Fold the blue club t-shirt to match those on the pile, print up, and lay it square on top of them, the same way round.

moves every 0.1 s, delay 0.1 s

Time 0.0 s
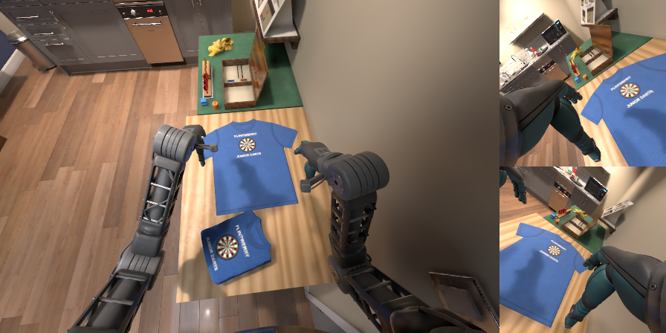C564 R544620306500600500489500599096t515488623i521606624m504606625r487607622e574644235 L461634331500600499511499401096t515512623i521394624m504394625r487393622e429635240

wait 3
Re501498496 Le500498498
hold
R500501500e503494491 L500501500e499494496
Re503493490 Le499494495
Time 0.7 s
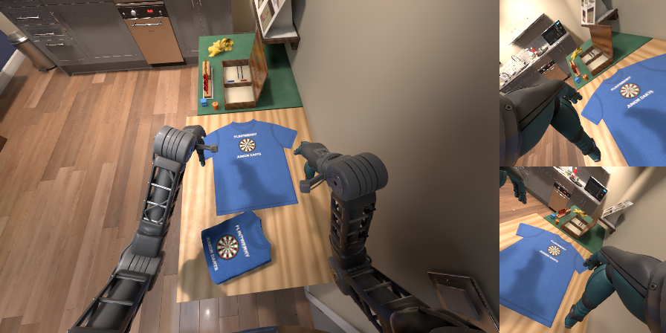C564 R544621306500600500489500599096t515488623i521606624m504606625r487607622e574644235 L461635331500600499511499401096t515512623i521394624m504394625r487393622e429635240

Re504491488 Le499491494
Re504491488 Le499492494
Re504489487 Le499490493
Re504488485 Le499489493
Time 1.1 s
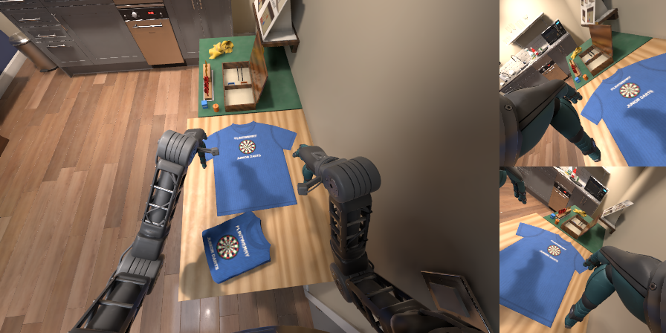C565 R538624308500600500488500599096t515488623i521606624m504606625r487607622e571644233 L455638333500600499513499401096t515512623i521394624m504394625r487393622e424635239

Re504486484 Le499488492
Re505485483 L500501500e499486492
Re505483483 Le500485492
Re505482482 Le500484491
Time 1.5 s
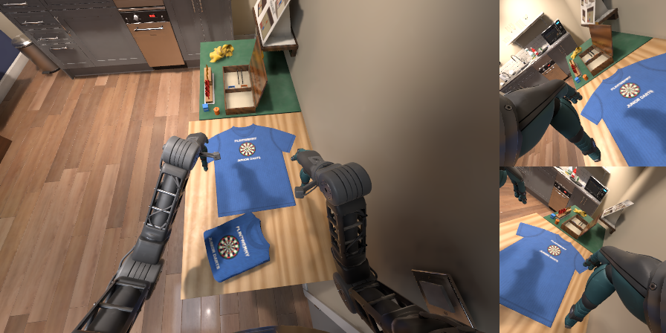C565 R544632307500600500487500599096t515488623i521606624m504606625r487607622e580645225 L461646331500600499513499401096t515512623i521394624m504394625r487393622e430637233

Re505480482 Le500483491
R500500500e505479482 Le499482491
Re505478483 Le499481491
Re505477483 Le500481492
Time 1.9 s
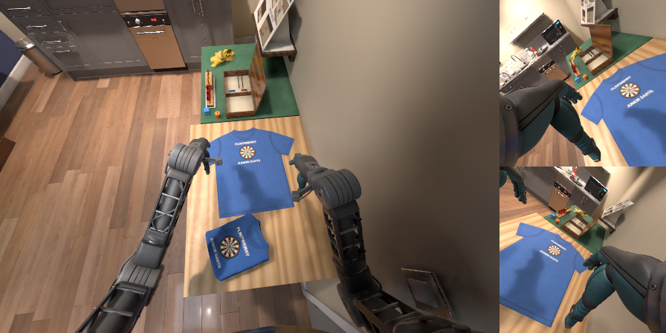C565 R541639303500600500488500599096t515488623i521606624m504606625r487607622e578645215 L458653327500600499513499401096t515512623i521394624m504394625r487393622e427638227

Re504477483 L500500501e500480492
R499500500e504477484 Le500480493
Re504477486 Le500480493
Re504477487 Le501480493
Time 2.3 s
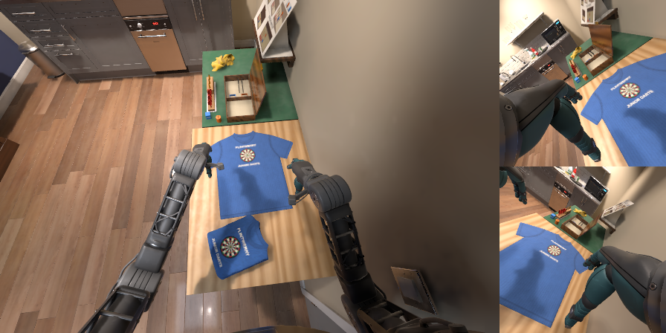C565 R540653306500600500489500599096t515488623i521606624m504606625r487607622e578651212 L457667332500600499512499401096t515512623i521394624m504394625r487393622e425645229

Re503476487 Le501480493
Re502476487 Le501479494
Re502476489 Le501479495
Re502476490 Le501479495
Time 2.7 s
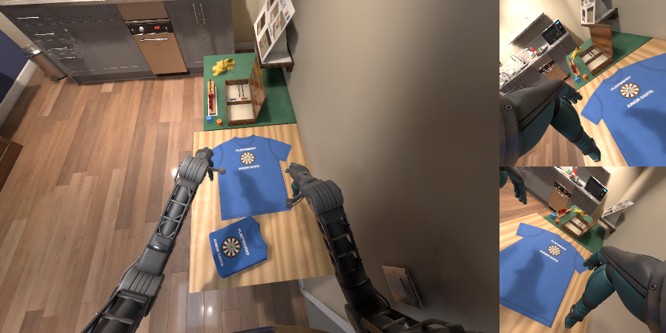C565 R541660306500600500488500599096t515488623i521606624m504606625r487607622e580648207 L458674330500600499512499401096t515512623i521394624m504394625r487393622e426644225

Re502476491 Le502479496
Re502476491 Le502479496
R500500500e502476492 L500500500e502479497
Re501476493 Le502479497
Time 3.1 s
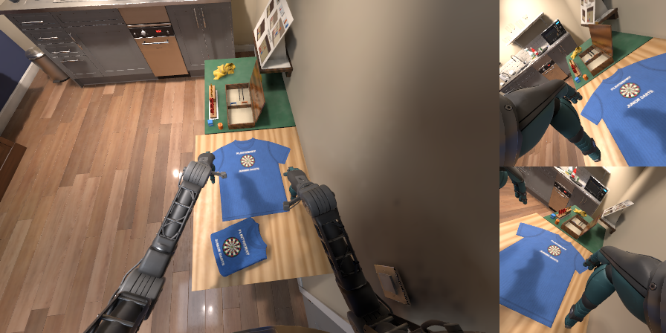C566 R535671305500600500488500599096t515488623i521606624m504606625r487607622e575649203 L452685330500600499513499401096t515512623i521394624m504394625r487393622e421646222

Re501476494 Le502478498
Re501476494 Le503478498
Re500476495 L500500501e503478499
R500500500e500477495 Le503478499
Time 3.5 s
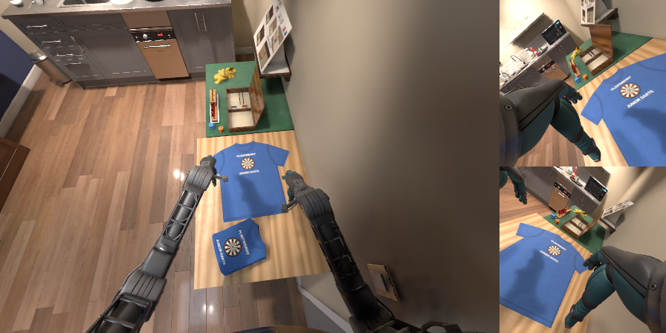C565 R540677305500600500489500599096t515488623i521606624m504606625r487607622e580646200 L457691331500600499512499401096t515512623i521394624m504394625r487393622e426644222

Re500477496 Le503478500
R499499500e500477497 Le503478500
Re499479498 Le503480500
Re499483498 Le503483500
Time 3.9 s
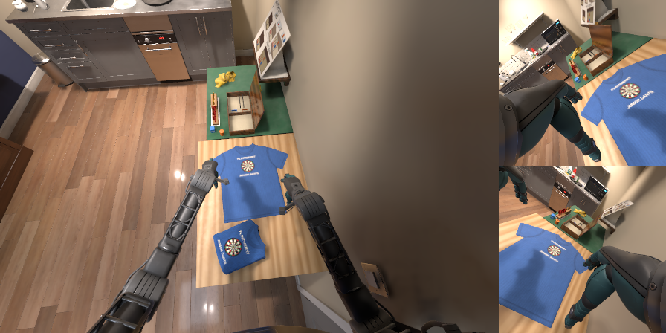C565 R537686308500600500489500599096t515488623i521606624m504606625r487607622e578643200 L455700333500600499512499401096t515512623i521394624m504394625r487393622e426642224

Re499486499 L500499500e502486501
Re499487499 Le502488501
Re499489499 Le502489501
Re499490500 Le502490501
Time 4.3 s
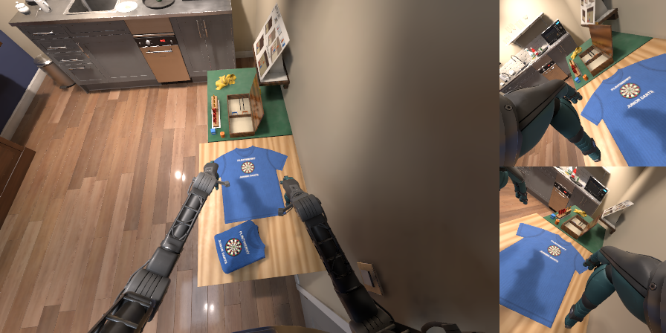C566 R539693304500600500487500599096t515488623i521606624m504606625r487607622e581646197 L456706328500600499514499401096t515512623i521394624m504394625r487393622e430644219

R500499500
Re500494500 Le501494501
hold
hold
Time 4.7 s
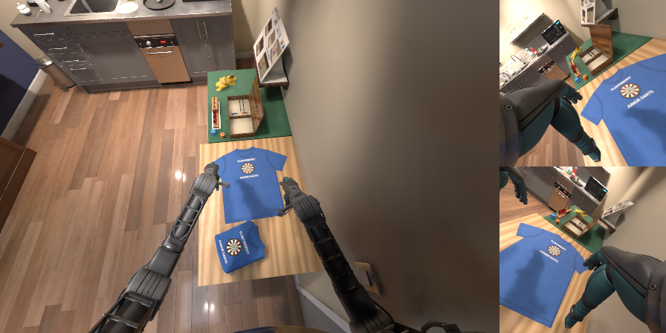C565 R542694305500600500488500599096t515488623i521606624m504606625r487607622e582644198 L460708330500600499512499401096t515512623i521394624m504394625r487393622e432642222

hold
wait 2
Rt500501500i500499500m500499500r500499500 Lt500499500i500501500m500501500r500501500
R500500498t500512501i500488501m500488500r500488500e504497500 L500500497t500489501i500512501m500512500r500512500e497498498
R501501496t500512501i500486501e508496499 L500500493t500488501i500514501r500512500e492498496
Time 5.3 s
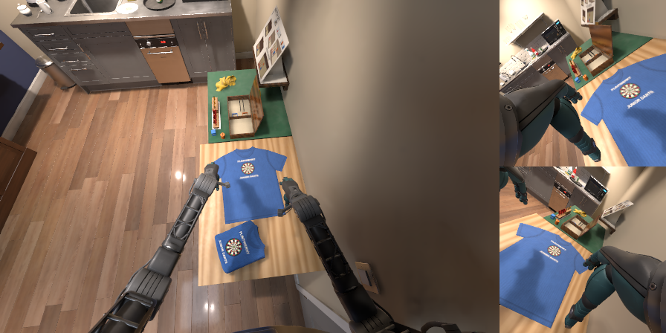C565 R537696303500600500490500600096t515488623i521605624m504606625r487606622e574646195 L454710330500600499510499401096t515512623i521395624m504394625r487393622e425645222

R502504491t500514501i500487501m500488500r500489500e509495494 L500502486t500486501i500513500m500512500r500512500e487498491
R502506486t500513500i500488500m500488500r500488500 L500504479t500487500i500512500m500512500r500512500e487502485
R502508480t500512500i500489500m500488500r500488500 L500504470t500488500i500511500m500512500r500512500e492505474
R503509477t500501500i500501500m500499500r500494500 L501505464t500495500i500505500m500510500r500510500e496507465
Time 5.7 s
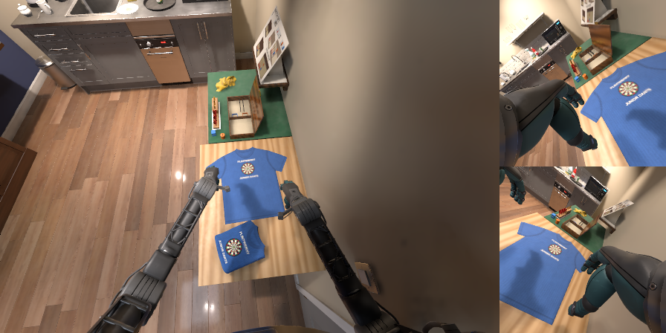C565 R537698300500600500490500600069t515505625i521588626m504591625r488591622e577645193 L454712325500600500510500401070t515495625i521412625m504410625r488409622e421645219

R504511473t500512499i500496499m500497499r500495500 L501506458t500496500i500503500m500505500r500505500
R504512471t500503500i500497500m500495500 L500507455t500495500i500503500m500501500
R504513469t501513499i500492500m500494500 L499506453t501483498i500510499m500503499
R505513469t500498500i500499500 L500506453t500497500i500503500m500502500
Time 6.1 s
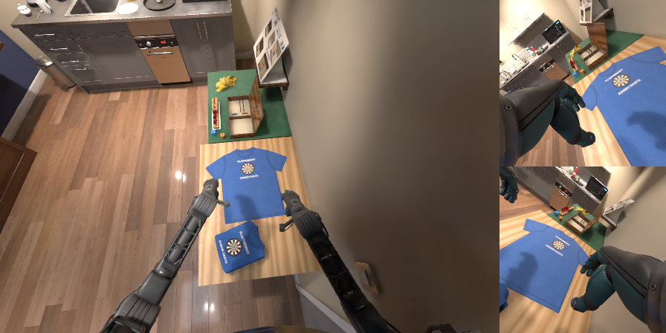C565 R538702290500600500490500599052t515515624i521581625m504584625r488582622e579642184 L454714309500600500510500401054t515488624i521419625m504419625r488419622e418647204

R504512470 L500507453t500504500i500498500m500501500
R504512470 L500507454
R504512470 L500507454i500497500m500499500
R505512470 L501506454
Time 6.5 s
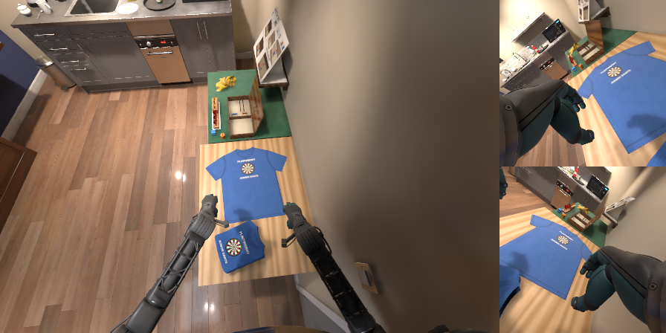C565 R540708276500600500490500599051t515514624i521580625m504580625r488581622e580636171 L454716288500600500510500401051t515486624i521421625m504420625r488419622e414645184

R504512470e508485481 L500507453e492488463
R504513470500500501500e507485482 L501506453e493486464
R504513470e503485481 L501507453e495485464
R504513469 L501507453e498485464
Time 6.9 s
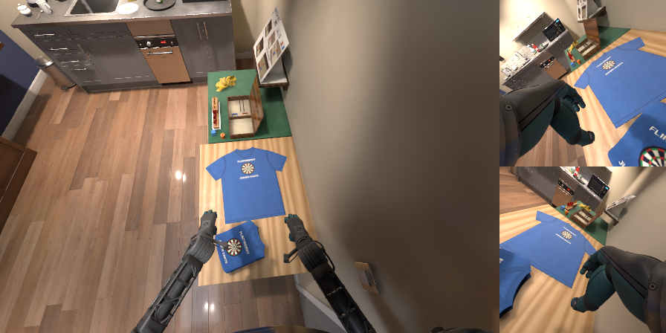C565 R541712266500600500490500599052t515514624i521580625m504580625r488581622e582632165 L453719272500600500510500401052t515487624i521420625m504420625r488419622e412642173

R504512470 L500507454500499500500e498483465
R504512470e501486484 L500506454
R504512470e504486487 L500507454
R504513470e502487486 L500507454
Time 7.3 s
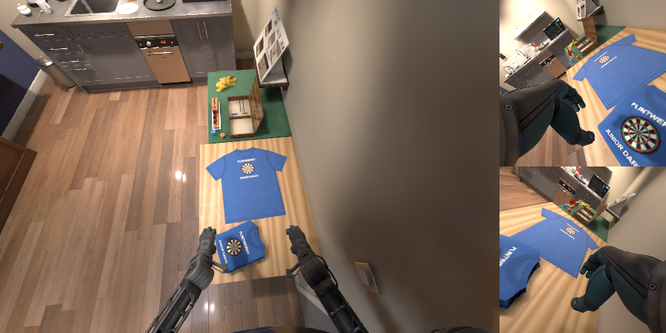C565 R542717254500600500490500599052t515514624i521580625m504580625r488581622e581626157 L453721253500600500511500401052t515487624i521420625m504420625r488419622e411635159

R504512472e500488488 L500506457e498480474
R503511474e501489490 L500506460e498481478
R503509478e500491492 L500505467
R503507483e500494494 L500504474500500500500
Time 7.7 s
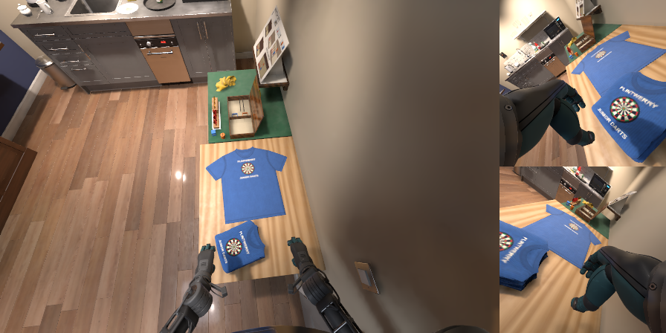C565 R544722242500600500490500599052t515514624i521580625m504580625r488581622e582621153 L453723236500600500511500401052t515487624i521420625m504420625r488419622e410627148

R502505489e502496497 L500502483
R501502494e504498500 L500501490
L500501495
R500500499
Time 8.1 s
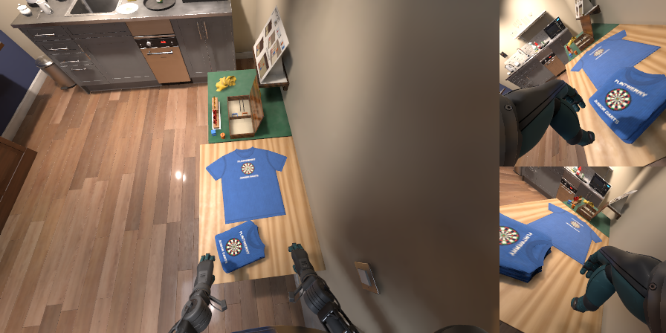C565 R544724237500600500490500599052t515514624i521580625m504580625r488581622e582619151 L453724227500600500511500401052t515487624i521420625m504420625r488419622e411623143

hold
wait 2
B500500498
B500500494
B500500487
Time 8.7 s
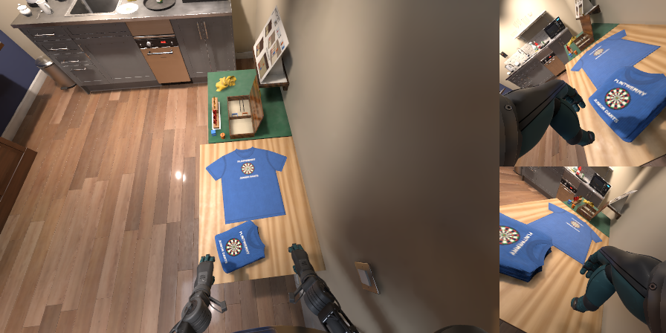C565 R545724236500600500490500599052t515514624i521580625m504580625r488581622e582619150 L453724227500600500510500401052t515487624i521420625m504420625r488419622e411623144

B500500479
B500500471
B500500464
B500500457
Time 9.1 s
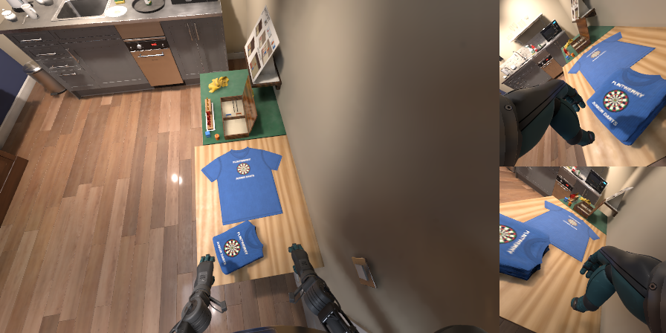C566 R551724237500600500490500599052t515514624i521580625m504580625r488581622e588618151 L460724228500600500510500401052t515487624i521420625m504420625r488419622e417623145

B500500450
B500500444
B500500438
B500500433
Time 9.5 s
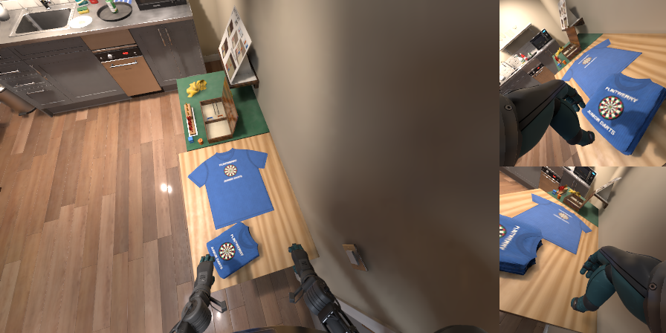C565 R551724236500600500490500599052t515514624i521580625m504580625r488581622e589618151 L460724227500600500510500401052t515487624i521420625m504420625r488419622e418623143

B500500428
B500500424
B500500419
B500500416
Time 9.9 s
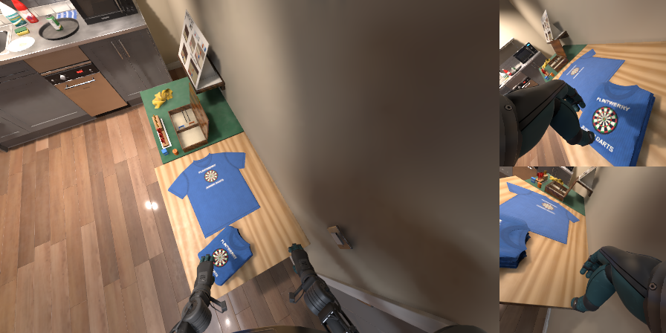C566 R554725238500600500489500599052t515514624i521580625m504580625r488581622e593619153 L462725228500600500511500401052t515487624i521420625m504420625r488419622e421624144

B500500413
B500500411
B500500409
B500500408
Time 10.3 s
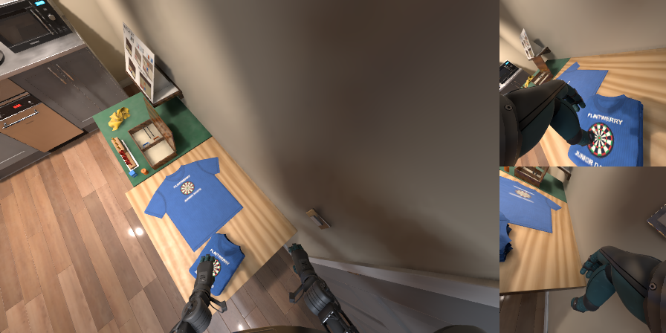C564 R551723235500600500494500600052t515514624i521580625m504580625r488581622e584617146 L459723230500600500506500400052t515487624i521420625m504420625r488419622e413622151

B500500408
B500500408
B500500409
B500500410
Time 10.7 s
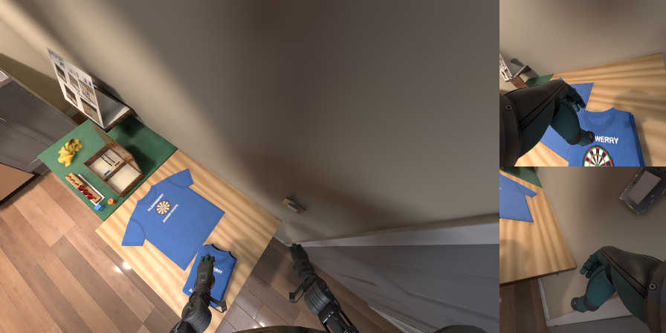C565 R553728237500600500490500599052t515514624i521580625m504580625r488581622e591622151 L461728227500600500510500401052t515487624i521420625m504420625r488419622e419626144

B500500413
B500500415
B500500419
B500500423
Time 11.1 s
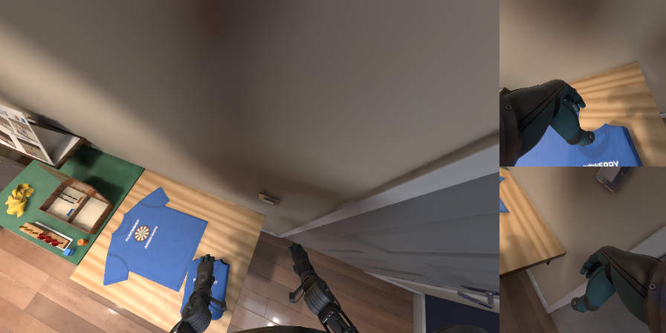C564 R552721238500600500494500600052t515514624i521580625m504580625r488581622e585615149 L460721233500600500506500400052t515487624i521420625m504420625r488419622e413620153

B500500427
B500500432
B500500437
B500500444
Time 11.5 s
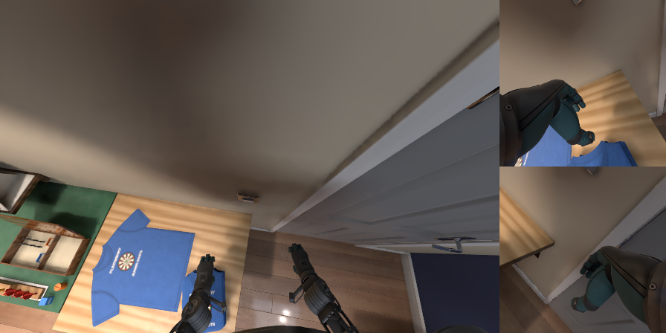C566 R548727232500600500490500600052t515514624i521580625m504580625r488581622e586621146 L456727223500600500510500400052t515487624i521420625m504420625r488419622e414626140

B500500450
B500500457
B500500463
B500500470
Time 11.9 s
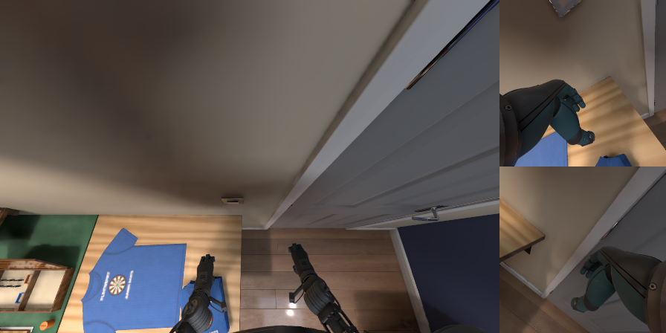C565 R553723237500600500489500599052t515514624i521580625m504580625r488581622e591617151 L461723227500600500511500401052t515487624i521420625m504420625r488419622e420622143

B500500478
B500500486
B500500493
B500503498
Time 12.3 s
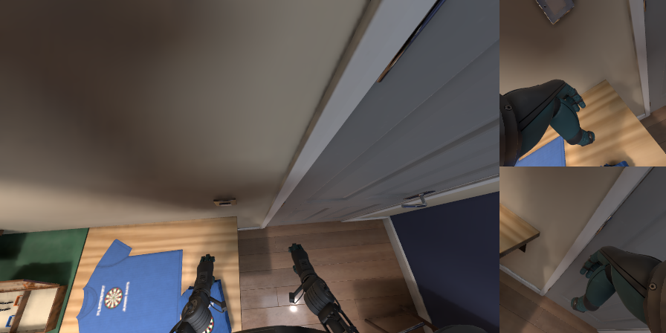C565 R552721243500600500486500599052t515514624i521580625m504580625r488581622e593615159 L461721230500600500514500401052t515487624i521420625m504420625r488419622e423620145

B500508500
B501516500
B501524500
B501532500
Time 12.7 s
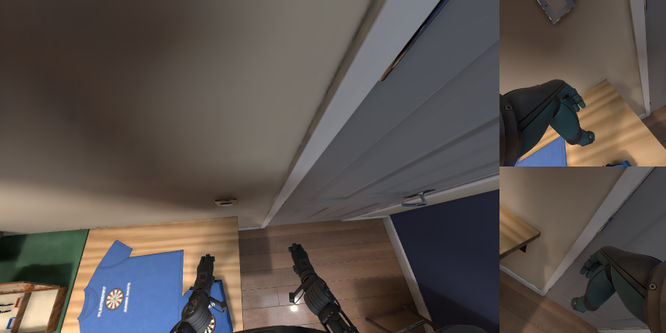C565 R551721243500600500486500599052t515514624i521580625m504580625r488581622e593615160 L460721230500600500515500401052t515487624i521420625m504420625r488419622e422620145

B501539500
B502546500
B502552500
B502557500
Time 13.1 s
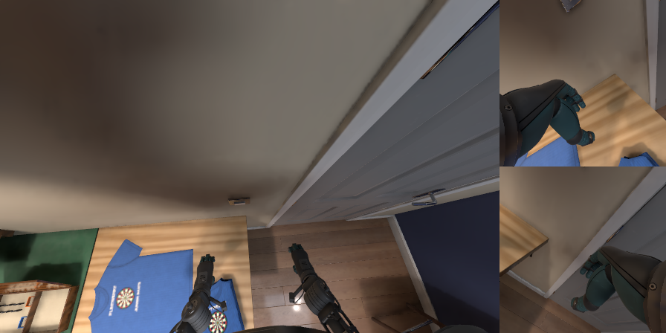C565 R552721239500600500487500599052t515514624i521580625m504580625r488581622e592615155 L461721228500600500513500401052t515487624i521420625m504420625r488419622e421620143

B502562500
B503567500
B503571500
B503574500
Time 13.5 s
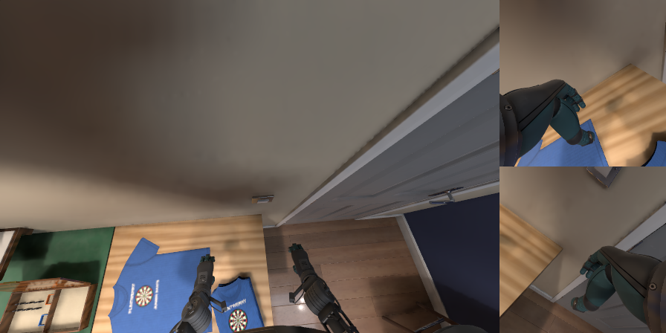C565 R548725239500600500487500599052t515514624i521580625m504580625r488581622e588619155 L457725227500600500513500401052t515487624i521420625m504420625r488419622e418623142

B503576500
B503578500
B502579500
B503579500
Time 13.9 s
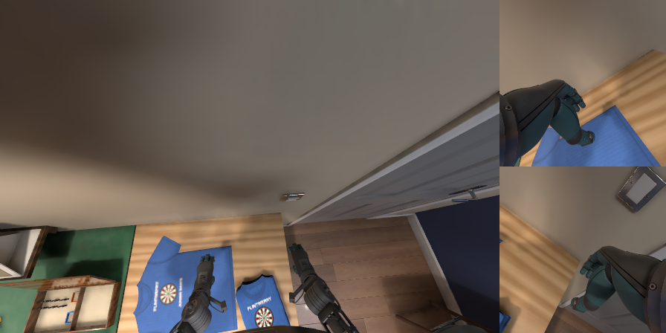C566 R544723235500600500488500599052t515514624i521580625m504580625r488581622e580617150 L453723224500600500513500401052t515487624i521420625m504420625r488419622e409622139

B503578500
B503577500
B503575500
B503572500
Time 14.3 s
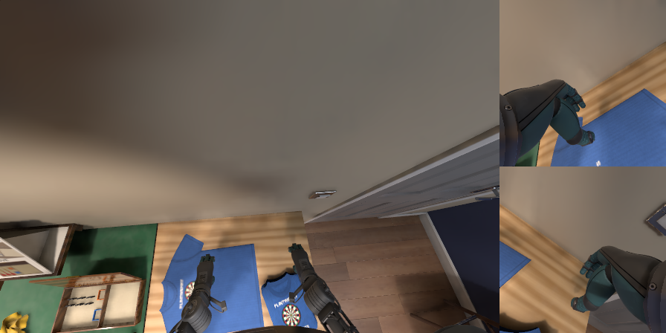C566 R546724238500600500488500599052t515514624i521580625m504580625r488581622e582618153 L454724227500600500512500401052t515487624i521420625m504420625r488419622e411623143

B502568500
B502563500
B502559500
B502553500
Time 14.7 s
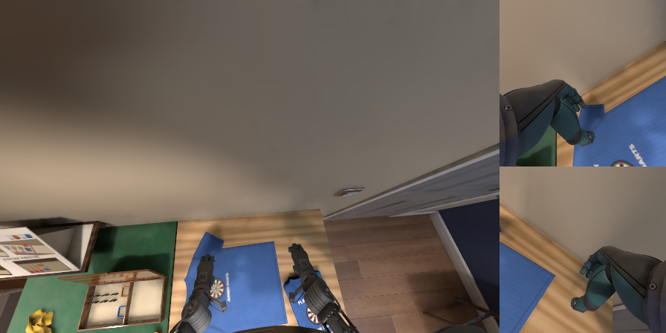C565 R542725241500600500488500599052t515514624i521580625m504580625r488581622e579619156 L451725230500600500512500401052t515487624i521420625m504420625r488419622e408623145

B502547499
B502540499
B501534500
B501527501
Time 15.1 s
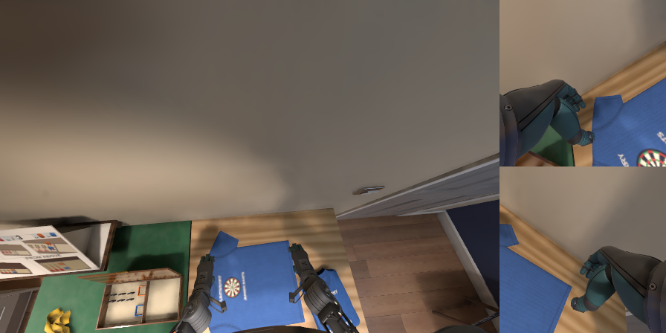C566 R545724235500600500488500599052t515514624i521580625m504580625r488581622e585618151 L454724224500600500513500401052t515487624i521420625m504420625r488419622e414623139

B501519500
B500511500
hold
hold
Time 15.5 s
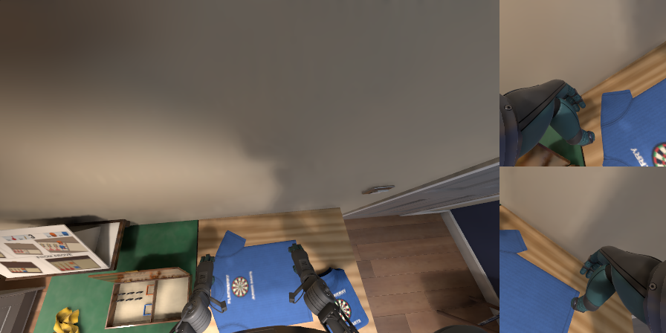C565 R552723238500600500488500599052t515514624i521580625m504580625r488581622e591618153 L460723227500600500512500401052t515487624i521420625m504420625r488419622e420622143

hold
hold
hold
hold
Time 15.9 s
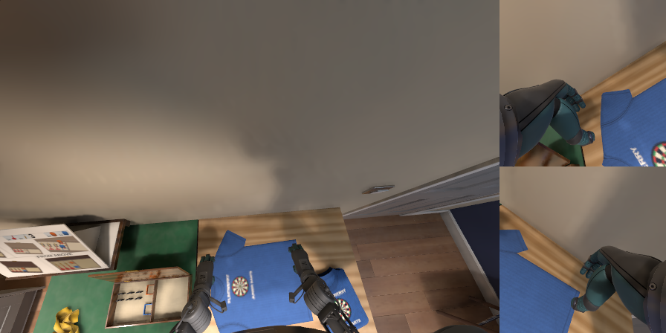C565 R552723238500600500488500599052t515514624i521580625m504580625r488581622e591618154 L461723227500600500512500401052t515487624i521420625m504420625r488419622e421622143

R501502500 L500502500
R503505500 L500505499
R506510500 L500510499
R509514499 L499514499
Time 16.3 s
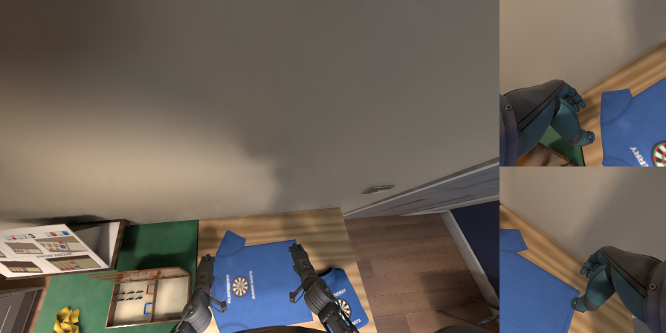C565 R553725238500600500488500599052t515514624i521580625m504580625r488581622e591618154 L461725227500600500512500401052t515487624i521420625m504420625r488419622e421623143

R513520499 L499519499
R514524499 L499523498
R515528500 L500527498
R515529499 L500529497
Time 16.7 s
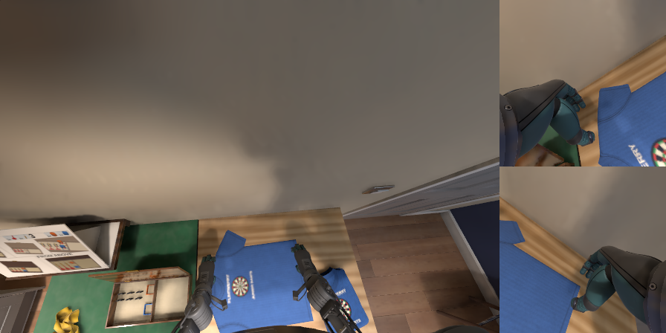C565 R559734238500600500488500599052t515514624i521580625m504580625r488581622e590621156 L460734226500600500512500401052t515487624i521420625m504420625r488419622e426626145

R514529500 L499530498
R512529500 L499530498e511512511
R509529500 L499529500
R507528500 L499528500
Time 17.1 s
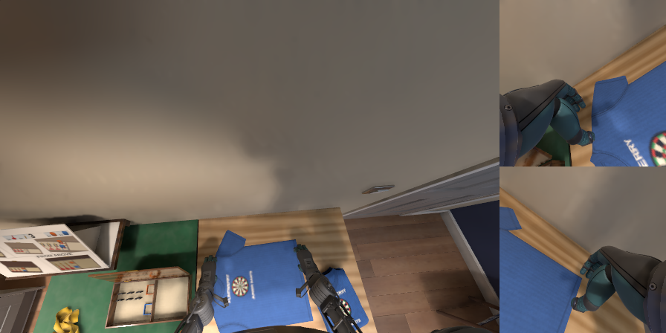C565 R563744238500600500488500599052t515514624i521580625m504580625r488581622e587625159 L460744226500600500512500401052t515487624i521420625m504420625r488419622e430629148

R505528500500500499500 L500527499
R503527500 L500526499
R500525500 L500524500
R500522500 L500522501e499511519
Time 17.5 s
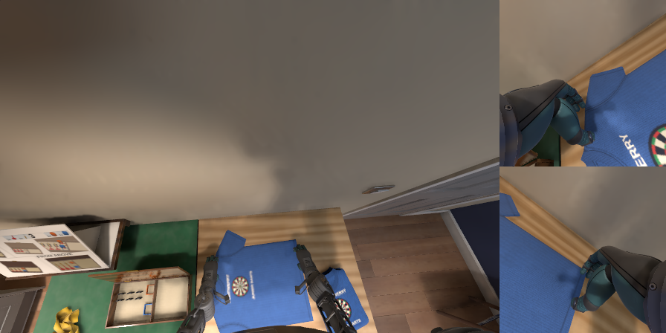C565 R565755238500600500488500599052t515514624i521580625m504580625r488581622e578631164 L460755225500600500512500401052t515487624i521420625m504420625r488419622e435634153

R500518500 L500518500e493509518
R500514501 L499514500e492507516
R500509500 L500509499e497505510
R501505500 L500506500e499503506
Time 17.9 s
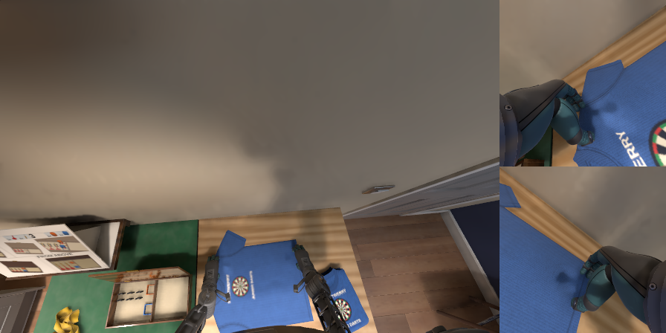C565 R565762238500600500488500599052t515514624i521580625m504580625r488581622e571636169 L460762225500600500512500401052t515487624i521420625m504420625r488419622e434638160

L500503500e500501502
R500501500 Le501501501
hold
hold
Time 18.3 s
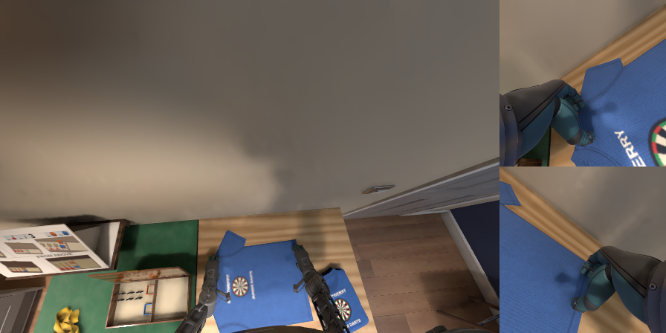C565 R565763238500600500488500599052t515514624i521580625m504580625r488581622e570636170 L460763225500600500512500401052t515487624i521420625m504420625r488419622e434639162

hold
L500501500
R500502500 L500502500
R500503500 L500503500
R500503500 L500503500
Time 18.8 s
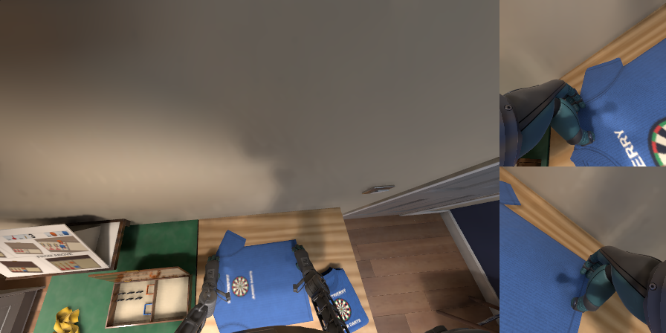C565 R565764238500600500488500599052t515514624i521580625m504580625r488581622e570636171 L460764225500600500512500401052t515487624i521420625m504420625r488419622e434639162

R500503500 L500503500
R501503500 L500503501
R500503500 L500503501
R500503500 L500503500
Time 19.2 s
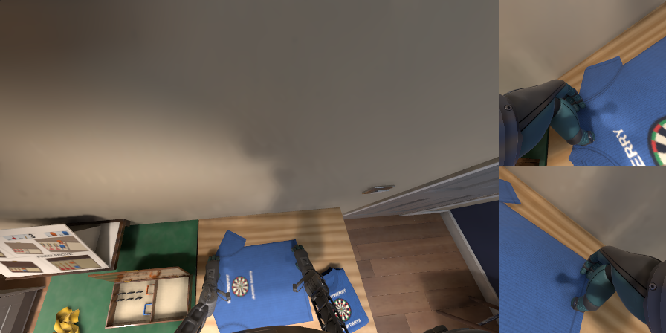C565 R565765238500600500488500599052t515514624i521580625m504580625r488581622e569637172 L460765226500600500512500401052t515487624i521420625m504420625r488419622e434640163

R500504500 L500503499
R500504501 L500503500
R500503500 L500503500
L500503500
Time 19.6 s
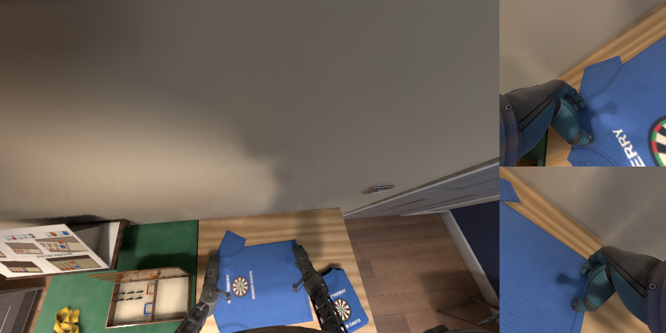C565 R565766238500600500488500599052t515513624i521580625m504579625r488581622e568638173 L460766226500600500512500401052t515487624i521420625m504420625r488419622e434640164

R500503499 Lt500499500
hold
Rm500502501
Li500499501m500499501
Rt500501501 Lt500498501
Rt500506501i500496501m500496501r500495500 Lt500494501i500504501m500504501r500505500
Rt500505500i500495500 Li500505500m500505500
Ri500495500m500495500r500495500 L499502499t500495500i500506500m500505500r500505500
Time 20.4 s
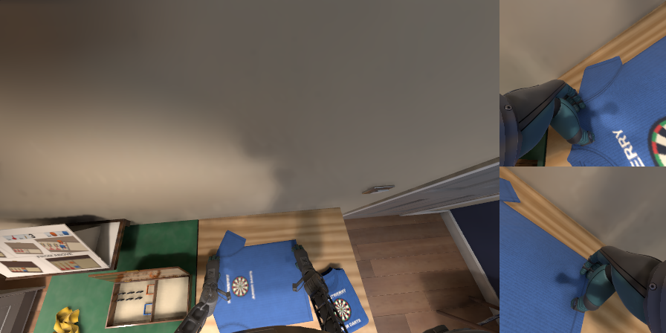C565 R565765238500600500488500599050t515513625i521578626m504578625r488579622e568638173 L460766226500600500512500401050t514487625i520422626m504422626r488421622e434640165

R501502498t500505500i500494500m500495500r500495500 Lt501495499i501507499m500506499r500505500
Rt500505500i500495500m500495500r500495500 Li501506500m500505500r500505500
Rt500505500i500495500m500495500r500495500 Lt501495500i500506500m500505500r500505500
Rt500506500i500494500m500495500r500495500 Lt500495500i500505500m500505500r500505500
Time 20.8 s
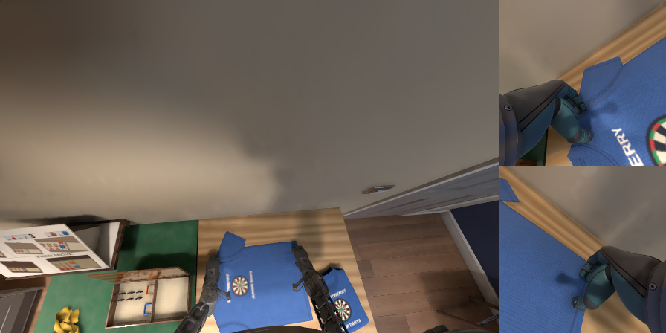C565 R565765238500600500488500599041t515516625i521572626m504572625r488572622e568638173 L460766226500600500512500401040t515483624i521428626m504428625r488428622e434640164

Ri500494500m500495500r500495500 L500502498500501500500t500495500i500506500m500505500r500505500
Rt500506500i500494500m500495500r500495500 Lt500494500i500506500m500505500r500505500
Rt500507500i500494500m500495500r500495500 Li500506500m500505500r500505500
Ri500494499m500495500r500494500 Lt500494500i500507500m500505500r500505500
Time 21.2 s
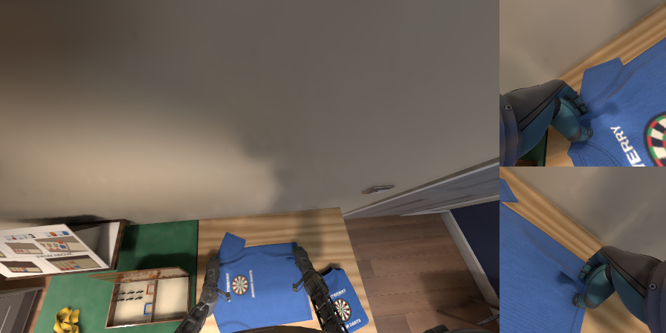C565 R565765238500600500488500599032t515519625i521566626m504566625r488566622e568638173 L460766226500600500512500401029t515478625i521434626m504435625r488434622e434640164

Rt500508499i500494499m500495500r500494500 L499503499t500494500i500507500m500505500r500505500
Rt500508499i500494500m500495500r500494500 Lt500494500i500507500m500505500r500505500
Rt501508499m500495500r500494500 Lt500493500i500507500m500505500r500505500
Rt501506500i500495500m500495500r500494500 Lt500493499i500508499m500505500r500505500
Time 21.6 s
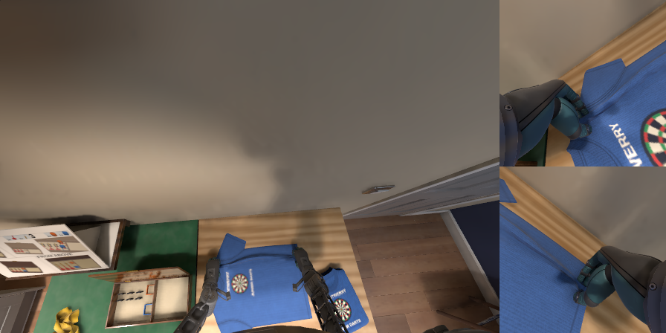C565 R565765238500600500488500599019t514525624i521559625m504560625r488559622e569638173 L460765226500600501512500401017t515473625i521441626m504441625r488440622e434640165

Rt500506500i500494500m500495500r500494500 L500502497t500493499i500508499m500505500r500505500
Rt500506500i500494500m500495500r500494500 Lt500494500i500507499m500505500r500506500
Rt500507500i500494500m500495500r500494500 L499502498t500495500i500506499m500505500r500506500
R500503499t500507500i500494499m500495500r500495499 L499503499t500494500i500505499m500505500r500506500
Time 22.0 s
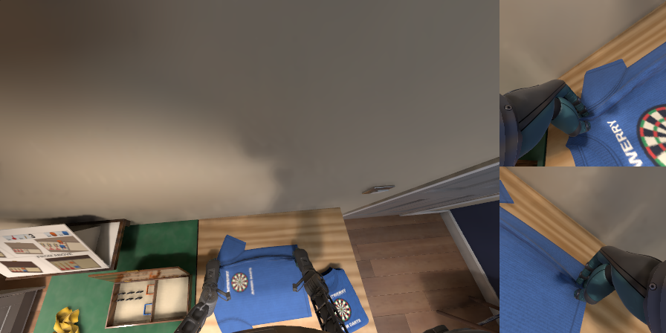C565 R565765238500600500488500599008t515530625i521553626m504553625r487551622e568638173 L460765226500600500512500401004t515467625i521449626m504447625r488447622e434640164

Rt500508499i500494498m500495500 Lm500505500r500505500
R500502499t500505499i500497499m500497500 Lt501490497i499506498m500502499
Rt502521494i499489496m500496498r500499500 L499502498t503473489i498515493m500507496
Rt504535485i498481491m501492495 Lt505460480i496523488m501511494
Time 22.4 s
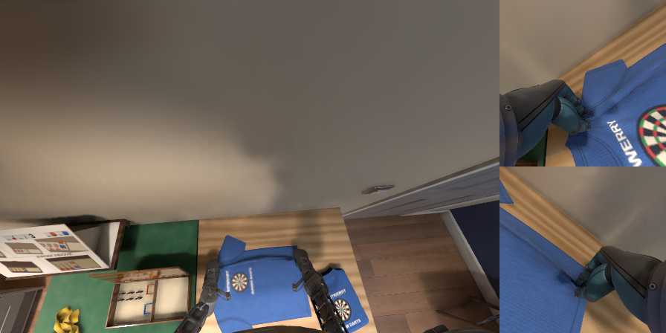C565 R565765238500600500488500599002t515533625i521550626m504550626r487547621e568638173 L460766226500600500512500401000t514465625i520450626m504450625r487453622e434640164

Rt506545476i496474486m501488493 Lt507456476i498527486m501512493
hold
Ri497474486 L500502500
hold
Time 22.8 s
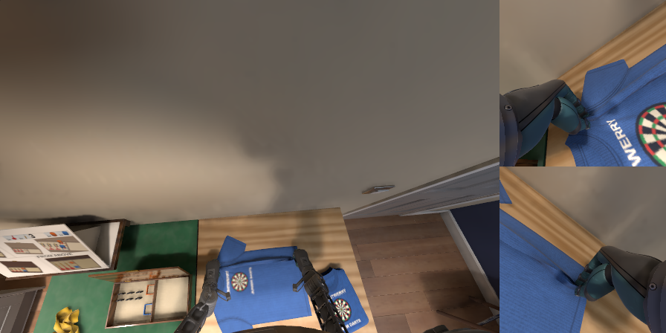C565 R565765238500600500488500599001t515534625i522550625m507550626r487547621e568638173 L460766225500600500512500401000t515465625i521450625m507451625r488453622e434640164

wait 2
R500503500
L500503500
hold
R500502500 L500502500
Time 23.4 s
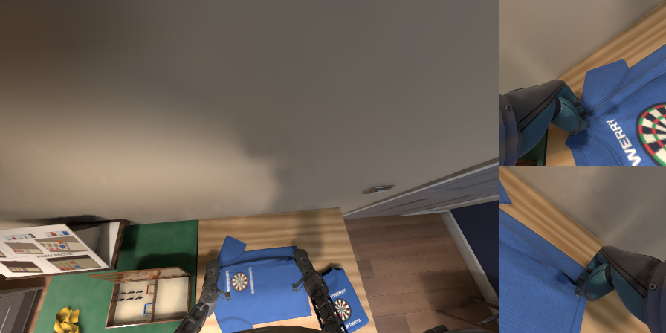C565 R565765238500600500488500599000t515534625i521550625m508550626r487547621e568638173 L460766226500600500512500401000t515465625i521450625m507451625r488453622e434640165

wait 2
L500501500
hold
L500502500
hold
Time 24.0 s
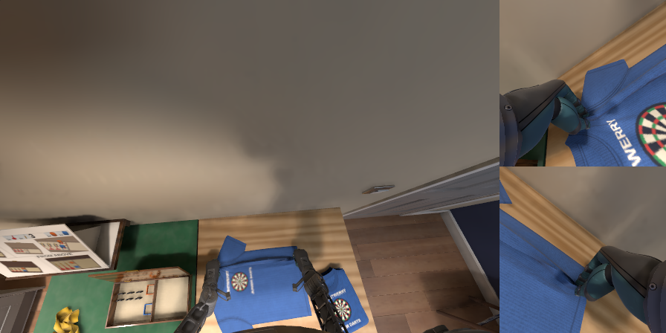C565 R565765238500600500488500599000t515534625i521550626m508550626r487547621e568638173 L460766226500600500512500401000t515465625i521450625m507451625r488453622e434640164

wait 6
L500503500
hold
L500502500
hold
hold
R500501500 L500501500
R500499500 L500499500
R500495500 L500495500
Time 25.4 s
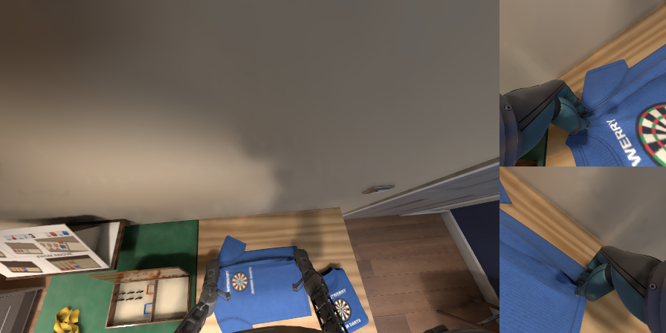C565 R565765238500600500488500599000t515534625i521550626m508550626r487547621e568638172 L460765226500600500512500401000t515464625i521450626m507451625r488453622e434640164

R501490500 L499490500
R501485500499500500500 L499484500499500500500
R500481500 L499480501
R500478501499499500500 L500478501499500500500
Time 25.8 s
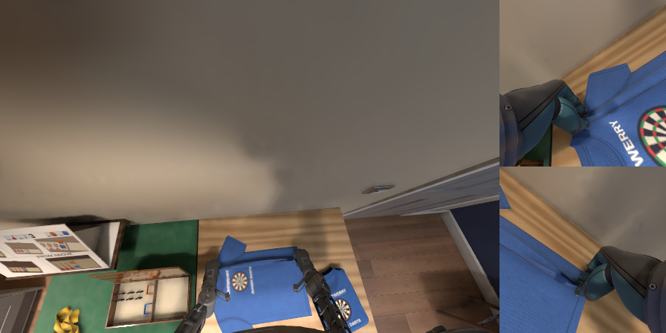C565 R565760238501600499488501599000t515534625i521550625m508550626r487547621e574635168 L460760226500600499512499401000t515464625i521450626m507451625r488453622e433637159

R499476500499499500500 L499477501499500500500
R500475501498500500500 L499476501499499500500
R500476500 L499475501499499500500
R500476501 L499475501499500500500
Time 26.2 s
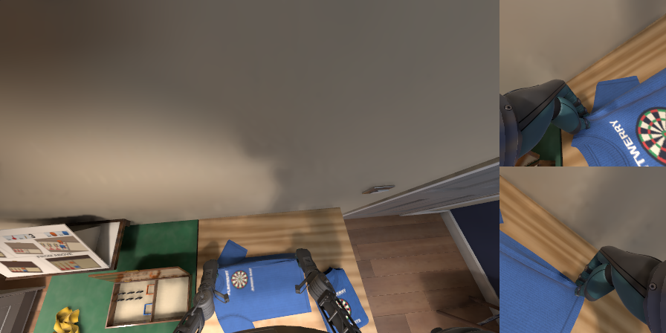C565 R565751238501600497488503599000t515534625i521550625m508550626r487547621e583631165 L460751226500600498512498401000t515464625i521450626m507450625r488453622e431634154

R500476500499500500500 L500476501
R500477501 L500477501499500500500
R500479501498499500500 L501479500498500499500
R500483501 L500483500
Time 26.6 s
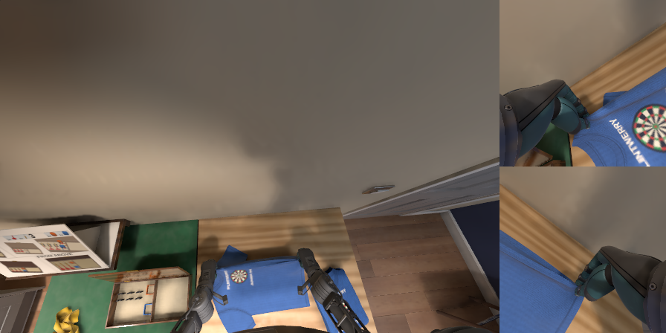C565 R565742239501600496488504599000t515534625i521550625m508550626r487547621e592625162 L460742226500600496512496401000t515464625i521450626m507450625r488453622e426630150

R500487501 L499487500
R501491500 L500491500
R499494500 L499494501
hold
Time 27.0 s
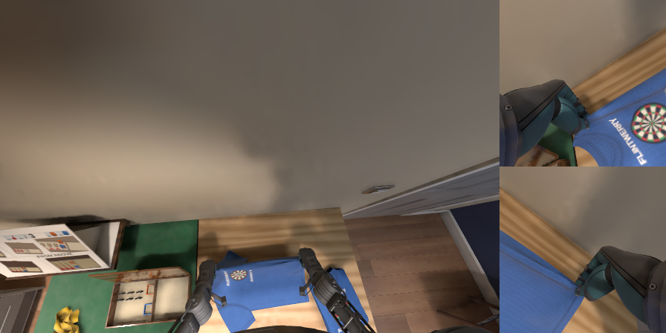C565 R565737239501600495487505599001t515534625i521550625m508550626r487547621e598622162 L459737226501600495512495401000t515464625i521450626m507450625r488453622e422628149

hold
hold
L500500500
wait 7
R500498501 L500498501
R500496502499500500500 L500496501499500500500
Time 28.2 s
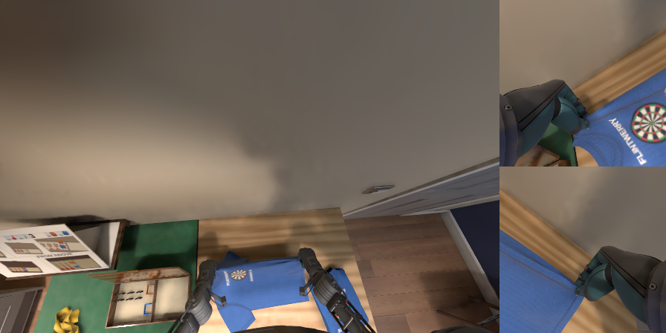C565 R565736239501600495487505599001t515534625i521550625m508550626r487547621e598622161 L459737226501600495512495401000t515464625i521450626m507450625r488453622e422628148

R500492503 L499492503
R500489504499500500500 L499489504
R499485505498501500500 L499484506499500500500
R499481508 L499481507498500500500
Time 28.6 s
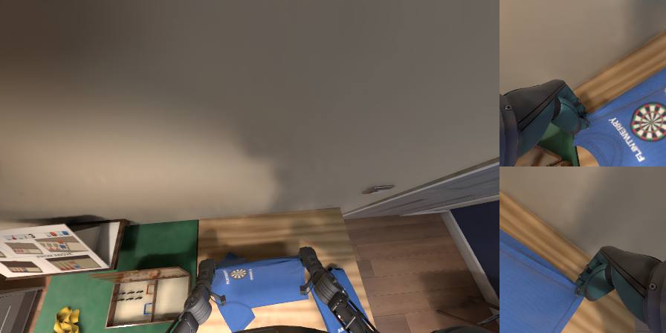C565 R565733240501600494487506599001t515534625i521550625m508550626r487547621e602621162 L459733228501600494512494401000t515464625i521450626m507450625r488453622e420627148

R498477510498500500500 L498477510498500500500e483496505
R498476511498500500500 L498476510498500500500
R498475511498500500500 L498475510498500500500
R498475511498500500500 L498475511497500500500
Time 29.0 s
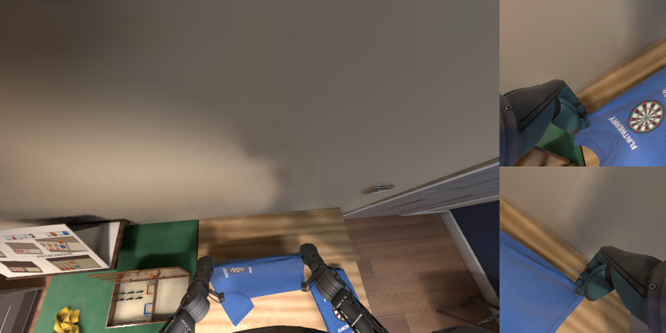C565 R564725243501600492488508599001t515534625i521550625m508550626r487547621e607619164 L459725231501600492512492401000t515464625i521450626m507450625r488453622e415625150

R498475511498500500500 L498475511
R498475512498500500500 L498475512498500500500
R498475511498500500500e515496511 L498475511498500500500
R499476512498500499500e515497512 L498475512498500500500
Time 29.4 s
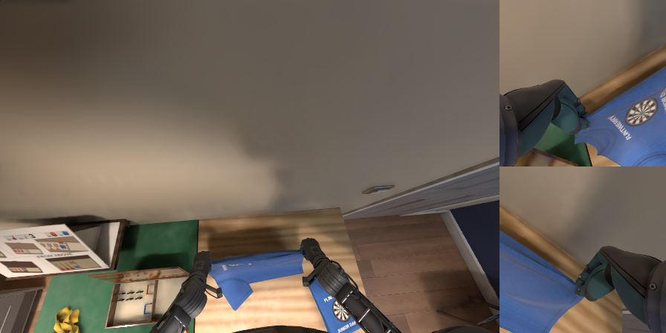C565 R563715248501599489488511599001t515534625i521550625m508550626r487547621e613617167 L458715235501599489512489401000t515464625i521450626m507450625r488453622e410624151

R499476513498500499500 L498476512498501500500
R498476512498500500500 L498476512498501499500
R498476512498500500500 L498476512498500499500
R499476512498500500500 L498476512
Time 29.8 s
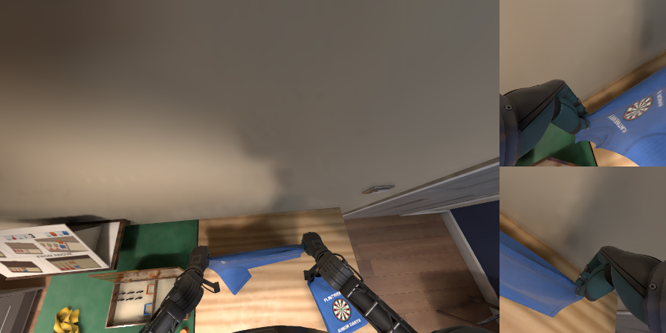C565 R562705253501599487488514598001t515534625i521550625m508550626r487547621e618616171 L457705240501599486512486402000t515464625i521450626m507450625r488453622e407624154

R499476513498500500500 L498476512498500500500
R499476514498500500500 L498476513
R498476514498500499500 L498476514498500500500e494505513
R498476513498500499500 L498476513498500500500
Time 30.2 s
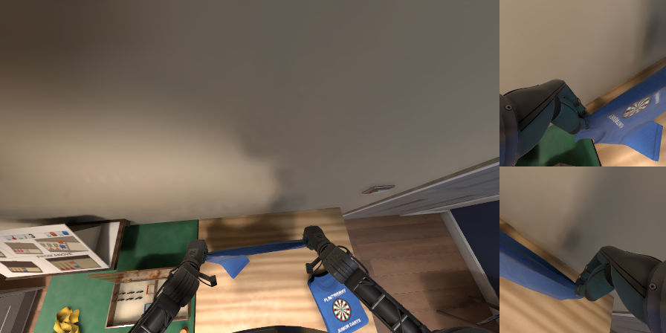C565 R562696258501599484488516598001t515534625i521550625m508550626r487547621e621615176 L457696245502599484512484402000t515464625i521450626m507450625r488453622e405625157

R498477514 L498476514
R499477514498500500500 L498477514498500500500
R499477514 L498477514
R499477514498500500500 L498476514498500500500
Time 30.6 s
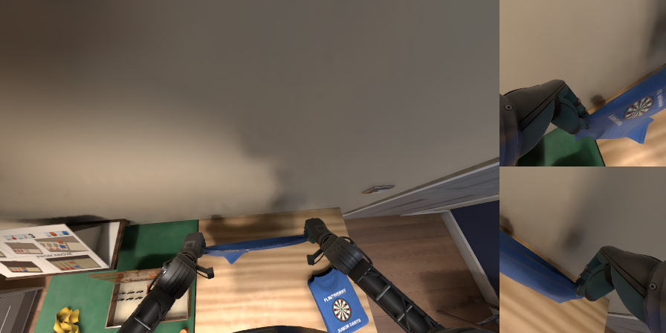C565 R561686263502598482488518598001t515534625i521550625m508550626r487547621e623617181 L456686250502598482512482402000t515464625i521450626m507450625r488453622e403627162

R499478513 L499478513
R499480513499500499500 L499480513499500500500
R499484510499500500500e503504515 L499484510499500500500
R499488508499500500500e503503513 L499487508
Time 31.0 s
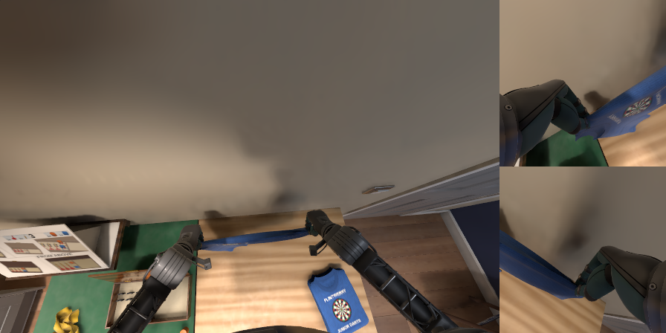C565 R561677268502598480489520597001t515534625i521550625m508550626r487547621e624619186 L455677256502598480512480403000t515464625i521450626m507450625r488453622e404630167

R500491506499500500500 L500491506
R499494504 L499495504
L499498502
hold
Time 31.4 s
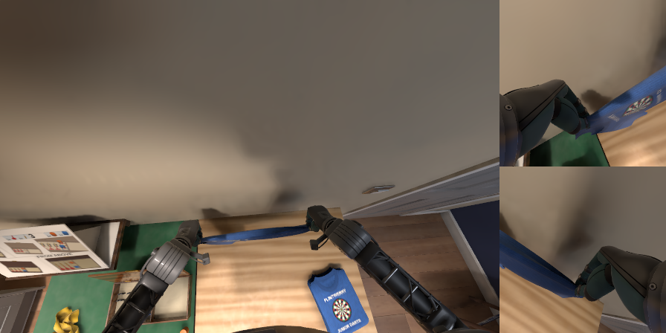C565 R560673271502598479489521597001t515534625i521550625m508550626r487547621e625620190 L455673258502598480512480403000t515464625i521450626m507450625r488453622e404632170

hold
hold
hold
hold
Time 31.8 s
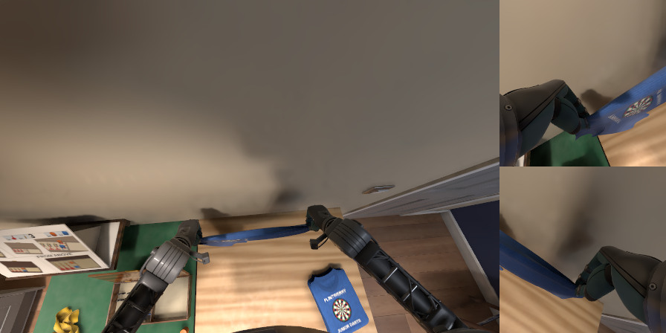C565 R560673271502598479489521597001t515534625i521550625m508550626r487547621e625620190 L455673258502598480512480403000t515464625i521450626m507450625r488453622e404632170

hold
hold
hold
hold
hold
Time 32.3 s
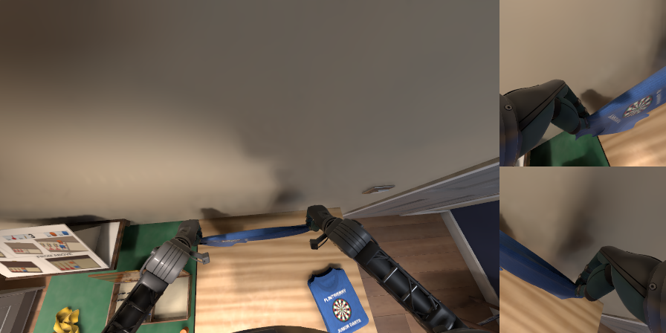C565 R560673271502598479489521597001t515534625i521550625m508550626r487547621e625620190 L455673258502598480512479403000t515464625i521450626m507450625r488453622e404632170

hold
hold
R500501499 L500501499
R500503499 L499502498
R499505497 L499505497
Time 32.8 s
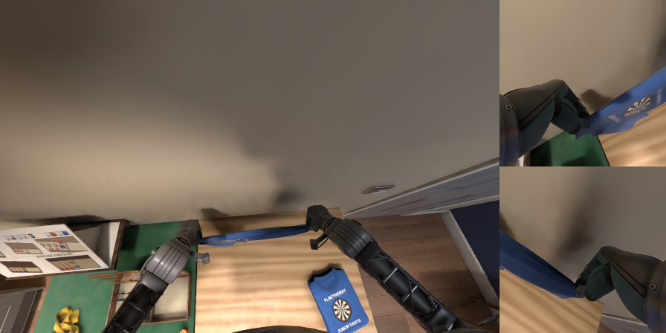C565 R560673271502598479489521597001t515534625i521550625m508550626r487547621e625620190 L455673258502598480512479403000t515464625i521450626m507450625r488453622e404632170

R498507495 L498507496499501499500
R498509492 L499510493
R499510490500499500500 L499510490
R501509487 L501510486
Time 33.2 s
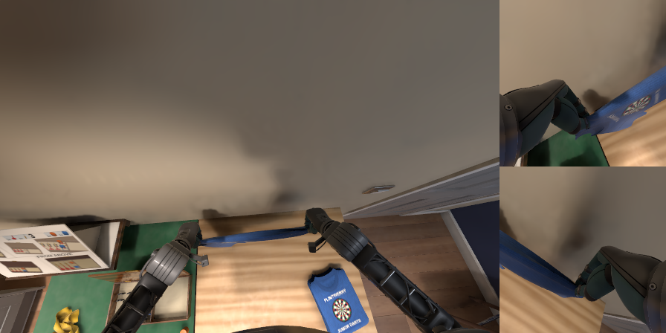C565 R559677269502598479489521597001t515534625i521550625m508550626r487547621e624620188 L454677256503598479511478403000t515464625i521450626m507450625r488453622e403631168

R502508484 L501508484
R502508482 L502508482
R502508481 L502507481
R503508482 L502508482
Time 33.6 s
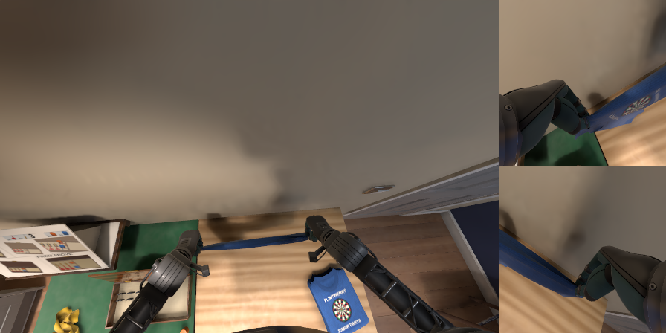C565 R560680262502598479488521597001t515534625i521550625m508550626r487547621e625617183 L455680249503598479511479403000t515464625i521450626m507450625r488453622e402627163

R502509483 L502509483e496489488
R502510484 L502511484e497490490
R502512484499500499500 L502512484499500500500e498492491
R502513485 L502513484e500493491
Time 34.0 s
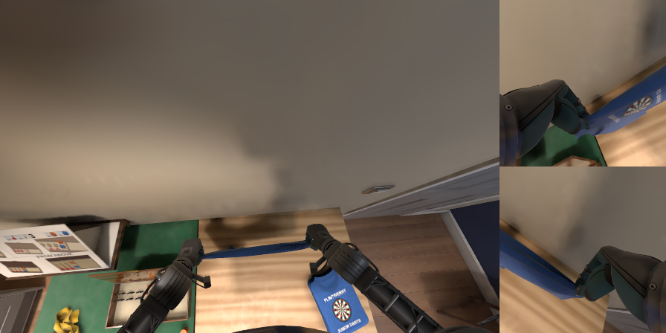C565 R561684255503598479488521597001t515534625i521550625m508550626r487547621e625612178 L456684243503598479511478403000t515464625i521450626m507450625r488453622e401623158

R502513486498500500500 L502513486498500500500e500494492
R502513485 L502513486e501494493
R502513485 L502514486e501494493
R501514485499501500500 L501514485499500500500
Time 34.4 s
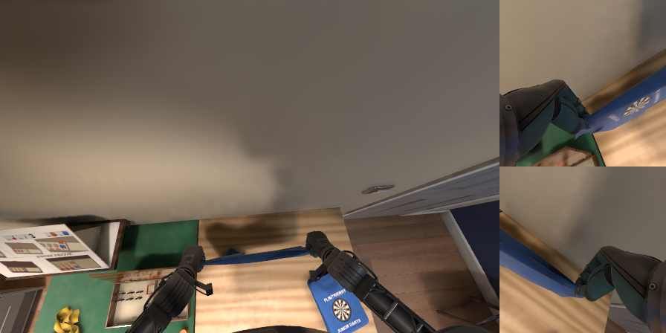C565 R562689249503597477488523597001t515534625i521549625m508550626r487547621e625610174 L457689237503597477511476403000t515464625i521450626m507450625r488453622e401621154

R501514486 L501514485499500500500
R502513486499500500500 L501514486
R502513485t506544476 L502513486
R502513485 L502513486
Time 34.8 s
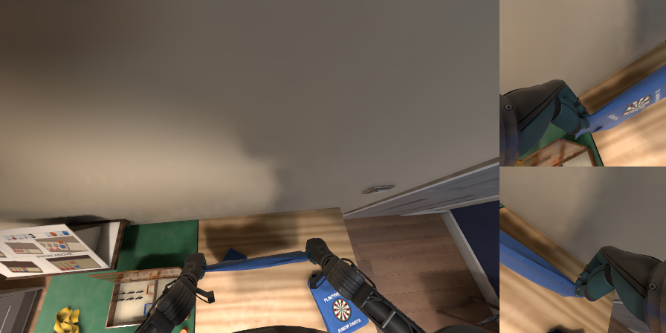C565 R563695243503597476488524596001t515534625i521549625m508550626r487547621e623608170 L457695231503597476511476404000t515464625i521450626m507450625r488453622e402618151

R501513486 L502513485
R502513486 L502513485
R502513486 L502513485
R502513485 L502513486
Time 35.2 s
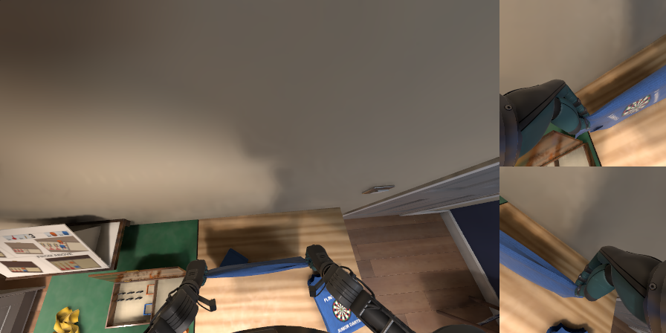C565 R563700238503597476488524596000t515534625i521550625m508550626r487547621e622607167 L458700225503597476511475404000t515464625i521450626m507450625r488453622e403616148

R502514485 L502514486
R502514486 L501514486
R502513486 L501514486
R502513485 L502513485
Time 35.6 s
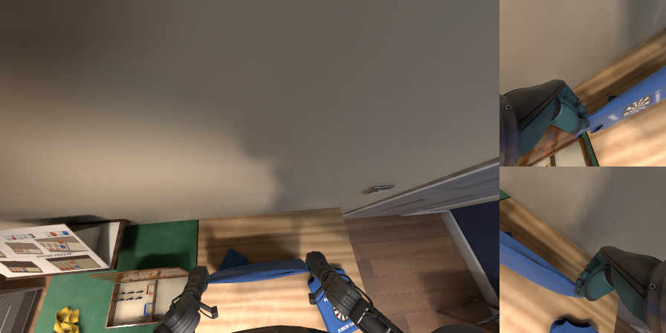C565 R564706232503597476488524596000t515534625i521550625m508550626r487547621e620605163 L459706219503597476511475404000t515464625i521450626m507450625r488453622e404615146

R502513486e496498494 L502514485
R502514486e495499495 L502514486
R501514486e494499493 L501514486
R501514485e493499493 L502513486
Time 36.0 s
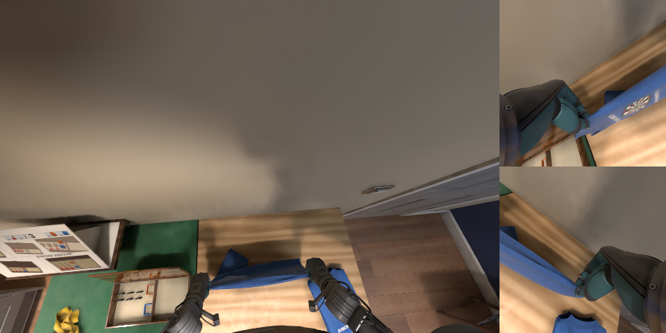C565 R565711226503597476488524596000t515534625i521550625m508550626r487547621e618605161 L459711213503597476511475404000t515464625i521450626m507450625r488453622e406613143

R502514486e493500493 L502514486
R502513486e493500494 L502514486
R502514486e492501493 L502514486500499500500
R501513487e492501494 L501513487
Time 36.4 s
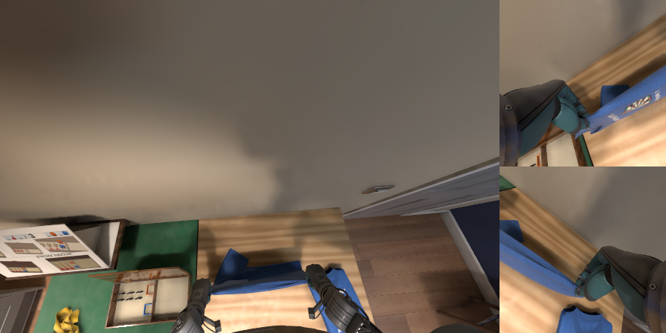C565 R565717220503597476488525596000t515534625i521550625m508550626r487547621e615604158 L460717207503597476511475404000t515464625i521450626m507450625r488453622e408613141

R502512489e492501495 L501512488
R501509491e494500496 L501510491
R501508493e495501497 L501508492
R501506495e497501498 L501505495
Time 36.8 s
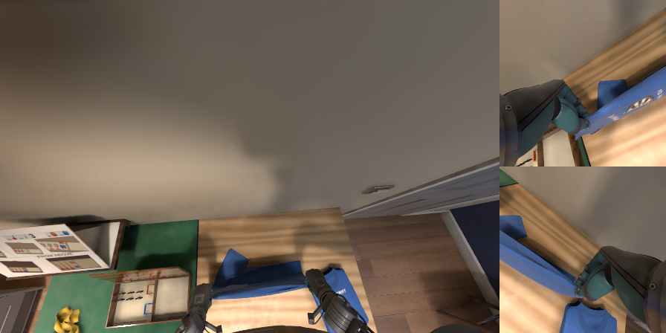C565 R566721216503597476488525596000t515534625i521550625m508550626r487547621e612605156 L461721203503597476512475404000t515464625i521450626m507450625r488453622e411613140

R500503497e498500498 L500503497
Re499500499
hold
hold
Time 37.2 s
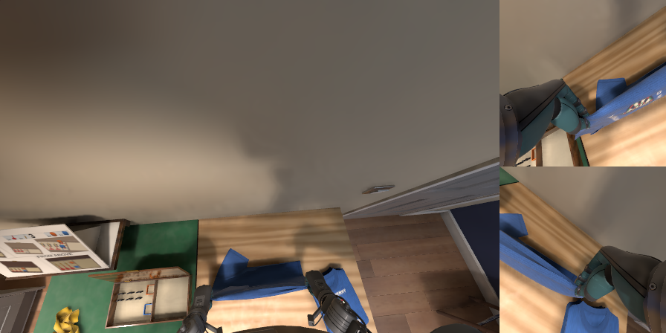C565 R566722215503597476488524596000t515534625i521550625m508550626r487547621e610605155 L461722202503597476512476404000t515464625i521450626m507450625r488453622e412613139

hold
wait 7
R500501501 L499500501
R500501502 L499501502
R499502505 L499502506
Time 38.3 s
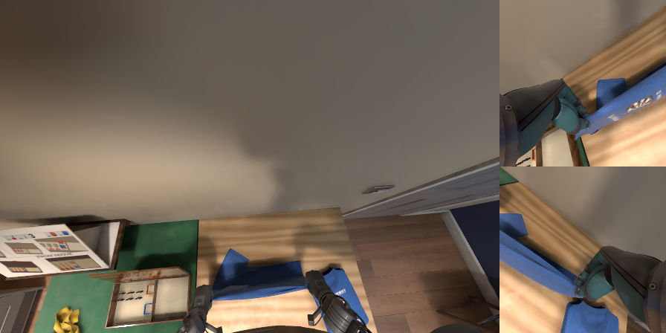C565 R566723215503597476488525596000t515534625i521550625m508550626r487547621e610605155 L461722202503597476512475404000t515464625i521450626m507450625r488453622e412613139

R499503508 L499504508
R499506512 L498505512499500500500
R499507514499500500500 L498507514e495511513
R498508515 L498508517499500500500e495513515
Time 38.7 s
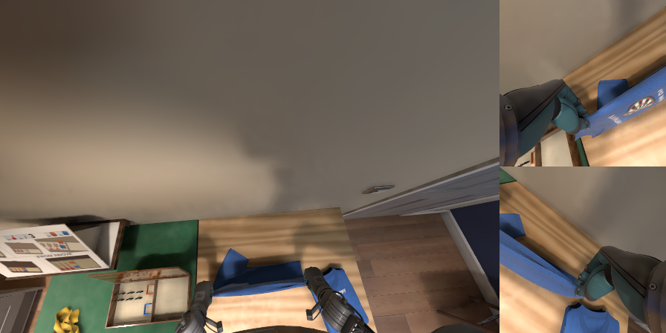C565 R566724218503597476488525596000t515534625i521550625m508550626r487547621e611607157 L460724206503597475512475404000t515464625i521450626m507450625r488453622e412615141

R498509516498500499500 L497509517498500500500e498513514
R498511515 L498510516
R498511516498500500500 L498510516498501499500
R498512514498500500500 L499511516
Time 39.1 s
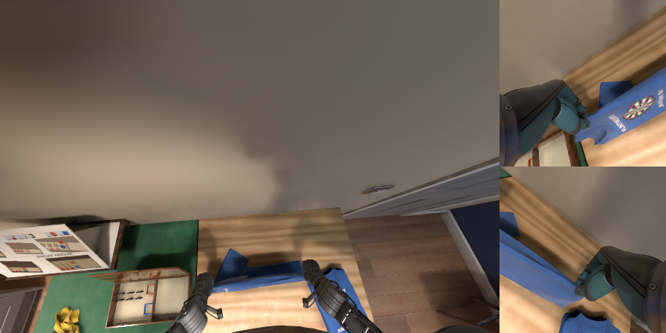C565 R565728225504596474489527596000t515534625i521549625m508550626r487547621e611614162 L459728212503596473512473404000t515464625i521450626m507450625r488453622e411620146

R498512514498500500500e502515518 L498512516498500500500
R499513514497500500500 L498513515497500500500
R499514514497500500500 L498514515497500500500
R498515513497500499500 L498515514497500500500
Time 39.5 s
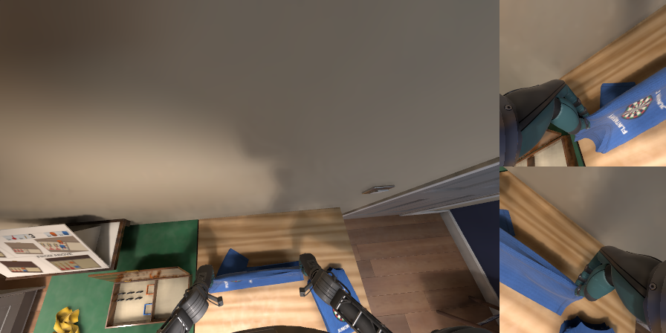C565 R564733230504595470489530595000t515534625i521549625m508550626r487547621e612619169 L459733218503595470511470405000t515464625i521450626m507450625r488453622e411626152

R498516512497500499500 L499515513497500499500
R498515513497500500500 L498515514497500499500
R498515513497500500500 L498515514
R498515512 L498515514498500500500
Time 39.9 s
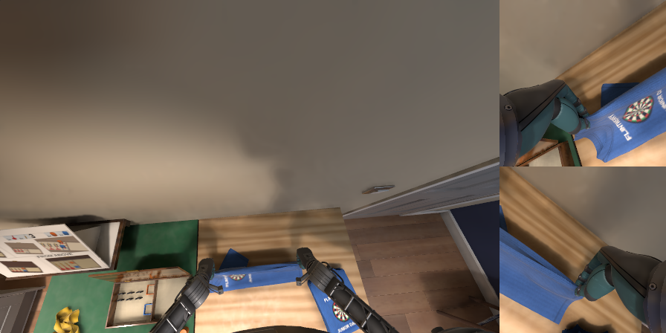C565 R563739235504594467489534594000t515534625i521549625m508550626r487547621e610625175 L458739224504594466511466407000t515464625i521450626m507451625r488453622e413631159

R499515512498500499500 L499514514497500500500
R499514513497500500500 L498514515497500500500
R498514514497500500500 L499514514497500499500
R499514512497499500500 L499514512
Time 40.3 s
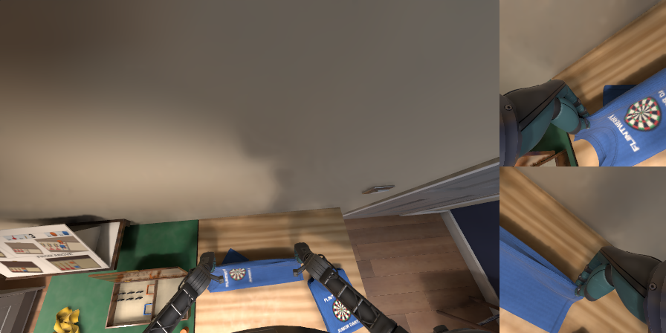C565 R563745240504593463489537592000t515534625i521549625m508550626r487547621e608630181 L457745229504593463511463408000t515464625i521450626m507451625r488453622e415635165

R498513511 L498512512498500500500
R499510509498500499500 L498510509498500500500
R499508507 L499508508498500500500
R500505505 L499506505
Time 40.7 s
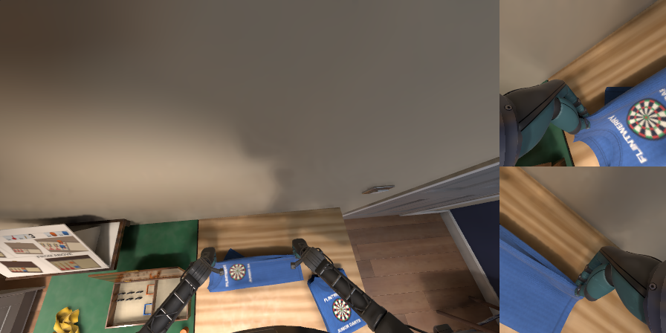C565 R562750244505592461489540591000t515534625i521549625m508550626r487547621e605634187 L457750233505592460511460409000t515464625i521450626m507451625r488453622e416638171

R500503502 L500504504
R500501501
hold
R500500501499500500500
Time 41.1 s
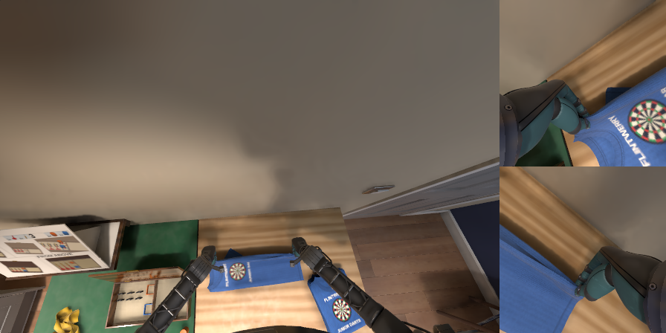C565 R562751245505592460489540591000t515534625i521549625m508550626r487547621e604635189 L457751235505591460511460409000t515464625i521450626m507451625r488453622e417639173

hold
hold
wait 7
R500501500 L500501501
R500502501 L500501502499500500500
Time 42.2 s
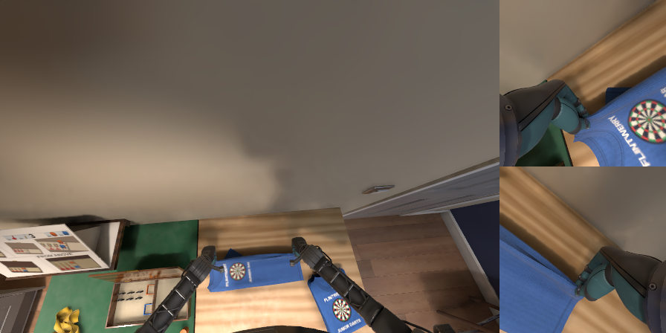C565 R562751245505591460489541591000t515534625i521549625m508550626r487547621e604636189 L457751235505591460511460409000t515464625i521450626m507451625r488453622e417639173

R500503503499500500500 L500503504
R500505505 L500504506498500500500
R500507507498500500500 L499507509
R499509508498500500500 L499508511498500499500
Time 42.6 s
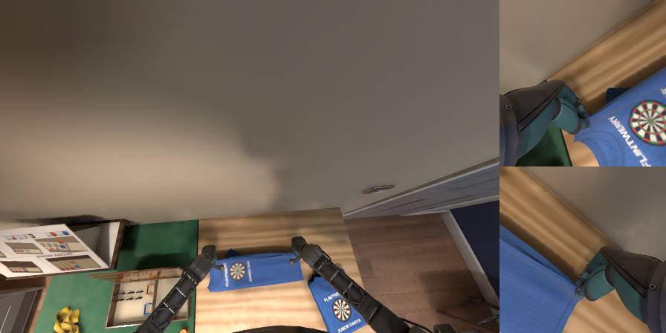C565 R562752246505591459489541590000t515534625i521549625m508550626r487547621e604636191 L456752236505591459511458410000t515464625i521450626m507451625r488453622e418640175

R499510509497499500500 L499510512498500499500
R499511510497499500500 L499510512497500499500
R499511511497500500500 L499511513497500500500
R499511510 L498511513497500500500
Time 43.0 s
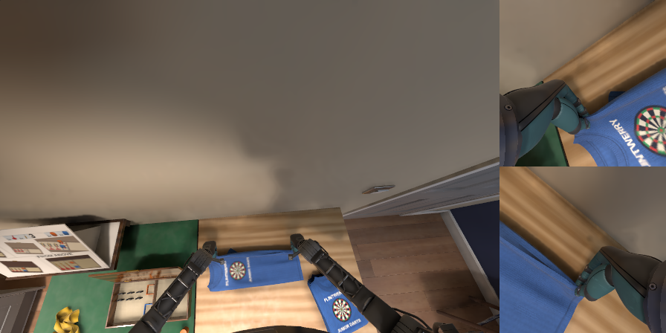C565 R562756249505590456489544589000t515534625i521549625m508550626r487547621e601639196 L456756240506589456511455411000t515464625i521450626m507451625r488453622e420642181

R498511509498500500500 L499511512
R499510508498500499500 L499510510498500500500
R499508507498500499500 L499508508
R500506505 L499506507
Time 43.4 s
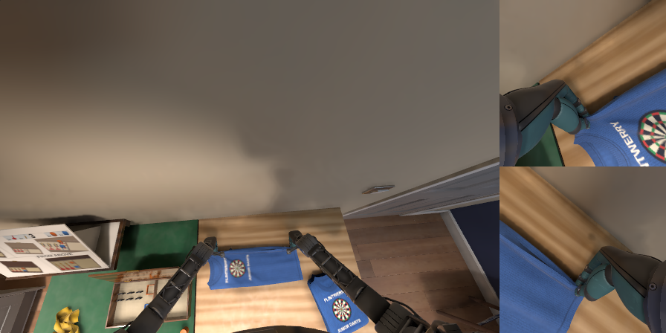C565 R561761253506588453489547587000t515534625i521549625m508550626r487547621e597642203 L456760245506588452511452413000t515464625i521450626m507451625r488453622e423645189

R500504503 L499505504
R500503502 L499503503499500500500
hold
hold
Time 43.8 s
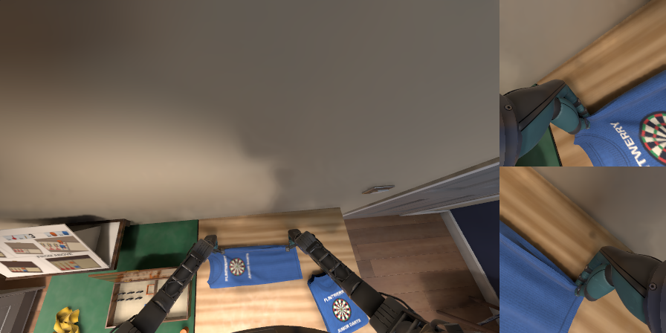C565 R561762255506588452489548587000t515534625i521549625m508550626r487547621e596642204 L455762246506587452511452413000t515464625i521450626m507451625r488453622e424645191

hold
R500500500499500500500
hold
hold
hold
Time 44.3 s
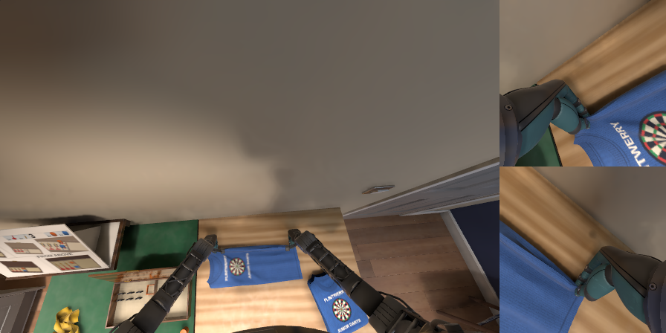C565 R561762255506587452489549587000t515534625i521549625m508550626r487547621e596643204 L455762247506587452511451413000t515464625i521450626m507451625r488453622e424645191

hold
R500500502
R500500503 L500501501
R499500506 L500501503
R498500508 L499501504
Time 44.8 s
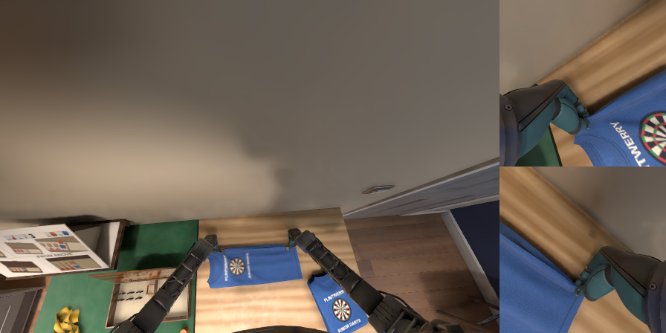C565 R561762255506587452489549587000t515534625i521549625m508550626r487547621e596643205 L455762247506587452511451413000t515464625i521450626m507451625r488453622e424645191

R498500509 L499500504
R499500508 L499500504
R500500506 L500500503
R499500505
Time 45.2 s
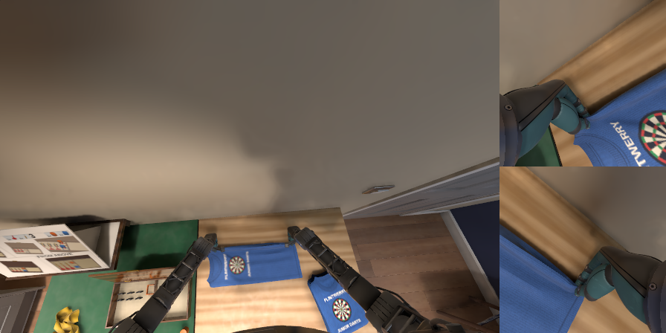C565 R561762259506587452490549587000t515534625i521549625m508550626r487547621e595643207 L455762248506587451511451413000t515464625i521450626m507451625r488453622e424645192

L500500501501500500500
hold
R500500500
hold
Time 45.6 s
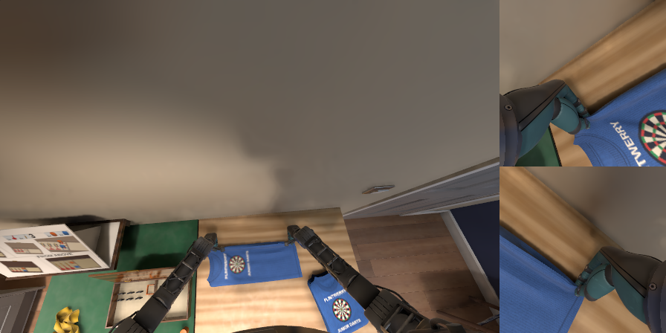C565 R560762260506587452489549587000t515534625i521549625m508550626r487547621e594643208 L455763249506588452511452413000t515464625i521450626m507451625r488453622e424645193

hold
Rt505539480i497479489m497490494r500503501 Lt505462480i497522489m498509494r500497500
Rt502518492i499499498m497504498r499513502 Lt502484493i500499500m498495499r499488501
Rt500490499i500522501m498519500r499528501 Lt500512500i500479501m498477501r498470502
Rt500478500i499525500m499529500r499529500 Lt500524500i499472500m500472501r499471500
Rt500471501i500527499m499525500r501520499 Lt500530501i499473498m500479500r501481498
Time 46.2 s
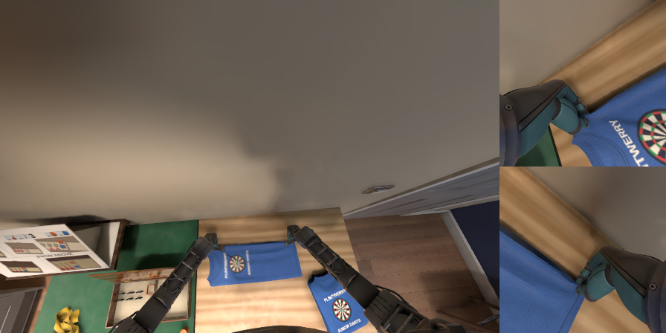C565 R560762260506587452489549587004t515538623i521556626m505557625r487560623e594643208 L455763249506588452511452413003t515461623i522444627m504442625r486439623e424645192

Rt500484500i500515499m499513499r501509499 Lt500516500i499486498m500488499r502492498
Rt500495500i500506500m500504500r501503499 Lt500505500i500496499r501497499
Rt500501500i500504500 Lt500499500i500498500m500498500
Ri500504500
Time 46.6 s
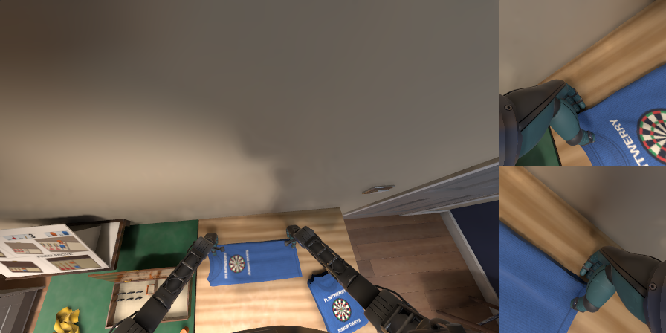C565 R560762260506587452489549587052t515512624i521578625m504580625r487580622e594643208 L455762249506588452511452413053t515488624i521420625m504420625r488420622e424645192

Ri500505500
hold
Ri500505500 Li501498501
Rm500502500
Ri500506500
Ri500506501 L500501500
Rm500502501 Li500497500
R501500501 L500500500
R500499501 L500499500i500496500
R500497503501500500500i500507500 L500496502
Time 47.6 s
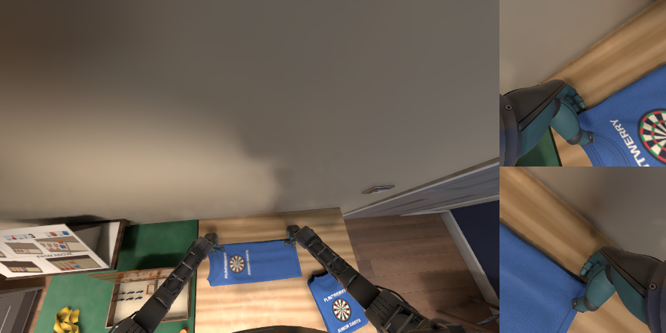C565 R560762260506587452489548587052t515513624i521579626m504581626r488581622e595643208 L455762249506588452511452413052t515487624i521420626m504419625r487419621e424645192

R500494504 L500492504i500497500
R500489504502500500500i500503500m500499499 L500488505501500500500i499500500e491497498
R500485505502500500500i500497500 L499485505502500500500i500502500
R500481503504499500500i500495500 L499482504504501500500
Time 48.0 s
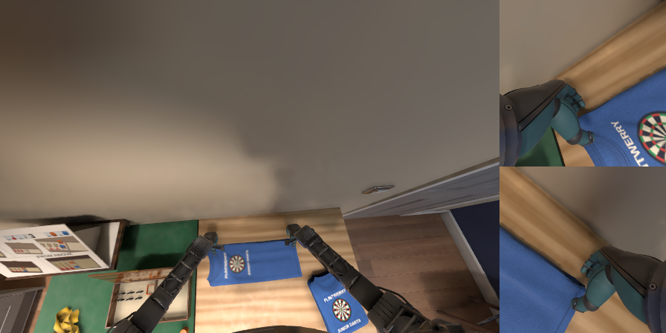C565 R560759261506588454489547588055t515513624i521585626m504581625r488581622e596643207 L455759251506588453511453412053t515487624i521418626m504419625r487419621e423645192

R499479502505499500500 L501479501505502500500
R498479498506498501500e516492486 L503478499506502501500
R497480498507497501500 L503479498507503501500
R497482498508496501500 L504482499507503501500
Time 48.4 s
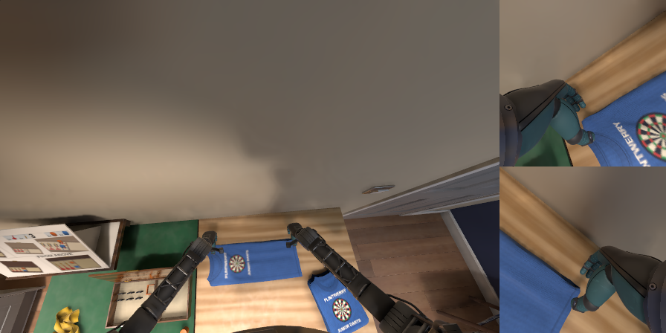C565 R560751262506592460487540591052t515513624i521581626m504581625r488581622e601640202 L455751252504591460509459409053t515487624i521419626m504419625r487419621e418643187

R497485499507497501500 L503486499507503500500
R498489500505497501500 L503490500506503500500
R499493500503498501500 L502493500504502500500
R499496499502499501500 L501496500
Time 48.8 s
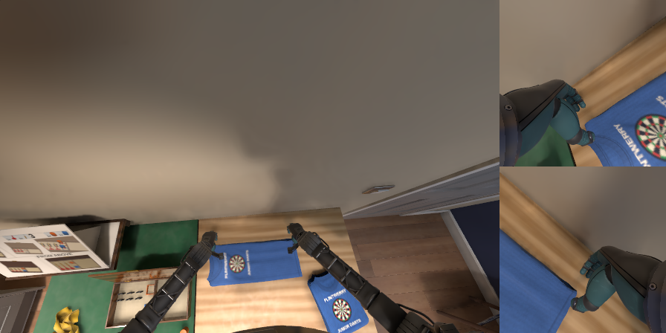C565 R559745262507595469482532593052t515513624i521581626m504581625r488581622e605637197 L456745251502595468505468405053t515487624i521419626m504419625r487419621e415641181

L500498500
hold
hold
hold
R499500500500499500500 L501500498501502500500
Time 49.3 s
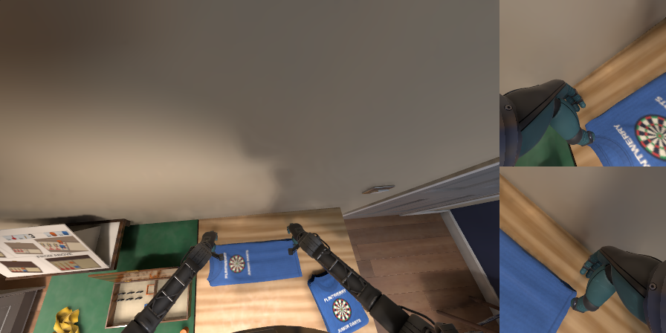C565 R559744262506595470482531593052t515513624i521581626m504581625r488581622e606637196 L457744251502595469505468405053t515487624i521419626m504419625r487419621e415641180

R497500499501498500500 L503500497501503500500
R495500498501495501500 L506500493502505500500
R492500497502493501500 L510500490502507500500
R490500497503490501500 L513500485503511500500
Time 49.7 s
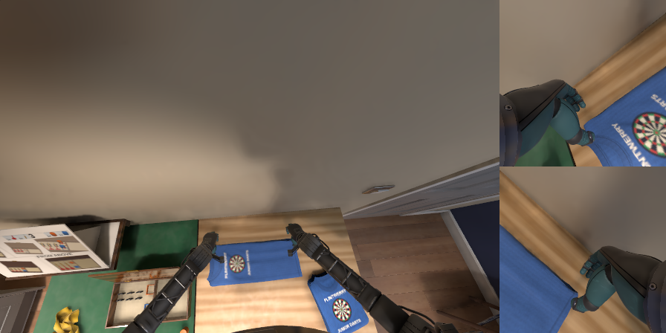C565 R557744262507596471477529593052t515513624i521581626m504581625r488581622e606637196 L458744250501596470500470404053t515487624i521419626m504419625r487419621e415640179

R486500496504488502500 L516500483504513499500
R484500496504487502500 L518500480505515499500
R483500495504486502500 L520500479505516499500
R482500494504485502500 L520500479505516499500
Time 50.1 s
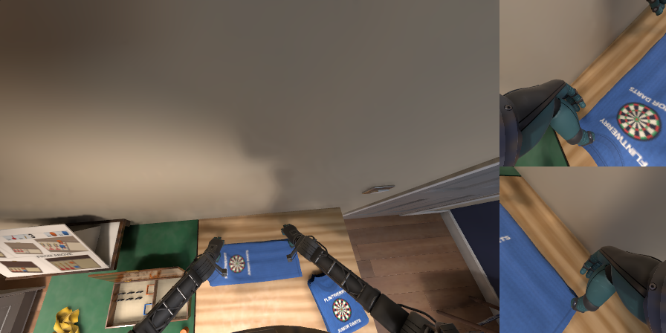C565 R552745261509597478462524589052t515513624i521581626m504581625r488581622e607636197 L465744243496597476482476405053t515487624i521419626m504419625r487419621e414639176

R483500495504485502500 L519500480504516499500
R483500495504485503500 L520500480504516498500
R483500495503485503500 L520500482504516498500
R483499495503485503500 L520500483504515498500
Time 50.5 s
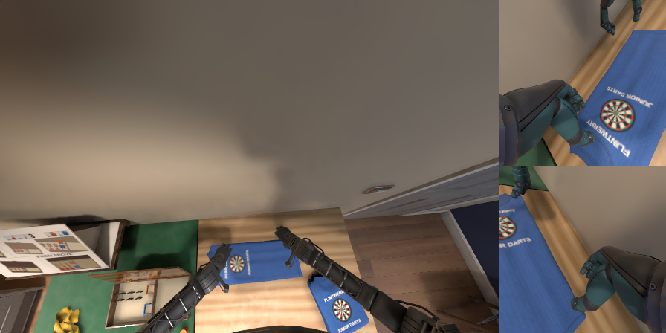C565 R544745258510599486441517579052t515513624i521581626m504581625r488581622e608636201 L473745234493598484458483411053t515487624i521419626m504419625r487419621e412637173

R483499495503486502500 L519500484504515499500
R483500495502486502500 L518500484503515499500
R483500495502486502500 L519500485503515499500
R484500497502485502500 L519500488502515498500
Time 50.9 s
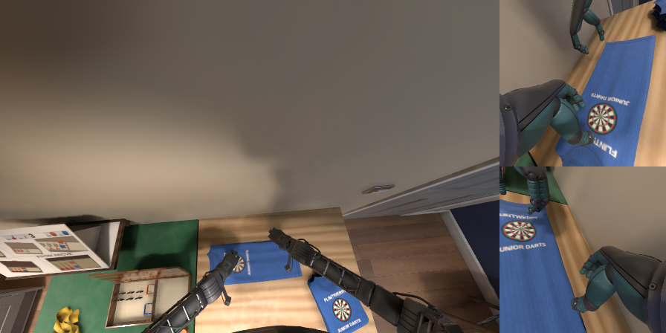C565 R538745257510599491428513568052t515513624i521581626m504581625r488581622e609636205 L480744229492599489442487420053t515487624i521419626m504419625r487419621e412637173

R484500494501486502500 L519500487502515498500
R483501495501486502500 L517501489502515499500
R483501496501486502500 L518502489502514499500
R484503496501486502500 L518503490501514498500
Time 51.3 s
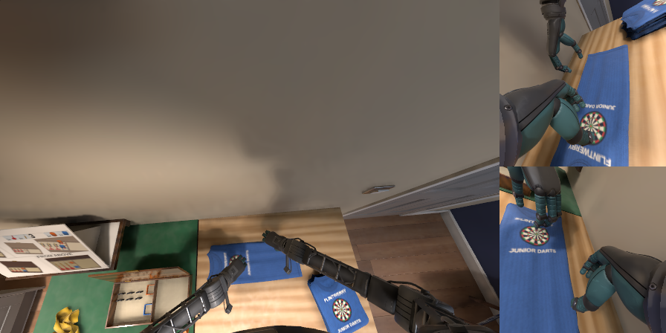C565 R531745255509599495416510553052t515513624i521581626m504581625r488581622e609637212 L487745224492600494426490433053t515487624i521419626m504419625r487419621e411638177

R484504496501486502500 L518504490501514498500
R484506495500486502500 L517505491501514498500
R484507495500486502500 L519506490501513498500
R485508496500486502500 L518508492501513498500
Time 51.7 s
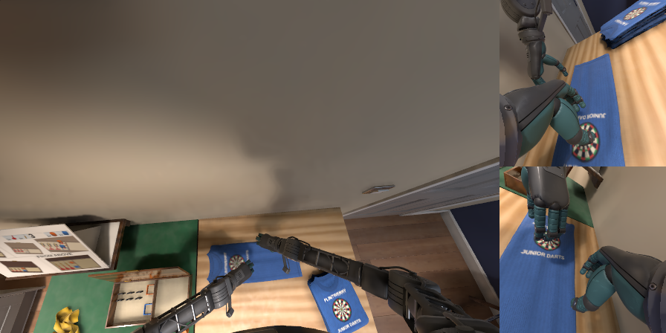C565 R525747254507600498407507536052t515513624i521581626m504581625r488581622e607637222 L495746220494600497415494448053t515487624i521419626m504419625r487419621e411640183

R484509495500486503500 L518509491500513498500
R484510495500487503500 L517510493500514498500
R484511496500487502500 L517511493500513498500
R484511495500487502500 L517512494501513498500
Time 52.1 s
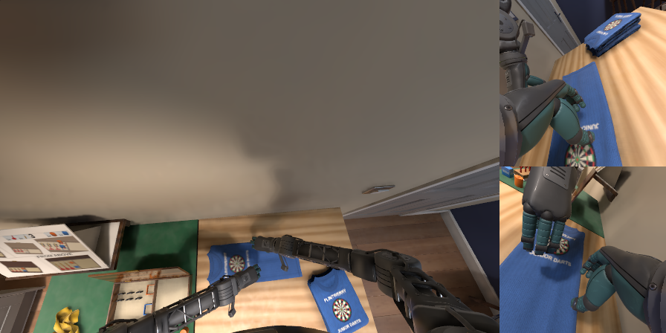C565 R518750253504600499402504518052t515513624i521581626m504581625r488581622e602637233 L502750217496600499406496465053t515487624i521419626m504419625r487419621e414642191

R485512496500487502500 L517512493501513498500
R487512495500487502500 L516511496500512498500
R488511497500488501500 L514510496499510498500
R489509497499491501500 L512509498500508499500
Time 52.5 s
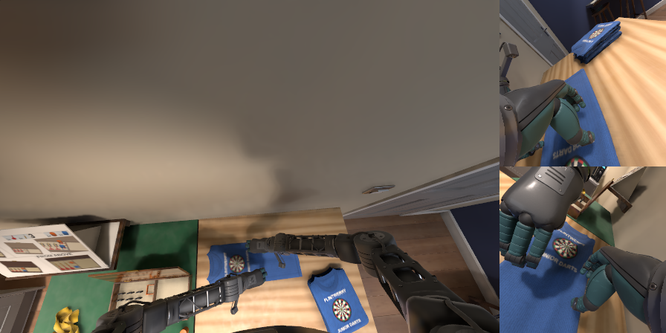C565 R512755251501600501400501500052t515513624i521581626m504581625r488581622e592636246 L508755215499600500402499481053t515487624i521419626m504419625r487419621e420644201

R492507498499493501500 L509507498500507499500
R496505498499495500500 L507505498500505499500
R498503499500497500500 L503503501500503500500
L502502499
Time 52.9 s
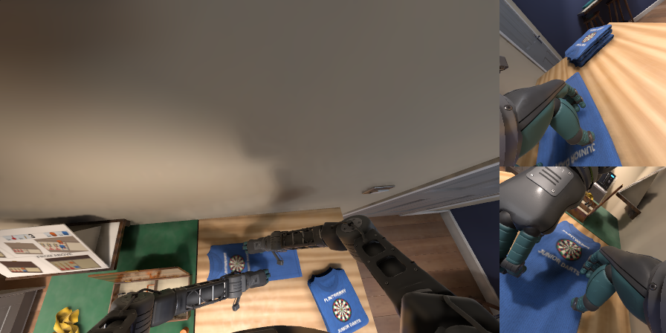C565 R509758251500600500400500490052t515513624i521581626m504581625r488581622e580634257 L512758215500600501401500490053t515487624i521419626m504419625r487419621e425645209

R499501498500499500500
hold
hold
hold
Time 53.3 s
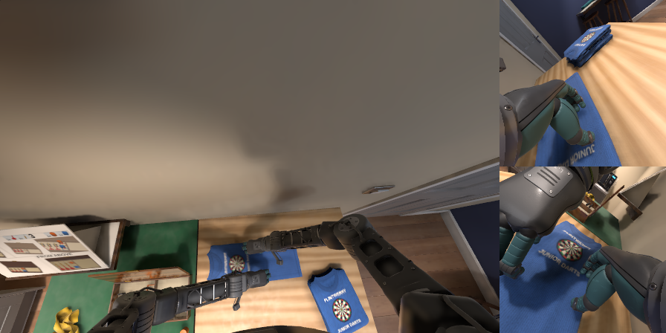C565 R508758251500600500401500490052t515513624i521581626m504581625r488581622e580634257 L512758215500600501401500490053t515487624i521419626m504419625r487419621e425645209

hold
R500501502 L499500500
R500502504 L498502499
R500505507 L497504499499500500500
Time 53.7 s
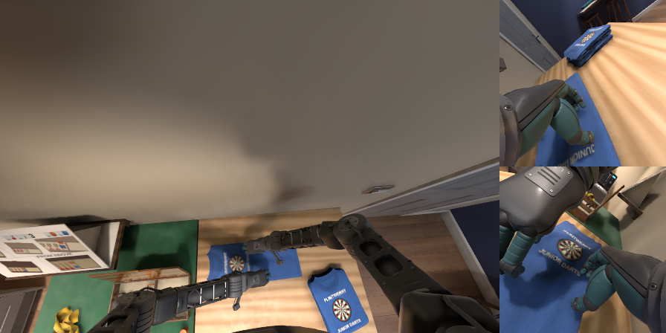C565 R508758251500600500401500489052t515513624i521581626m504581625r488581622e579634257 L512758215500600501401500490053t515487624i521419626m504419625r487419621e425645209

R500507507499501500500 L497507499
R500510505 L498509500
R500510503500500500500 L499510499
R500509500 L501509499
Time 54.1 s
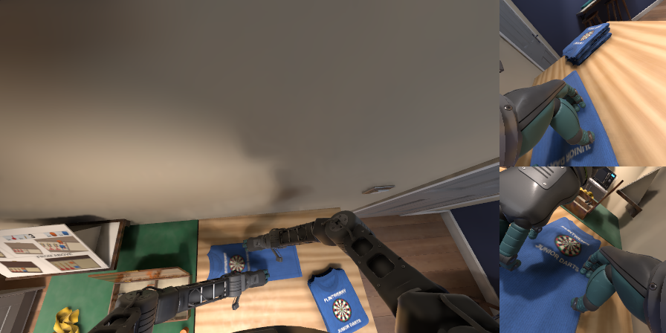C565 R508761253500600500400500490052t515513624i521581626m504581625r488581622e574633259 L511761214500600500401500490053t515487624i521419626m504419625r487419621e427645209

R500506500e495503494 L501506500
hold
L499501500
hold
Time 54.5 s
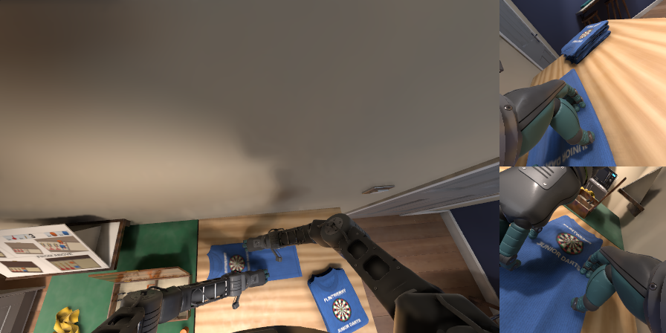C565 R508763253500600500401500490052t515513624i521581626m504581625r488581622e571635257 L511763214500600500401500490053t515487624i521419626m504419625r487419621e429646209

hold
hold
R500501500 L501501500
R500502500 L500502500
R500503500 L500503500
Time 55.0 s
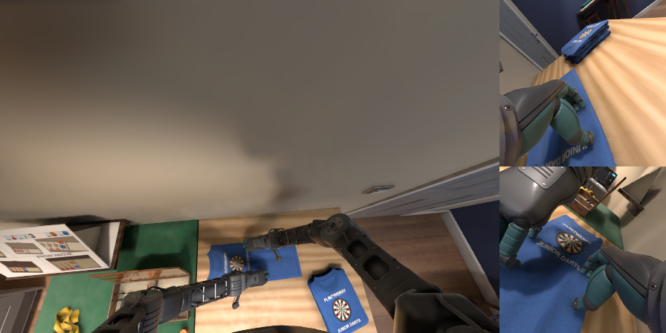C565 R508764253500600500401500490052t515513624i521581626m504581625r488581622e570635257 L511764214500600500401500490053t515487624i521419626m504419625r487419621e430646209

R500504500 L499504500
R500504500 L500504500
L500504500
R501503500m500500501 L500504500
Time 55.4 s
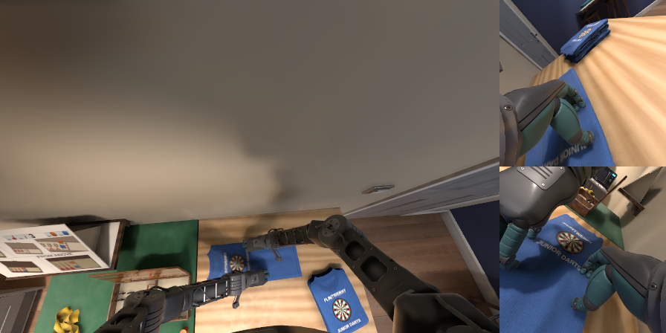C565 R508765253500600500401500490052t515513624i521580625m504580625r488581622e569635257 L511765214500600500401500490052t515487624i521419626m504420625r487419621e431646209

L500504500
hold
R501502500 L499503500500500500500
Rm500501501
L499502500
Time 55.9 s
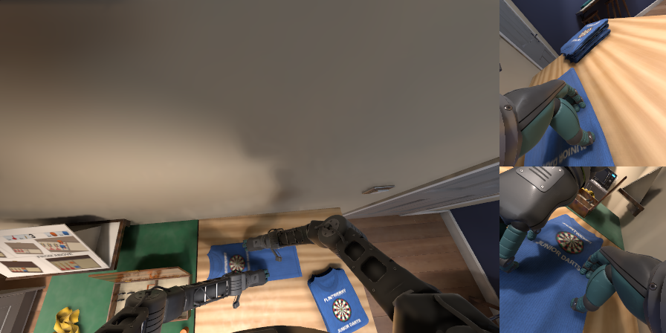C565 R508765253499600500401499490052t515513624i521580625m504579625r488581622e569635256 L511765214501600500401501490053t515488624i521420625m504420625r487419621e432646209

Lt500498500
Rt499501501 Li499499500m499498501
Rm500502502 Lt499498500
Rt499502500m500502501
Ri500501500 Li500499500
Rt499505500i500495500m500496501r500495500 Lt500494501i500505500m500504501r500505500
Rt500505500m500495500 Lt500494500m500505500
Rt500505500i500495500m500495500r500495500 Lm500505500r500505500
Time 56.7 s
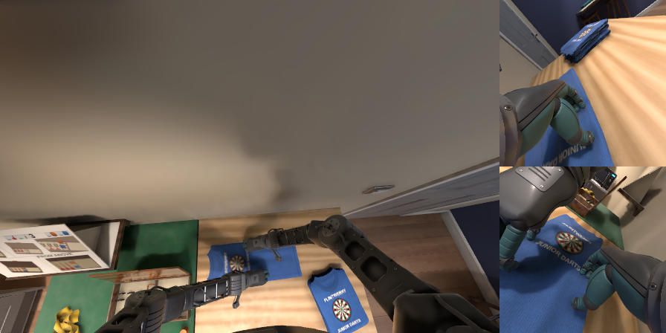C565 R508764253499600500401499490048t515514625i521578625m504578626r488578622e569635256 L511765214501600500401501490049t515486625i520422625m504422626r487422621e432646209

Rt500505500i500495500m500494500r500495500 Lt500495500i501505500m500505500r500505500
R502502499t500505500i500495500r500495500 Lt500495500i501505500m500505500r500505500
R502502499t500505500i500495500m500495500r500495500 Li500505500m500505500r500505500
Rt500506500i500494500m500495500r500495500 Lt501495500i500505500m500505500r500505500
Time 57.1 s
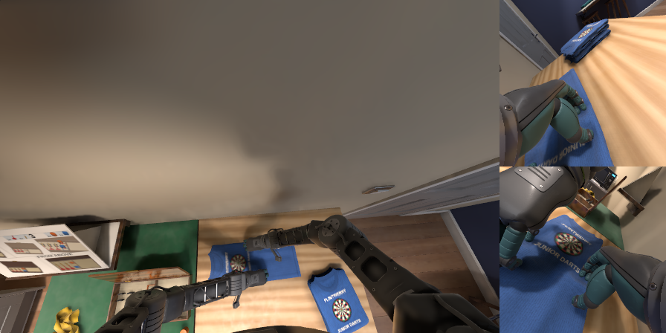C565 R508764253500600500401500490039t515518625i521572626m504572625r488572622e569635256 L511765214501600500401501490040t514482625i521427625m504428625r487428621e432646209

Rt500506500i500494500m500495500r500495500 Lt501495500i500505500m500505500r500505500
Rt500506499i500494500m500495500r500495500 Lt501494500i500505500m500505500r500505500
Rt500507499i500494499m500495500r500495500 Lt500494500i500506500m500505500r500505500
R502503500t500507499i500494499m500495500r500495500 Lt500493500i500506500m500505500r500505500
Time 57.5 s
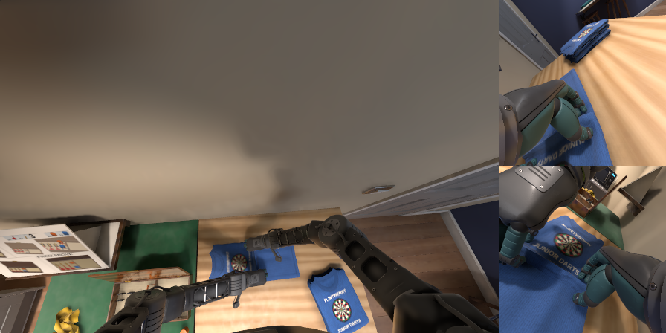C565 R508764253500600500401500490026t515524624i521565626m504565625r488565622e569635256 L511765214500600500401500490029t515478625i521434626m504434625r487435622e432646209

Ri500494500m500496500r500495500 Lt500493500i500506500m500505500r500505500
Rt500504500m500496500r500495500 Lt500493499i500506499m500505500r500505500
Rt500504500i500495500m500496500r500495500 Lt501492499i500506499m500505500r500505500
Rt500505500i500494500m500496501r500495500 Li500505500m500505500r500505500
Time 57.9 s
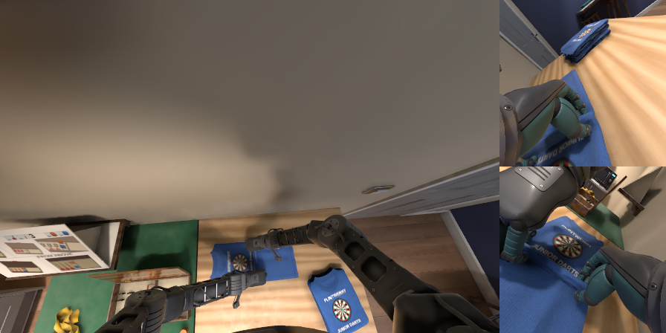C565 R508764253500600500401500490018t515528624i521561626m504561625r488559622e569635256 L511765214500600500401500490018t514473625i521440625m504439625r487440622e432646209

Rt500505500i500494500m500496501r500495500 L499503500t501494500i500504500m500505500r500505500
R502502499t500506500i500494500m500496501r500495500 Lt500495500i500504500m500505500r500505500
Rt500506500i500493499m500495500r500495500 Lt500494500i500505500m500505500r500505500
Rt500507500i500493499m500495500r500494500 Lt500493499i500505500m500505500r500505500
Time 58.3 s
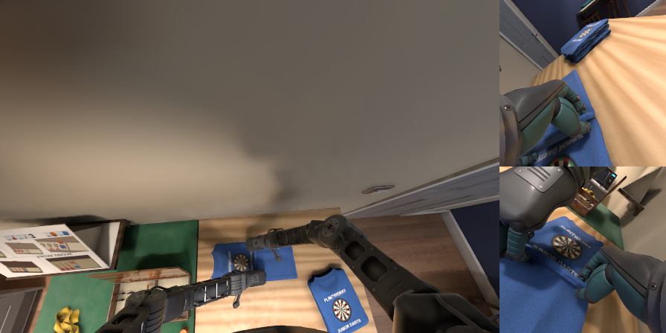C565 R508764253500600500401500490009t515531625i521555626m504556626r487553622e569635257 L511765214501600500401501490009t515469625i521445625m504445625r487446622e432646210

Rt500504499i500493498m500494499r500494500 Lt500497499i500506499m500505500r500506500
Rt500503499m500494500 Li500507499m500506500
Ri499497499m500494500 L497503499m500506499
Rt501513497i499494498m500498498 L497503499t502479494i499509496m501504497
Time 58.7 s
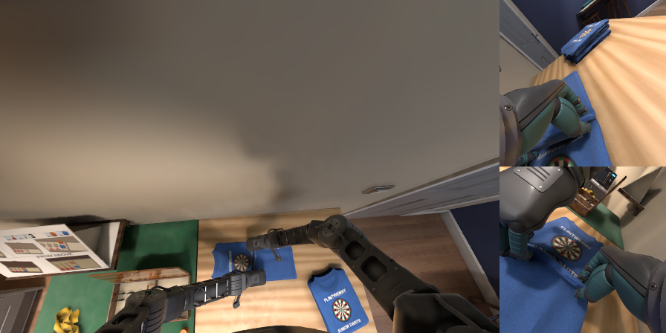C565 R507764253500600500401500490006t515530625i522551626m504551626r487548622e569635257 L512765214501600500401501490006t515470625i521449626m503450626r487452622e432646210

Rt503529490i498485494m501494496 Lt504464486i498517492m501508495
Rt505542480i498477488m501490493 Lt506454476i497523487m502511492
Rt506545476i497474486m501487493 Lt506456477m501512493
L498503500
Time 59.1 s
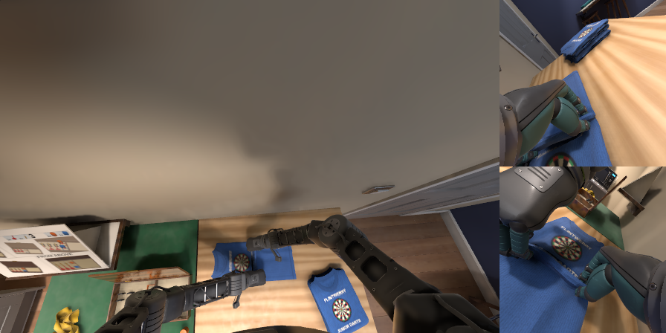C565 R508764253500600500401500490003t514534625i521552626m504551625r487548623e569635257 L511765214501600500401501490002t514466625i521449626m502450625r487452622e432646209

Li497525487
hold
Ri497473486
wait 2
Ri497473486
L498504499
hold
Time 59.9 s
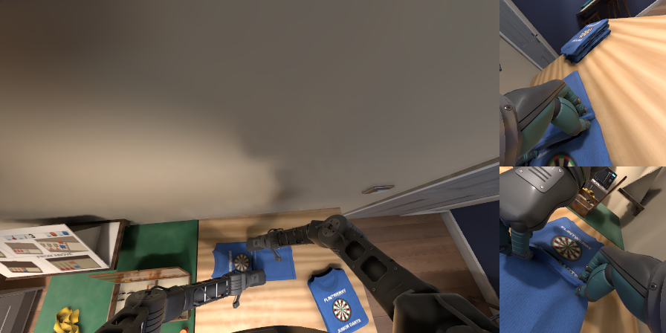C565 R508764253500600500401500490002t515534625i521552626m504552626r487549623e569635257 L511765214501600500401501490002t515466625i521449626m508449625r487452622e432646210

L498503499
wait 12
R502501499 L498501499
R502499499 L498499499
R502496499 L498495499
R501491499t506544476m501486492 L499491500
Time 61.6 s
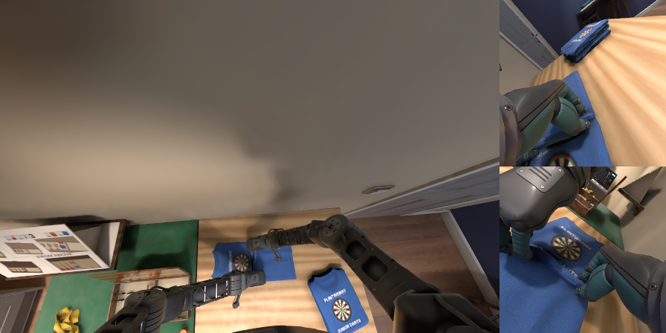C565 R508764253500600500401500490002t515534625i521552626m504552626r487549623e570635257 L511765214500600500401500490002t516466625i521449626m508449625r487452622e431646209

R500485500 L500485500
R500481500 L501481501
R500478499 L500478500
R499477499 L500477500500500501500
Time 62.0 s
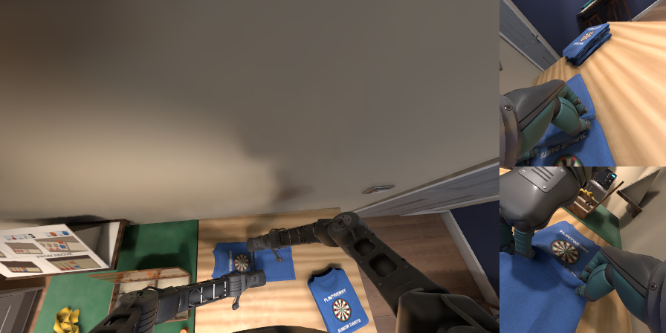C565 R508759253500600500401500490002t515535625i521552626m505552626r487549623e577633259 L511759214500600500401500490002t516466625i521449626m509449625r487452622e426645209

R499476499 L500476499
R499476500 L500476500
R500476500 L500476500
R500476500 L500476500
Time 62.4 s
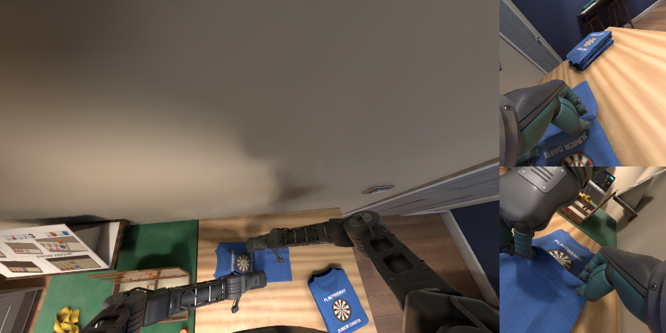C565 R508750253500600500401500490002t515535625i521552626m505552626r487549623e587631259 L511750214499600500401499490002t516466625i521449626m509449625r487452622e419643209

R500476500 L500476500
R500476500 L500476501
R499476500 L501476501
R500476500 L500476500
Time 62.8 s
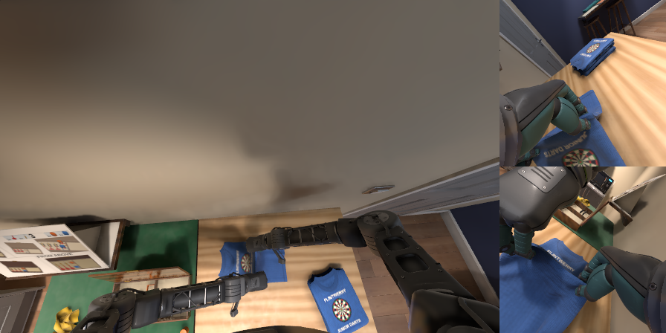C565 R508740253500600500401500490002t515535625i521552626m505552626r487549623e595628259 L511740214499600500401499490002t516466625i521449626m509449625r487452622e413641209

R500476499 L500476500
R500477500 L500476500
R500477499 L501476500
R500476500 L500476499
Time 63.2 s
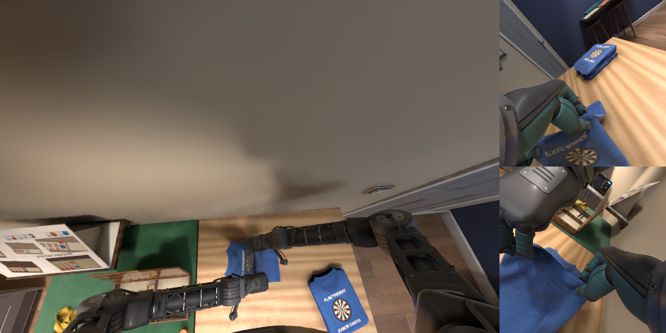C565 R508729253500600500401500490002t515535625i521552626m505552626r487549623e602624259 L511729215500600500401500490002t516466625i521449626m509449625r487452622e407638209

R500476500 L500476500
R500476501 L500476500
R500477500 L500476500
R500476499 L500476500
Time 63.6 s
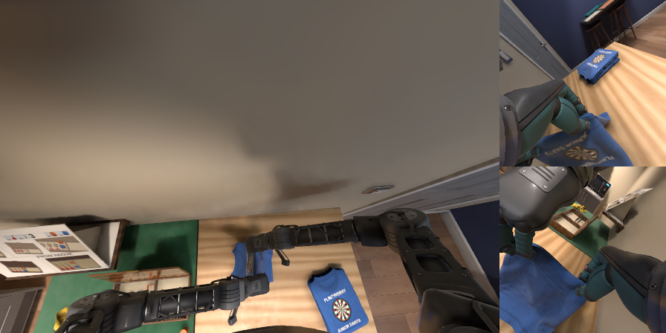C565 R508719253500600500401500490002t515535625i521552626m505552626r487549623e607620260 L511720215500600500401500490002t516466625i521449626m509449625r487452622e404636209

R500476499 L499476500
R500476500 L500476500
R500476501 L500476500
R501476500 L500476500
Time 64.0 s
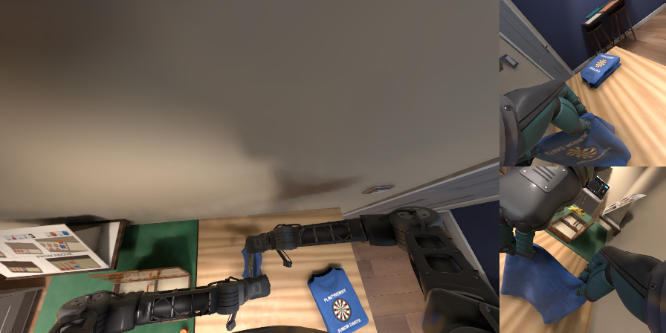C565 R508711252500600500401500490002t515535625i521552626m505552626r487549623e610618260 L511711215500600500401499490002t516466625i521449626m509449625r487452622e401635209

R500476500 L500475500e494495504
R500477500 L500476500e495496505
R500478501 L500477501
R500480500 L499480500
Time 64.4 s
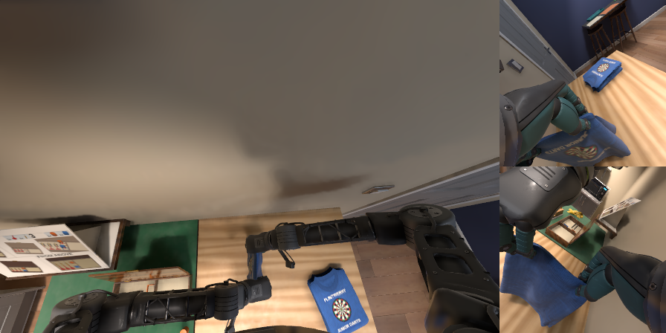C565 R508702252500600500401500490002t515535625i521552626m505552626r487549623e613614261 L511701215500600500401500490002t516466625i521449626m509449625r487452622e399633211

R500483500e504492504 L500483499
R500486500e503493504 L500487500
R500491500e502495502 L500490500
R500494500e501497501 L500494500
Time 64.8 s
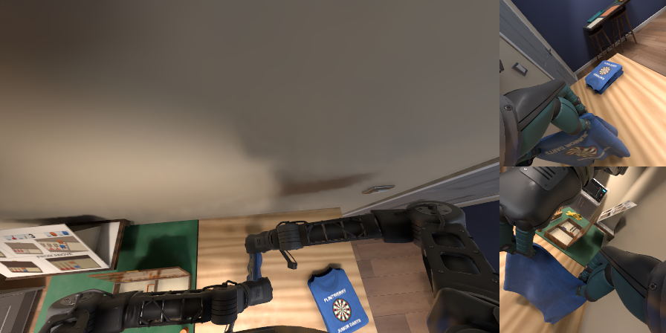C565 R508694252500600500401500490002t515535625i521552626m505552626r487549623e615611262 L511694215499600500401499490002t516466625i521449626m509449625r487452622e398632211

hold
hold
hold
hold
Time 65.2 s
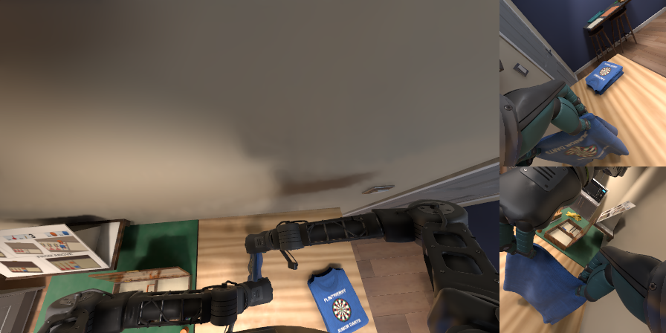C565 R508693252500600500401500490002t515535625i521552626m505552626r487549623e615610262 L511693215499600500401499490002t516466625i521449626m509449625r487452622e398632211

hold
hold
hold
hold
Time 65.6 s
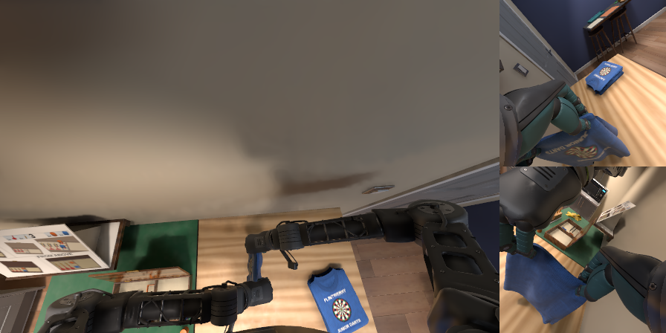C565 R508693252500600500401500490002t515535625i521552626m505552626r487549623e615610262 L511693215499600500401499490002t516466625i521449626m509449625r487452622e398632211

hold
hold
hold
hold
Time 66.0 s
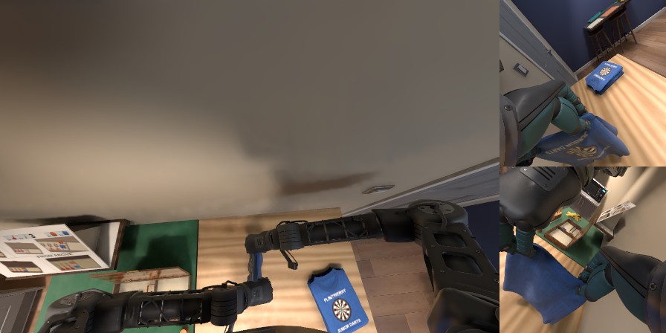C565 R508693252500600500401500490002t515535625i521552626m505552626r487549623e615610262 L511693215499600500401499490002t516466625i521449626m509449625r487452622e398632211

hold
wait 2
B500498500
B500492501
B500482503
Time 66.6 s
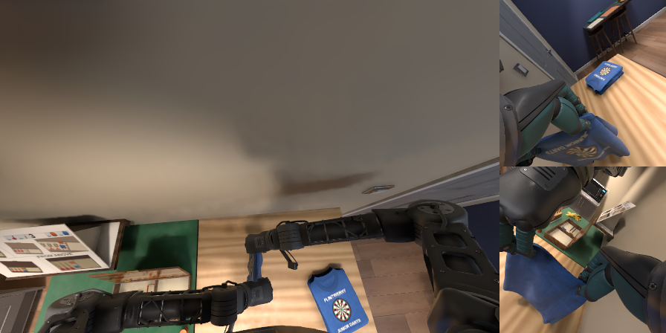C565 R508693252500600500401500490002t515535625i521552626m505552626r487549623e615610262 L511693215499600500401499490002t516466625i521449626m509449625r487452622e398632211

B499470504
B498460506
B498451507
B498443508
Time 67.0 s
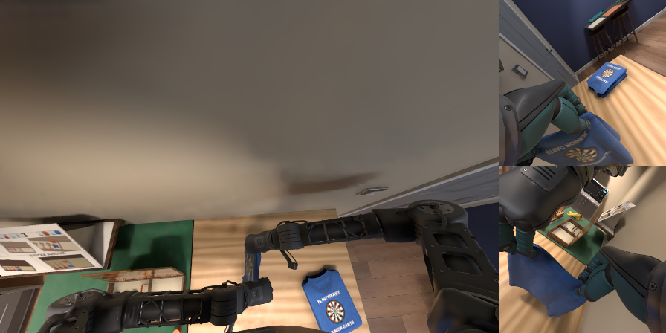C565 R504693252500600500401500490002t515535625i521552626m505552626r487549623e611610262 L507693214500600500401499490002t516466625i521449626m509449625r487452622e394632211

B497436509
B496431510
B495428511
B494426511
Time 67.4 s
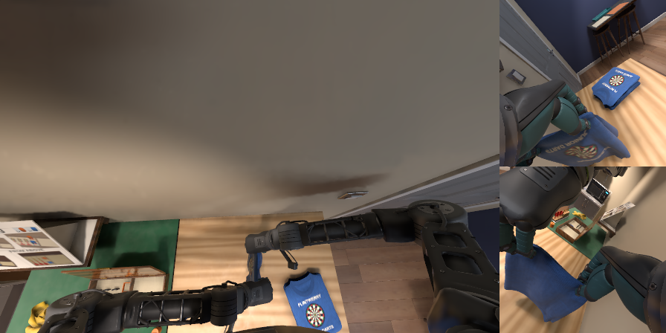C565 R508695255500600500401500489002t515535625i521552626m505552626r487549623e614612266 L511694218500600500401500489002t516466625i521449626m509449625r487452622e397634214

B494426511
B494427510
B494430510
B493435509
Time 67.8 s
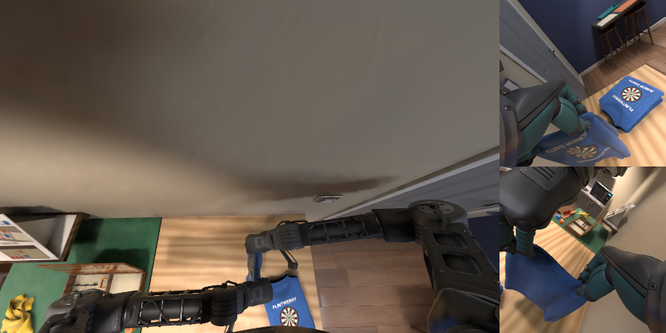C564 R506695257500600500401500489002t515535625i521552626m505552626r487549623e612612267 L509695219500600500401500489002t515466625i521449626m509449625r487452622e395634215

B493441509
B494448507
B495456506
B496466505
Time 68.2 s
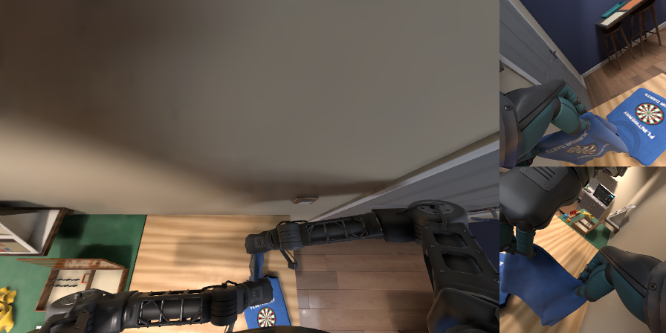C565 R507694255500600500401500489002t515535625i521552626m505552626r487549623e614611266 L510694218500600500401499489002t515466625i521449626m509449625r487452622e397633214

B497477504
B498487502
hold
hold
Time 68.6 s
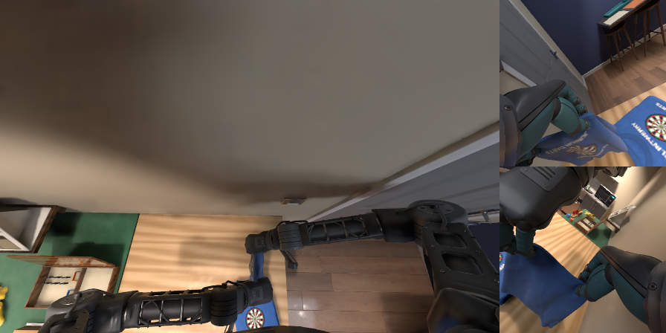C565 R506693252500600500400500490002t515535625i521552626m505552626r487549623e612611262 L509693215499600500400499490002t515466625i521449626m509449625r487452622e395633212

hold
hold
hold
hold
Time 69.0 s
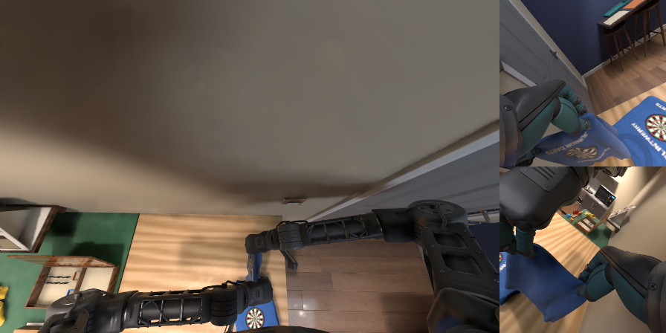C565 R505693252500600500400500490002t515535625i521552626m505552626r487549623e612611262 L508693215499600500400499490002t515466625i521449626m509449625r487452622e395633212

hold
hold
hold
hold
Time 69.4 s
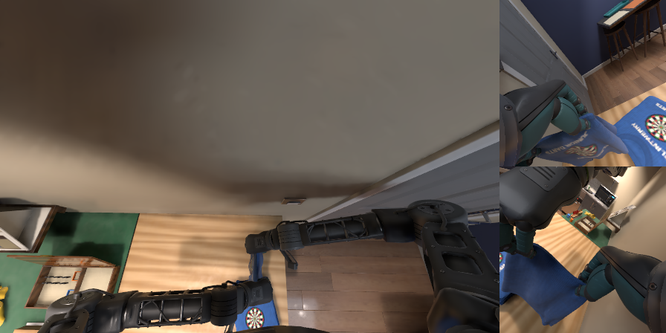C565 R505693252500600500400500490002t515535625i521552626m505552626r487549623e612611262 L508693215499600500400499490002t515466625i521449626m509449625r487452622e395633212

hold
hold
hold
hold
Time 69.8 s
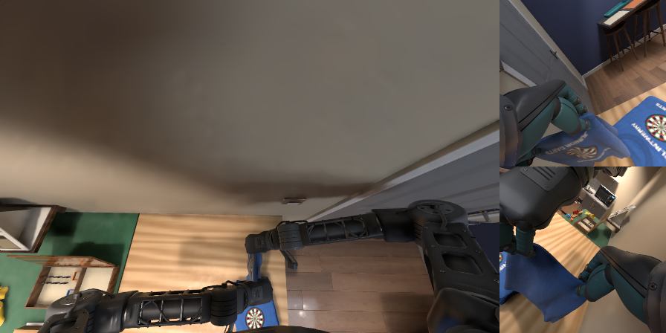C565 R505693252500600500400500490002t515535625i521552626m505552626r487549623e612611262 L508693215499600500400499490002t515466625i521449626m509449625r487452622e395633212

hold
R500500500500501500500 L499500500500501500500
R500500500500502500500 L498500500500502500500
R501500499500504500500 L496500499500504500500
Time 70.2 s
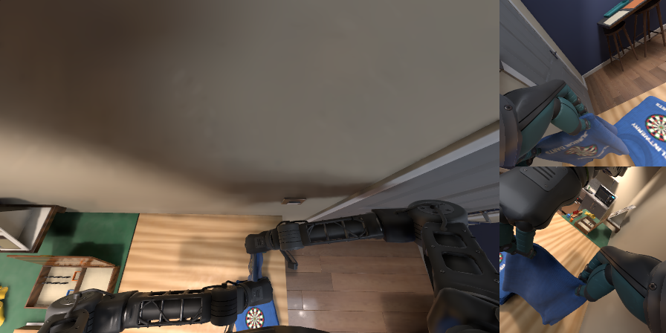C565 R505693252500600500400500490002t515535625i521552626m505552626r487549623e612611262 L508693215499600500400499490002t515466625i521449626m509449625r487452622e395633212

R502500500500506500500 L495500499500506500500
R502500499500508500500 L492500498500508500500
R502499499501510500500 L490500498500510500500
R502499497501512500500 L488500499500512500500
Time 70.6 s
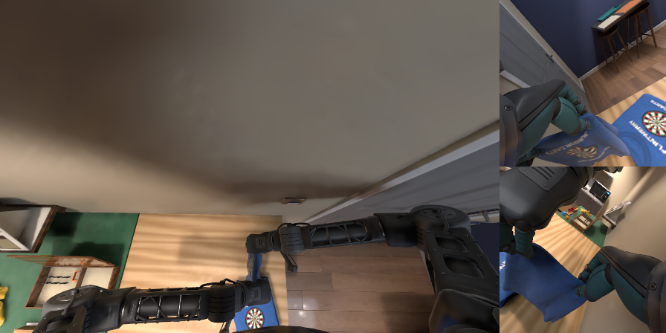C565 R506693252500600500400500498002t515535625i521552626m505552626r487549623e614612258 L506693214500600500400500498002t515466625i521449626m509449625r487452622e393631215

R504500497500514500500 L489500499500513500500
R504500497500514500500 L488500500500513500500
R504499497500514500500 L487500499500514500500
R503499497501514500500 L486499500500514500500
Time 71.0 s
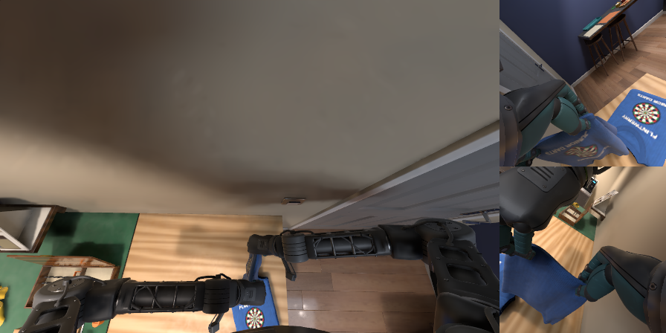C565 R507693251500600500401500516002t515535625i522552626m505552626r487549623e617616250 L501693214500600500401500515002t516466625i521448626m509449625r487452622e390626221

R504500496500514500500 L487500501500514500500
R503500495500513500500 L487500500499513500500
R504500496500513500500 L487500501500514500500
R503499495501514500500 L487500501500514500500
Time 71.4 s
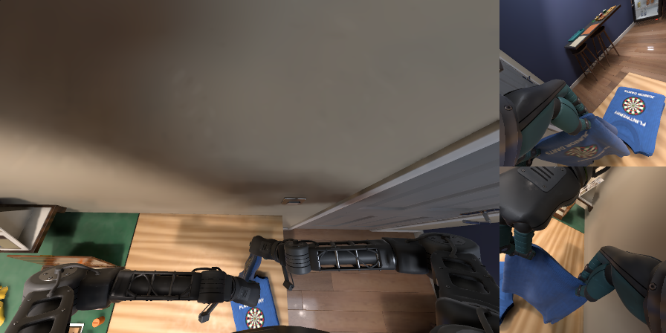C565 R509693249500600500406500534002t514535625i522552626m505552626r487549623e619619243 L496693214500600500406500534002t516465625i521448626m509449625r487452622e388621228

R504500494500514500500 L488500502500514500500
R503500493500514500500 L488500502499513501500
R503500494500514500500 L488500503500513501500
R503499493500513500500r502492496 L488500502500514500500
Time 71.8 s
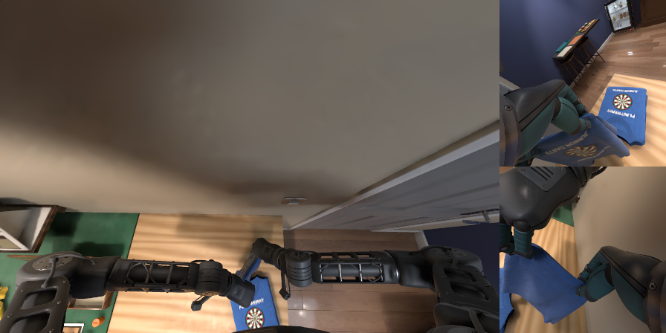C565 R510693247500600500414500551002t514535625i522552626m505552626r487549623e620622235 L491693215500600500414500551002t516465625i521448626m509449625r487452622e387616234

R503499493500513500500 L488500503500514500500
R503500493500514500500e497507487 L489500504500514500500
R502500492500514500500 L489500504500513500500e503490515
R502500492500514499500 L490500504500514500500
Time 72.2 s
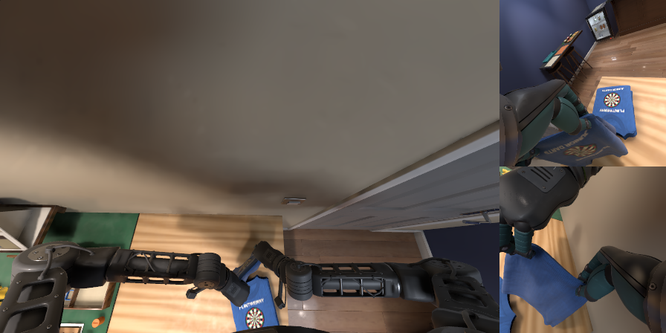C565 R511693244500600500425500566002t514534625i522552626m505552626r488547622e620625229 L486693216500600500425500566002t517465625i521448626m509449626r487452622e387612240

R501499492500513499500 L490500505500514501500t504457477
R501500491500513500500m500485492 L490500504499514501500
R501500491501514500500 L490500505499513500500m496514493
R501500491500514500500 L491500505500513500500
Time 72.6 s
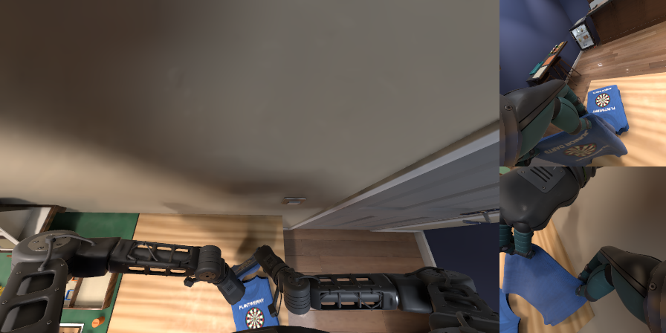C565 R512693241500600500439500579002t514535625i522552626m505553627r488545621e618628223 L482693218500600500439500579002t517465625i521448626m509448626r487452622e389608245

R500500490500514500500i496472485 L490501505500513500500
R501500491500513500500 L491500506500514500500t504457476
R500500490500513499500 L491500506500513500500
R499500492500513499500 L493500506500513500500
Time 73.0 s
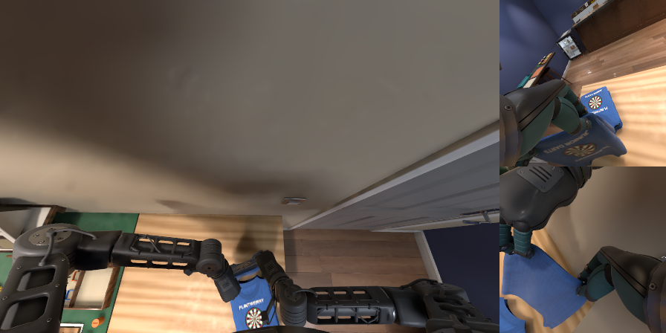C565 R512693237500600500455500589002t514535624i522552626m503553627r488544620e615631216 L479693220500600500455500589002t517465625i521448626m509449626r487452622e390606248

R499500491500512500500 L493500505500512501500
R499500493500510500500 L495500505500510500500
R500500495500507500500 L496500504500507500500
R499500496500505500500 L497500502500505500500
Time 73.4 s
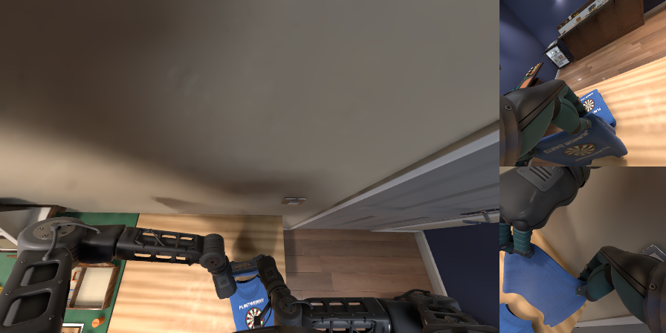C565 R512693233500600500470500595002t514536624i522552626m503553627r488543620e611634210 L476693222500600500470500595002t518465625i521448626m509449626r487452622e393605252

R500500497500503500500 L498500501
hold
hold
hold
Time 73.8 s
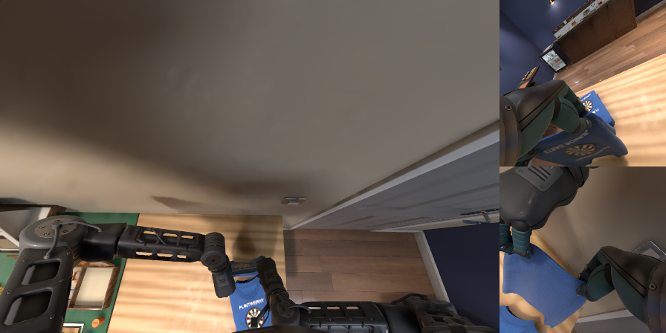C565 R512693232500600500475500597002t514536624i522552626m503553627r488543620e610635208 L475693223500600500474500597002t518465625i521448626m509449626r487452622e393605252

L500500500500501500500
hold
hold
hold
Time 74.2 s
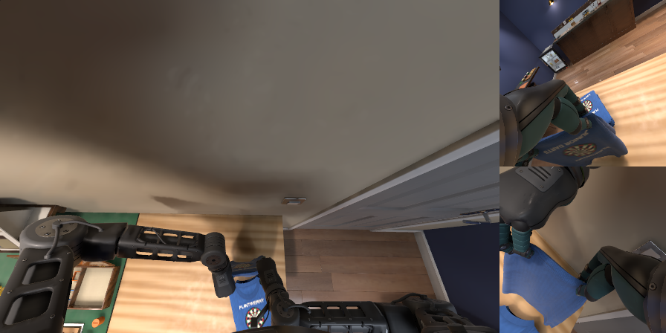C565 R512693232500600500475500597002t514536624i522552626m503553627r488543620e610635208 L475693223500600500475500597002t518465625i521448626m509449626r487452622e394605252

hold
hold
hold
hold
hold
hold
hold
hold
hold
Rr500499499
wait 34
Rm503483491
hold
hold
hold
hold
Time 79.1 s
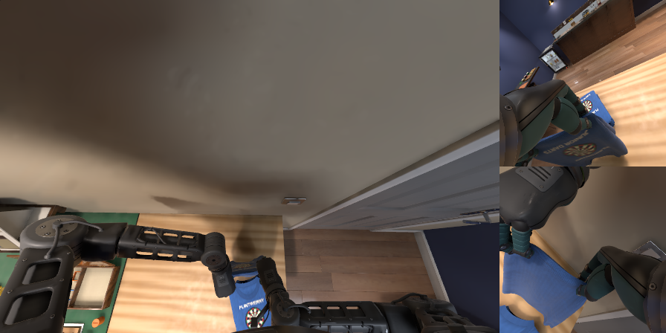C565 R512693232500600500475500597001t513536624i522552626m501553627r488543620e610635208 L475693223500600500475500597002t518465625i521448626m509449626r487452622e394605252

Rt508543477
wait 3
Ri496471485
hold
R500504500e499504503 L500504500e501502502
R500512500e499512503 L500512500e501510502
R500521500e499520502 L500521501e500519501
R500525499e499524500 L500525500e500524499
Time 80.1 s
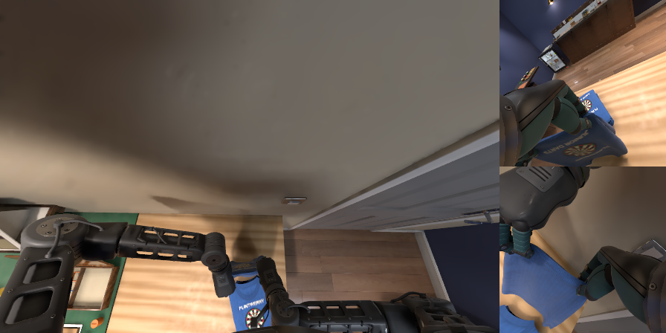C565 R514698237500600500473500596001t513536624i521553626m501553627r488543620e612638215 L477698227500600500474500596002t518465625i521448626m509449626r487452622e396608255

R500524500e500524500 L500523500e500523500
R500518500e500521500 L500518500e499519500
R500509500e500512500 L500509500
hold
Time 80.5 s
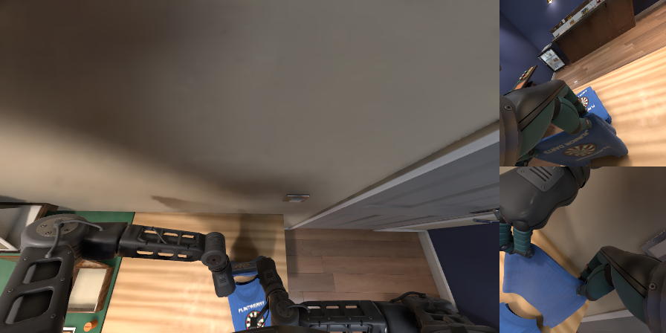C565 R511695233500600500474500596001t513536624i521553626m501553627r488543620e609636210 L475695223500600500474500597002t518465625i521448626m509449626r487452622e393605252

hold
hold
hold
hold
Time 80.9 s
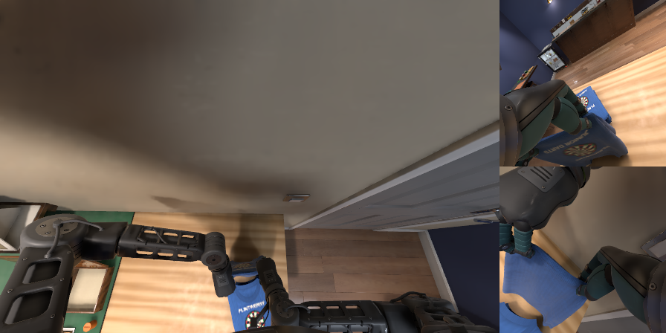C565 R511694233500600500474500596001t513536624i521553626m501553627r488543620e609636210 L475694223500600500474500597002t518465625i521448626m509449626r487452622e393605252

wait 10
R501500499 L500500498
R501500497 L500500496
R502500493 L501500493501500500500
R502500490 L502500490
R503500486501501500500 L503501486
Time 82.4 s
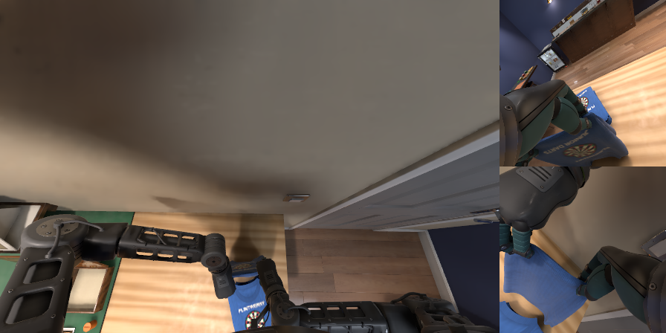C565 R511694231500600500474500596001t513536624i521553626m501553627r488543620e609635209 L475694222500600500474500597002t518465625i521448626m509449626r487452622e393606251

R503501483 L503501483501500500500
R504501480501500500500 L504501481
R504501480501500500500 L504501480501500501500
R505502480502500500500 L505502480501500501500
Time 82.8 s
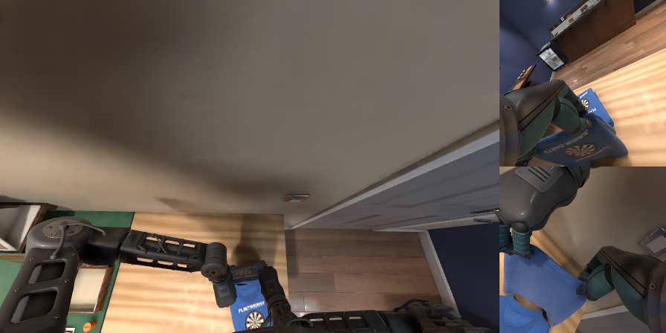C565 R512694225500600501474499597001t513536624i521553626m501553627r488543620e610635206 L476694215500600501474499597002t518465625i521448626m509449626r487452622e394608251

R504502480 L504502479502500501500
R504503480502500501500e502498494 L504503480
R504503481 L504503481502500500500
R505505481502500500500 L505505482502500500500
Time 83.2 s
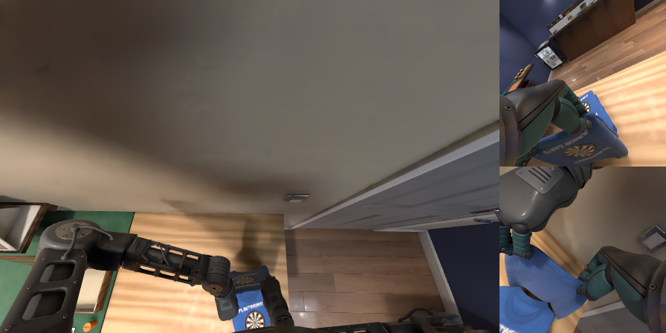C565 R514695217499600503474497597001t513536624i521553626m501553627r488543620e611633202 L478695208499600504474496597002t518465625i521448626m509449626r487452622e396612249

R505507481502500500500 L505507482503500501500
R504509482503500501500 L505509482503500501500
R504511482503500501500 L505511482503500501500
R504512483503500501500 L504513483503500501500
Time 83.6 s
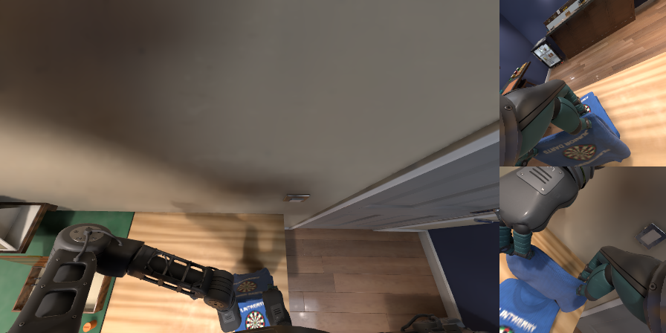C565 R516698210499600506474493596001t513536624i521553626m501553627r488543620e612632199 L480698200498600507474493596002t518465625i521448626m509449626r487452622e399616248

R505514483503500501500 L504514483503500501500
R505514483503500501500 L505514484503500500500
R505515482503500501500 L505514483503500500500
R504515483503500501500 L504514483503500501500
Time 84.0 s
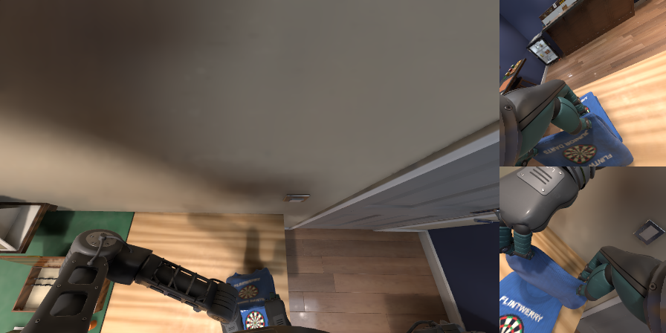C565 R518703203497599511474489596001t513536624i521553626m501553627r488543619e611632196 L482703194497599511474489596002t518465625i521448626m509449626r487452622e403622245

R504514483503500501500 L505514483503500501500
R504513483e494503496 L504514484503500501500e506515484
R504513483502500501500 L505513483503500500500e502517478
R504513484503500501500 L504513483503500500500e503515478
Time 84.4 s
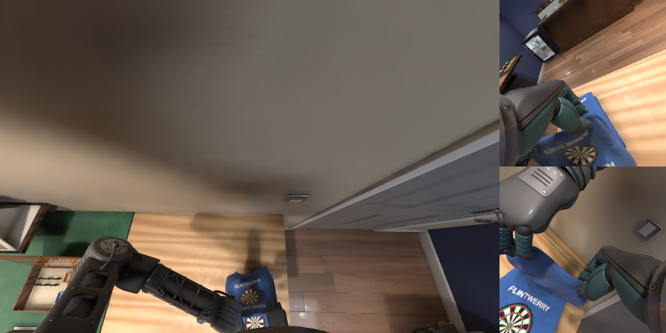C565 R520709197496599515474485595001t513536625i521553626m501553627r488543619e609633194 L484709187496599515474484595002t518465625i521448626m509449626r487453622e407628240

R504513483503500501500 L504513483503500501500
R505513484503501500500 L505513484503500501500
R505513485503501500500 L505514485503500501500
R504513484502500501500 L505513484503500500500e505512481
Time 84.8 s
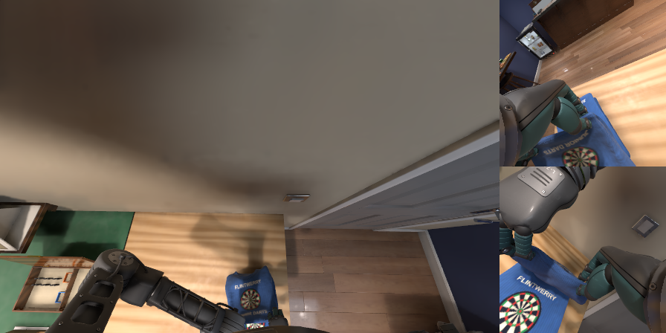C565 R521714190495598519475481595001t513536624i521553626m501553627r488543619e606634191 L486714181494598519475480595002t518465625i521448626m509449626r487453622e409634233

R504514483502500501500 L504513484503500500500e501513474
R504514484503500501500 L504513483503500501500e503512476
R503513483503500501500 L504514484503500501500
R504513485 L505514485503500500500
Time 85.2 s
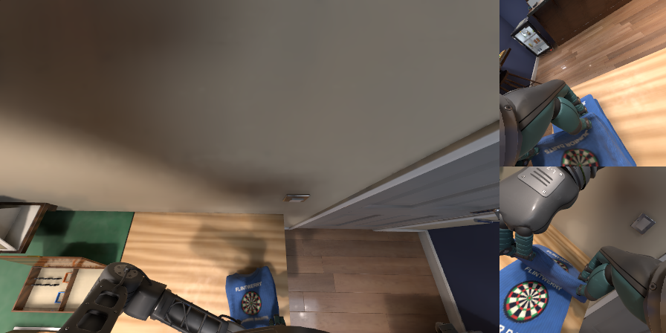C565 R523720184494597522475477594001t513536624i521553626m501553627r488543619e602635188 L487719174494597523475476594002t518465625i521448626m509449626r487453622e411639224

R504514484502500500500 L504514485502500500500
R504513485503500500500 L504513485502500501500e506508480
R504512486503500501500 L504512487503500501500e503508475
R503510489 L502510488e502506479
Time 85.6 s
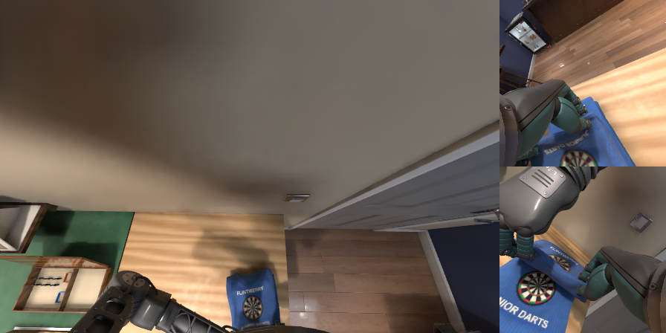C565 R525725178494596526475473593001t513536624i521553626m501553627r488543619e598636185 L489725169493596526475473593002t518465625i521448626m509449626r487453622e415642219

R502508491501500500500 L501508492502500500500
R501505495501500500500 L502506495
R501504496 L501504496
R501502498
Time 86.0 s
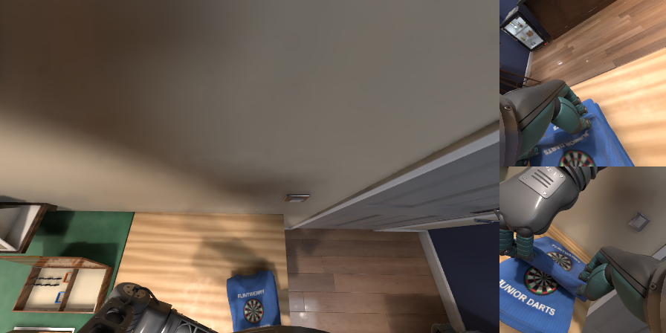C565 R526728175493596528475471592001t513536624i521553626m501553627r488543619e594637183 L490729165492596529475470592002t518465625i521448626m509449626r487453622e416644212

hold
hold
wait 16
R500500499 L501500499
R500501498501499500500 L501501498501499500500
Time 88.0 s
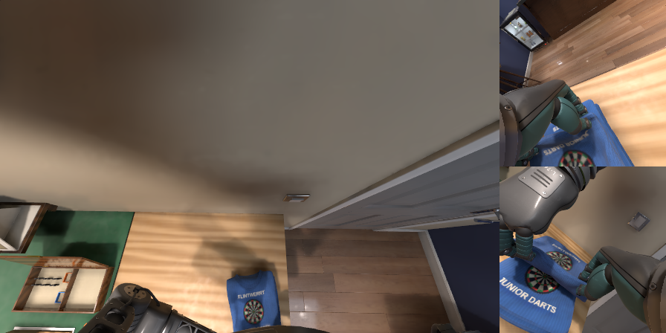C565 R526729174493596528475471592001t513536625i521553626m501553627r488543619e594637182 L490729165493596528475471592002t518465625i521448626m509449626r487453622e416644212

R500502496 L501502495501498501500
R500503495502498501500 L501503493502498501500
R501504493502497501500t507543476 L502504492502498501500
R502506493502496501500 L503504490502497500500
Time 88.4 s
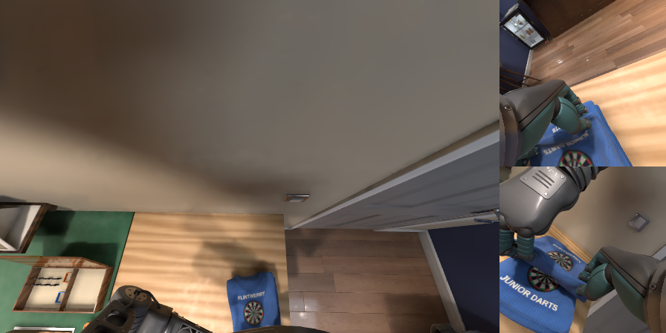C565 R526729173492595530474469592001t514536625i521553626m501553627r488543619e592637182 L490730163491595530474469591002t518465625i521448626m509449626r487453622e417645210

R502507492502497501500 L503506488502497500500
R501508491503497501500 L503507487503497501500
R501508490502497501500 L503508487503497501500
R501508491502497501500 L502508488
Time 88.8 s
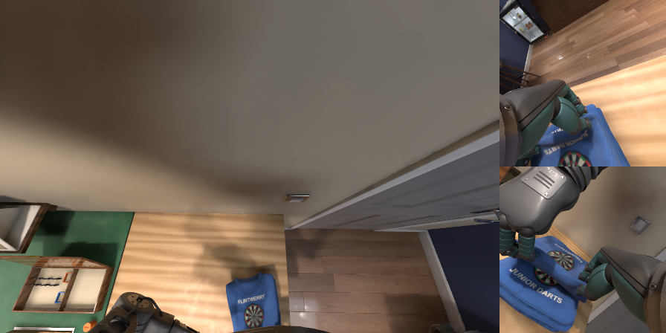C565 R526732170489594532470466589001t514536625i521553626m501553627r488543619e589638180 L491732159489594532470466589002t517465625i521449626m509449626r487453622e419646206

R501508493 L502509490502498500500
R501508494502499500500 L502508491502498501500
R501507494501499500500 L502507492
R501505495501499500500 L502506494501499500500
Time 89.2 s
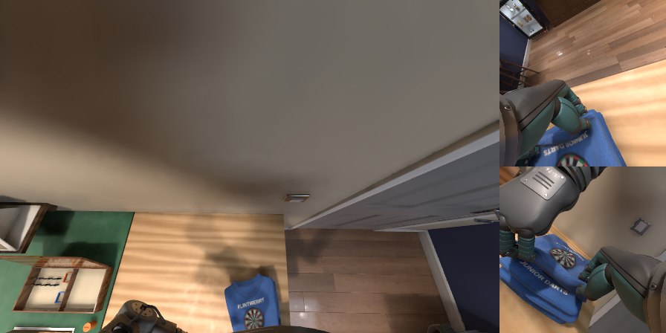C565 R527735167487593534468463588001t514536625i521553626m501553627r488543619e585639178 L492735155487593535468463587002t517466625i521449626m509449626r487453622e422647201

R501504497 L501504496
L500502497
L500501499
R500501499
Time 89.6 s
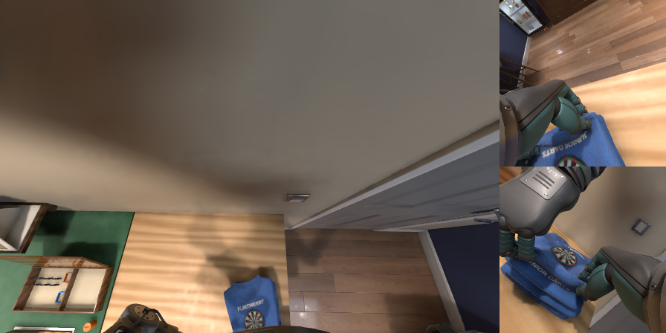C565 R527737166487593535468463587001t514536625i521553626m501553627r488543619e582639177 L493737153487593535467462587002t517466625i521448626m509449626r487453622e423647200

R500501499
hold
hold
hold
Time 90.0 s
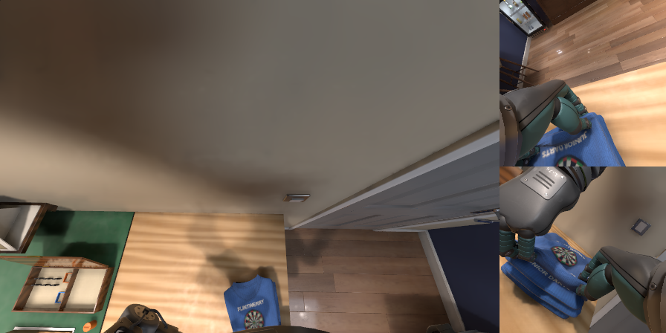C565 R527737166487593535468463587001t514536625i521553626m501553627r488543619e582639177 L493737153487593535467462587002t517466625i521448626m509449626r487453622e423647200

hold
Rt507543477 Lt503457478
Rt506534483i498479490m504490493r499505501 Lt502466484i498518491m496508495r500495501
Rt503509496i499500498m502506498r499515502 Lt499490496i500497499m496492499r499483501
Rt501485500i500519500m501519499r498529503 Lt498514500i500479500m497478500r498471502
Rt501479500i500523498m500523499r499528502 Lt498520500i499479500r500480499
Rt501476500i500522498m501517499r501518500 Lt498523500i499478498m499482499r502491498
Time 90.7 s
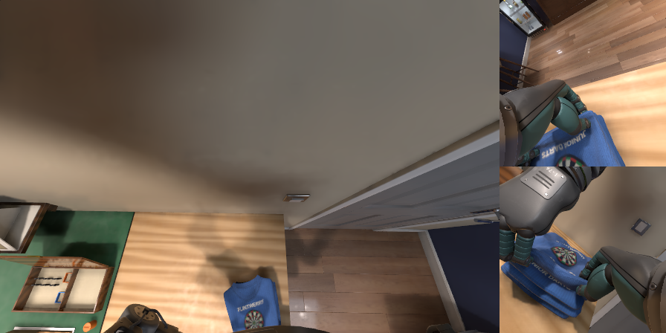C565 R527737166487593535467463587009t514536624i521559626m503561626r487558622e582639177 L493737153487593535467462587010t516465624i521441626m505439625r486436623e423647200

Rt500489500i500510499r501509499 Lt499510499i500490499m500492499r502495498
Rt500497500i500502500 Lt500502500i500497500m500496500
Rt500502500m500499500
Rm500499500 Li500502500
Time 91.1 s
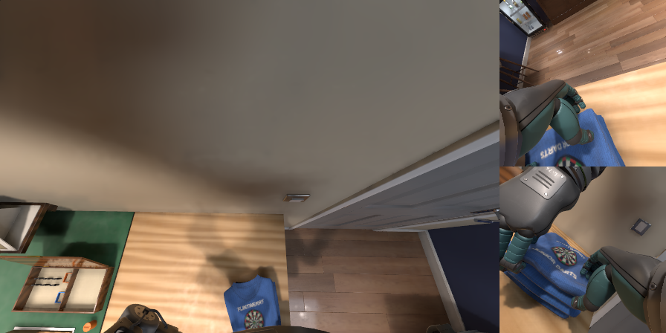C565 R527737166487593535467463587048t515515624i521578625m504578625r487577622e582639177 L493737153487593535467462587048t515485624i521422625m504423625r488424622e423647200

Rt500501500i500499500
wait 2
R500499499 L500500499
R501498498 L501498498
R502495496 L501496496
R502492495499500500500 L502493494499500500500
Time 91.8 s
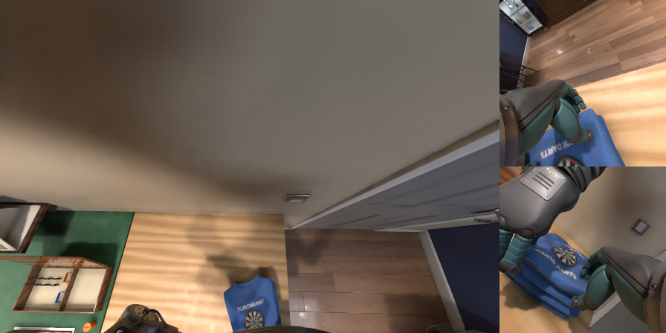C565 R527737165487593535468463587045t515517624i521577625m504577625r487578621e582639177 L493737152487593535467462587046t515484625i521424625m504423625r488423622e423647199

R502489494498500500500 L501490493498500500500
R503486495498500499500 L501486493497500500500
R503484497497499498500 L500483496496500499500
R502482500495499498500 L499482499495499498500
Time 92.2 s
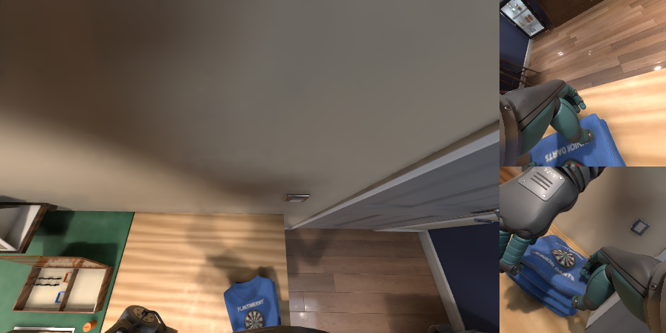C565 R528733163487594533467465588045t515517624i521577625m504577625r487578621e586637177 L493733150487593533467464587046t515484625i521424625m504423625r488423622e423647199

R501481503493498498500 L498481501493498497500
R501480505492498497500 L498480502492497497500
R501481507492497496500 L497481502491497497500
R501482509491496496500e525494516 L497482502491497496500
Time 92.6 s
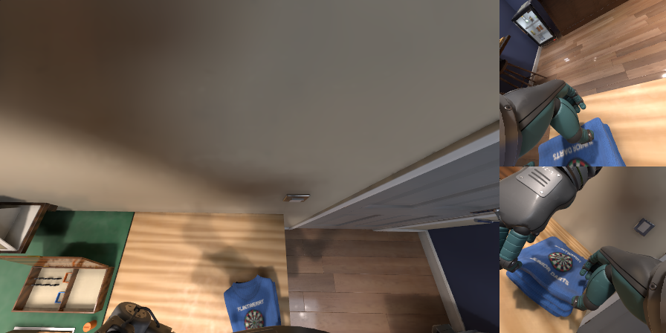C565 R529725163490597524464474590045t515517624i521577625m504577625r487578621e597635180 L493725149490596524464474589046t515484625i521424625m504423625r488423622e417645202

R500485509492496497500 L497485502491497496500
R500487508493497497500 L497487501493497497500
R500491506495498498500 L498491501495498498500
R500494504496499499500 L498494500496499499500
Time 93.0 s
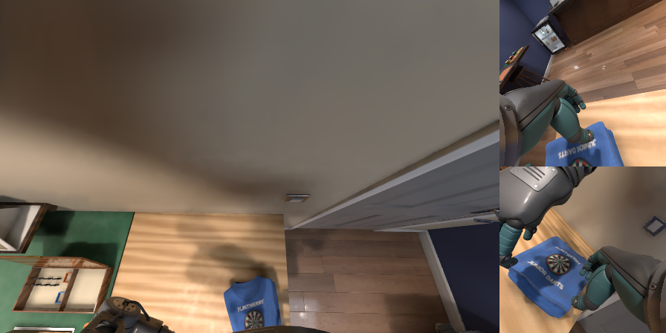C565 R529719166494599513459486590045t515517624i521577625m504577625r487578621e606632186 L492719150494599513459486590046t515484625i521424625m504423625r488423622e411643205

R500497503 L499498501498499499500
hold
hold
hold
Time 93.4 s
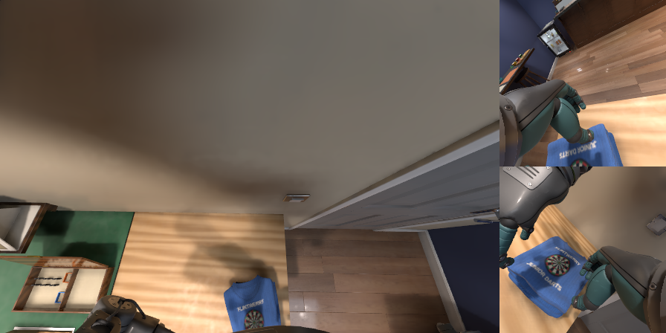C565 R529717167495599509458490590045t515517624i521577625m504577625r487578621e608631187 L491718150495599509458490590046t515484625i521424625m504423625r488423622e409642206

hold
R501500500t500495500i500505500m500506500r500505500 L499500501500499500500
R502500502 L498500503499498500500
R503500504 L495500506498496500500
R505501506500501499500 L493500508498493499500
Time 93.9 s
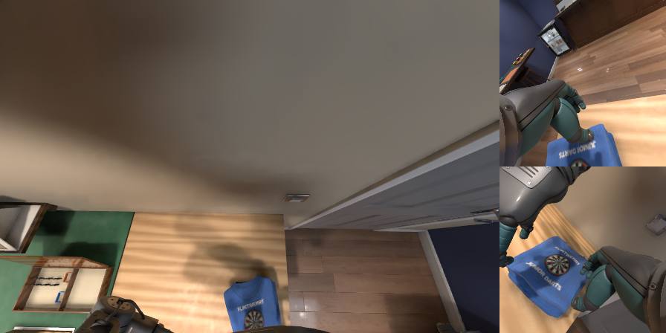C565 R529717167495599509458489590052t515513624i521581625m504581625r487581622e608631188 L491718150495599509456490589046t515484625i521424625m504423625r488423622e408642206

R506501508499501499500 L490500511498490498500
R507500510499502499500 L487500513497488498500
R509501513499502500500 L486501517496487498500
R510501513499502499500 L485501517496486497500
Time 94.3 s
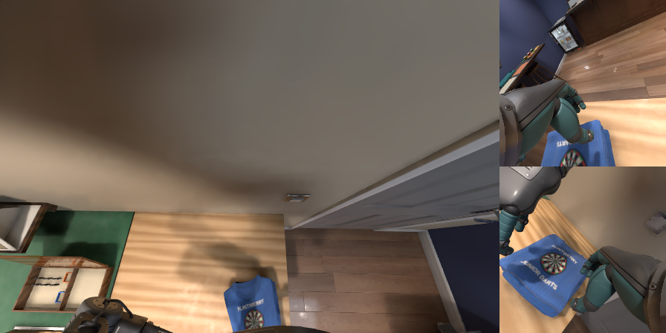C565 R531718170496600508459491591055t515512624i521582625m504582625r487583621e611630189 L487718154496600505446494584046t515484625i521424625m504423625r488423622e401638206

R509501514499502499500 L485501517497485497500
R508501513499502499500 L484501517497484497500
R507502514499502500500 L484501517497484497500
R507502514499502500500 L484502518497484497500
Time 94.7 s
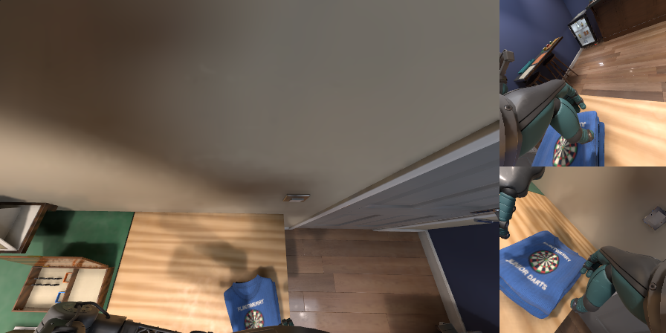C565 R535718176497600507462492592055t515512624i521582625m504583625r487583621e614629192 L481718160499600499430500571046t515484625i521424625m504423625r488423622e390631205

R506502515499503499500 L485502517498484497500
R506502515498503499500 L485502517498484496500
R505503516 L485502516498483496500
R504504517499502500500 L485504518499483496500
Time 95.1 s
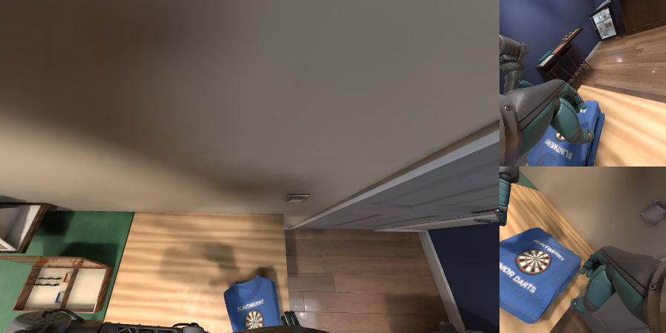C565 R538719181498600505465494594055t515512624i521582625m504583625r487583621e617627195 L475719167505600496416506554046t515484625i521424625m504423625r488423622e382623203

R503506518499503499500 L485505517499482496500
R503507518498503499500 L483507519499481496500
R504509520498503499500e502501511 L482508520499481496500
R504511520 L483510519499481495500
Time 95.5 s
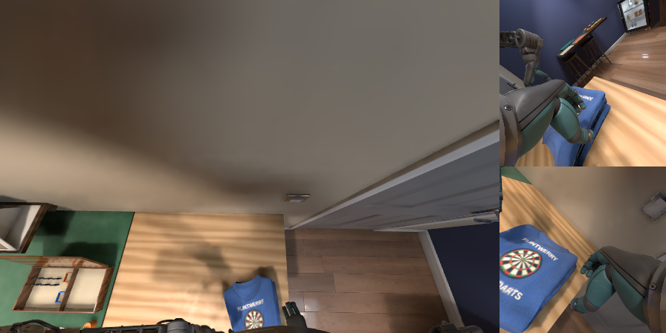C565 R539721188499600503468497595055t515512624i521582625m504583625r487583621e618627197 L469720174511599496406511531046t515484625i521424625m504423625r488423622e376616199

R503512519499502500500 L484511518499481495500
R502513518499503500500 L486512517499481496500
R502514516498503500500 L487513515500483496500
R501515515 L489514513500485496500
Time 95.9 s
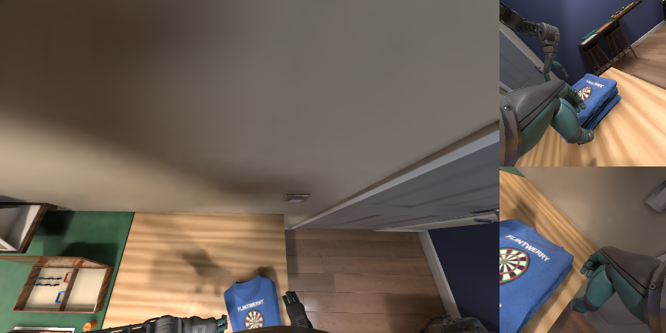C565 R540725196500600502472498596055t515512624i521582625m504583625r487583621e618628201 L463725182518598499402518505046t515484625i521424625m504423625r488423622e374613195

R501515511 L492514511501487497500
R500516508 L496515510500489498500
R500518505500501499500 L497517506500491498500
R500520505 L498519507501492498500
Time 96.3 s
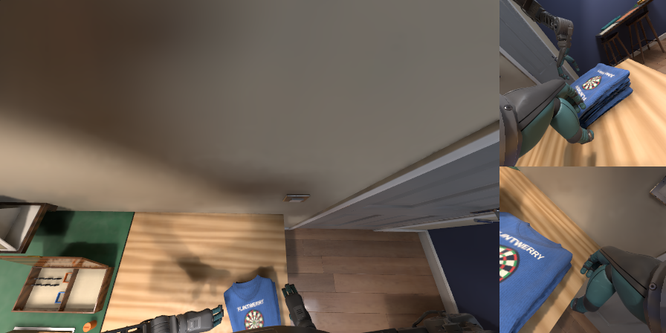C565 R541732201500600500473500596055t515512624i521582625m504583625r487583621e616629203 L460730186522598502403522487046t515484625i521424625m504423625r488423622e375615191

R499520503500500500500 L499520505501493498500
R499520502 L499519502500494498500
R499517502 L499517503500496499500
R499514501e492507503 L499514501
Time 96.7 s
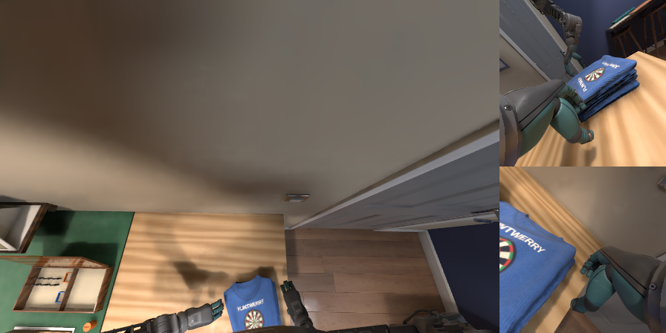C565 R541739202500600500473500596055t515512624i521582625m504583625r487583621e612632202 L459738188525597505406525477046t515484625i521424625m504423625r488423622e379620190

R500510500 L500510501500499500500
R500507500 L500506501
hold
hold
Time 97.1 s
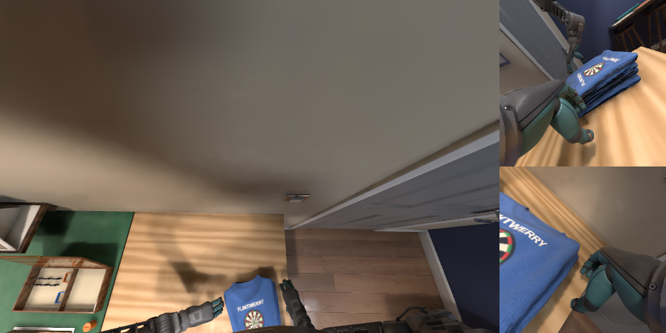C565 R540744203500600500474500596055t515512624i521582625m504583625r487583621e610634203 L459742189525597506407526475046t515484625i521424625m504423625r488423622e382623190

hold
hold
R499500501
R498500501
R496500502 L501501501501499500500
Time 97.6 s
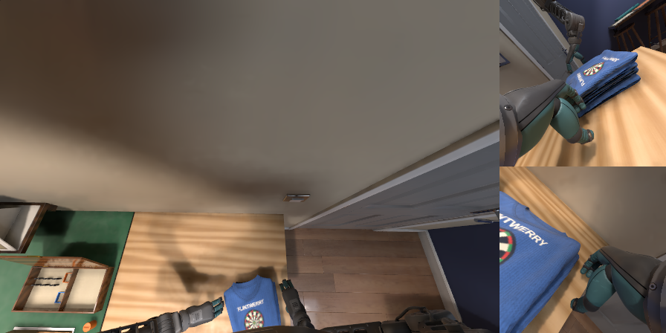C565 R540744203500600500474500596055t515512624i521582625m504583625r487583621e610635203 L459742189525597506407526475046t515484625i521424625m504423625r488423622e382623190

R496499502 L501501502
R495499503 L502500502
R495499503
R494499503 L502500502
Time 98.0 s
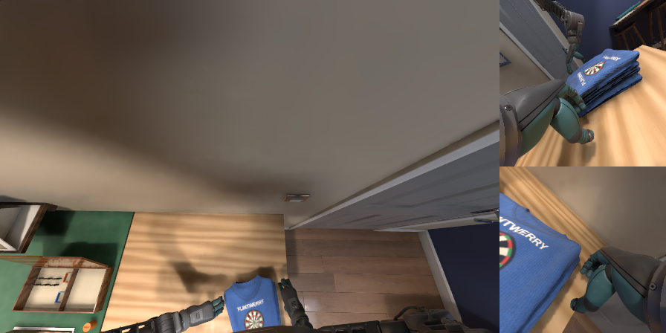C565 R539744204500600500474500596055t515512624i521582625m504583625r487583621e609635203 L460742190525597507407526475046t515484625i521424625m504423625r488423622e382624190

R494499502 L502500502
R494499502 L503500502
R494499501 L502500501
R494498500 L502500501
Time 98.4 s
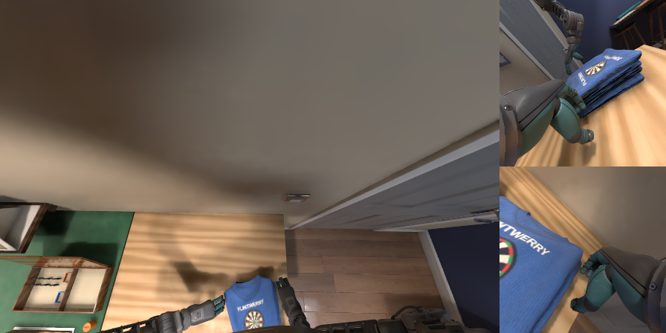C565 R536743205500600500474500596055t515512624i521582625m504583625r487583621e608636203 L461742190525597507407526475046t515484625i521424625m504423625r488423622e382624190

R494498500 L502500501
R494498499 L502500501
R494498499 L503500501
R494497498 L503500501
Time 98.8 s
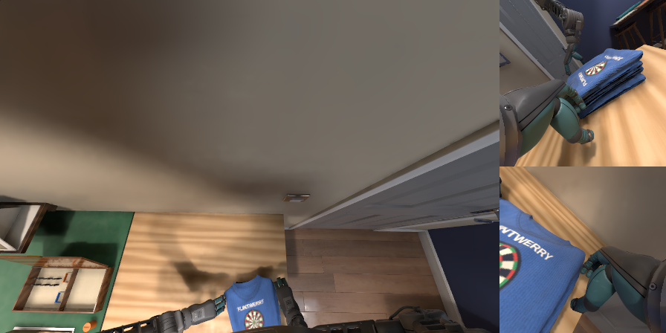C565 R534743204500600500474500596055t515512624i521582625m504583625r487583621e607636203 L461742191525597507407526475046t515484625i521424625m504423625r488423622e383624190

R494497499 L503500501
R495497499 L502500500
R495498499500501500500 L503500500
R495498499 L504500500
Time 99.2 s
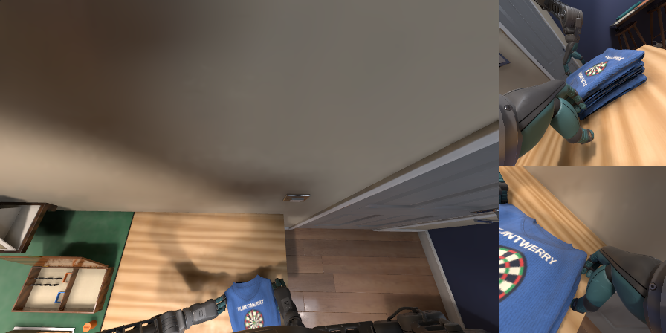C565 R531741204500600500474500597055t515512624i521582625m504583625r487583621e606637202 L463742191525597507407526475046t515484625i521424625m504423625r488423622e383625190

R494498498 L504500501
R494498499 L503500501
R494498498 L504500502
R494498499 L504499501
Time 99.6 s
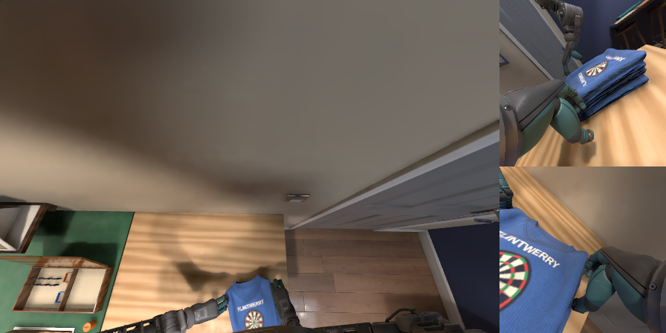C565 R529741203500600500474500597055t515512624i520582625m504583625r487583621e605637201 L464742191525597507407526475046t515484625i521424625m504423625r488423622e384625190

R494498498 L505499501
R494498498 L504499501
R495499498 L504500501
R496499499i502501501 L503500501
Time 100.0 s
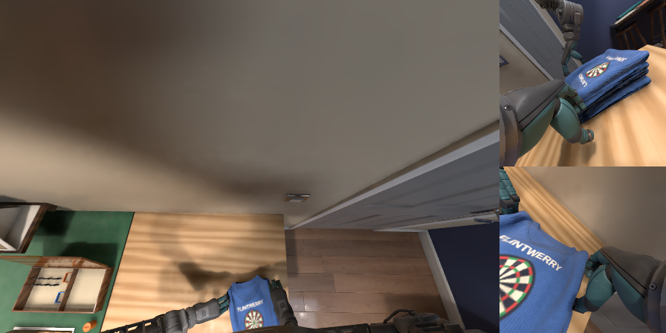C565 R527740203500600500475500597055t515512624i520582625m504583625r487583621e604638201 L465742192525597507407526475045t515484625i521424625m504424625r488423622e384625189

R497500499 L502500501
R497500499 L502500501i500498501
Li500497501
Lm499497501
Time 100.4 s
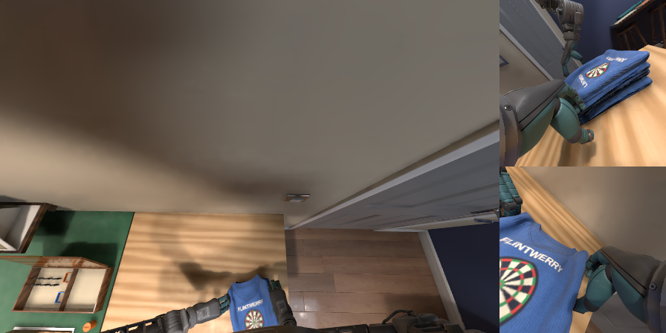C565 R526740203500600500475500597056t515512624i521583626m504583625r487583621e603638200 L466742192525597507407526475044t515484625i521426625m504424625r488423622e384625189

Li501496501
Ri501499500 Li501496500
Li501496500m500498500
Li500496500
hold
Ri500499499
Ri499499499 Li500497500m500501500
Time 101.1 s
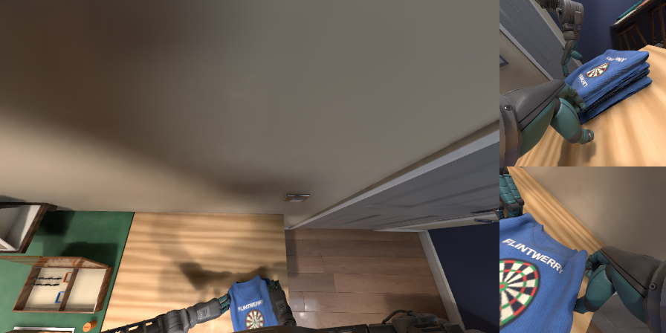C565 R526740202500600500474500597055t515512624i522582625m504583625r487583621e603638200 L466742192525597507407526475047t515484625i521423626m504422625r488423622e384626189

hold
Ri499500500
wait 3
Li500499500
hold
Ri500501500 Li500501500
Ri500501501
Li500502500
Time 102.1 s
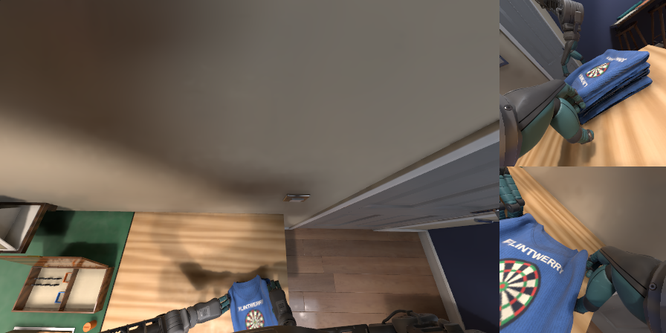C565 R526740202500600500474500597055t515512624i521582625m504583625r487583621e603638200 L466742192525597507407526475047t515484625i521421625m504423625r488423622e384626189

hold
Li500503500
hold
R501501500
R502501500
R503501501 L498500500
R504501501 L497500499
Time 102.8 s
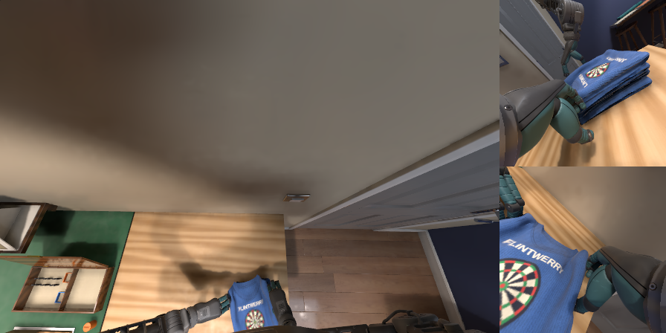C565 R526740202500600500474500597055t515512624i521582626m504583625r487583621e603638200 L466742192525597507407526475046t515484625i521423626m504423625r488423622e384626189

R506501502 L496500499
R509501502i499501499 L495500498i500499500
R511501503 L494500499
R510501503e506497507 L493500498
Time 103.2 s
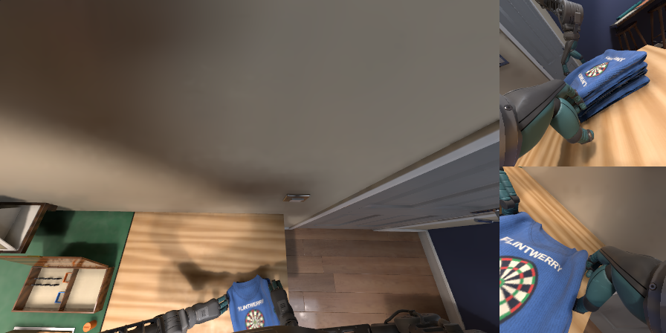C565 R528740203500600500474500597056t515512624i521583626m504583625r487583621e605637201 L465742191525597507407526475046t515484625i521424626m504423625r488423622e384625189

R509500502i500499500 L493500498
R509500503500499500500 L492500498
R510500501 L493500498
R508500502 L493499498
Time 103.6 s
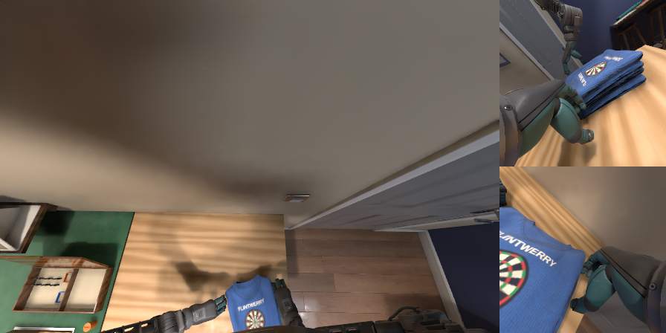C565 R533740204500600500474500596056t515512624i520582625m504583625r487583621e608636203 L461742191525597507407526475046t515484625i521423626m504423625r488423622e383624190

R508500501 L493499498
R508500502 L493499498
R508500502 L494499499
R506498502 L494497499
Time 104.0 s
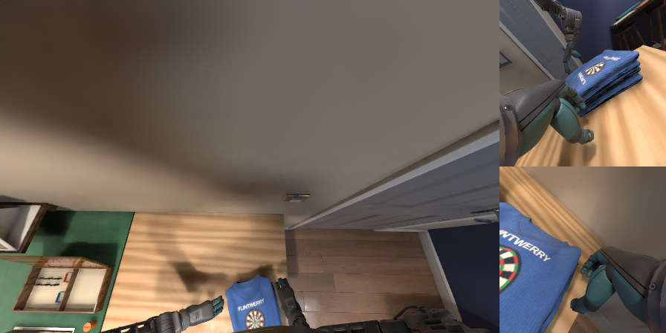C565 R536740205500600500473500596055t515512624i520582625m504583625r487583621e610634204 L459742190525597507407526475046t515484625i521423626m504423625r488423622e381623190

R505495502 L494493498500500501500
R506489502 L494488498500500502500
R506484501 L495483498500500502500
R506478501 L495478499499500502500
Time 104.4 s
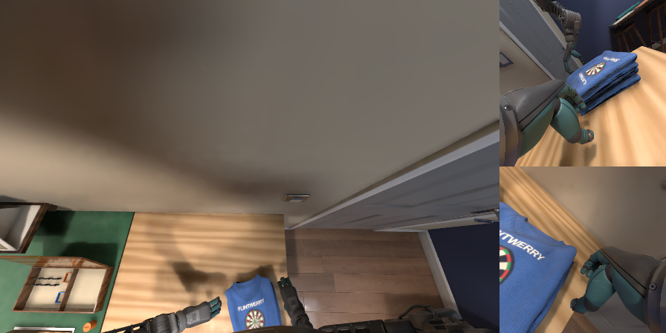C565 R538738206500600500473500596055t515512624i520582625m504583625r487583621e612633204 L457739189524597507406524475046t515484625i521423626m504423625r488423622e379620189

R505475501 L496476499499500503500
R504474502 L496474499499500504500
R503476501 L497476499
R502480501 L497480499500500502500
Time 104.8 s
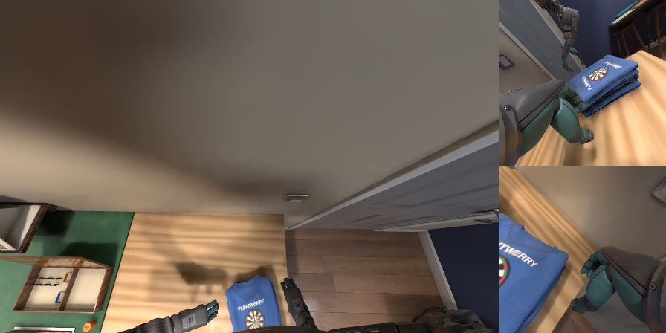C565 R540729206500600500473500596055t515512624i520582625m504583625r487583621e618628205 L455730189519598506405520474046t515484625i521423626m504423625r488423622e374612185

R502485500 L498485500500500502500
R502490500 L500490499
R501494500 L499494500
hold
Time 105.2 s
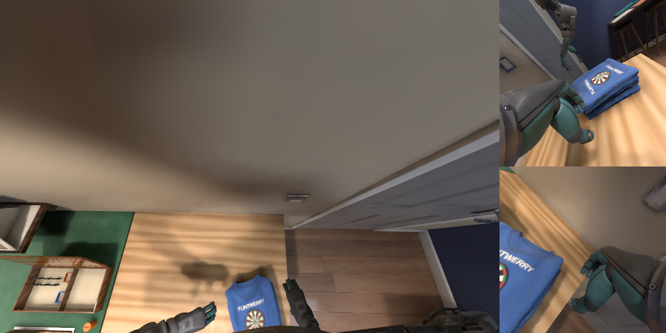C565 R541722206500600500473500596055t515512624i520582625m504583625r487583621e621625205 L454723189517598505405517474046t515484625i521423626m504423625r488423622e371606182

hold
hold
hold
R500499501t500495500i501505500m500504500r500505500 L500499500t500504500i500495500m500496500r500495500
R500497502t500483500i501517500m500516500r500517500 L500498500499500501500t500516500i500483500m500484500r500483500
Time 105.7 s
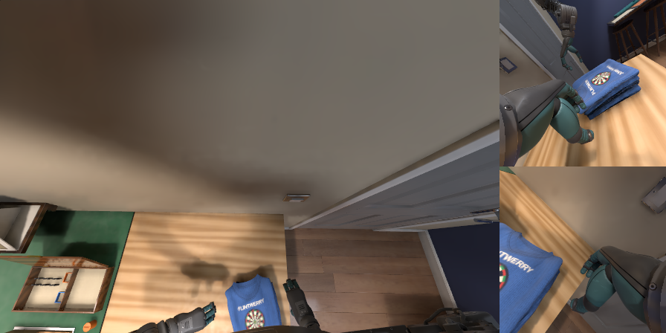C565 R541721206500600500473500596057t515511624i521583625m504583625r487584622e622625205 L454722189517598505405518474048t515484625i521422626m504422625r488422622e371606182

R500495503t500478499i500520500m500522500r500520500e502499505 L499495501t500526499i500476500m500474500r500474501
R500493504t500482499m500518500 L498492501500500502500t500523498i500480499m500477499r500479500
R500490505i500508499r500508500 L497488502500500502500i500490498m500486499
R501487505499501500500r500505500 L497486501499500503500i500496499r500495499
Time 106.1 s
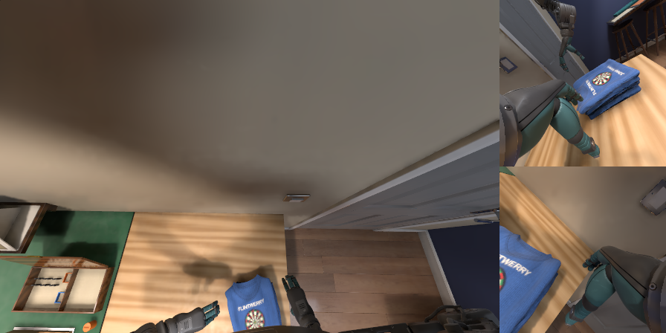C565 R541719208500600500473500596096t515489623i521603625m504605625r487603622e622624206 L453720189515599505405516474096t515509624i521398625m504397625r488397622e370604181

R501485507 L497484503499500503500i500496499
R501483508 L496483502499500503500
R501483508 L496482502499500503500
R500483508 L497482503499500503500
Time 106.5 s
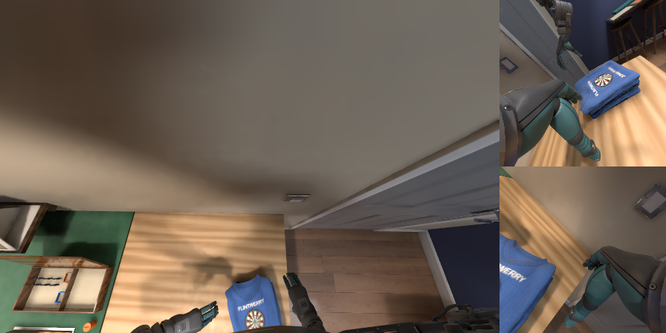C565 R541713210500600499474500597096t515488623i521604625m504606625r487607622e625622207 L451714190511599503404511474096t515512623i521395624m504394625r488394622e369598177

R501483508 L497482503499500504500
R501483508 L496482503499500504500
R501483509 L495482503499500504500e505483475
R500483509 L494483504499500504500e503484482
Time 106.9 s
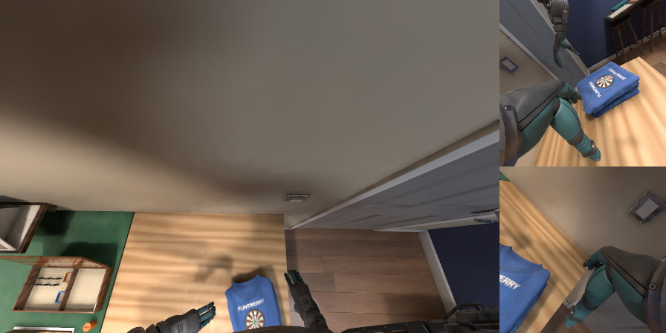C565 R541706213500600499474501597096t515488623i521604625m504606625r487607622e628618209 L450706190506600501404506474096t515512623i521394624m504393625r488394622e369592167

R500484508 L495484502499500504500e498485495
R501486506 L496485502e492486509
R500488506 L497487503500500502500e490489517
R500491505 L498490502500500502500e491492518
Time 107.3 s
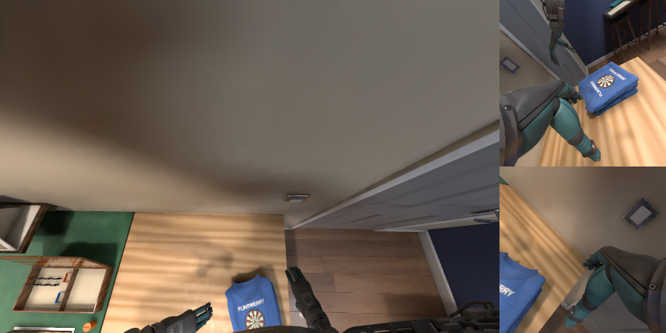C565 R541700216500600500474500597096t515488623i521604625m504606625r487607622e630616210 L448700192502600500403502474096t515512623i521394624m504393625r488394622e369586165

R501494503 L499493501e494494513
R500496502 L499496501e497497508
Le499499503
L500500500
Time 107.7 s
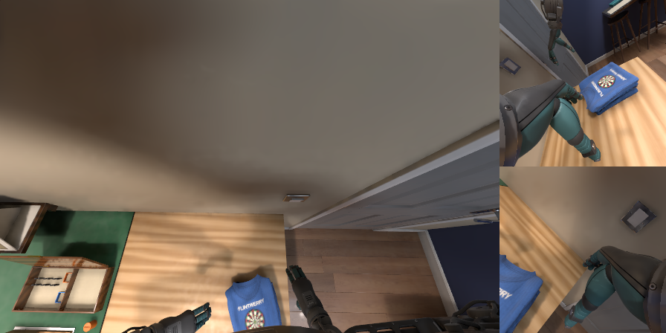C565 R541698217500600500474500597096t515488623i521604625m504606625r487607622e631614211 L447698192500600500403500474096t515512623i521394624m504393625r488394622e366583170

hold
hold
hold
hold
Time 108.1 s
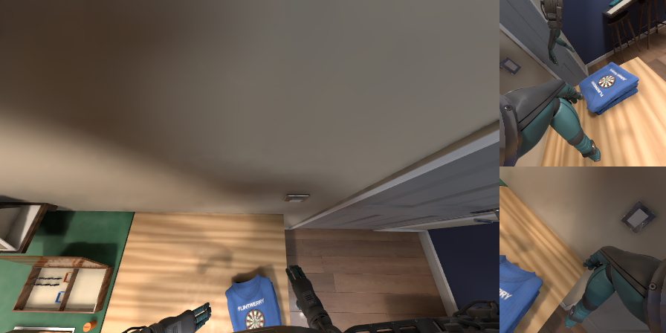C565 R541698218500600500474500597096t515488623i521604625m504606625r487607622e631614211 L447698192500600500403500474096t515512623i521394624m504393625r488394622e366583170

hold
hold
hold
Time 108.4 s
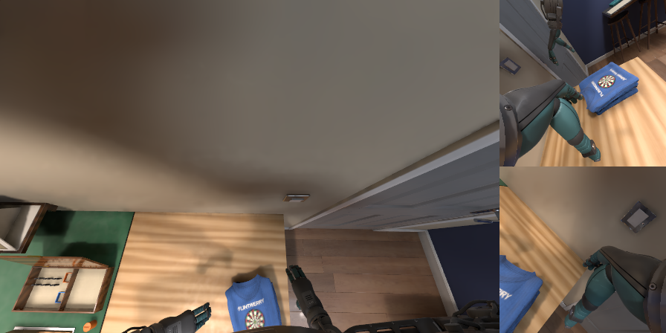C565 R541698218500600500474500597096t515488623i521604625m504606625r487607622e631614211 L447698192500600500403500474096t515512623i521394624m504393625r488394622e366583170

hold
hold
hold
hold
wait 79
done
